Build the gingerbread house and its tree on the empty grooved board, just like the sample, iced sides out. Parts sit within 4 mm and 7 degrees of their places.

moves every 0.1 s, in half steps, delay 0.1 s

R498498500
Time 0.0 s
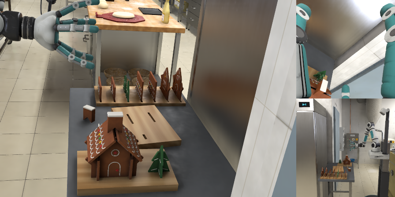C525 R470563484598507516515520403158t500410647i585472647m553573647r447573647l415472647e378467504

Ri502499499l498499499
Ri510497495l490497495
Ri519494489l481494489
Ri518494489l482494489
Ri516495489l484495489
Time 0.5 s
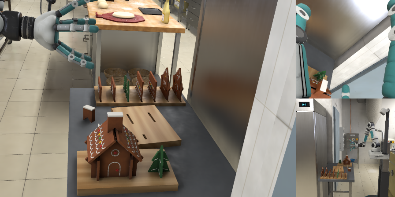C525 R470563484598507516515520403158t500410647i598468640m553573647r447573647l402468640e377467505

Ri512496491l488496491
hold
hold
hold
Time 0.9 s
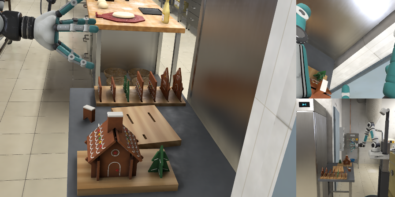C525 R470563484598507516515520403158t500410647i613463629m553573647r447573647l387463629e377467505

B503500500
B512501500
R502500500 B523502500
B534502501
B542503501
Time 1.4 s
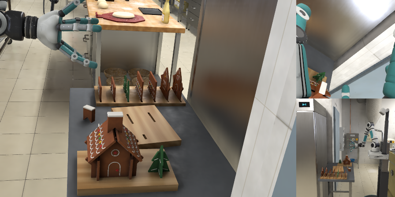C525 R473563484598507516515520403158t500410647i613463629m553573647r447573647l387463629e382467505

B546503501
B547503501
B545503501
B539503500
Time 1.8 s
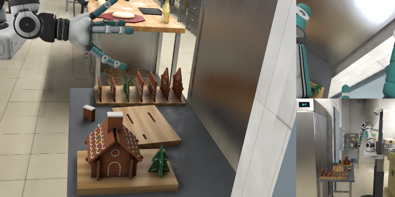C525 R494563488598507517515520403158t500410647i613463629m553573647r447573647l387463629e401467509

B531503500
B521502500
B510500501
hold
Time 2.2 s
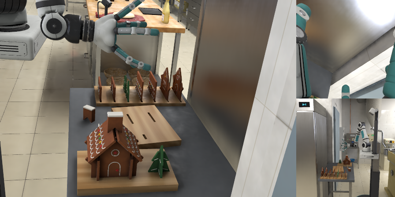C525 R508564491598507517515520403158t500410647i613463629m553573647r447573647l387463629e415467511

hold
hold
hold
hold
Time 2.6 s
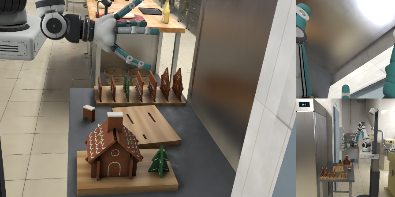C525 R508563491598507517515520403158t500410647i613463629m553573647r447573647l387463629e416467511

hold
hold
hold
R503504515498494500500t500503500m498498500r502498500
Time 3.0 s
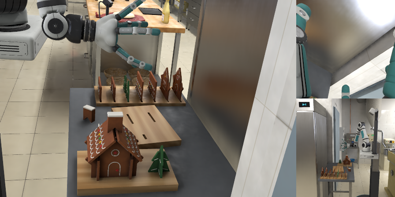C525 R508563491598507517515520403158t500410647i613463629m553573647r447573647l387463629e416467511

R509510532496488501500t500506500m496495500r504495500
R516522549493480503500t500509500m495493500r505493500
R520530562489474502500t500510500m494492500r506492500
R521538575487470502500t500509500m494492500r506492500
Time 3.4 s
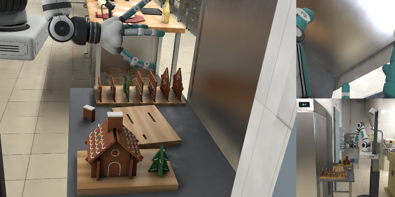C525 R511567500596509527526516405148t500418647i613463629m548566647r452566647l387463629e419468511

R524540581487468504500t500507500m494491500r506491500
R524542585487466504500t500506500m494491500r506491500
R524540585487464504500t500505500m494491500r506491500
R524540585487464504500t500506500m494491500r506491500
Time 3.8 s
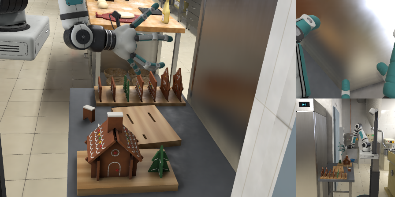C525 R516576518586515548548508413124t500428647i613463629m541556647r459556647l387463629e428472509

R523540587487464504500t500507500m494491500r506491500
R523540587487466504500t500508500m493491500r507491500
R525538588487466504500t500508500m493491500r507491500
R525536588487466504500t500508500m493491500r507491500
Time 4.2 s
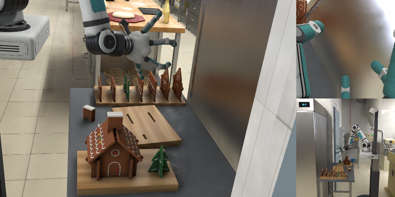C525 R522585538570523567569502427101t500436647i613463629m533545647r467545647l387463629e439477512

R525536588485466503500t500508500m493491500r507491500
R525536588485464503500t500508500m493490500r507490500
R525536588487464504500t500509500m493490500r507490500
R525538588487466504500t500510500m497495500r503495500
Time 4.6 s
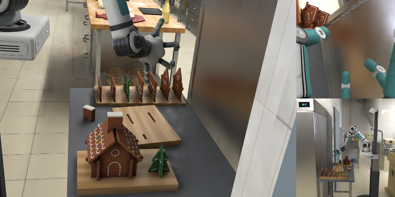C525 R527594558550532581586497448077t500446647i613463629m525535647r475535647l387463629e449483518

R525538590487466504500t500511500m497496500r503496500
R527538592487466504500t500511500
R527536592487466504500t500502499m499498499r501498499
R527538590487466504500t500509497i499501501m494493497r506493497l501501501
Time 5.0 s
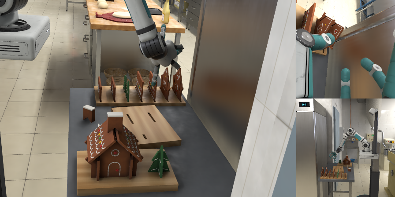C525 R533603578527542587596496473060t500459647i613463629m522529647r478529647l387463629e459491527

R527538588485466503500t500502500i500501500m499499500r501499500l500501500
R528538586485466503500t500504501i500500499l500500499
R524534581487468502500t500501500i501499499m501500500r499500500l499499499
R519530566489470502500t500502500m501502500r499502500
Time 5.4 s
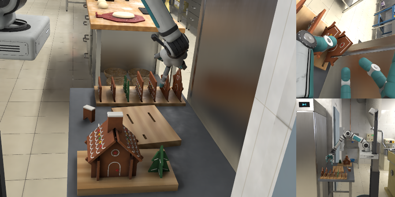C525 R538612598502551586600497499054t500463647i612464630m520527647r480527647l388464630e468502538

R515522551491474503500
R509514530493482503500
R502508513494488501500
R499500504
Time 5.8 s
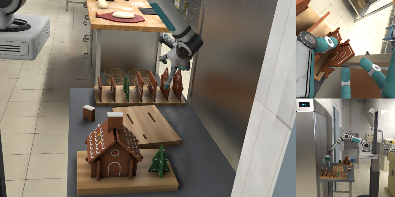C525 R541618607486557581599500516054t500465646i613463629m520529646r480529646l387463629e473514545

R498498500500498500500
hold
hold
hold
hold
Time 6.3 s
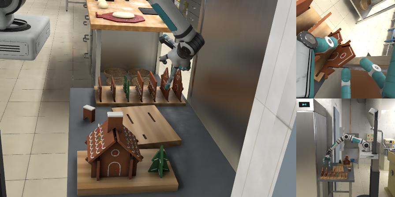C525 R541618608485557581598500518055t500465646i613463629m520529646r480529646l387463629e474515546

R496496497
R496494497
hold
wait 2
R512506500t500503500m499498500r501498500
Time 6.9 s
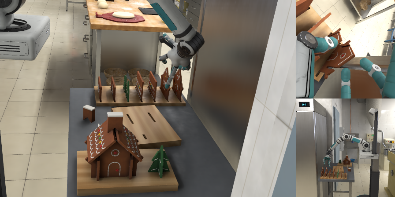C525 R541617608485557581598500518055t500465646i613463629m520529646r480529646l387463629e473515546

R526516504t500504500m498496500r502496500
R535528510500498500500t500504500
R538536517t500504500m498496500r502496500
R536540525t500504500m497497500r503497500
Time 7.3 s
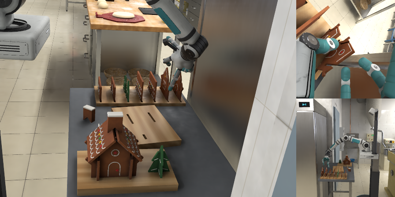C525 R546621609484557580598500519048t500468646i613463629m519526646r481526646l387463629e476522547

R529538530500500498500t500504500m497497500r503497500
R517534529t500504500m497497500r503497500
R507528530t500504500m498496500r502496500
R499522526t500504500m498496500r502496500
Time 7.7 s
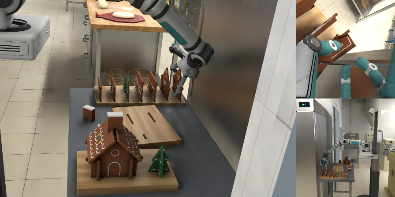C525 R553630616484558580598500520039t500473646i613463629m516522646r484522646l387463629e479537550

R496518524t500504500m498496500r502496500
R494514521t500504500m497496500r503496500
R493512517t500504500r503496500
R494506511t500504500m497496500r503496500
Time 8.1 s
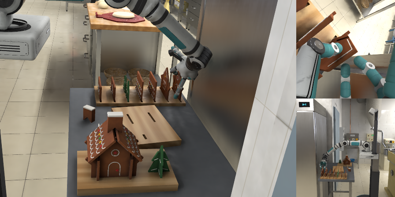C525 R553635622484558580598500520029t500478646i613463629m514518646r486518646l387463629e479542553

R497502506t500504500m497496500r503496500
R498500502t500504500m497496500r503496500
Rt500504500m497496500r503496500
Rt500504500m497496500r503496500
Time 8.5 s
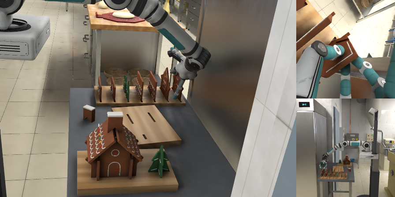C525 R552636624484558580598500519018t500483646i613463629m510514647r490514647l387463629e479543554

Rt500505500m497496500r503496500
Rt500505500m497496500r504496500
Rt500505500m496496500r504496500
Rt500499500m496495499r504495500
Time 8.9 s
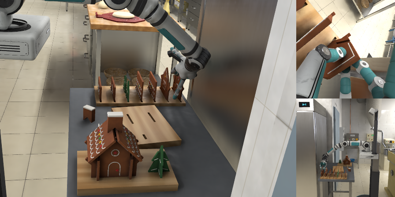C525 R552636624484558580598500519008t500488647i613463629m508510647r493510647l387463629e479543554

R496494497t500504498m497496497r503496497
R496488499t500509494i497501503m494493494r505493494l503501503
R498474500t500515491i494502506m492491492r508490491l506502506
R498460498i493503506m492490492r508490491l507503506
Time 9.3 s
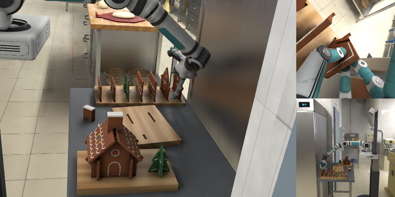C525 R552635624484558580598500519005t500489647i613463629m507508647r494507647l387463629e479542554

R499454496t500514492i493503506r509490492l507503506
R498458498i494502505l506502505
R496474497i494502505l506502505
Ri494502504l506502504
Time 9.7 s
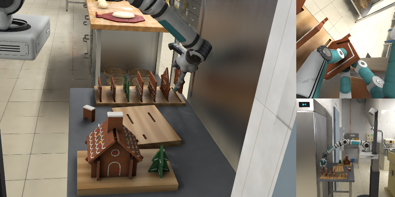C525 R552627624484558580598500519004t500490646i605466636m506507646r494507647l395466636e478536554

R498496498i497501502m492490492l503501502
R498496498
R497494495i497501502l503501502
R496482487503498494500
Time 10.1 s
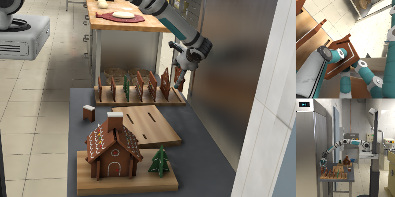C525 R552626624484558580598500519004t500490646i599468640m506508646r494507647l401468640e478535554

R495470473504496489500
R491462450505494483500
R485462426508492479500
R480466407508492479500
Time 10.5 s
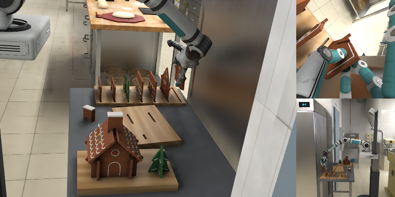C525 R551621618487557581597492522004t500490646i596469642m506508646r494507647l403469642e477527551

R474472396506492479500
R466478394506492477500
R457484397506492479500
R446492401503492480500
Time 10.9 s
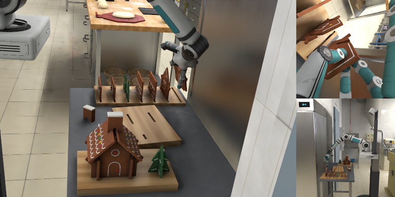C525 R546615597492554584593474526004t500490646i596469642m506508646r494507647l404469642e474515540

R437498408503494482500
R425506418502496486500
R415514428502496490500
R409522441m491490492r508491493
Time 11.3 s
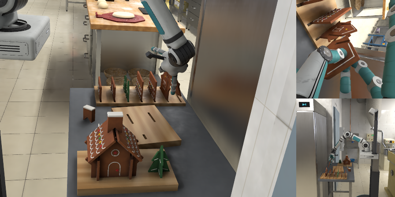C525 R533615577496553585588461529004t500490646i596469642m506508646r494507647l404469642e469505529

R406526447500498498500
R405528449
R406530447500498500500
R408532443
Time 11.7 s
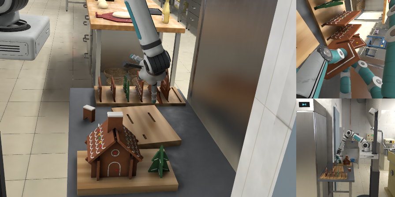C525 R513621565496552585586458529004t500490646i596469642m506508646r494507647l404469642e465500521

R415532438500498500500
R429528441
R443524445
R461518459498498498500
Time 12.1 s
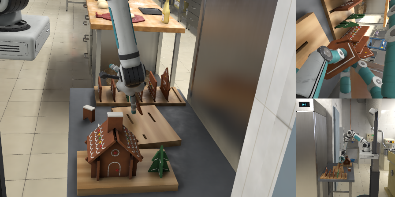C525 R496628552496552585586458530004t500490646i596469642m506508646r494507647l404469642e463500511

R475514471
R486508485
hold
hold
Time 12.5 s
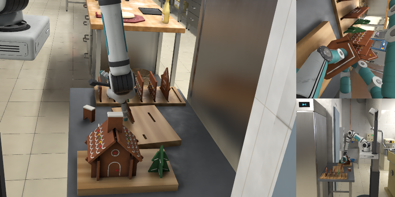C525 R489631546496552585585457530004t500490646i596469642m506508646r494507647l404469642e461502505

hold
hold
Rt500514491r509492493
hold
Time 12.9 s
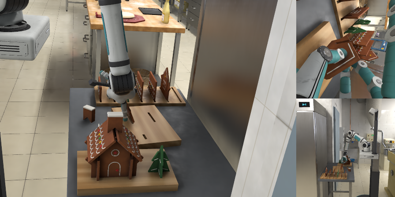C525 R490631546496553585585457531004t500490646i596469642m506508646r494507647l404469642e461502505

R498498502
hold
hold
hold
R500506500503502494500
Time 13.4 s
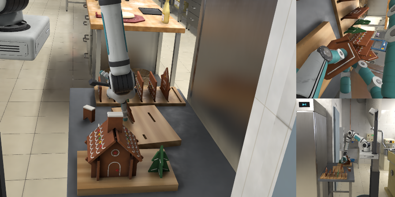C525 R490631546496553585585457531004t500491646i596469642m506508646r494508647l404469642e462502505

R500512500504504490500
R496512497
R494508497
R494504499
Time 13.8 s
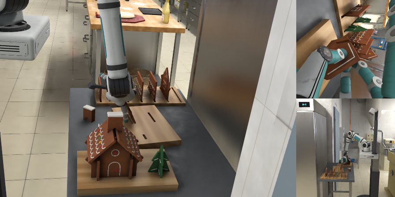C525 R490633546499551586584453528004t500491646i596469642m506508646r494508647l404469642e462504504

R494502499
R492502499
R492502497
R492500497
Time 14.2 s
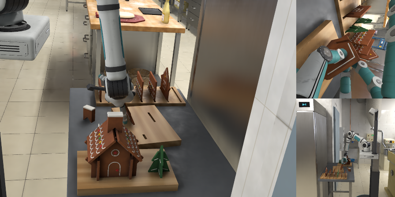C525 R489634546499551586584453528004t500491646i596469642m506508646r494508647l404469642e463505503

hold
R506496503496500510500
R519492507495500519500
R529490511491500527500
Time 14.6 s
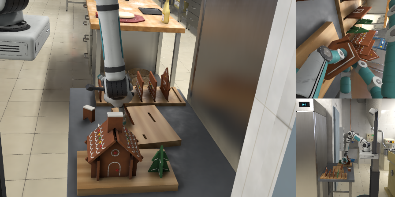C525 R489634545498552585585456529004t500491646i596469642m506508646r494508647l404469642e463504504

R530492511489500529500
R530496511489500530500
R530498511491500531500
R529502511491500527500
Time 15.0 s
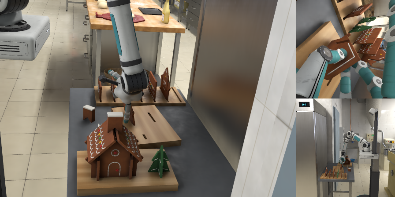C525 R495633548486557581592477531004t500491646i596469642m506508646r494508647l404469642e465504510

R525502508492500521500
R513502504496500513500
Rt499514492r509492494
hold
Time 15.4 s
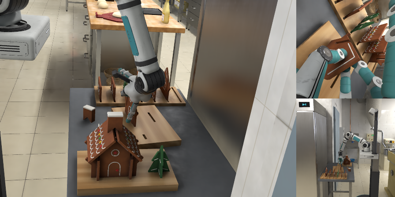C525 R500634550477558578595495532004t500491646i596469642m506508646r494508647l404469642e468508513

hold
R498498498t499510494m493491494r507494495
Rt500503498m498497498r502498498
R498496498t500499500m500500499r499500500
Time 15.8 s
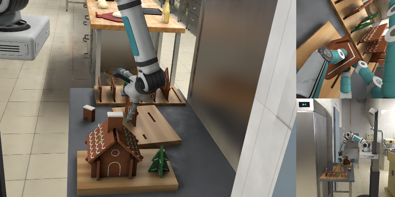C525 R500634549477558578595495532004t500491646i596469642m506509647r494508647l404469642e468508513

Rm500500499
R498498500t500500499m500500499r500501500
Rt500500499m500501500r500501499
Rt500498499m502502500r499502499
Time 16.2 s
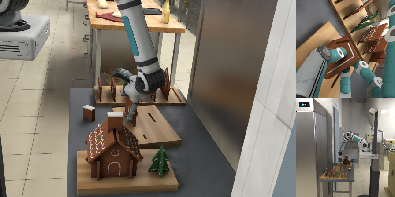C525 R500634549477558578595495532008t500489647i596469642m507510647r492509648l404469642e468508513

Rt500494500i505498496m503503500r497504500l495498496
Ri509497494r498504500l491497494
Rt500497501i510497493m502502500l490497493
R498496498t500499500i510497492l490497492
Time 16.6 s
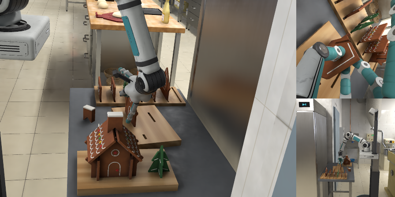C525 R500634549477558578595495532016t500484646i600468640m509512647r491513647l400468640e468508513

R502490488t500496500i507498494m503504500r497503500l493498494
R506482477t500494500m504506500r496505500
R509476469t500494500i506498494l494498494
R509470469498500500500i504498496l496498496
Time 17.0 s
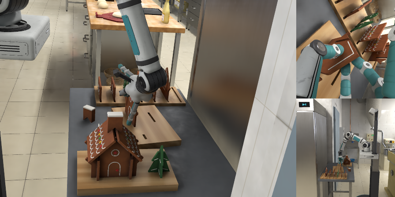C525 R501632547477558578595495532024t500480646i608465634m512516646r488516647l392465634e467507512

R506464487492502499500
R503456509486504498500i502499498l496499496
R492450533480504497500i503499498
R482450556476504496500i504499496
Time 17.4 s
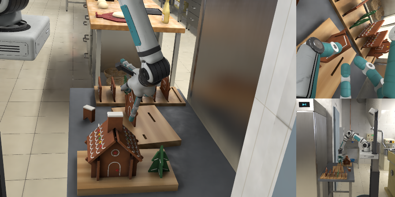C525 R503626543478561576595495531031t500476646i609464633m514519647r486519647l391464633e463500513

R470462576476504496500
R462476589476506496500
R461490597478506496500
R462502599480504497500
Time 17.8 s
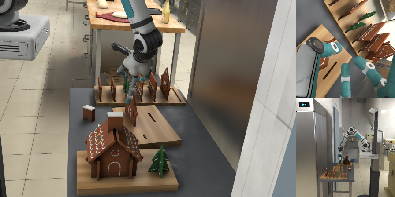C525 R498617559483575563596498528031t500476646i612464629m514519647r486519647l391465633e453485526

R466514600482502497500
R471520598484504497500
R476522599486504498500
R482524600486504498500
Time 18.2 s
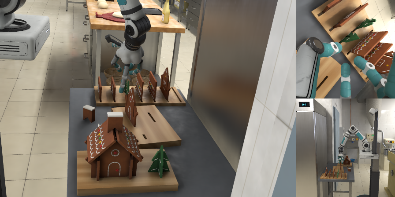C525 R491620581487584552597500525031t500476646i613463629m514519647r486519647l391465633e447480541

R489528600487502496500
R493530598487502496500
R497532597488504498500
R502532594488504498500
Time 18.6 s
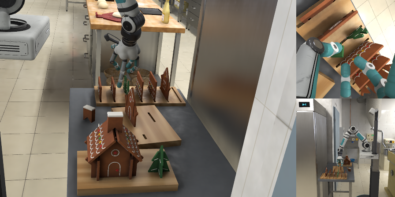C525 R488627603490590543597500523031t500476646i613463629m514519647r486519647l391465633e447483556

R506534582487504496500
R506536568487504496500
R502534545490502498500
R500528524494502499500
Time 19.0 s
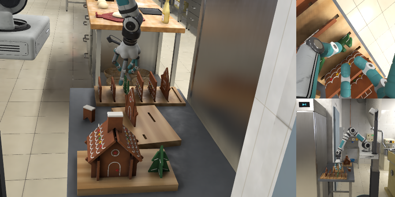C525 R490635621493594533598501520031t500476646i613463629m514519647r486519647l391465633e448490570

R499514508496502497500
R498504502
R498498498
hold
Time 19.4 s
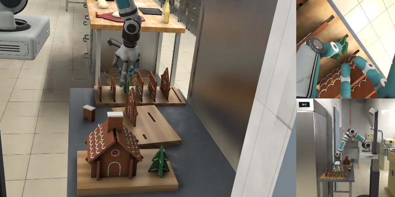C525 R490639625494595530598500519031t500476646i613463629m514519647r486519647l391465633e449493574

hold
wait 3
R497498495
hold
hold
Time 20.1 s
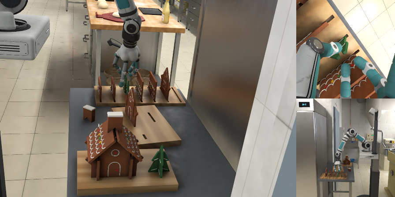C525 R490639624494595530598500519031t500476646i613463629m514519647r486519647l391465633e449493574

hold
R500510500t500503500m498497500r503497500l496498496
R502524502t500504500m497496500r504495500
R499532506t500504500m497496500
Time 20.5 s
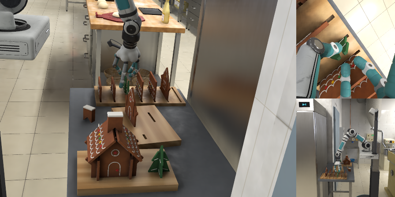C525 R490641625494595530598500519028t500478646i613463629m513518647r487518647l391465632e450494574

R497530508t500504500m497496500r504495499
R497522506t500504500m497496500r504495499
R496514501t500504501m497496500r503495500
Rt500504500m497495500r503496500
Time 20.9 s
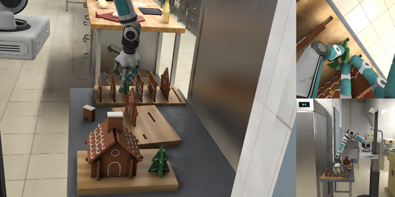C525 R490647626494595530598500520016t500483646i613463629m510513647r492512647l389464631e452499577

R498500500t500505500m497495500r503496500
Rt500506500m496495500r503495500
Rt500505500m496495499r504495501
Rt500500499m494494501r501498500
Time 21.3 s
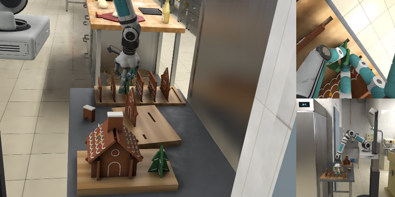C525 R490648627494595530598500519007t500488647i613463629m507509648r494508648l389464631e452500578

R498494498t500504497m495494499r504496496
R498490498t500510494i497501503m493493493r506492493l500501500
R498476498t500515492i494502505m491490489r509489491l503501503
R496462497t500516491i494502505m491489489r510488491l506502505
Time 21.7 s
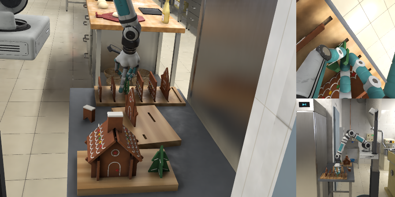C525 R490647627494595530598500520004t500489647i611464630m506507649r494507647l391465632e452499577

R498456498i494502505l506502505
R498458498t500513492i494502505l506502504
R498474498i494502505r509487490l505502504
R498490498i494502504l504501503
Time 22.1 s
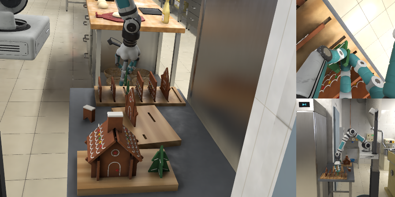C525 R490638627494595530598500519003t500490646i604466636m506507648r495507647l398467638e449494575

Ri494502504r510487490l505501503
Ri493502504l501500501
R499496496502500500500i493502504m490489491
R499480494502500502500i493502504l501501501
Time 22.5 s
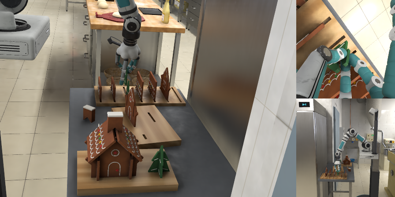C525 R490638627494595530598500519003t500490646i598468641m507507648r495507647l402468641e448493575

R500460490501500504500i494502503l501500501
R506442477502496511500l501500500
R514432458503492519500
R526434435499490526500
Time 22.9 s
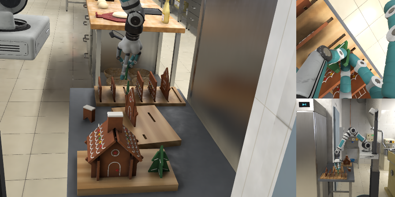C525 R491629623488594531598506521003t500490646i590471645m506507648r495507647l403468642e447489571

R535446419495490530500
R543466408491490529500
R544482402489488527500m491490492l495499497
R544498398488490520500
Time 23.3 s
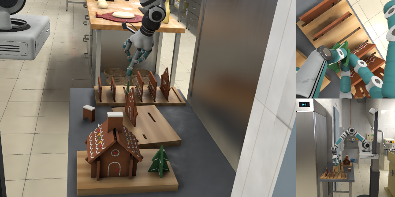C525 R498619605466590526592526528003t500490646i590471645m506507648r495507647l406469644e452489561

R544508398487492514500
R540518397490494510500
R540524399493496507500
R538530399493498505500r511486489
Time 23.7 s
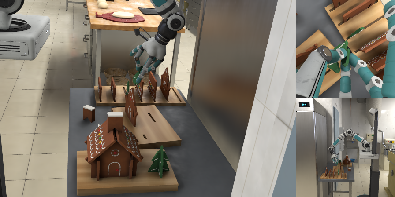C525 R507621586456588518588537530003t500490646i590471645m507507648r495507647l402468641e461497554

R534532398
R530534400
R526536399
R522536396
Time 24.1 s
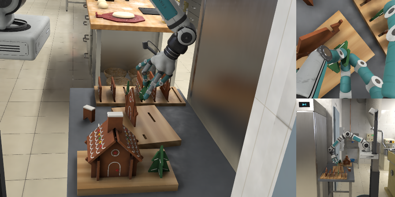C525 R515629562454587515586540530003t500490646i590471645m507507648r495507647l401468641e468504545

R518534396
R512532395
R508532398m491491493
R502526407498498500500
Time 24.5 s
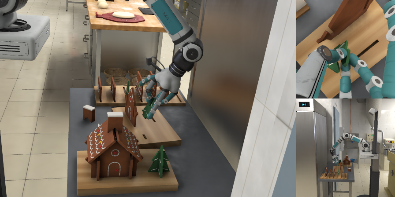C525 R519637539454587515587540530003t500490646i590471645m507507648r495507647l401468641e473511533

R498522420
R496516442496498501500
R494514464
R495508483
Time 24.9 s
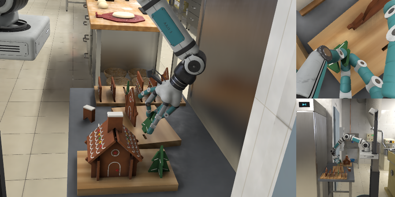C525 R519641524453587513586542530003t500490646i590471645m507507648r495507647l401468641e474517525

hold
hold
Rt501513492m491492493r512486488
hold
Rt501513492m490488490
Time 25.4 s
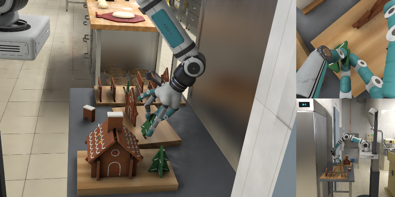C525 R519642522453587513586542530003t500490646i590471645m507508648r495507647l401468641e475517524

R498498502
hold
hold
hold
R500504500498502502500
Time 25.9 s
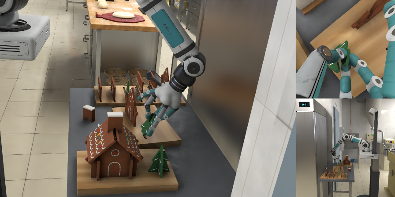C525 R519642523453587513586542530003t500490646i590471645m507507648r495507647l401468641e475517524

R502512500498504502500
R502512500
R502508500t501513492r511485488
R502504500498500500500t501513492
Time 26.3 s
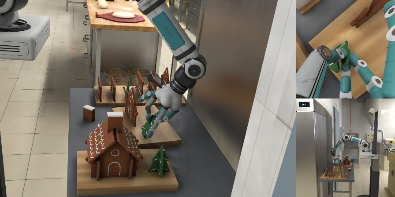C525 R519644523452587513586543528003t500490646i590471645m507507648r495507647l401468641e475520524

R502502500t501513492
R504502501t501513492
R504502503t501513492
R504500503t501513492
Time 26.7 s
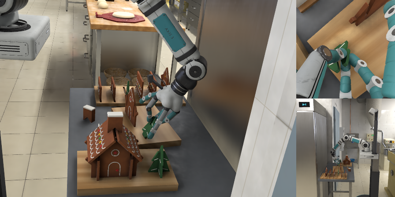C525 R520645523452587512586543528003t500490646i590471645m507507647r495507647l401468641e476521524

R502500500502500498500t501513492m489489490r510485488
R492498497504500490500t501513492
R485494493505500481500t501513492
R479492492509500473500t501513493
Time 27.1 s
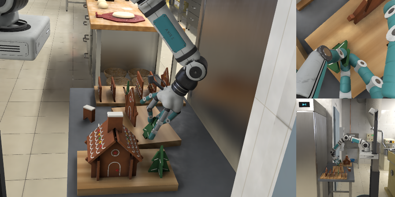C525 R521646523455588513587540528003t500490646i590471645m506507647r495507647l401468641e476520524

R477494492511500470500t501513493
R477496492512500468500t501513493
R477500492511500470500t501513492m490489491
R479502492509500473500t501513492
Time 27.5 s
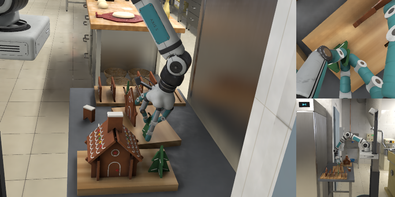C525 R517645522475595520593518531003t500489647i590471645m506507647r495506647l401468641e469507521

R481502493508500477500t501513492
R487502496505500485500t501513492
hold
hold
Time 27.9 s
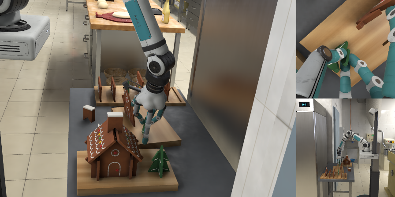C525 R514646521490596526595502530003t500490646i591475645m506507647r495506647l401468641e465501518

hold
R504498503496494511500
R507496505495490517500
R500500502499492504500
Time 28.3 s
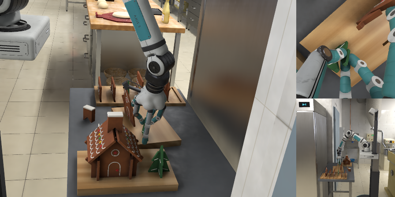C525 R515646521488596525595504531003t500489646i590475645m506507647r495506647l401468641e466502518

R489502496504496489500
R487500494504498487500
R490500496
hold
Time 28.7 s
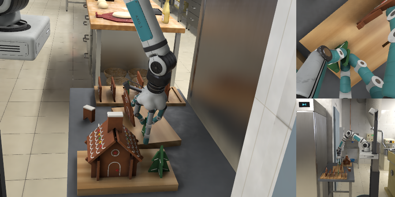C525 R514646521489596526594502534003t500489646i591476645m506507647r495506647l401468641e465501518

hold
Rt501507497i499497500m494494496r505492495
R494498499t500499500i500501500m500499500r500499500
Ri500499500m500501500r500501500
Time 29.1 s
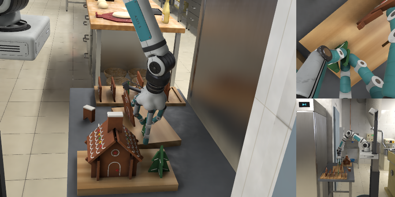C525 R514646521490596526594501533003t500489646i591476645m506507647r495506647l401468641e465501517

Ri500499500m500500499r500500499
Rt500500499m500501499r500501499
Rm500501499r500501499
Rt500496499i501496499m502504499r497504499
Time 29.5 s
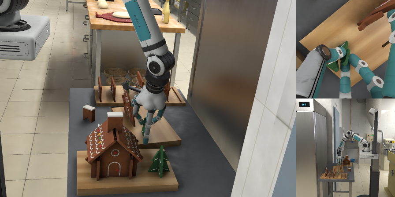C525 R514646521490596526594501534007t500487647i592479645m508509648r493508647l401468641e465501517

Rt500493500i509492495m503505500r496505500l494498495
Rt500495500i513487491m502504500r497505500l495498496
Rt500499500i515486489m501502500r499502500l490497492
R496486497t500498500i517484486m502503500r498503500l491497493
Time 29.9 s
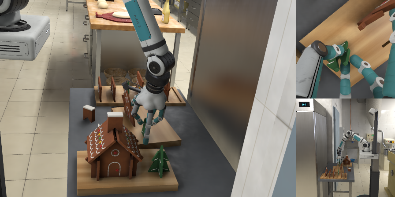C525 R514646521490596526594501534018t500481646i596477643m510513647r490512647l400468640e465501517

R497472491t500495500i519485482m504506500r496506500
R498458487i517486482l496498496
R498452487i512488484l496499496
R508452501i504496495l495498495
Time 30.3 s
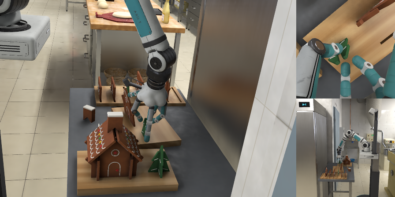C525 R515642520490596525594501533025t500479646i613466630m512516647r488516646l392465634e463498517

R512458522502500500500i497502504
R518466550504500503500i495504506
R521472575506502503500i495504506
R524478594510504504500
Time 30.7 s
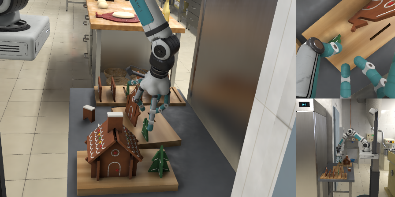C525 R517632524489596527594501534031t500477646i616461625m514519647r486519647l388463629e460494520

R523484601512504502500
R522492605512504502500
R522496605513504504500
R522498605515506505500
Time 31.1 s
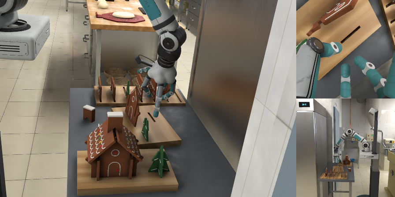C525 R522629546488593534595501531031t500477646i613463629m514519647r486519647l387463629e462494530

R520500605516506503500
R520500605516506503500
R520502605518506503500
R520502605518508503500
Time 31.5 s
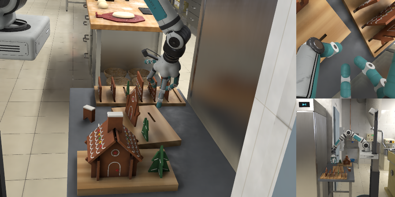C525 R527629570486589544596501528031t500477646i613463629m514519647r486519647l387463629e466499538

R520500603518508503500
R520498603518506501500
R522496603518506501500
R520494595514506502500
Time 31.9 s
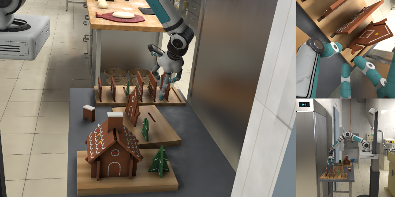C525 R532629593486582555597501523031t500477646i613463629m514519647r486519647l387463629e469506547

R518492584512504502500
R515492566508504499500
R510496546506502499500
R506498525
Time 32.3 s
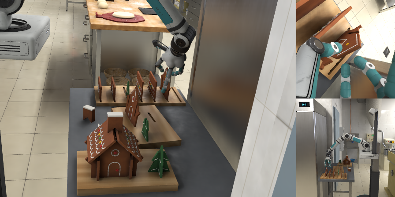C525 R537628613487578562598501520031t500477646i613463629m514519647r486519647l387463629e470512554

hold
hold
hold
hold
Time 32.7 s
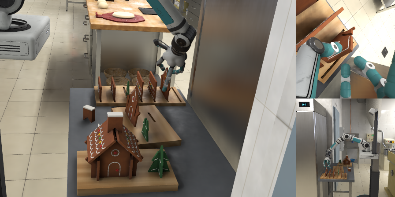C525 R538628616487577563598500520031t500477646i613463629m514519647r486519647l387463629e471513556

hold
hold
R499496496
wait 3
R495508505t500502500m498497500r502498500
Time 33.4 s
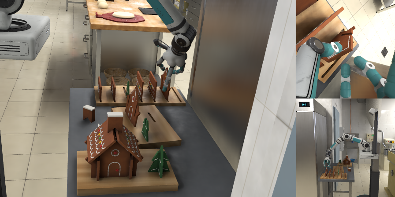C525 R538628616487577563598500520031t500477646i613463629m514519647r486519647l387463629e471513556

R494518513500502498500t500505500m496495500r503496500
R493524517
R493522515t500505500m496495499r503496500
R496516511t500505500m496495499r503496500
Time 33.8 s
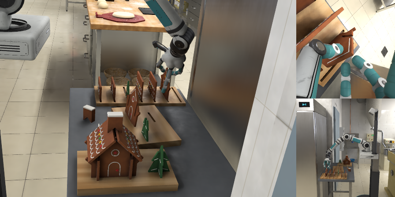C525 R537632619488577563598500519023t500480646i613463629m511515647r488516647l387463629e471515557

R497508508t500505500m497495500r503496500
Rt500505500m497496500r503495500
R498498500t500505500m497496500r503495500
Rt500505500m496495500r503495500
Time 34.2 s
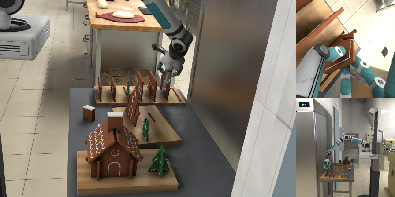C525 R537634621488577563598499519013t500486647i613463629m508511647r491512647l387463629e472517559

Rm498497500r504495500
Rt500500499m500500499r505494501
R496496497t500506496i499501501m496495496r504495496l501501501
R496490497t500512493i494502505m493491493r507492492l505502505
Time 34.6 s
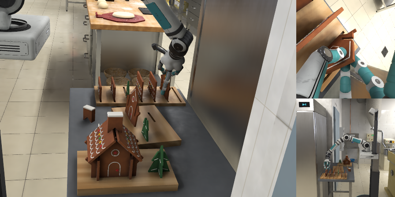C525 R537634621488577563598499519007t500488648i613463629m507509648r493508649l387463629e472517559

R498474498t500516490m490488491r508489489l506502505
R498460498t500515492i494502505l506502505
R498454498t500513492i494502505l506502505
R498458498i494502505m492488492l506502505
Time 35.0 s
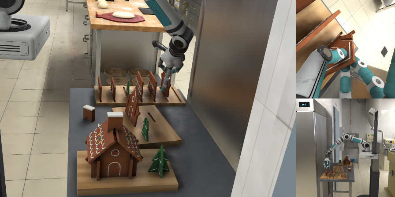C525 R537630621488577563598499519004t500490646i608465633m505508647r493508647l393465634e470514558

R498474498i494502504l506502504
R498490498i494502504r509490492l506502504
Ri494502504l506502504
Ri493502504l507502504
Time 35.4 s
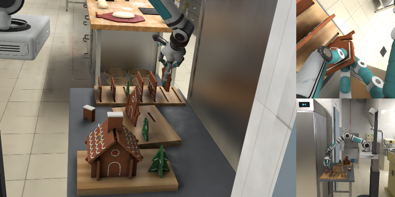C525 R537624621488577563598499519004t500490646i601467638m505508647r493508647l399467639e469511558

R497496495i493502504
R498492489500506500500i494502503m492487491
R501488484500514500500i495502503l504501502
R503488474500520500500
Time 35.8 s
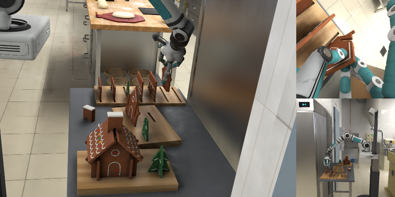C525 R537624620489577563599500517004t500490646i593470643m506508647r493508647l406470643e469510558

R504490466500526502500l504501502
R507490459498532502500
R508492453498536502500
R506494452498538502500
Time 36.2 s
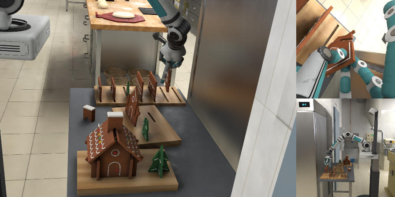C525 R539622614501577564600500498004t500490646i590471645m506508647r494508647l410471645e466504554

R506496454496538501500
R506496456494536499500
R505496458494536499500
R503496460494538499500
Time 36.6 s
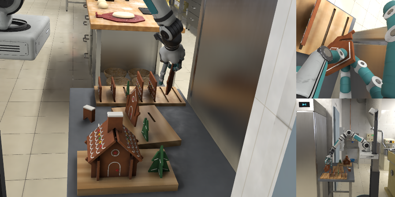C525 R541622605516579560596501473004t500490646i590471645m506508647r494508647l411471645e462497551

R503496462494538499500
R502498466492536501500
R501498470492536501500
R499498473492536499500
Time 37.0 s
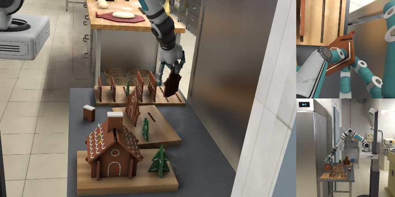C525 R542622596533582548583499445004t500490646i590471645m506508647r494508647l411471645e458492550

R496498477490536498500
R491498480490536500500
R491498484490536500500
R488500486488536498500m492486490r508490492
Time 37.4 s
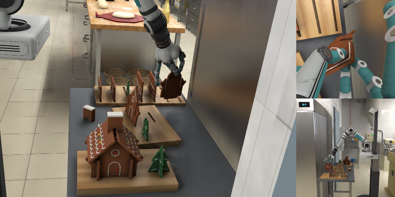C525 R542622591544584532566494425004t500490646i590471645m506508647r494508647l411471645e455488553

R488500488489536496500
R486500487489536496500
R484500487491536494500
R484502487491536494500
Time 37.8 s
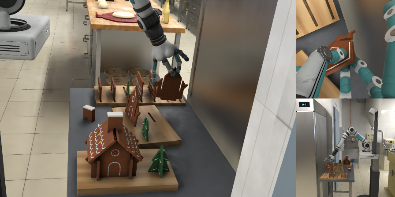C525 R541622587551585511543486411004t500490646i590471645m506507647r494508647l411471645e451487558

R484502487489536494500
R484502485489536494500r507491493
R487502483489536494500
R489502482489536496500
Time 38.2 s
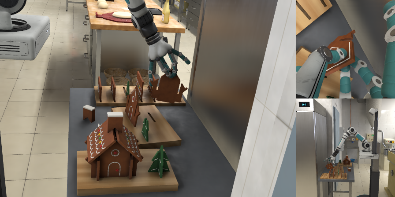C525 R538623584555583491516478404004t500490646i590471645m506507647r494508647l411471645e450488563

R489502482489534496500
R489502482489534494500
R489502480489536494500
R490502478490536496500
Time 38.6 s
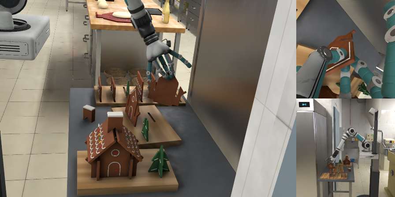C525 R536624580553579469490470405004t500490646i590471645m506507647r493508647l411471645e451491569

R491502480490536496500
R492502478490536496500
R492502476490536496500
R494502477490536496500
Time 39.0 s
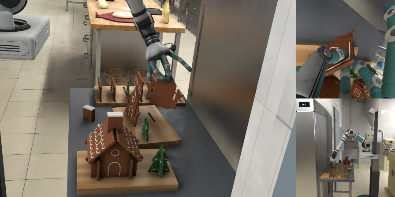C525 R534624575544575450464464414004t500490646i590471645m506507647r493508647l411471645e453497573

R494504477492538497500
R494504477492538497500
R496504477492536499500m491485490r507491494
R496504477494536499500
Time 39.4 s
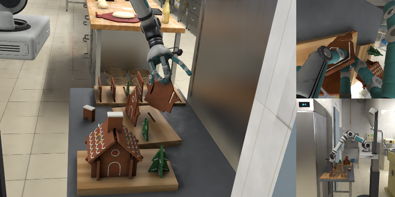C525 R532625570529570435441460430004t500490646i590471645m506507647r493508647l411471645e457504575

R496506475494536499500
R498506477496536499500
R498506479496536499500
R498506479496532501500
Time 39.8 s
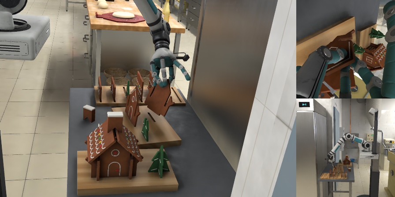C525 R532627566513568428426458447004t500490646i590471645m505507647r493508647l411471645e462512575

R497508483496528501500
R498506487498520500500
R499506492500514500500
hold
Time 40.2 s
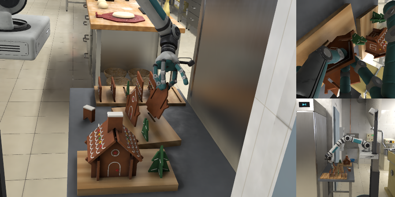C525 R531629562495566425416457468004t500490646i590471645m505507647r493508647l411471645e467520574

Rt499513492m492485489r507492494
hold
hold
R499504496498502502500
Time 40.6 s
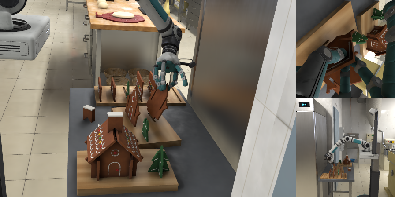C525 R531630562492566425415457471004t500490646i590471645m505507647r493508647l411471645e467521573

R499510494497504504500
R501512496
R502508498
R502504498
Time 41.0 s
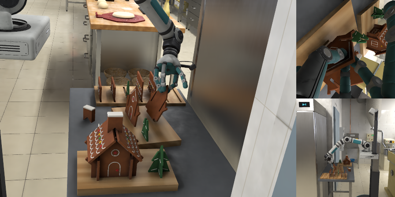C525 R531632562490565424415455473004t500490646i590471645m505507647r493508647l411471645e468524573

R502502498
R504500499t499513492m492484488
R504500501
R502500500
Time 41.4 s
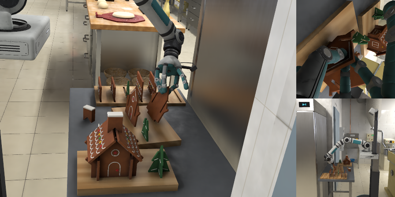C525 R532633562490565424415455473004t500490646i590471645m505507647r493508647l411471645e469526573

R498500498501500496500
R489494494504500489500
R477490492507500481500
R470488489508500475500
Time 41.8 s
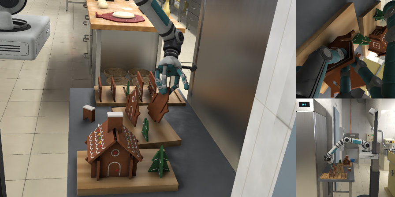C525 R532633562492566425413458472003t500490646i590471645m506507647r493508647l411471645e468524573

R466490486509500471500
R464494486511500470500
R462498485511500470500
R466502488509500471500
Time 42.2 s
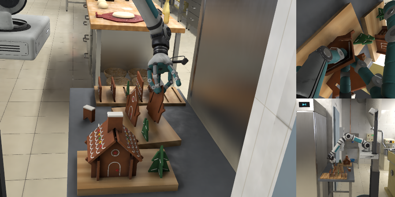C525 R526632560507571430407479470003t500490646i590471645m506507647r493508647l411471645e463510572

R471502489508500477500t499513492r506493495
R481502493506500487500
Rt499513492
Rt499513492m491484488
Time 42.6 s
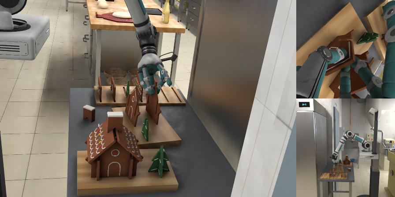C525 R520632558519573435405497469004t500490646i590471645m506507647r493508647l411471645e458502571

Rt499513492
Rt499510494m493487491r505495496
R498496498t500503498m498496497r502498498
R498496500t500499500m500501500r500501500
R498496500
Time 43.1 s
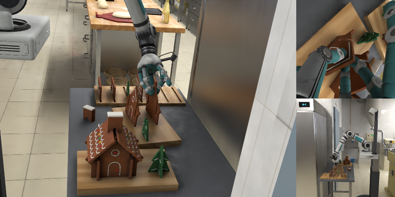C525 R520632558519573435405497469004t500489646i590471645m506507647r493508647l411471645e458502571

Rm501500500r500501500
Rt500500499m501500499r500501499
Rt500497499m502502499r498502499
Rt500494499i508497496m504505499r497505499l492498496
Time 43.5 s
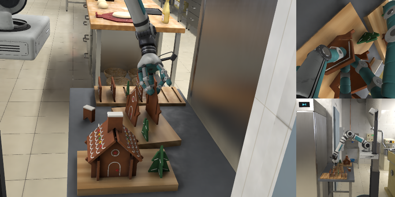C525 R520632558519573435405497469008t500488647i590471645m507509647r492510648l411471645e458502571

Rt500494500i513496492m504506500l487496492
Rt500497500i513496492m502504500r499503500l484495489
R496496499t500499501i512496492m501503501r499502500l487496491
R495486507t500496500i512496491m503504500r497504500l490497492
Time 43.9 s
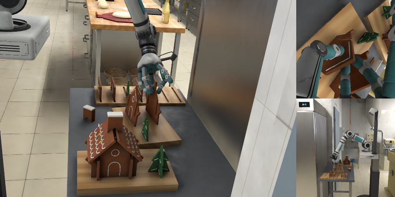C525 R520632558519573435405497469019t500482646i600468639m510514646r490514647l400467639e458502571

R491476515t500495500m503505500r496505500l493498495
R488466522504500503500i505498495m503504500r497504500l495498496
R485460526507500505500l497499497
R479460517515502509500i503499497
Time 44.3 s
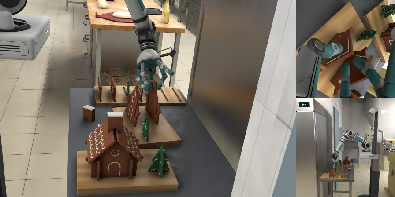C525 R519628562519574435405497469029t500478646i610464631m513518646r487518646l388464630e455499571

R473466505522502512500l499500499
R464474488528500515500l496499496
R454484474529500517500l496499496
R452494463527502517500
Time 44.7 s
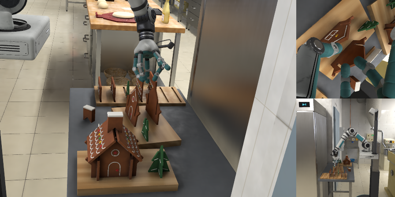C525 R513621564512584447405493469031t500477646i611464631m514519646r486519646l390464632e450489566

R454502459522502514500l497499497
R466510464517500509500l498499498
R476512473511500506500
R488506486l497499497
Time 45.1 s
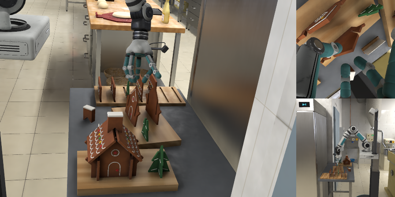C525 R504621557503592461406490468031t500477646i611464631m514519646r486519646l389464631e446482557

R495500493
hold
hold
R499514492502500500500t500501500i501499498m499499500r501499500l499499498
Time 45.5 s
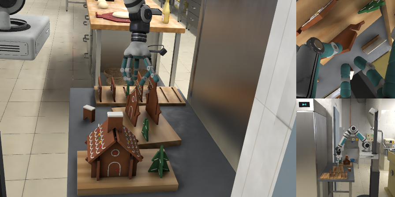C525 R502623555501593464406489467031t500477646i611464631m514519646r486519646l389464631e446482556

R502530488t500504500m497496500r503496500
R501534484
R498532486t500504500m497496500r503496500
R498524487500500500500t500504500m497496500r503496500
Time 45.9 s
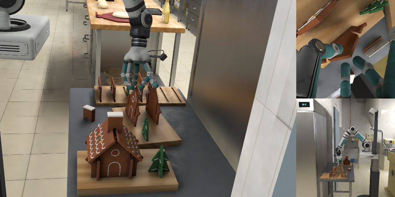C525 R503628553501593464406489468024t500480646i609464633m512517647r488516647l391464633e449484556

R497516491t500504500i504499496m497496500r503496500l496499496
Rt500504501m497496500r503496500
Rt500504501m497495500r503496500
R498498498t500505500m497495500r504496500
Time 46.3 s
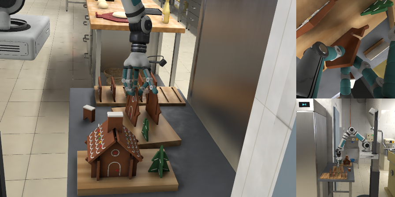C525 R503632552501593464406488468014t500485646i609464633m509512647r491512647l391464633e452487556

Rt500506500m497495500r504495500
Rt500506499m499499499r501499499
Rt500503498m497497497r503497497
R494498497503500496500t500508494i502500498m494493494r506493494l498500498
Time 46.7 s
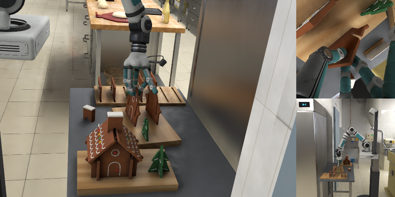C525 R503632552501593464406489468007t500489648i609464633m507509648r493509648l391464633e452487556

R489498496503500494500t500512492i499501501m492488492r509488492l501501501
R487496494501500492500t500513492i496502503m491488492r509488492l504502503
R487496494502500490500i495501504l505501504
R487498494504500490500t500513492i496501503m492490493l504501503
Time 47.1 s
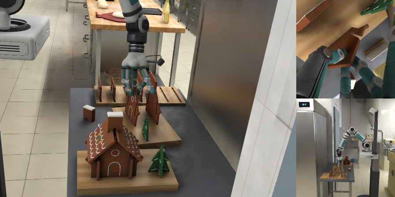C525 R501632551504594465406492467004t500490646i605466636m506508646r494508647l395466636e450485555

R489498496504500490500r508490493
R492498497503500492500i499501501l501500501
R492498497
R494498497500500498500
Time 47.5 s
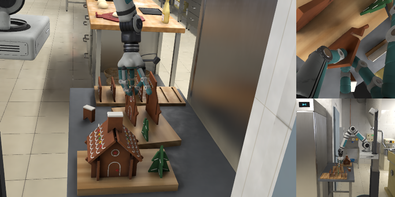C525 R500632551511594468406499467004t500490646i601467639m506508647r494508647l399467639e448483555

hold
hold
hold
R498496498t500507496m496495496r504495496l499500500
Rt500501500m500499500r500499500
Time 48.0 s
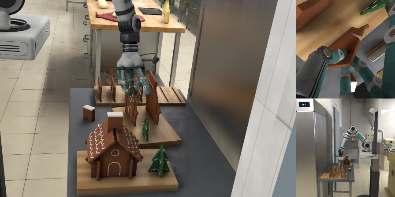C525 R499632551511594468406500467004t500490646i600468640m506508647r494508647l401468641e448483555

R498496498t500499500m500501500r500501500
Rr500501500
Rt500500499m500501499r500501499l501500501
Rt500499499m501501499r499501499
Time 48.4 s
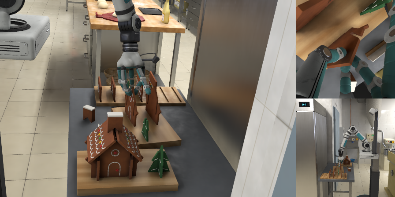C525 R499632551511594468406500467008t500488647i600468640m507509647r493509647l401468640e447483554

Rt500495499i501500499m503503499r497503499l499500500
Rt500494500i506498495m503504500r497504500l493498495
Rt500496500i505498496l491497493
R498496500i512496490l493498494
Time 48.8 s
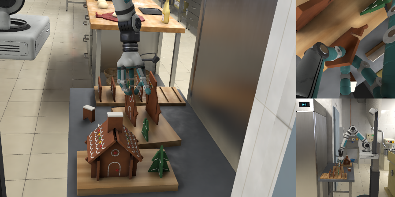C525 R499632551511594468406500467014t500484646i600468640m509512646r491512646l400467640e447482554

R495482503500498498500t500496500m502504500r498504500l496499496
R492468509503496494500t500494501i508497493m503505500r497505500l494498495
R491454515504496490500i507497494m503505500r497505500l493498494
R489446516504496487500t500497500i504498496
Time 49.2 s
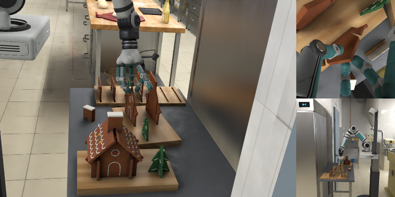C525 R499628552514594469406502466024t500480646i608465633m512516646r489516647l393465634e444480554

R486452522505494481500
R483466526508494477500
R480486531512494480500i501500499
R477502539515494482500
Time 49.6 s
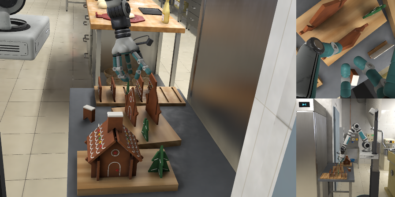C525 R497619557527592473409516463031t500477646i612463630m514519647r486519647l387464629e433472553

R476516543519494487500
R476524545521496494500
R478528545523498498500
R480528545524500502500
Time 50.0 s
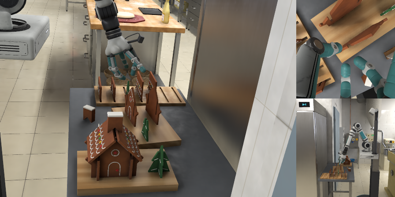C525 R492621567537592487412530462031t500477646i613463629m514519647r486519647l387464629e431472555

R479530551525502508500
R475532559526502513500
R474536568527504519500
R473536572528504523500
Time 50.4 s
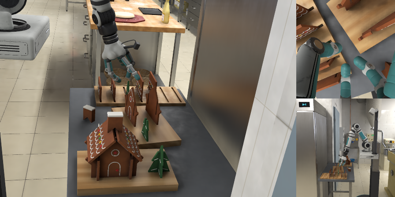C525 R488629579532595503411532468031t500477646i613463629m514519647r486519647l387464629e434475558

R477530571526506523500
R479524563524506523500
R480518557520504524500
R483514552514504523500
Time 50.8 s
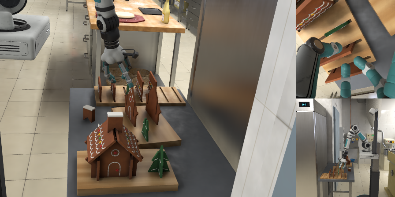C525 R482636595516597520405521477031t500477646i613463629m514519647r486519647l387464629e440480564

R485512542508504522500
R488512534505502519500
R492512523501500516500
R494514513498500512500
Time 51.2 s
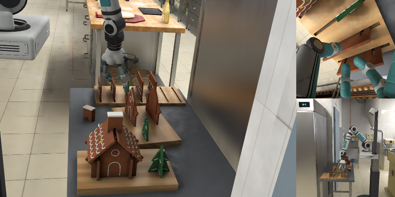C525 R478640606501596527402507480031t500477646i613463629m514519647r486519647l387464629e444485567

R495510507499502506500
R496504501500500502500
hold
R498498498500500500500
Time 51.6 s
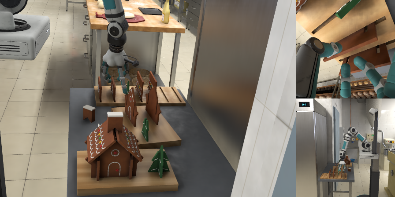C525 R477642608496597525402501480031t500477646i613463629m514519647r486519647l387464629e446488570

hold
hold
hold
R498500498r500499500
R500510500t500503500m498497500r502496500
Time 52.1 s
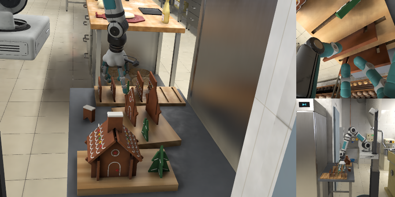C525 R477642608496597525402501480031t500477646i613463629m514519647r486519647l387464629e446488570

R501520504500502500500t500504500m497496500r503496500
R499524506t500504500m497496500r503496500
R497522506t500504500m497496500r504495500
R498518502t500504500m497496500r504495500
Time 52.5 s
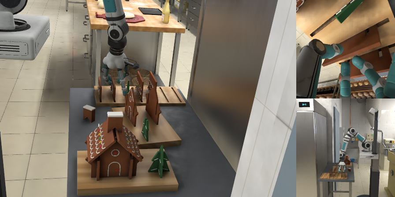C525 R478646609496597525402500481023t500480646i613463629m511516647r489516647l387464629e448491572

R498510500t500504501m497496500r504495500
R498504500t500504500m497495499r504495499
Rt500505500m497495500r504495499
Rt500506500m497496500r504495500
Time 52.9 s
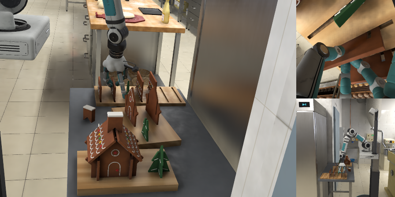C525 R477649610496597525402500481012t500485647i613463629m508512647r493510647l387464629e450493573

Rt500505500m496496500r504495502
Rt500500499m495494501r501499499
R498496498t500503499r503496498
R498490498t500509496i498501502m495494495r506492494l502500502
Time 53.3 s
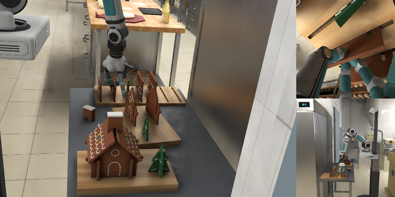C525 R477649610496597525402501481006t500488648i613463629m507509649r494508650l387464629e450493573

R498476498t500515492i494502505m492491490r509488492l506502505
R498462498t500517490m491489488r511486490
R498456498i494502505l506502505
R496460497i494502505m491489491l506502505
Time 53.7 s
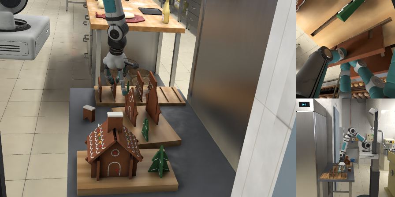C525 R478646610496597525402500481004t500489647i610465632m507507648r494507649l391465632e447490571

R498474498i494502505r510486490l506502505
Ri494502504l506502504
Ri494502504m491490492l506502504
Ri493502504r511486489l506502504
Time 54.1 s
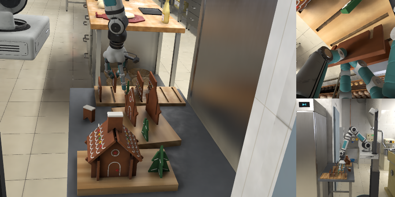C525 R478639610496597525402501481003t500490647i602467638m507507647r495507649l398467639e444486569

R496498497500498500500i493502504l506502504
R499496496500494500500i493502504
R501492494502488500500i493502503l502501501
R504488487502480502500
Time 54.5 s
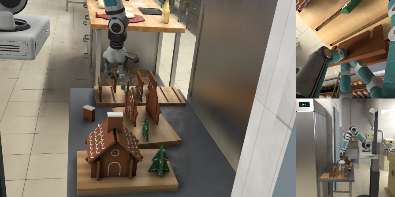C525 R477639610495597525402500479003t500490647i594469643m507508647r495507648l405469643e444486569

R508482475502472502500m492491493l501500500
R515474462502468500500
R521466449502464500500t500515490r511485489l502500501
R525458439500462502500l503501501
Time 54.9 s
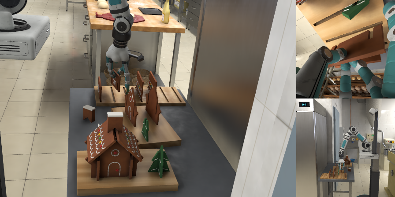C525 R480635605489596525408500461003t500490647i589471645m507508647r495507648l407470643e445485565

R530454432500462502500
R533450429502464502500
R532448424502464502500m492491493l502501501
R532446424500462500500
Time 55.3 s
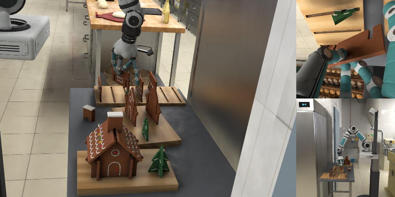C525 R485627593483596522420499439003t500490646i589471645m507508648r495507649l410471645e445481556

R533446427500462500500
R533450429500462502500
R532454431502464502500t501515491m492492494r511484488
R532458435502464502500
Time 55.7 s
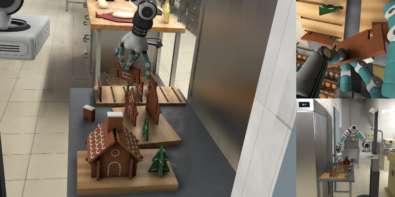C525 R493615575475596516443499418003t500490646i589471645m507508648r495507649l411471645e444478548

R531464436500462502500
R531470440500462502500
R530478442500462500500
R532486447502462500500
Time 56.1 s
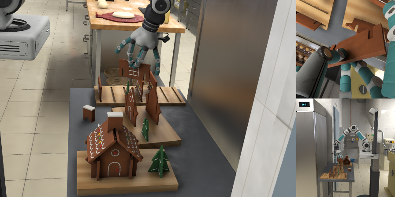C525 R501607561470595510468500405004t500490646i589471645m507508648r495507649l411471645e445478543

R531494451502464502500t501515491m492493494r512484487
R530504455500464502500
R528512458500462500500t501515491m490488491r511484488
R527524464502462500500
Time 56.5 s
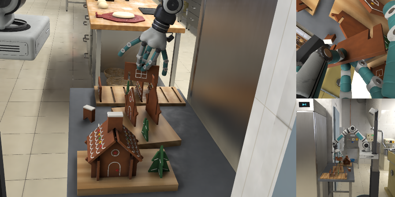C525 R508606550468595502496501400004t500490646i589471645m507508648r495507648l411471645e450482541

R526534468502464500500
R519544475500468500500
R513544482500474500500
R508538489500480500500
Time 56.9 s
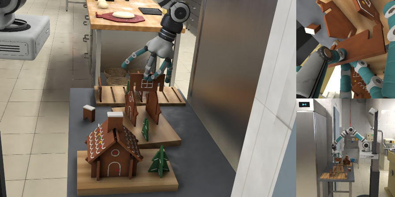C525 R513613543468594494523502403003t500490647i589471645m507508648r495507648l411471645e456488540

R501530494500486500500
R498516498
hold
hold
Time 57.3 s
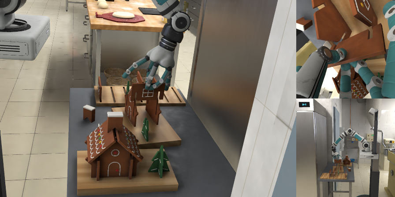C525 R515620542468594491533502406003t500490647i589471645m507508647r495507648l411471645e460492541

R496500499494498497500
R494504501491498494500
R496506501t501515491m490489491r511483487
R496508499498500498500
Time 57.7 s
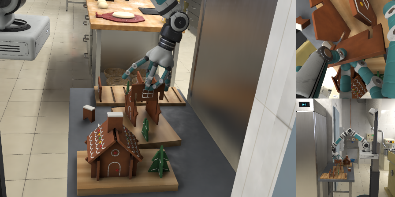C525 R514621542470595487534498406003t500490647i589471645m507508647r495507648l411471645e459491542

R498514498
R498520498
R498526498
R498530498
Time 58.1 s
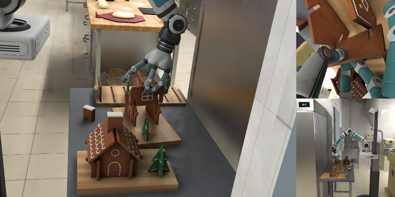C525 R514624542471595486534497406003t500490647i589471645m507508647r495507648l411471645e460493542

R498532498
R498530498
R496528497
R496526497
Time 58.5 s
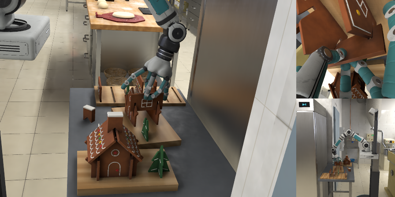C525 R514631542471595486534497406003t500490647i589471645m507508647r495507648l411471645e464497543

R498530498t501514491m489490491r510483487
R500532498
R498534500
R498532500
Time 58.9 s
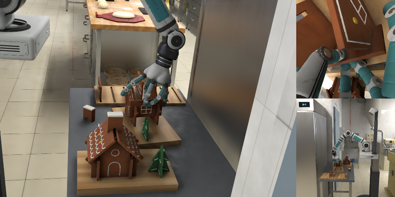C525 R514638542471595486534497406003t500490647i589471645m506508647r495507648l411471645e467501543

R496524497
R496514497
R498508498
R498504500
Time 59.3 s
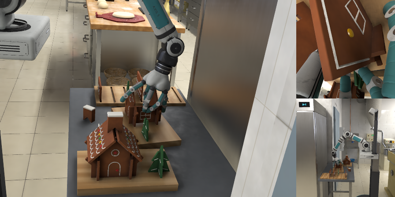C525 R514643542471595486534497406003t500490647i589471645m506508647r494507648l411471645e469505543

hold
hold
hold
R500496498t500507496m495495496r505491494
Rt500501500m500499500r501500500
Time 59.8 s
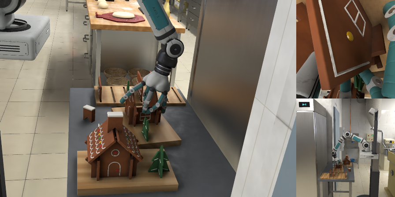C525 R514645542471595486534497406003t500490646i589471645m506508647r494507648l411471645e469505543

R498496498t500499500m500501500r500501500
hold
Rt500500499m500500499r499500499
Rt500499499i502500499m500501499r499500499l498499499
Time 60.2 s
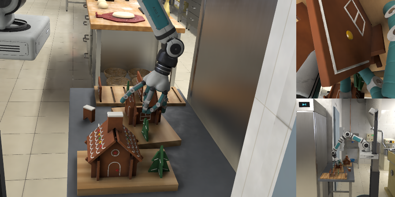C525 R514644542471595486534497406007t500488647i589471645m507509648r494509649l411471645e469505543

Rt500495499i504499498m502503499r497504499l496499498
Rt500495499i514496493l487496493
Rt500497500i514495492r498503499l484495491
R500496500i516495489m501502500r499502499l485495490
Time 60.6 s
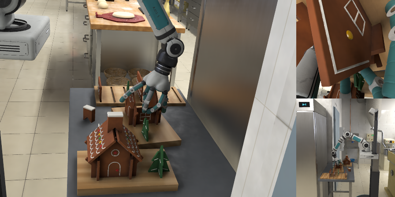C525 R514644542471595486534497406013t500484646i594470642m509511647r491511648l407470643e469505543

R502484500t500497501i511496491m502504500r498504499l490496492
R506468501500498500500t500493501i508497493m504506500r496506500l493497493
R508454503500494502500t500494500i505498496m504506500r496506500l494498495
R507446507500488502500
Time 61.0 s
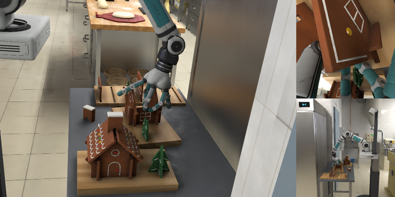C525 R515642543471595486534497406019t500482647i609465632m510514647r490514646l392465634e468503543

R499440516499478504500
R488436524497468504500
R473440536497464506500
R461448546497464506500
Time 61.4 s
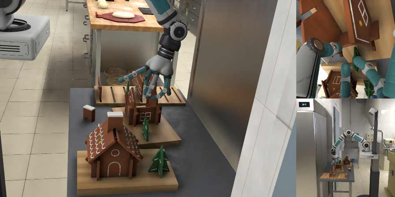C525 R515629546472594481549497413030t500477646i613463629m514519647r486519647l387463629e463496546

R458464552497466506500
R460478552497466506500
R466494553495464505500
R471502552495464505500
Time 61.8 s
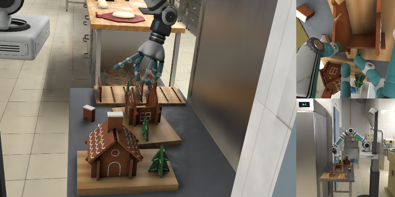C525 R507620557474592471570497429030t500477646i613463629m514519647r486519647l387463630e455490554

R474510554497464506500
R478514557497466504500
R481516562495466503500
R483518564495464503500
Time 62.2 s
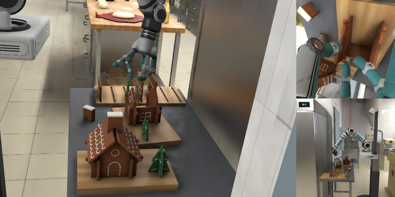C525 R502622569481590462587498451030t500477646i613463629m514519647r486519647l388463630e452490563

R482522568495464503500
R483522572496464501500
R481522576496464501500
R478522577496466501500
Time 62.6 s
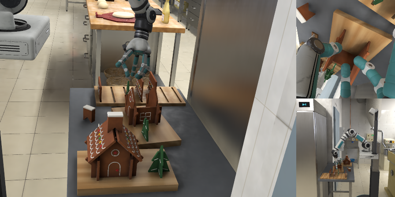C525 R499626582489588455596498473030t500477646i613463629m514519647r486519647l388463630e450495575

R478524577496466501500
R479526572496466501500
R482526556496468501500
R485526538496472501500
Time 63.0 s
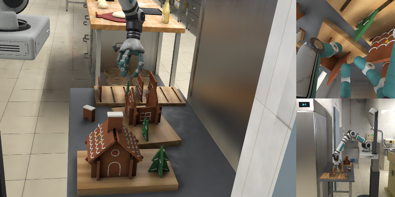C525 R495633601502586449600499502030t500477646i613463629m514519647r486519647l388463630e446501586

R489522518498480500500
R495518503500486500500
R498510498500492500500
hold
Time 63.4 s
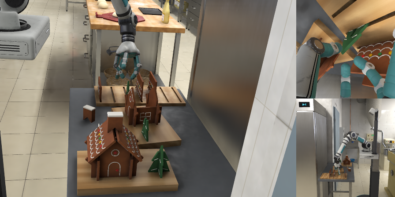C525 R493638607510585448598500519031t500477646i613463629m514519647r486519647l388463630e444505592

hold
hold
R497506493500504500500t500503500m498497500r502497500
R498514489500506498500t500505500m497496500r503496500
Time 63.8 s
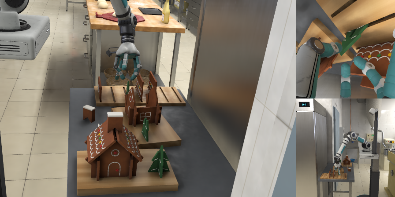C525 R493639607510585448598500520030t500477646i613463629m514519647r486519647l388463630e444505592

R500520486m497496500r503496500
R501520484t500505500m497496500r503496500
R500516488t500505500m497496500r503496500
R499508492t500505500m497495500r503496500
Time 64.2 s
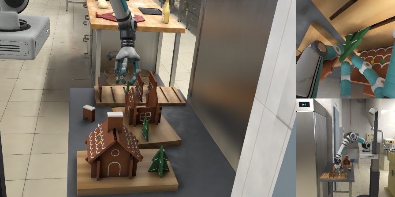C525 R494643604510585448598500517019t500483647i613463629m510514647r490514647l388463630e446508592

R499502494t500505500m496495500r503495500
Rt500505500m496495500r503495500
Rt500505500m496495499r504495499
Rt500502500m495494501r504495499
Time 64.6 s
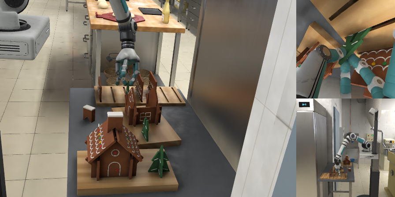C525 R494644604510585448598499518008t500488647i613463629m507509648r492510648l388463630e446509592

Rt500504497m497496497r503497497
R498494498t500509494i498501502m494492493r506493494l502501502
R498490498t500515490i494502505m492489489r508490491l506502505
R498476498i493503506r508490492l508502507
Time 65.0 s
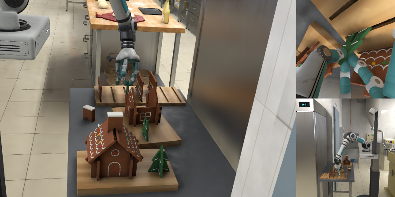C525 R494644604510585448598499518005t500489646i612464630m506508647r493508647l388464631e446508592

R498462498i494502505l508502506
R496456497t500513492i494502505l505502504
R496460497i494502505
R498474498i494502504l505502503
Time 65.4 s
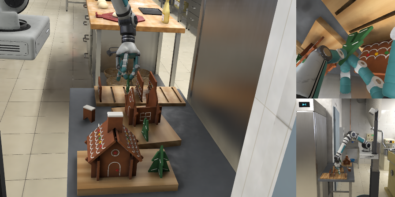C525 R494636604510585448598499518004t500490646i604466637m506508647r494508646l398467638e445503590

Ri496501503r507490493l502501502
R498498498l502500501
Ri497501502l503501502
R498496498i499500500l503501502
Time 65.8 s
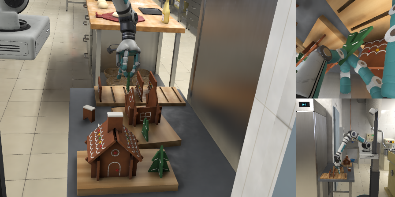C525 R494634604510585448598499518004t500490646i600468640m506508647r494508646l401468640e444502589

R499488492502494500500
R503480482504486503500i499500500
R508466465506480503500i496501502m491489492
R515454448506474503500i495502503
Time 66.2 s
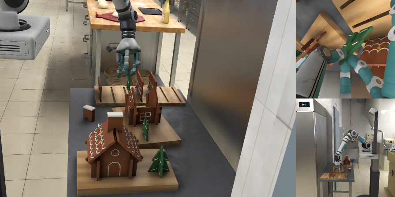C525 R495631601512586450597500524004t500490646i597468641m506508647r494508646l404469642e443499587

R520446434508470503500i495502503
R521442427510466504500
R519444424508464501500
R517448426508464499500
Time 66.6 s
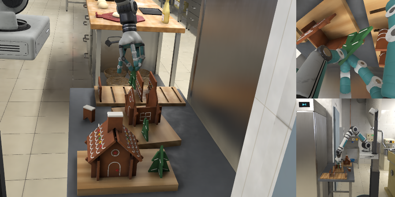C525 R499622589520589458590501543004t500490646i593470644m506508647r494508646l404469642e439485575

R517454428506464499500
R517456428506462499500
R515460427505462497500
R513462427503464496500
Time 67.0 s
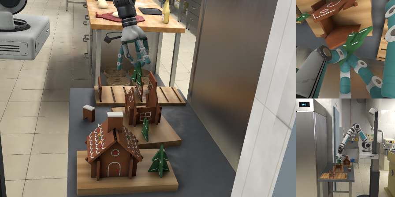C525 R503612574530591470574497567004t500490646i592470644m506508647r494508646l404469642e432474559

R513466427503464496500
R513470427501464494500
R513474425499464494500
R511480425499464494500
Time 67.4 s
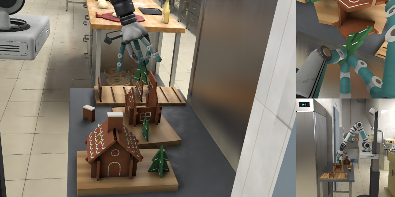C525 R507604557541590483550493587004t500490646i592470644m506508647r494508646l404469642e424467547

R512486423497464493500
R510492421497464495500
R510502421495464495500
R510510421495464495500i499500500m491489491r506490494
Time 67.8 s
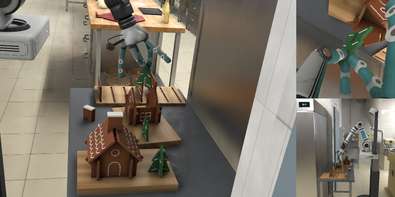C525 R510602541547588494524493597004t500490646i592470644m506508647r493508646l404469642e420465539

R508522422495464495500
R509530424495464495500
R507540434493464493500i498501501
R505546446493464493500
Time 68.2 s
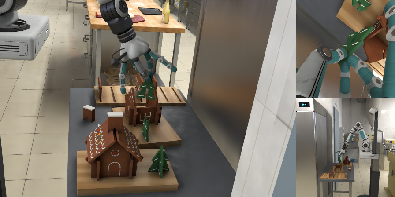C525 R513608525550586505496497600004t500490646i591470644m505508647r493507646l404469642e426467531

R503544462495468495500
R500538478497474495500
R498528489497482495500
R499518494497488495500
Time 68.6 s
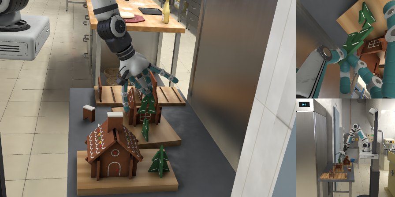C525 R513617518552585513474501597004t500490646i589471645m505508647r493507646l404469642e436473523

R498508498498492498500
hold
hold
hold
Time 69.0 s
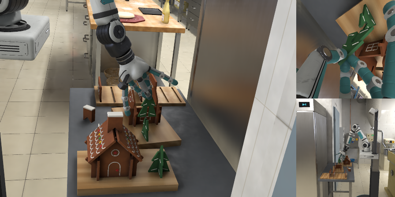C525 R514619518552584515469502595004t500490646i589471645m505508647r493507646l404469642e439475521

hold
R498498502
hold
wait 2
R494502499500498498500
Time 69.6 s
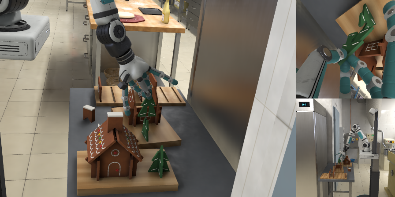C525 R514619518552584515469502595004t500490646i589471645m505508647r493507646l404469642e439475521

R494506499501494496500
R494508497
R496510497
R498514500
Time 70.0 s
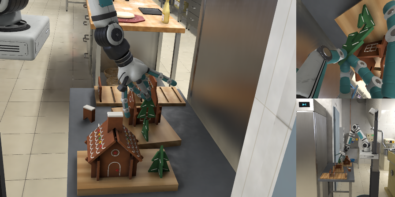C525 R513621518553583517467502594004t500490646i589471645m505508647r493507646l404469642e440476520

R498520500
R498526500
R498530500
R498530500
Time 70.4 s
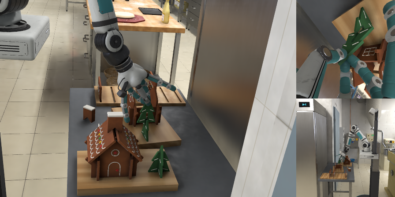C525 R513626518553583517467502594004t500490646i589471645m505508647r493507646l404469642e444479519

R498528500
R498526500
R496524499
R496526499
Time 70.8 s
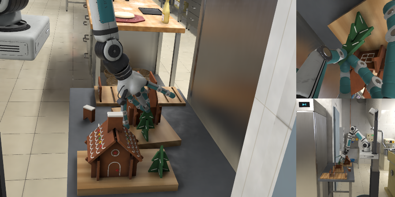C525 R513633518553583517467502594004t500490646i589471645m505508647r493507646l404469642e449483517

R498524500
R498522500
R498516500
R498510500
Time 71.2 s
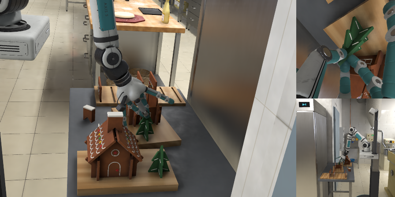C525 R513638518553583517467502594004t500490646i589471645m505508647r493507646l404469642e453487516

hold
R498500500
R498500500
hold
hold
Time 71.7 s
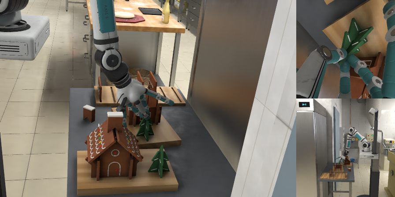C525 R513639518553583517467502594004t500490646i589471645m505508647r493507646l404469642e454489516

R496498499t500506497m496494496r504495497
Rt500499500m500499500r500499500
Rm500501500r500501500
R498498500m500501500r499501500
Rt500500499m500501499
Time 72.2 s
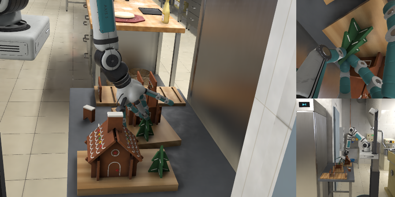C525 R513639518553583517467502594007t500488647i589471645m506508647r492508647l404469642e454488515

Rm500501499r499501499
Rt500495499i502499499m503504499r497504499l499500499
Rt500494500i512496493r498504500l492497494
Ri516495490l488496491
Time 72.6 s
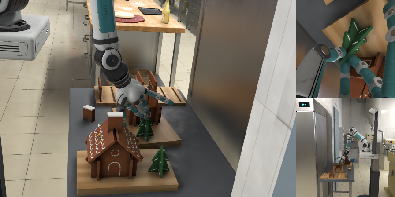C525 R513639518553583517467502594010t500487646i589471645m507510646r491510646l404469642e454488515

R496496499t500498501i516495489m502503501r499503501l489496492
R490484496t500496500i512496491m504504500r498505500l491497492
R481472495t500495500i508497493m505506500r497506500l494498495
R470458497494500499500t500495500i506498495r497505500l497499497
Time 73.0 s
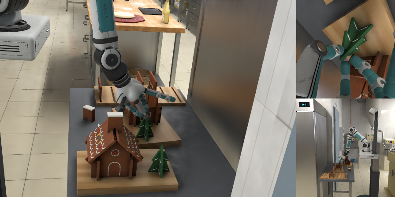C525 R512638518553583517467502594020t500481646i607466634m510514647r489514647l391464633e453487515

R463450504487496502500l496499496
R456448521481488507500
R452454540476482510500
R452464556476476510500l496499496
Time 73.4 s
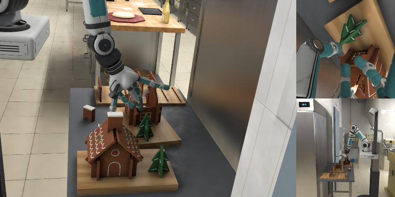C525 R506629518552585512465508593031t500477646i612464629m514519646r487519647l390464632e443478520

R456474565480472511500l496499496
R459484570483470513500
R463492575485468514500
R464500575487468514500
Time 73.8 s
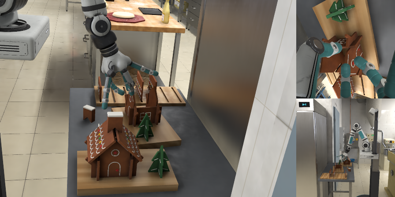C525 R495622533542591506445520581031t500476646i613463629m514519646r486519647l390464631e432470531

R466504575487468514500
R468510576487468514500
R470514578490468512500
R470518578490468512500
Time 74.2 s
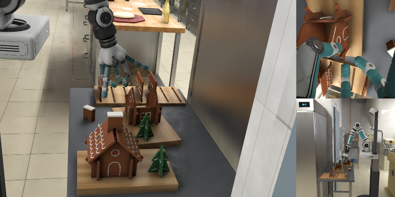C525 R488623549531595505425521563031t500476646i613463629m514519646r486519647l389464631e430469540

R468520576488466510500
R468522576488466510500
R467522573488468510500
R468522576488468510500
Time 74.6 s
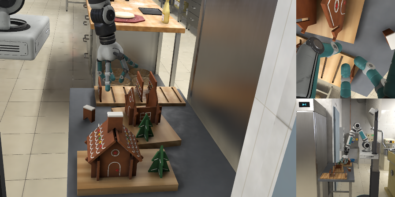C525 R481627566521598503410519540031t500476646i613463629m514519646r486519647l389464631e432471550

R466524575488466510500
R466526577488466512500
R464526579488468512500
R461528581488468512500
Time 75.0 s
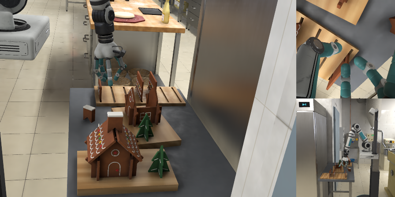C525 R475632583514599497402514515031t500476646i613463629m514519646r486519647l389464631e434476563

R461528581490468510500
R463528575490472510500
R464526565492476511500
R471522548494482509500
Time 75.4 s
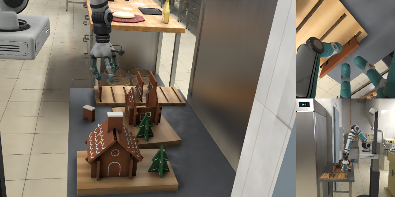C525 R467638599508599491401507493031t500476646i613463629m514519646r486519647l389464631e433483577

R481516529497488508500
R490508512499494504500
hold
hold
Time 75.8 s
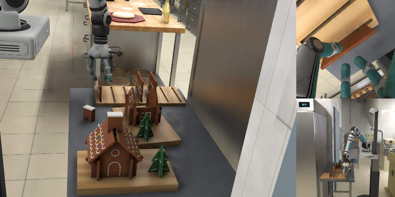C525 R462642608503599486402500481031t500476646i613463629m514519646r486519647l389464631e433488584

hold
hold
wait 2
R500498498
hold
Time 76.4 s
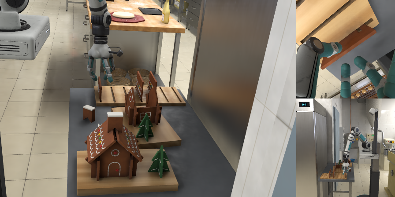C525 R462642608503599487402500481031t500476646i613463629m514519646r486519647l389464631e433488584

hold
hold
R499508496t500503500m498498500r502497500l498499498
R499518494498500500500t500504500m497496500r503496500
R499524492t500504500r503495500
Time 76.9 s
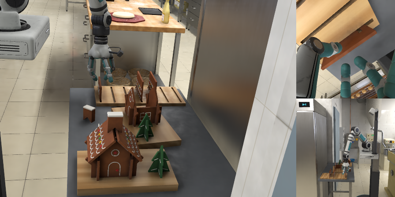C525 R462643608503599487402500481031t500477646i613463629m514519646r486519647l389464631e434488584

R499524494t500504500m497496500r503495499
R499518496t500504500m497496500r503495499
R499510496t500504500m497496500r503496500l498499498
Rt500504500m497496500r503496500
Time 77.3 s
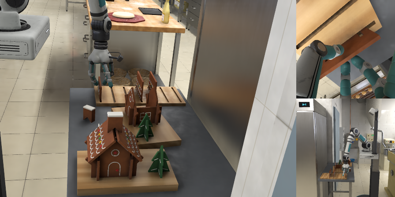C525 R462648607503599486402500481019t500482646i613463629m511515647r490513646l389464631e436492586

R498500498t500504500m497496500r503496500
Rt500504500m497496500r503496500
Rt500504500m497495500r503496500
Rt500505500m496495499r504495500
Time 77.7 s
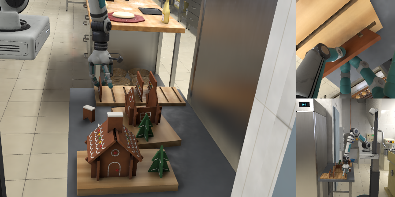C525 R462649607503599486402500481009t500487646i613463629m508510647r493509647l388464630e436492587

R498494498t500499500m495494501r501500499
R498488498t500503498m495494500r503497497
R498476498t500509494i496501503m494493493r506493494l501501501
R498462498t500515491i494502505m492490489r509489492l505502504
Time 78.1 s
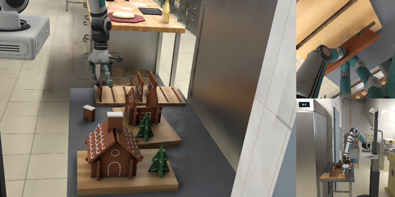C525 R462648607503599486402500481006t500487647i613463629m506507650r493508648l388464630e436492586

R498456498t500516491i494502505m491489489r510489492l507502506
R498460498t500514492i494502505r509488492l507502506
R498474498i494502505m491489491l504501503
Ri494502504r509488491l503501502
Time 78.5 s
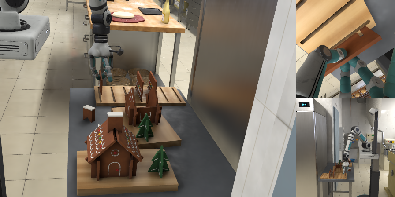C525 R462640607503599486402500481003t500490646i606465634m506507648r494507647l396466637e432486582

Ri494502504
Ri494502504m491490492l503501502
Ri493502504l504501502
R501496496500506500500i493502504l504501502
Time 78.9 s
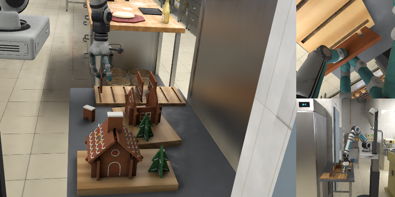C525 R462639607503599486402500481003t500489646i599468640m506507647r494507647l400467640e432485582

R501494494500512500500i493502504l503501502
R506490491502520500500i494502503m491491492r510488490l504502502
R510488488502528498500
R517488483500532498500
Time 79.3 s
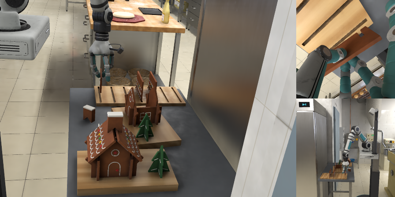C525 R463638607501599486401500489003t500489646i591470644m506507647r495507647l404469642e432485580

R520488477500536500500m491491493r510487490l503501502
R525486476502538500500m491489491l504501502
R527486472502536498500
R530486471500536498500l501500500
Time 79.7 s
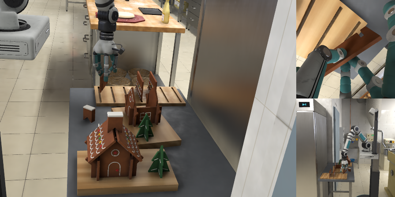C525 R468636602498599487401500516003t500489646i589471645m506507647r495507647l409471645e435484577

R530486469500538500500l501500500
R534486465500538500500
R535484462500536498500
R538482460500536498500
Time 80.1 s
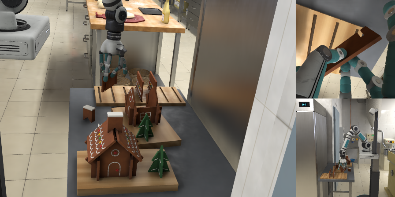C525 R475633596495599488410501543003t500489646i589471645m506507647r495507647l411471645e438483571

R540482458500536498500
R544480455500538500500
R547478451502538500500
R550476448500536498500
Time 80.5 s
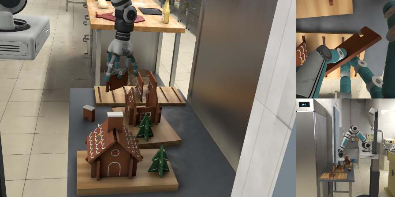C525 R484630587493599490425501566003t500489646i589471645m506507647r495507647l411471645e441482564

R552474444500536498500
R555472443500536498500
R555470441500536498500
R550472448500532500500m490489491r509486490
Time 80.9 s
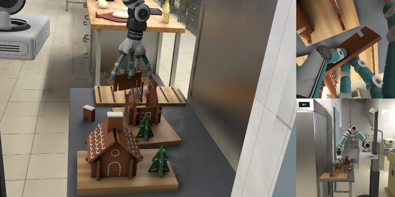C525 R496624576491599494446501584003t500489646i589471645m506507647r495507647l411471645e444481556

R540478458500526500500
R528488470500520500500
R516494478500514498500
R506498489
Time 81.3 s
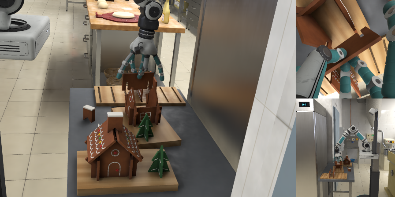C525 R505620567490599496465500594003t500489646i589471645m506507647r494507647l411471645e447481550

hold
R498498498500500500500
hold
hold
R499502496
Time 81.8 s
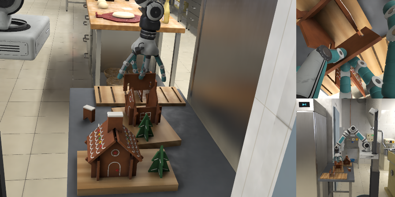C525 R506620566490599496467500595003t500489646i589471645m506507647r494507647l411471645e447481550

R501506494500498502500
R501508496
R498510498
R496514497
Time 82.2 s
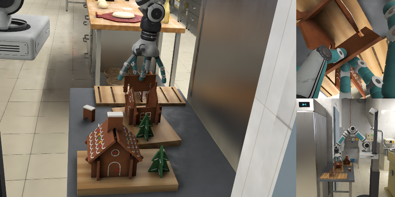C525 R506621565489599496467500594003t500489646i589471645m506507647r494507647l411471645e448482550

R496520497
R498526498
R498530498
R498530498
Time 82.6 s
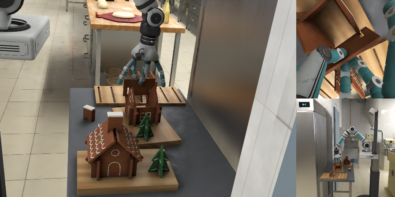C525 R506626565489599496467500594003t500489646i589471645m506507647r494507647l411471645e451485551

R498530498
R498528498m489490491r509485489
R498526498
R498528498
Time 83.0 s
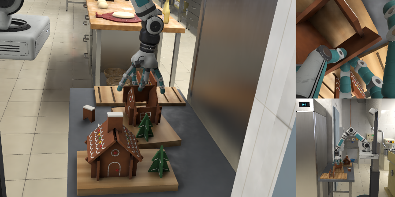C525 R506633565489599496467500594003t500489646i589471645m506507647r494507647l411471645e455488552

R498532498t500513493m491489492
R498534498
R498532498
R498524498
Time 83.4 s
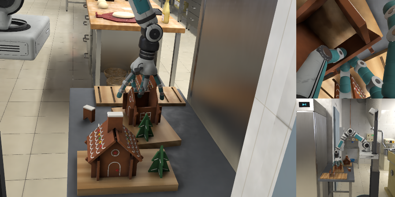C525 R506640565489599496467500594003t500489647i589471645m506507647r494506647l411471645e459493553

R498514498
R498508498
hold
R498500498
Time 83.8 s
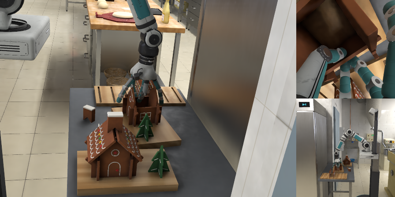C525 R506645565489599496467500594003t500489647i589471645m506507647r494506647l411471645e461496553

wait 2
R498496498t500510494m493492493r507489492
Rt500503498m498497498r503496498
R498496498t500499500m500501500r500501500
hold
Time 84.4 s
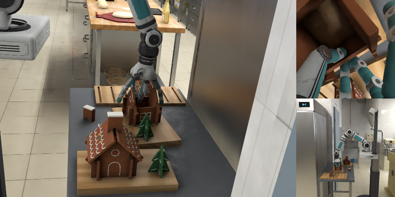C525 R506644565489599496467500594004t500489647i589471645m506507647r494507647l411471645e461496553

Rm500501500r499500500
Rt500500499m500500499r500500499
Rt500497499m501502499r499502499
Rt500496499m502503499r498503499
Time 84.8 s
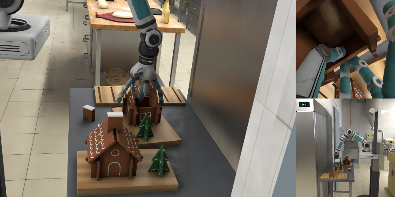C525 R506644565489599496467500594008t500487647i589471645m507509648r493508647l411471645e461496553

hold
R498496498t500499500i511496494m502503500r499503500l489496494
R500482498t500497500i513496492m503504500r497505500l484495491
R502468500t500494500i513496492m504506500r496507500l482494489
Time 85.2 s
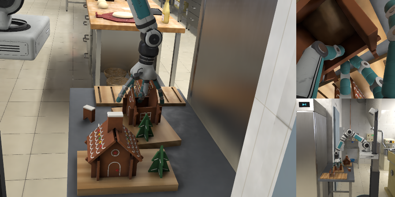C525 R506644565489599496467500594015t500483646i594469643m509512647r491511646l406469643e461495553

R504454503498492502500t500493500i512496492m504507500r495507500l488496491
R503448505495484503500i509497494m503505500l491497493
R502452513493476505500i508497493
R499460520491470505500i505499496l496499496
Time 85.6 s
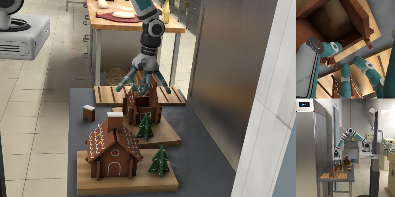C525 R508634566488599493459502591030t500476646i609465633m513518646r486518646l390464632e457491553

R495468530489466506500
R492474533489464506500
R489482537489464506500
R485486538489466506500
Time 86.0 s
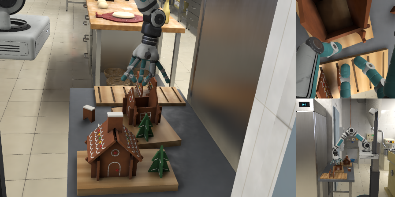C525 R507628573488598482437506577031t500476646i613464629m514519646r486519646l388464629e453489558

R485488542491466506500
R484490544491466506500
R482492548491466506500
R481494549489466506500
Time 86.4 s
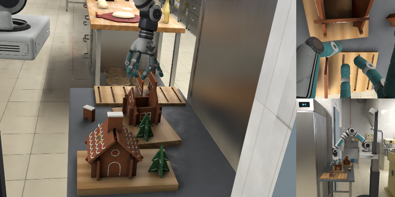C525 R504626582489595471419508558031t500476646i613464629m514519647r486519646l387464629e451490566

R481496551489464506500
R482496556491464506500
R483498560491466506500
R487500563491466505500
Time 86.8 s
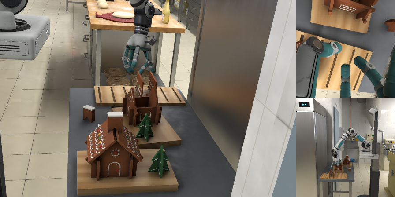C525 R500625594494592461406508533031t500476646i613464629m514519647r486519646l387464629e448493575

R491504565491466505500
R494508566491466506500
R504514568489466506500
R513518567491466506500
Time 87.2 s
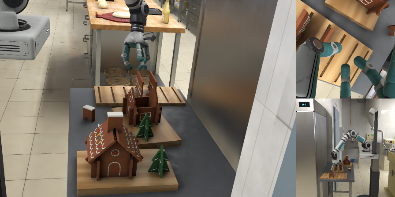C525 R499627609501588453400505507031t500476646i613464629m514519647r486519646l387464629e446499585

R520524558491468505500
R523528545493474503500
R518524525495480503500
R512516510498486502500
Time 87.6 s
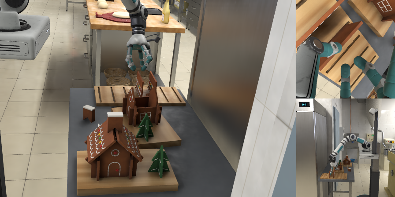C525 R504632621508585448401501485031t500476646i613464629m514519647r486519646l387464629e446512594

R506506501498492500500
hold
hold
R496498497
R499500496t500501500m499499500r501499500
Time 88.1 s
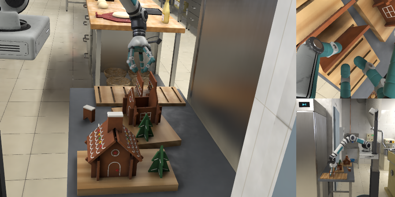C525 R505634622511584447402500480031t500476646i613464629m514519646r486519646l387464629e447515596

R500512490502500500500t500504500m497496500r503497500
R501524482
R502530476t500504500m497496500r503497500
R502528476t500504500m497496500r503496500
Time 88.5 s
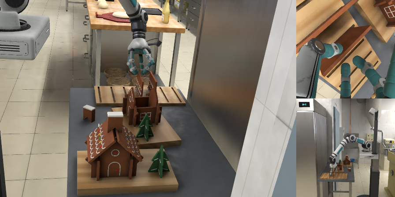C525 R506637620510585448402500480025t500479646i613464629m512516647r488517646l387464629e448516596

R501524482t500504500m497496500
R500514488t500504500m497496500r503496500
R499504494t500504500m497496500r503496500
Rt500504500m497496500r503496500
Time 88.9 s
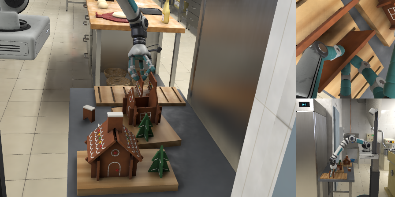C525 R506642617510585448402500480016t500484646i613464629m509512647r491513647l387464629e449518595

Rt500504501m496495500r503496500
R498498498t500504500m496495499r503495499
Rt500505500m495494502r503495500
R498494498t500500499m499499499r505494501
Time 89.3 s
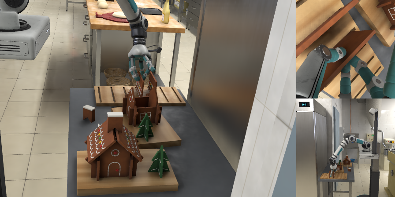C525 R506642617510585448402500480007t500488647i613464629m507508648r493509647l387464629e450518595

R498488498t500504498m496495495r503497498
R498476498t500510494i498500502m493491491r506494493l502501502
R498462498t500516491i495501505m490489490r508491490l505501504
R496456497i493502506m490488490r509490490l506502505
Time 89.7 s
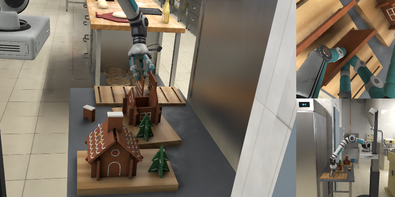C525 R507640617510585448402500480005t500488647i612464630m506507648r493507648l388464629e449517595

R496458497t500514491i493502506m491487490l506502505
R498474498i494502505l506502505
Ri494502505r509490492l506502505
R498498498t500514492l506502504
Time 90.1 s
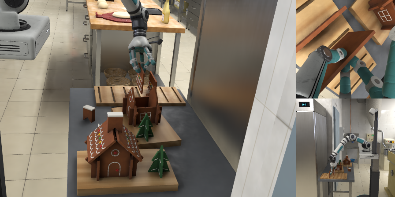C525 R506633617510585448402500480003t500490646i606466635m505507648r493507647l394466634e448511593

Rl506502504
R498496498i498501501l507502504
R499488494498496502500l507502504
R500480488495490503500i499500501l506502504
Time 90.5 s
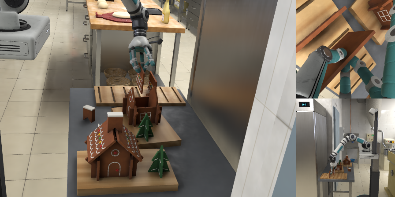C525 R506633617510585448402500481003t500490646i601467639m505507648r493507647l401468639e448511593

R500474480493482505500i496501502l505502503
R499468469489476506500l505502503
R501464462487472506500
R502462456484470507500i497501502
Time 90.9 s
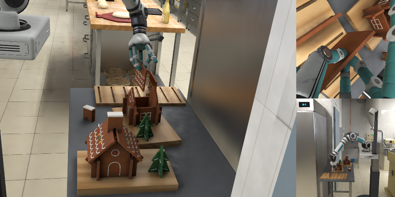C525 R507628613514582445405495469003t500490647i596469642m505507648r493507647l408470644e446507591

R500462451484468507500i496501502
R499464449484466507500
R499464449484466509500
R497464449484468509500i498501501
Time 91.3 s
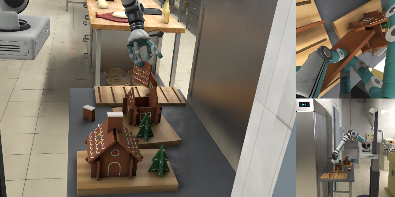C525 R508620603523577441416485448003t500490647i592470644m505507648r493507647l410471645e443499587

R497464447484468507500
R495464446484468507500
R493466446484468507500
R493468446484468507500
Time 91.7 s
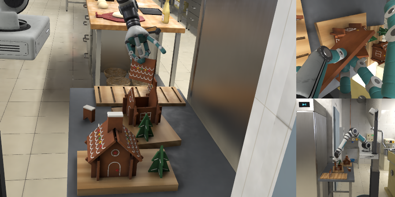C525 R508612591534572439432473431003t500490647i591471645m505507648r493507647l410471645e439490582

R492468444484468507500i499500500r510491493
R492468444484468507500
R490470441484468509500
R490474441484468509500
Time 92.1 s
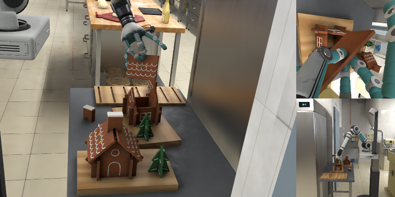C525 R507606580544567441453461421004t500490646i589471645m506507648r494508647l410471645e434482574

R490480441484468507500
R490484441484468507500
R492492440484468507500
R495502438484468507500
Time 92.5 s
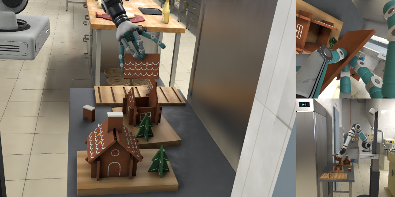C525 R505601568554564445476449417004t500490646i589471645m506507648r494508647l410471645e430475566

R499518439484468507500
R506534442484468507500m490486490
R513554448484468507500
R520568455484470507500
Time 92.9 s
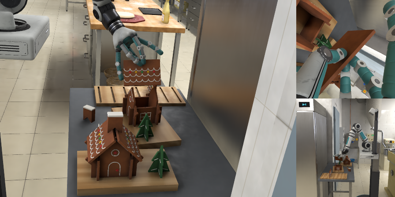C525 R506605555563561452499439421004t500490646i589471645m506507648r494508647l410471645e432474561

R522570467486472508500
R518562481489476506500
R510546492491482503500
R502530498496488501500
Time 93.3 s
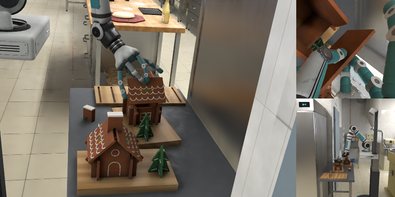C525 R511620548569560460519431430004t500490646i589471645m506507648r494508647l410471645e445483562

R498514502498494502500
hold
R498498498
hold
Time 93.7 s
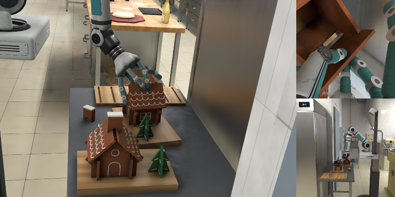C525 R511624549570560462523430433004t500490646i589471645m506507648r494508647l410471645e449487563

hold
hold
R496504501498504498500
R493510505495508495500
R495512507495506495500
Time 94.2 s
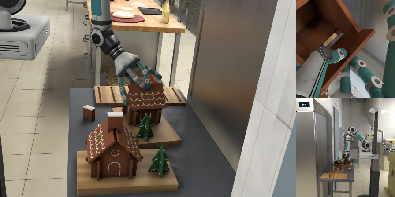C525 R511625549570559461522430433004t500490646i589471645m506507648r494508647l410471645e449488564

R495510505
R496508501
R496506499
R498502500
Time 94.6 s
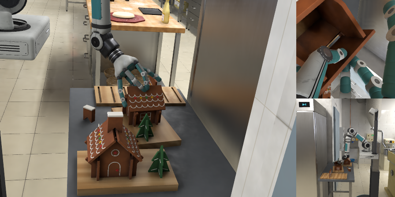C525 R511628550570557458519427434004t500490646i589471645m506507648r494508647l410471645e451491568

R498500500
hold
hold
hold
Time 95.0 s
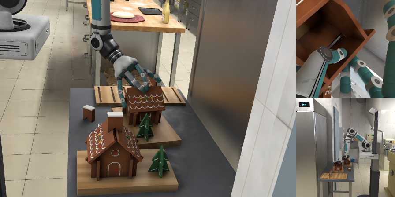C525 R510628550570557458519428434004t500490646i589471645m506507648r494508647l410471645e451492568

Rt500507496m494492495r505495496
R496496499t500501500m500499500r500499500
Rt500499500m500501500r500501500
Rr500501500
Rt500499499m500500499r500501499
Rm501500499r500501499
Rt500496499i502500499m503503499r498503499l498499499
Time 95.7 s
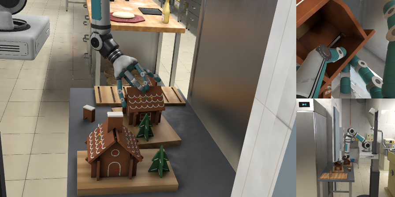C525 R510628551570557458519427434008t500487647i589471645m507509648r492510648l410471645e451492568

Rt500496500i512496493m503504499l488496493
Ri516495491r499502500l485495491
R496498499i515495490l485495490
R487490504500498500500t500496500i512496491m502504500r498504500l488496491
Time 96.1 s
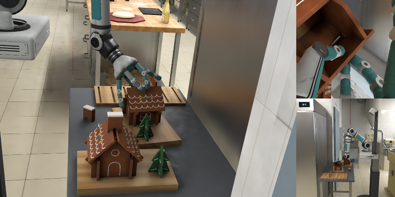C525 R510628551570557458519427434015t500484646i602467638m510512647r491512647l399467639e451492568

R476480510500494500500t500493500i505498496m504506500r496506500l491497493
R465470514502492500500i507498493r496506500l494498495
R462468518506494501500i504499496m503504500l497499497
R467472515514500502500
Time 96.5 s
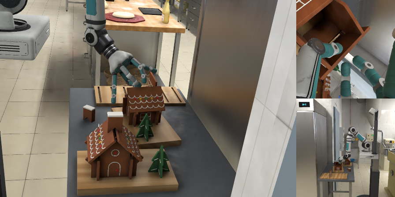C525 R505623554572558461522428434028t500477647i610464631m513518647r487517647l388464630e447488569

R473478514522506502500r499501500l499499499
R478484510528510503500l496499497
R482488511532514506500
R486492510533516506500l498500498
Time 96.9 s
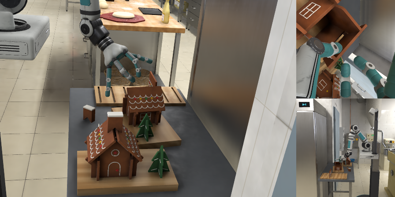C525 R500620557570564467520439424031t500477647i612464630m514519647r486519647l389464631e439480565

R488496508533518506500
R492498509532520506500l499499499
R496500510530520505500
R499504508529520507500
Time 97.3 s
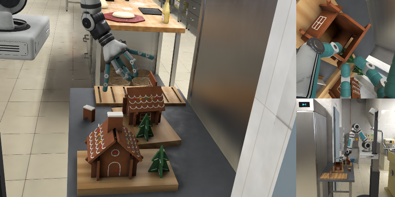C525 R497619560562575476509463408031t500477647i612464630m514519647r486519647l389464631e434475560

R499506508531520508500l499500499
R503506509529522507500
R505506509529522509500
R506508509529522509500
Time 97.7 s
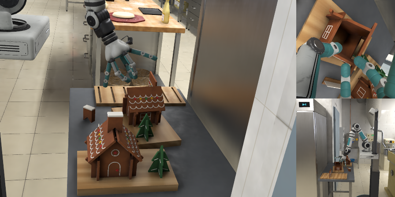C525 R498621563555582484495484401031t500477647i612464630m514519647r486519647l387464629e433474557

R506508509529522509500
R506508511527522511500
R508508512527522511500
R510510512527522511500
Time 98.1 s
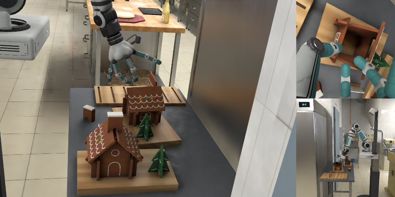C525 R499623566546589493479503402031t500477647i612464630m514519647r486519647l387464629e435474554

R512510512527522511500
R514512515526524513500
R513512517526524513500
R515510517526522513500
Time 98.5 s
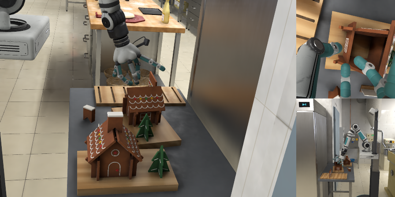C525 R502627570538593504461519410031t500477647i612464630m514519647r486519647l387464629e438475552

R515510517526522515500
R517510519526522515500
R519510522526522515500
R521510522526522517500
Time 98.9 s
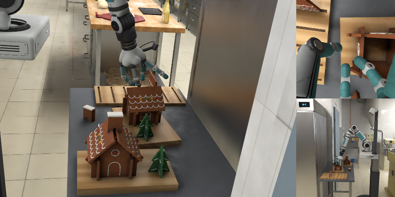C525 R505629574529594516444530423031t500477647i612464630m514519647r486519647l387464629e443478551

R522510522526522517500
R524510525523522518500
R524510527523520520500
R523510528523520520500
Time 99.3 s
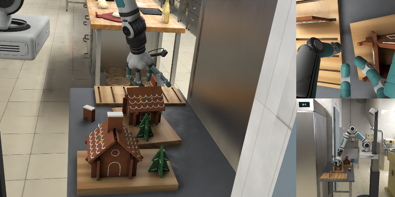C525 R511632581520594529428534440031t500477647i612464630m514519647r486519647l387464629e450483550

R525512529523520520500
R527512529522518522500
R527514529522518524500
R527516529522518524500
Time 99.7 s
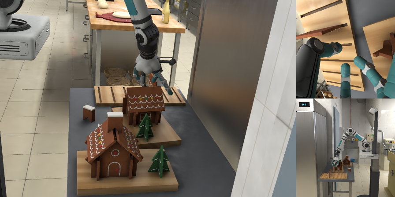C525 R516635588509590542415529456031t500477647i612464630m514519647r486519647l387464629e457490549

R527520529520518526500
R528524523518516527500
R525528519516516527500
R521530510514514525500
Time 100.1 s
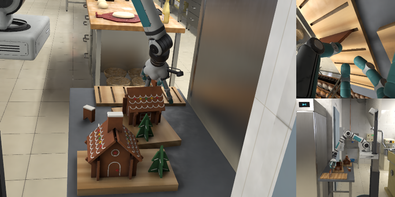C525 R522640594497584554405515471031t500477647i612464630m514519647r486519647l387464629e466502549

R516532503510512522500
R510528500507510517500
R504522499504506513500
R500510500503502507500
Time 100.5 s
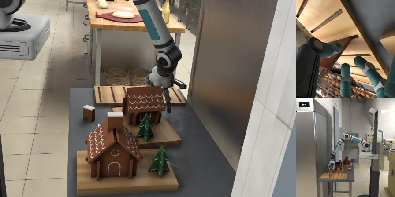C525 R525647596489580560402502480031t500477647i612464630m514519647r486519647l387464629e473513548

hold
hold
R498498498
R498498500t500502500m498498500r501498500
R499498508500502498500t500505500m497495500r503496500
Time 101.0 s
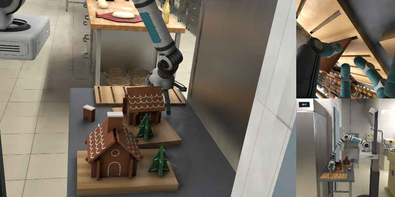C525 R526648596488579560402500480031t500477647i612464630m514519647r486519647l387464629e474516548

R497498518m497495500r503496500
R494498523t500505500m496495500r504495500
R494498523t500505500m496495499r504495499
R495496517t500505500m496495499r504495499
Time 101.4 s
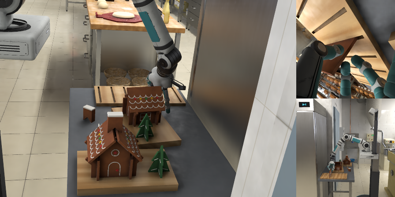C525 R525648600489579560402501481019t500482647i612464630m510514647r490514647l387464629e473516550

R496496511t500505500m496495500r503495500
Rt500505500m497496500r503496500
R498498500t500505500m497496500r503496500
Rt500502500m496495501r504495500
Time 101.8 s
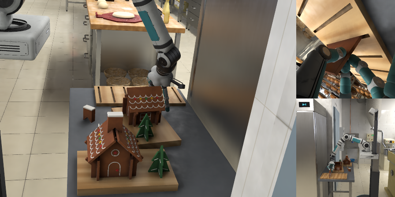C525 R525648603489579560402501481008t500488647i612464630m507509648r493509647l387464629e473516552

Rt500504498m497496498r503497498
Rt500510493i497501503m493491492r506492493l504501503
R498496500t500517489i494502505m490487488r510488489l506502505
R498488498t500519488m489486488r511487489l506502505
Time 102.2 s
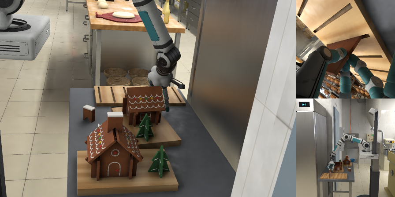C525 R525648603489579560402501481004t500489646i611464631m506508647r493508647l389464631e473516552

R498474498i494502505l506502505
R498462498t500517489i494502505r510487490l506502505
R498456498i494502504l506502505
R498458498i494502504l506502504
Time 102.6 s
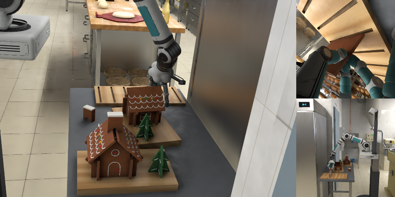C525 R525642603489579560402501481003t500490646i604466637m506508647r494508647l396466637e471512552

R498474498i493502504l506502504
R498490498i493502504m489486488l507502504
Ri493502504l507502504
Ri493502504
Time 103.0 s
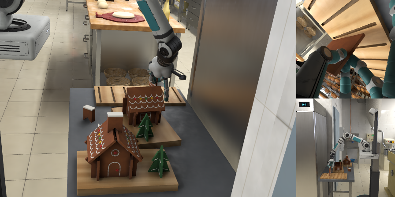C525 R525638603489579560402501481003t500490646i595469642m506508647r494508647l404469642e469508551

R498494498l505501502
R496480497504506503500
R493464495505510507500i498501501l503501501
R485450491506516509500
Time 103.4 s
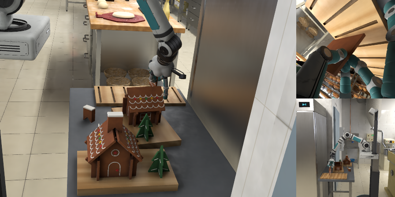C525 R525635603490578562401500484003t500490646i590471645m506508647r494508647l410470644e469507551

R478442488510522512500
R469440482512526514500
R463444477513528517500
R460450473513528517500
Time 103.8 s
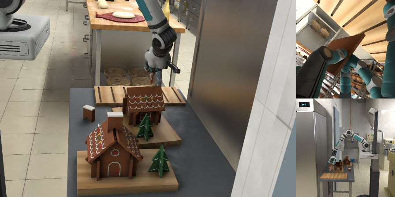C525 R520623600494573568400491501003t500490646i589471645m506508647r494508647l410471645e464498547

R461458469513530517500
R460468464513530519500
R460476462513528519500
R463484459513528517500
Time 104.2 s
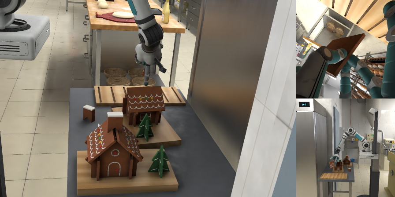C525 R512616595500566575404479519003t500490646i589471645m506508647r494508647l410471645e457489542

R461490457513530517500
R459494454513530517500
R458498450513530517500
R456504448513530517500
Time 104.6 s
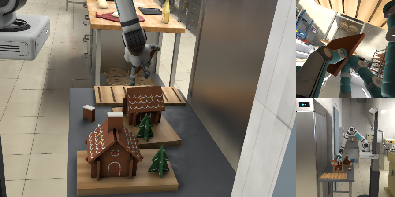C525 R505613586510560580414465537003t500491646i589471645m506508647r494508647l410471645e453485535

R455506445511528516500
R455508445511528516500
R457512446513530517500
R459518446513530519500
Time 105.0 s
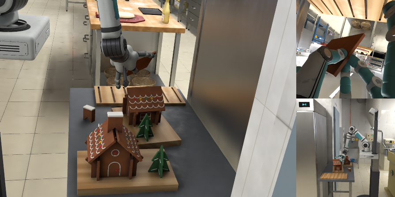C525 R494615573523553581432449552003t500491646i589471645m506508647r494508647l410471645e452484527

R463522447513530519500
R470526450513528517500
R479530456512528514500m489485488r509487490
R494534464510526514500
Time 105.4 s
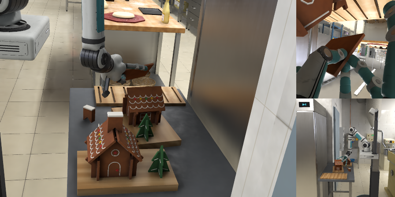C525 R488620562534549580452436560003t500491646i589471645m505508647r494508647l410471645e454488517

R505534472508522512500
R509530481506516509500
R508522489505510507500
R505512495
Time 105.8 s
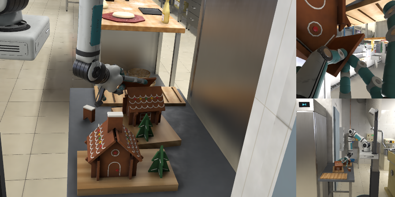C525 R489628557542548577467428562003t500491646i589471645m505508647r493507647l410471645e459495510

R500502498500502500500
hold
hold
hold
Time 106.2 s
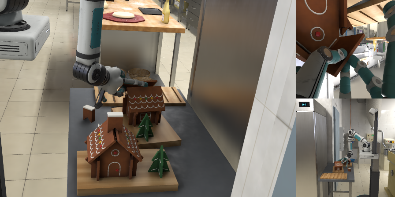C525 R490629556543548577469428562003t500491646i589471645m505508647r493507647l410471645e460497509

hold
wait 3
R503504496496504497500
R507510493492506497500
R509510494494504499500
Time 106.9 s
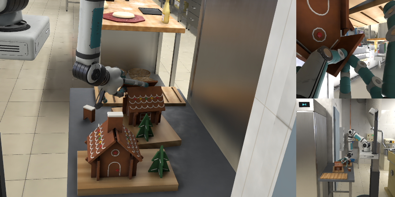C525 R491629556544549575469430564003t500491646i589471645m505508647r493507647l410471645e460497509

R509508494r509488491
R505506495
R501506496
hold
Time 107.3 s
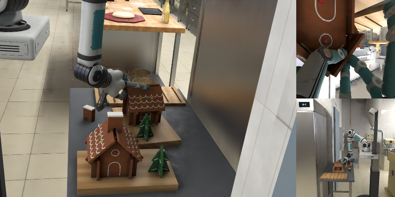C525 R493632555545550574470431565003t500491646i589471645m505508647r493508647l410471645e461498510

R498502500
R498500500
hold
hold
Rt500494500i499500500m503504501r497504501l491497495
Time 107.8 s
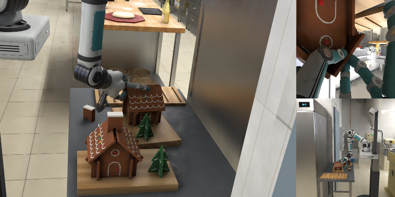C525 R493632555545550574470431565003t500491646i589471645m505508647r493508647l410471645e461499509

Ri489503504l490497494
Rt500494500l490497494
Rt500493500i489503504m503504500r497504500l491497494
Rt500493500i489504503m503504500r498504500l491497494
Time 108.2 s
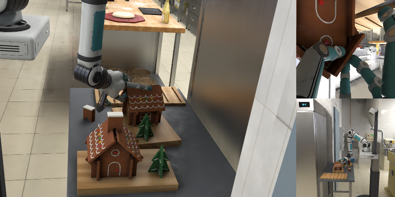C525 R493632555545550574470431565012t500485646i582473648m508511648r491511647l402468640e461499509

Rt500493499i489504503m503504500r498504500l492497494
Rt500491501i491503502m503504500r498504500l494498495
Ri493502501m503503500r498504500l495498495
Rt500495501i495502500m503503500r498504500l496499496
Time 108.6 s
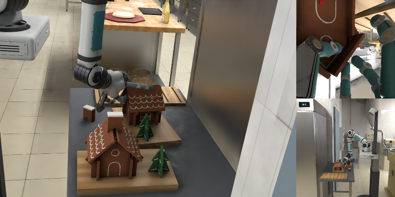C525 R493632555545550574470431565027t500475646i569477651m511516647r488515647l392465633e461499509

Ri496501500m503504500r497504500
Ri496501500m503504499r497504499
Ri496501500m503504499r497504499
Ri496501500m503504500r497504500
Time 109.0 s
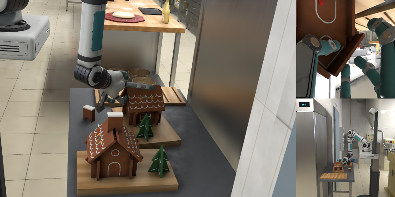C525 R493632555545550574470431565036t500472646i564479651m514520647r486520646l389464630e461499509

R489498496i497501500
R475498492i497501499
R464498488i497501499
R460498487i497501499
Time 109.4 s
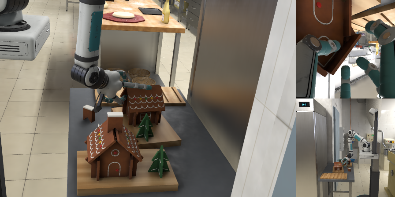C525 R490632554545550574470431565041t500472646i560480651m517523647r483523647l389464630e461499508

R466490488i496501499
R475480492i496501499
R485472495i496501499
R490470498i496502499
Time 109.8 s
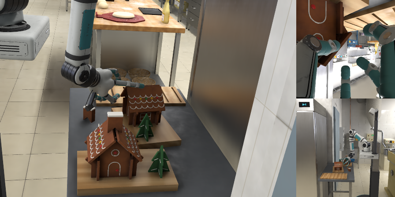C525 R483630551545550574470431565041t500472646i555482650m517523647r483523647l389464630e457497504

R496478499i496502499
hold
Ri497501499
Ri497501499
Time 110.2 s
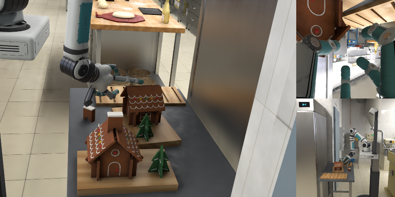C525 R483626551545550574470431566041t500472646i551484649m517523647r483523647l389464630e454493505

R498498500t500498500i525492499m501501500r499501500l501500502
R498490500497502506500t500496500i560480484m502503500r498503500
R498480500494504511500i552483487l500500501
R500472498489506518500i537488482l498500499
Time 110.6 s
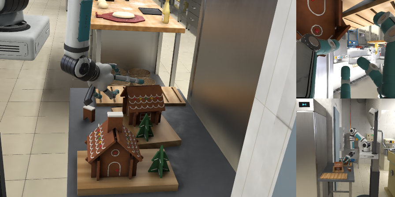C525 R483625551544552573472431567045t500469646i589471645m518525647r482525647l389464631e453492506

R502470498486508524500i515495488
R505474497485508530500i507498494l499500499
R501480494484508532500i503499497
R499488492482510533500i503499497
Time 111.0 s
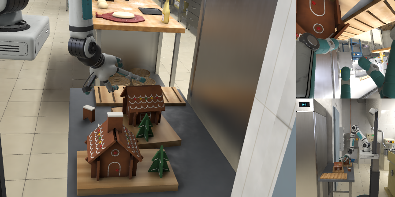C525 R483620550537567564489434575048t500468646i610464632m519526647r481526647l388464630e443479515

R496496489482510533500l498499498
R492504488482510533500i503499497
R486512485482510533500
R482522487482510531500l499500499
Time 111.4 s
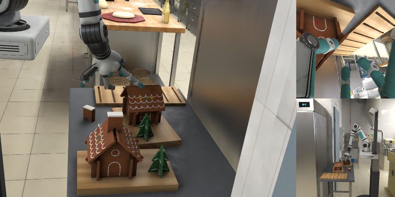C525 R482620548522583552511445583048t500468646i611464631m519526647r481526647l388464630e436473523

R475528490482510531500
R468536494484510534500
R466544498484510534500l499499499
R463550504482510533500l498499498
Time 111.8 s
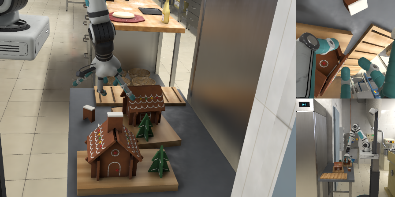C525 R476628546504592540528461588048t500468646i612464630m519526647r481526647l389464631e438474526

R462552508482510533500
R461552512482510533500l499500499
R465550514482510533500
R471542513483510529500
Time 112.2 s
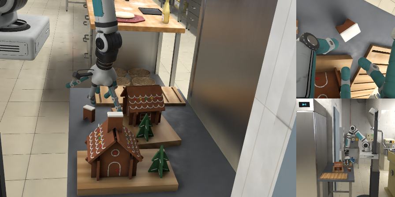C525 R467639548483595527542482589048t500468646i612464630m519526647r481526647l387463629e449481531

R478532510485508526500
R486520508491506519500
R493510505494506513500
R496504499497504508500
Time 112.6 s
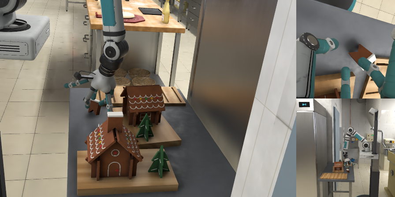C525 R464646550468593520548498588048t500468646i612464630m519526647r481526647l387464629e457489536

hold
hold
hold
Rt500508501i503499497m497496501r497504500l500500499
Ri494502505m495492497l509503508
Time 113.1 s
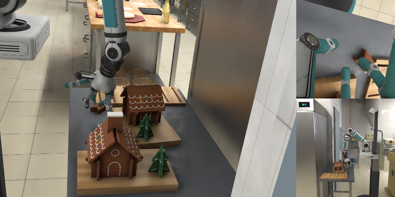C525 R463646550466592519549500587048t500468646i612464630m519526647r481526647l387464629e459490537

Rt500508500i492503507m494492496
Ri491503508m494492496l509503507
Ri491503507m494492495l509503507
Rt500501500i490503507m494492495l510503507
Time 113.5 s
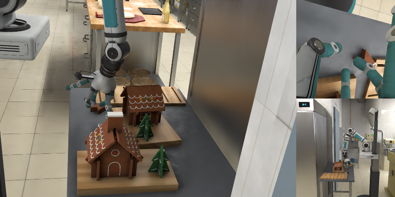C525 R463646550466592519549500587038t500477647i603467638m512517643r478530647l396467637e459490537

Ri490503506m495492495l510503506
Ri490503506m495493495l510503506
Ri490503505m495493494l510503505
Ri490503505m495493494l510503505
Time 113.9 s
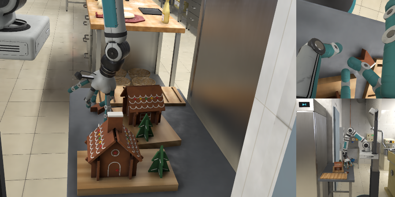C525 R463646550466592519549500587030t500477647i591470645m506508637r478530647l408470644e459490537

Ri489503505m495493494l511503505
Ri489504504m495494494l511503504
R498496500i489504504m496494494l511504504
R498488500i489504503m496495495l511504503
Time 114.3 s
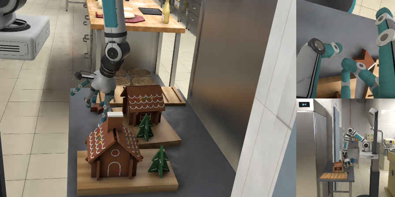C525 R463646550466592519549500587024t500477647i578474651m500500630r478530647l420474650e459490537

R498476500i489504503m496495496l511504503
R498466498i491503502m496495496l511504502
R496462497i493502501m497495496l511504502
R498466498i495501501m497495495l511504502
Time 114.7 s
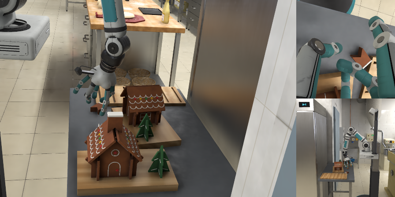C525 R463641550466592519549500587029t500477647i566479654m495494625r478530647l433478653e455487537

R498472500i496501500m497495495l511503501
R498484498i496501500m497496495l511503501
Ri497501500m497496495l511503500
Ri496501500l511504500
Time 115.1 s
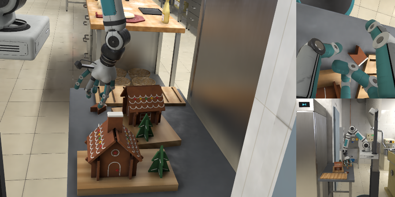C525 R463636550466592519549500587033t500477647i561480655m492489620r478530647l446482655e451482537

Ri496501500l511504499
Ri496501500l511504499
Ri497501500l511503499
Ri497501500l511503498
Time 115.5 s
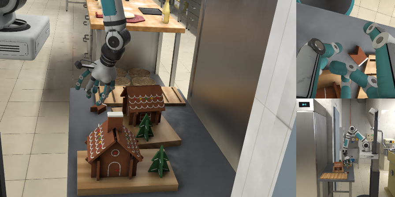C525 R463636550466592519549500587035t500477647i557481655m491487617r478530647l457486654e451482536

Rl511503498
Ri498501499l509503498
Ri498501499l507502498
Ri498501499
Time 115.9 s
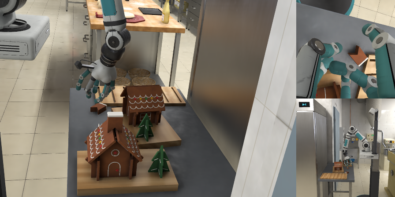C525 R463636550466592519549500587035t500477647i554482654m491487617r478530647l471490652e451482536

Ri496501499l503501498
Ri496501499l502501498 B496500500
Ri496501499l502501498 B483502500
Ri496502499l503501498 B468504500
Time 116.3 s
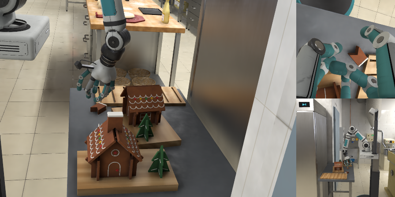C525 R463636550466592519549500587035t500477647i550484653m491487617r478530647l475492649e450482536

Ri496502499l503501498 B459504500
Ri496502499 B461504500
Ri496501499 B472503500
Ri496501499 B488501499
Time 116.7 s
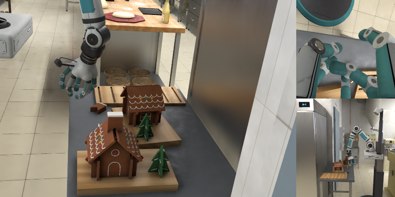C525 R446636550466592519549500587035t500477647i546485652m491487617r478530647l478493647e435482536

Ri497501499
Ri497501499
Ri497501499
Ri497501498
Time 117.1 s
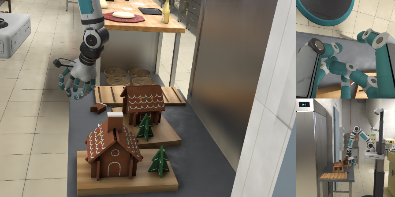C525 R445636550466592519549500587035t500477647i541487651m491487617r478530647l478493647e432483536

hold
Ri498501498
Ri497501498
Ri497501498
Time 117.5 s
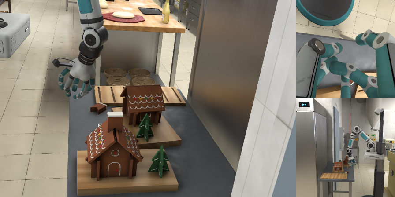C525 R444636550466592519549500587035t500477647i538488648m491487617r478530647l478493647e432482536

hold
hold
R498498502503504494500i499500500
R501500506504510490500
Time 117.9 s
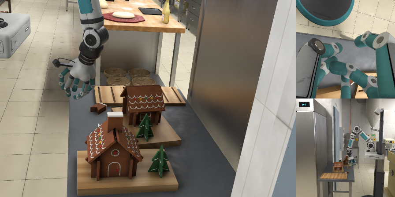C525 R444636550466592520550500587035t500477647i535489647m491487617r478530647l478493647e432482536

R504504511502514486500
R506510513503518480500
R507516517498518475500
R509520516493516472500
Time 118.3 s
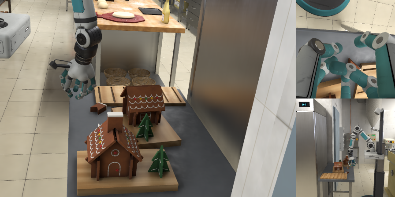C525 R446638553480595525559491580035t500477647i535489647m491487617r478530647l478493647e430481536

R513522517484510473500
R514522513478506474500
R514522513474502477500
R513522508469500480500
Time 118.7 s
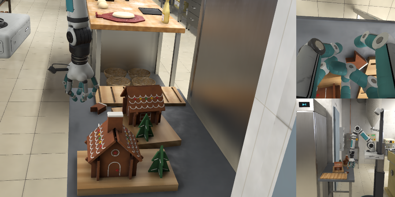C525 R450644556501599512562490578035t500477647i535489647m491487617r478530647l478493647e430481543

R515520507469500478500
R517516505471500479500
R520514503471498479500
R520514501469498480500
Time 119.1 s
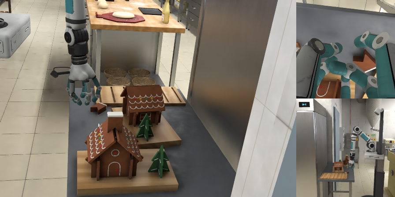C525 R454648557514599492561498579035t500477647i535489647m491487617r478530647l478493647e431485556

R520510503466500484500
R519508505466502488500
R519504507465504490500
R521502510465506490500
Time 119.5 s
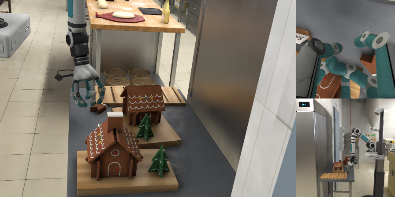C525 R459650557526590466561512578035t500477647i535489647m491487617r478530647l478493647e431492570

R522498516467512492500
R522494524470518497500
R523490532473524501500
R520490538479528504500
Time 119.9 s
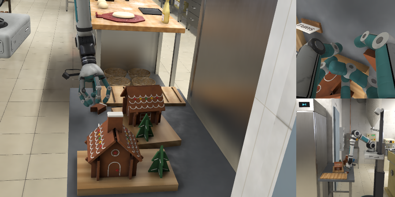C525 R464649561524578442569527566035t500477647i535489647m491487617r478530647l478493647e431500581

R517492542484530507500
R515494541490532510500
R512498539495532515500
R509502532501532518500
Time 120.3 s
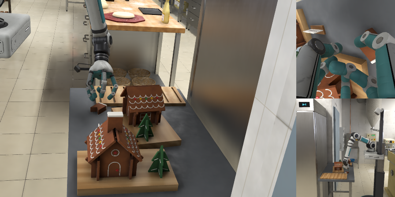C525 R468648571504572431580539546035t500477647i535489647m491487617r478530647l478493647e433508586

R506506525503532519500
R505510519505530519500
R502512511505526517500
R501512504505520515500
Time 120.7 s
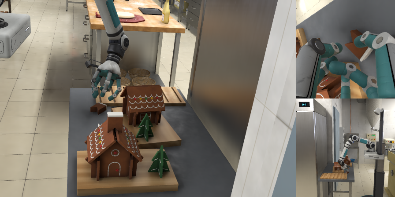C525 R469650576478572435582550528035t500477647i535489647m491487617r478530647l478493647e439516585

R500512500504514511500
R498508498503510509500
R498504498503506505500
hold
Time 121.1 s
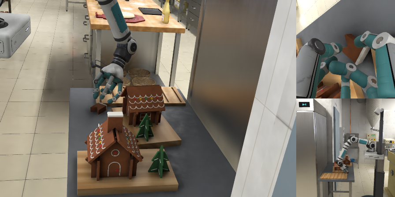C525 R468652577466572439580556521035t500477647i535489647m491487617r478530647l478493647e443522583

hold
hold
R495508495498500498500
R493518491499500496500
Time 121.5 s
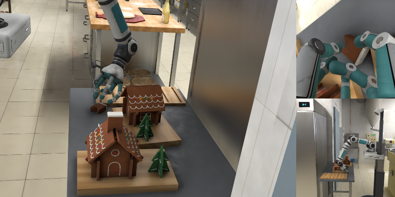C525 R468653577466572440580556521035t500477647i535489647m491487617r478530647l478493647e443522582

R493524491501500496500
R495524491
R495520493
R497514495
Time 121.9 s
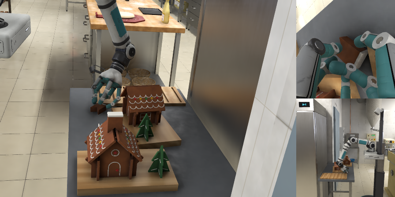C525 R467658575467572440581555521035t500477647i535489647m491487617r478530647l478493647e444525583

hold
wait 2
Ri497501501r502497500
Rr502497501
Ri497501501
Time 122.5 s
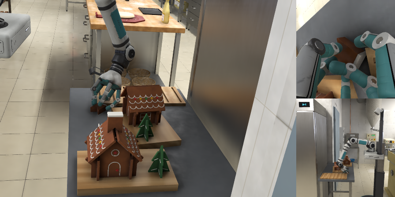C525 R467659575467573440581554521034t500477647i534489647m491487617r479529646l478493647e444526583

Ri497501501
Ri497501501
Ri497501501
Ri496501500
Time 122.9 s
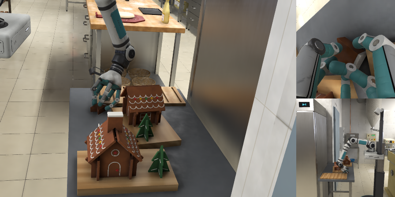C525 R467659575467573440581554521032t500477647i531490649m491487617r481526647l478493647e444526583

Ri496501500
Ri495502499
Ri495502499
Ri495502499
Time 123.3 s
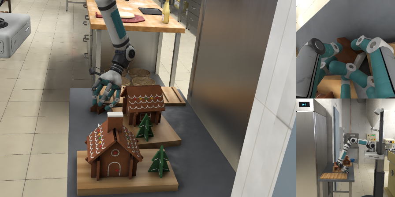C525 R467659575467573440581554521032t500477647i527491649m491487617r481526647l478493647e444526583

Ri495502499
Ri495502499r501499500
R498494498i494502499r502498500
R498488498
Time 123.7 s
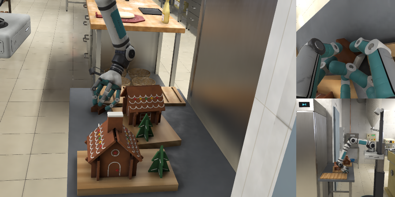C525 R467659575467573440581554521032t500477647i523492648m491487617r480527648l478493647e444526583

R498476498i496501499r503497500
R498464498i497502499r503496499
R496458497
R498458498
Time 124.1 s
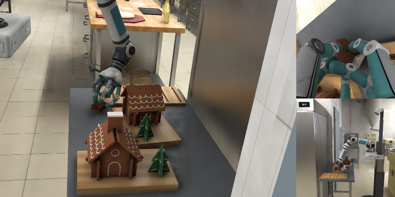C525 R467655575467573440581554521033t500478647i522492649m491487617r480527649l478493647e443522582

R498474498
R498490498
hold
hold
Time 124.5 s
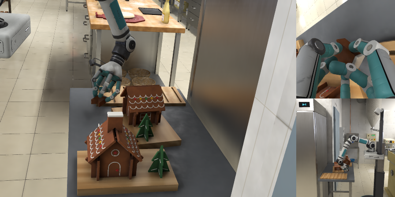C525 R467649575467573440581554521032t500478647i522492649m491487617r480527649l478493647e442518581

R501484496505502497500
R503468494510504492500
R508454487515508484500
R516448480518512481500
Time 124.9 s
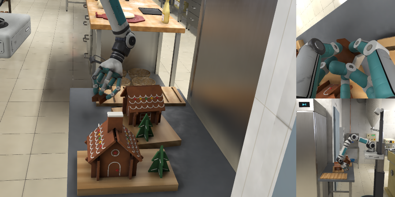C525 R468645575469577444584550522032t500478647i522492649m491487617r480527649l478493647e441513580

R522442477520514479500
R526442476523514475500
R528444477523514474500
R526446478521516473500
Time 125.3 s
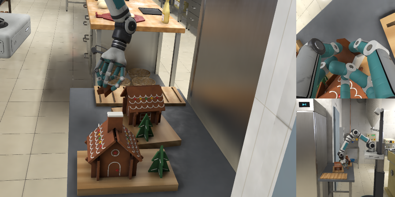C525 R474634571479589460593531519032t500478647i522492649m491487617r479527649l478493647e436497569

R526450480521516473500
R525452482521514471500
R525456482521512471500
R523458484521512471500
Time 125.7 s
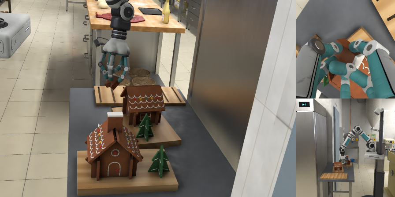C525 R480624567495597477599508511032t500478647i522492649m491487617r479527649l478493647e428483558

R523460486521514471500
R523464486521514471500
R523468484521514471500
R525470484521514471500
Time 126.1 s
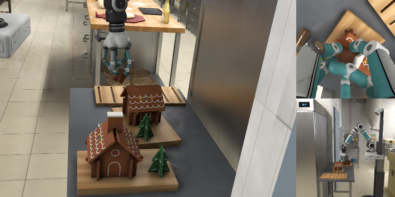C525 R486616565514599492599486501032t500478647i522492649m491487617r479527649l478493647e419475550

R527474484521514471500
R529480483519514471500
R532486479519516471500
R535492476521516471500
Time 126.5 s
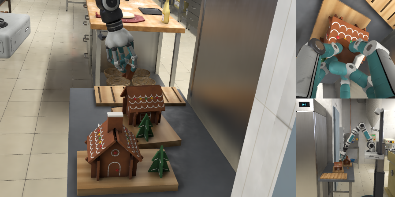C525 R493611562535594504593466486032t500478647i522492649m491487617r479527649l478493647e413471545

R535500472521518473500
R536506470521518475500
R536510470518516477500
R529514473516514480500
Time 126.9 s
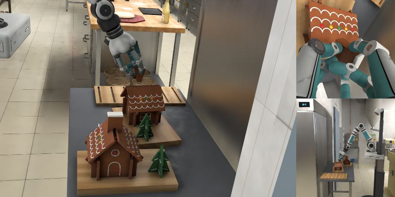C525 R502611557553584512582452468032t500478647i522492649m491487617r479527649l478493647e416471542

R516514480511510486500
R506510489508506489500
R501504496505504495500
hold
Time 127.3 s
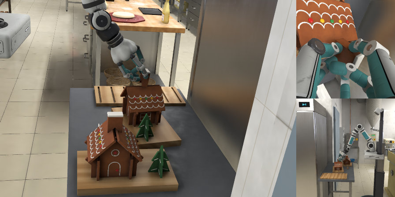C525 R506614554562578514575448460032t500478647i522492649m491487617r479527649l478493647e421475540

hold
R498498498
R499498496500500498500
R497504495505498493500
R495510495510496488500
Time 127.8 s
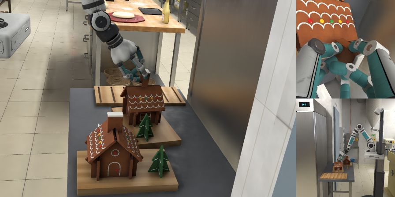C525 R506614554563576515574447458032t500478647i522492649m491487617r479527649l478493647e422475540

R494514497508496491500
R496514497
R498510498
R498508498
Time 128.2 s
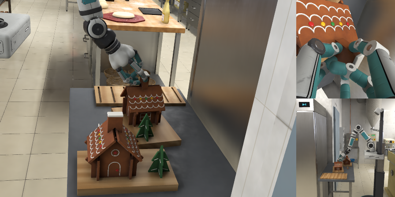C525 R506617554566573519572445458032t500478647i522492649m491487617r479526649l478493647e426477538

hold
R496500499
hold
hold
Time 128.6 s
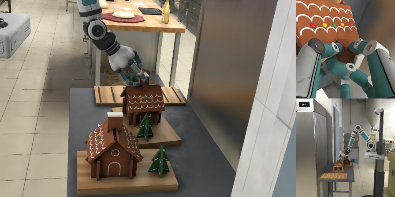C525 R506619554566573519572445458032t500478647i522492649m491487617r480527649l478493647e427478539

hold
Ri504499500r497504500
Rr498503500
Rr498503499
Ri504499500r498503499
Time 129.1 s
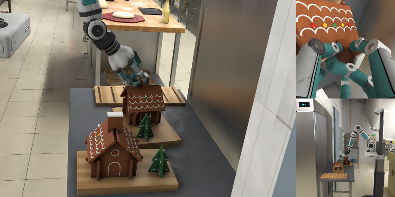C525 R506619554566573519572445458034t500478647i525492649m491487617r478529649l478493647e427478539

Ri504499500r498503499
Rr498503499
Ri504499499r498503499
Ri504499499
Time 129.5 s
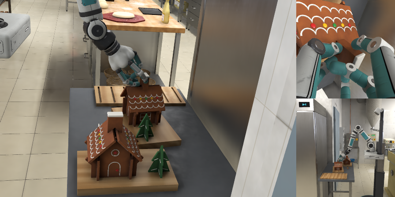C525 R506619554566573519572445458037t500477647i529490649m491487617r476532647l478493647e427478539

hold
Ri503499499
Ri503499499r500501500
Ri503499499
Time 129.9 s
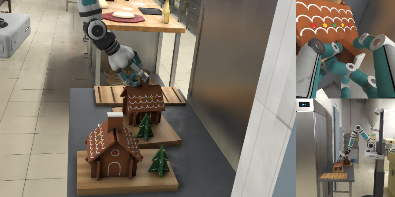C525 R506619554566573519572445458038t500477647i532489648m491487617r475534647l478493647e427478539

R496498497i503499499
R485494493i504499499
R471488491i505499500
R461482489i505498500
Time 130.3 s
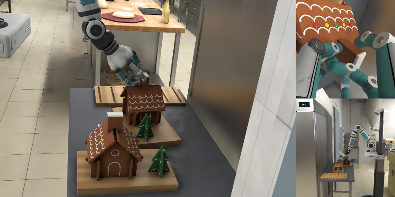C525 R504618553566573519572445458039t500477647i536488646m491487617r475534647l478493647e426478538

R459476489i504499500
R467462490
R477448492
R487444496
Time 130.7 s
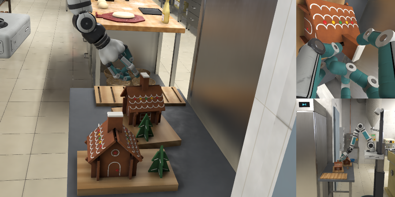C525 R497611551566572519572445458039t500477647i540487646m491487617r475535647l478493647e418473537

R494454497
R498472498
hold
hold
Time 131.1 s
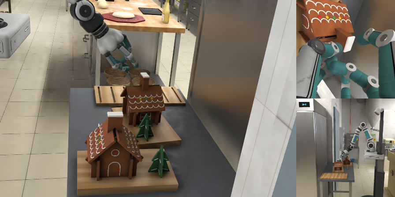C525 R495603551566573519572445458039t500477647i541487646m491487617r475535647l478493647e408467536

hold
hold
R499486492t500495500i529490503m510514517r509488500l471491506
R501472484t500491500i566478488m524533528r507491500l412471484
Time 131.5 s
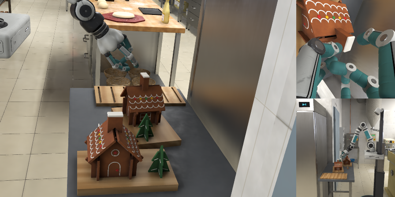C525 R495603551566573519572445458038t500477647i541487647m491487617r475534647l477493647e408467536

R505460470t500489500i565479483m527537526r503495500
R510456455t500489499m523532515r497503499l442481478
R517456438t500489500m516522506r495507500
R521462428t500491500i507498494m510514502r495507500l491497493
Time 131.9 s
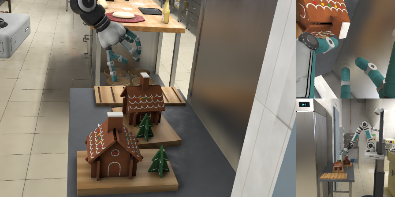C525 R497596545566573519572445458047t500466647i606466635m515521645r480527647l396466636e401465534

R520470430
R517478440r498503500
R512486453i501499499
R510490465l499500499
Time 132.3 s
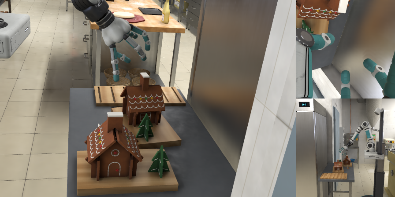C525 R502589530566573519572445458069t500457647i612464630m525534647r475534647l388463630e398464530

R505494481
hold
hold
hold
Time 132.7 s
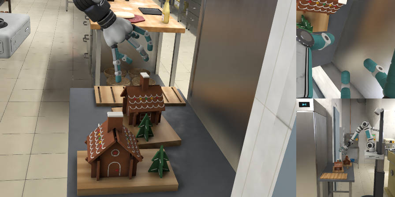C525 R503588527566573519572445458070t500457647i613463629m525535647r475535647l389464631e398464529

hold
hold
hold
hold
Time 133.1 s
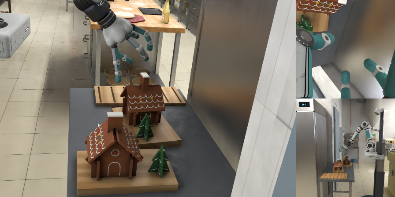C525 R503588527566573519572445458070t500457647i613463629m525535647r475535647l389464631e398464529

hold
hold
hold
hold
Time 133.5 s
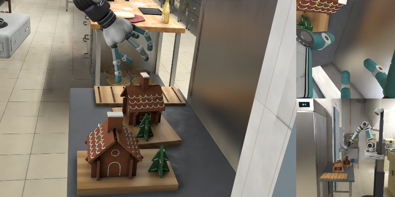C525 R503588527566573519572445458070t500457647i613463629m525535647r475535647l389464631e398464529

done
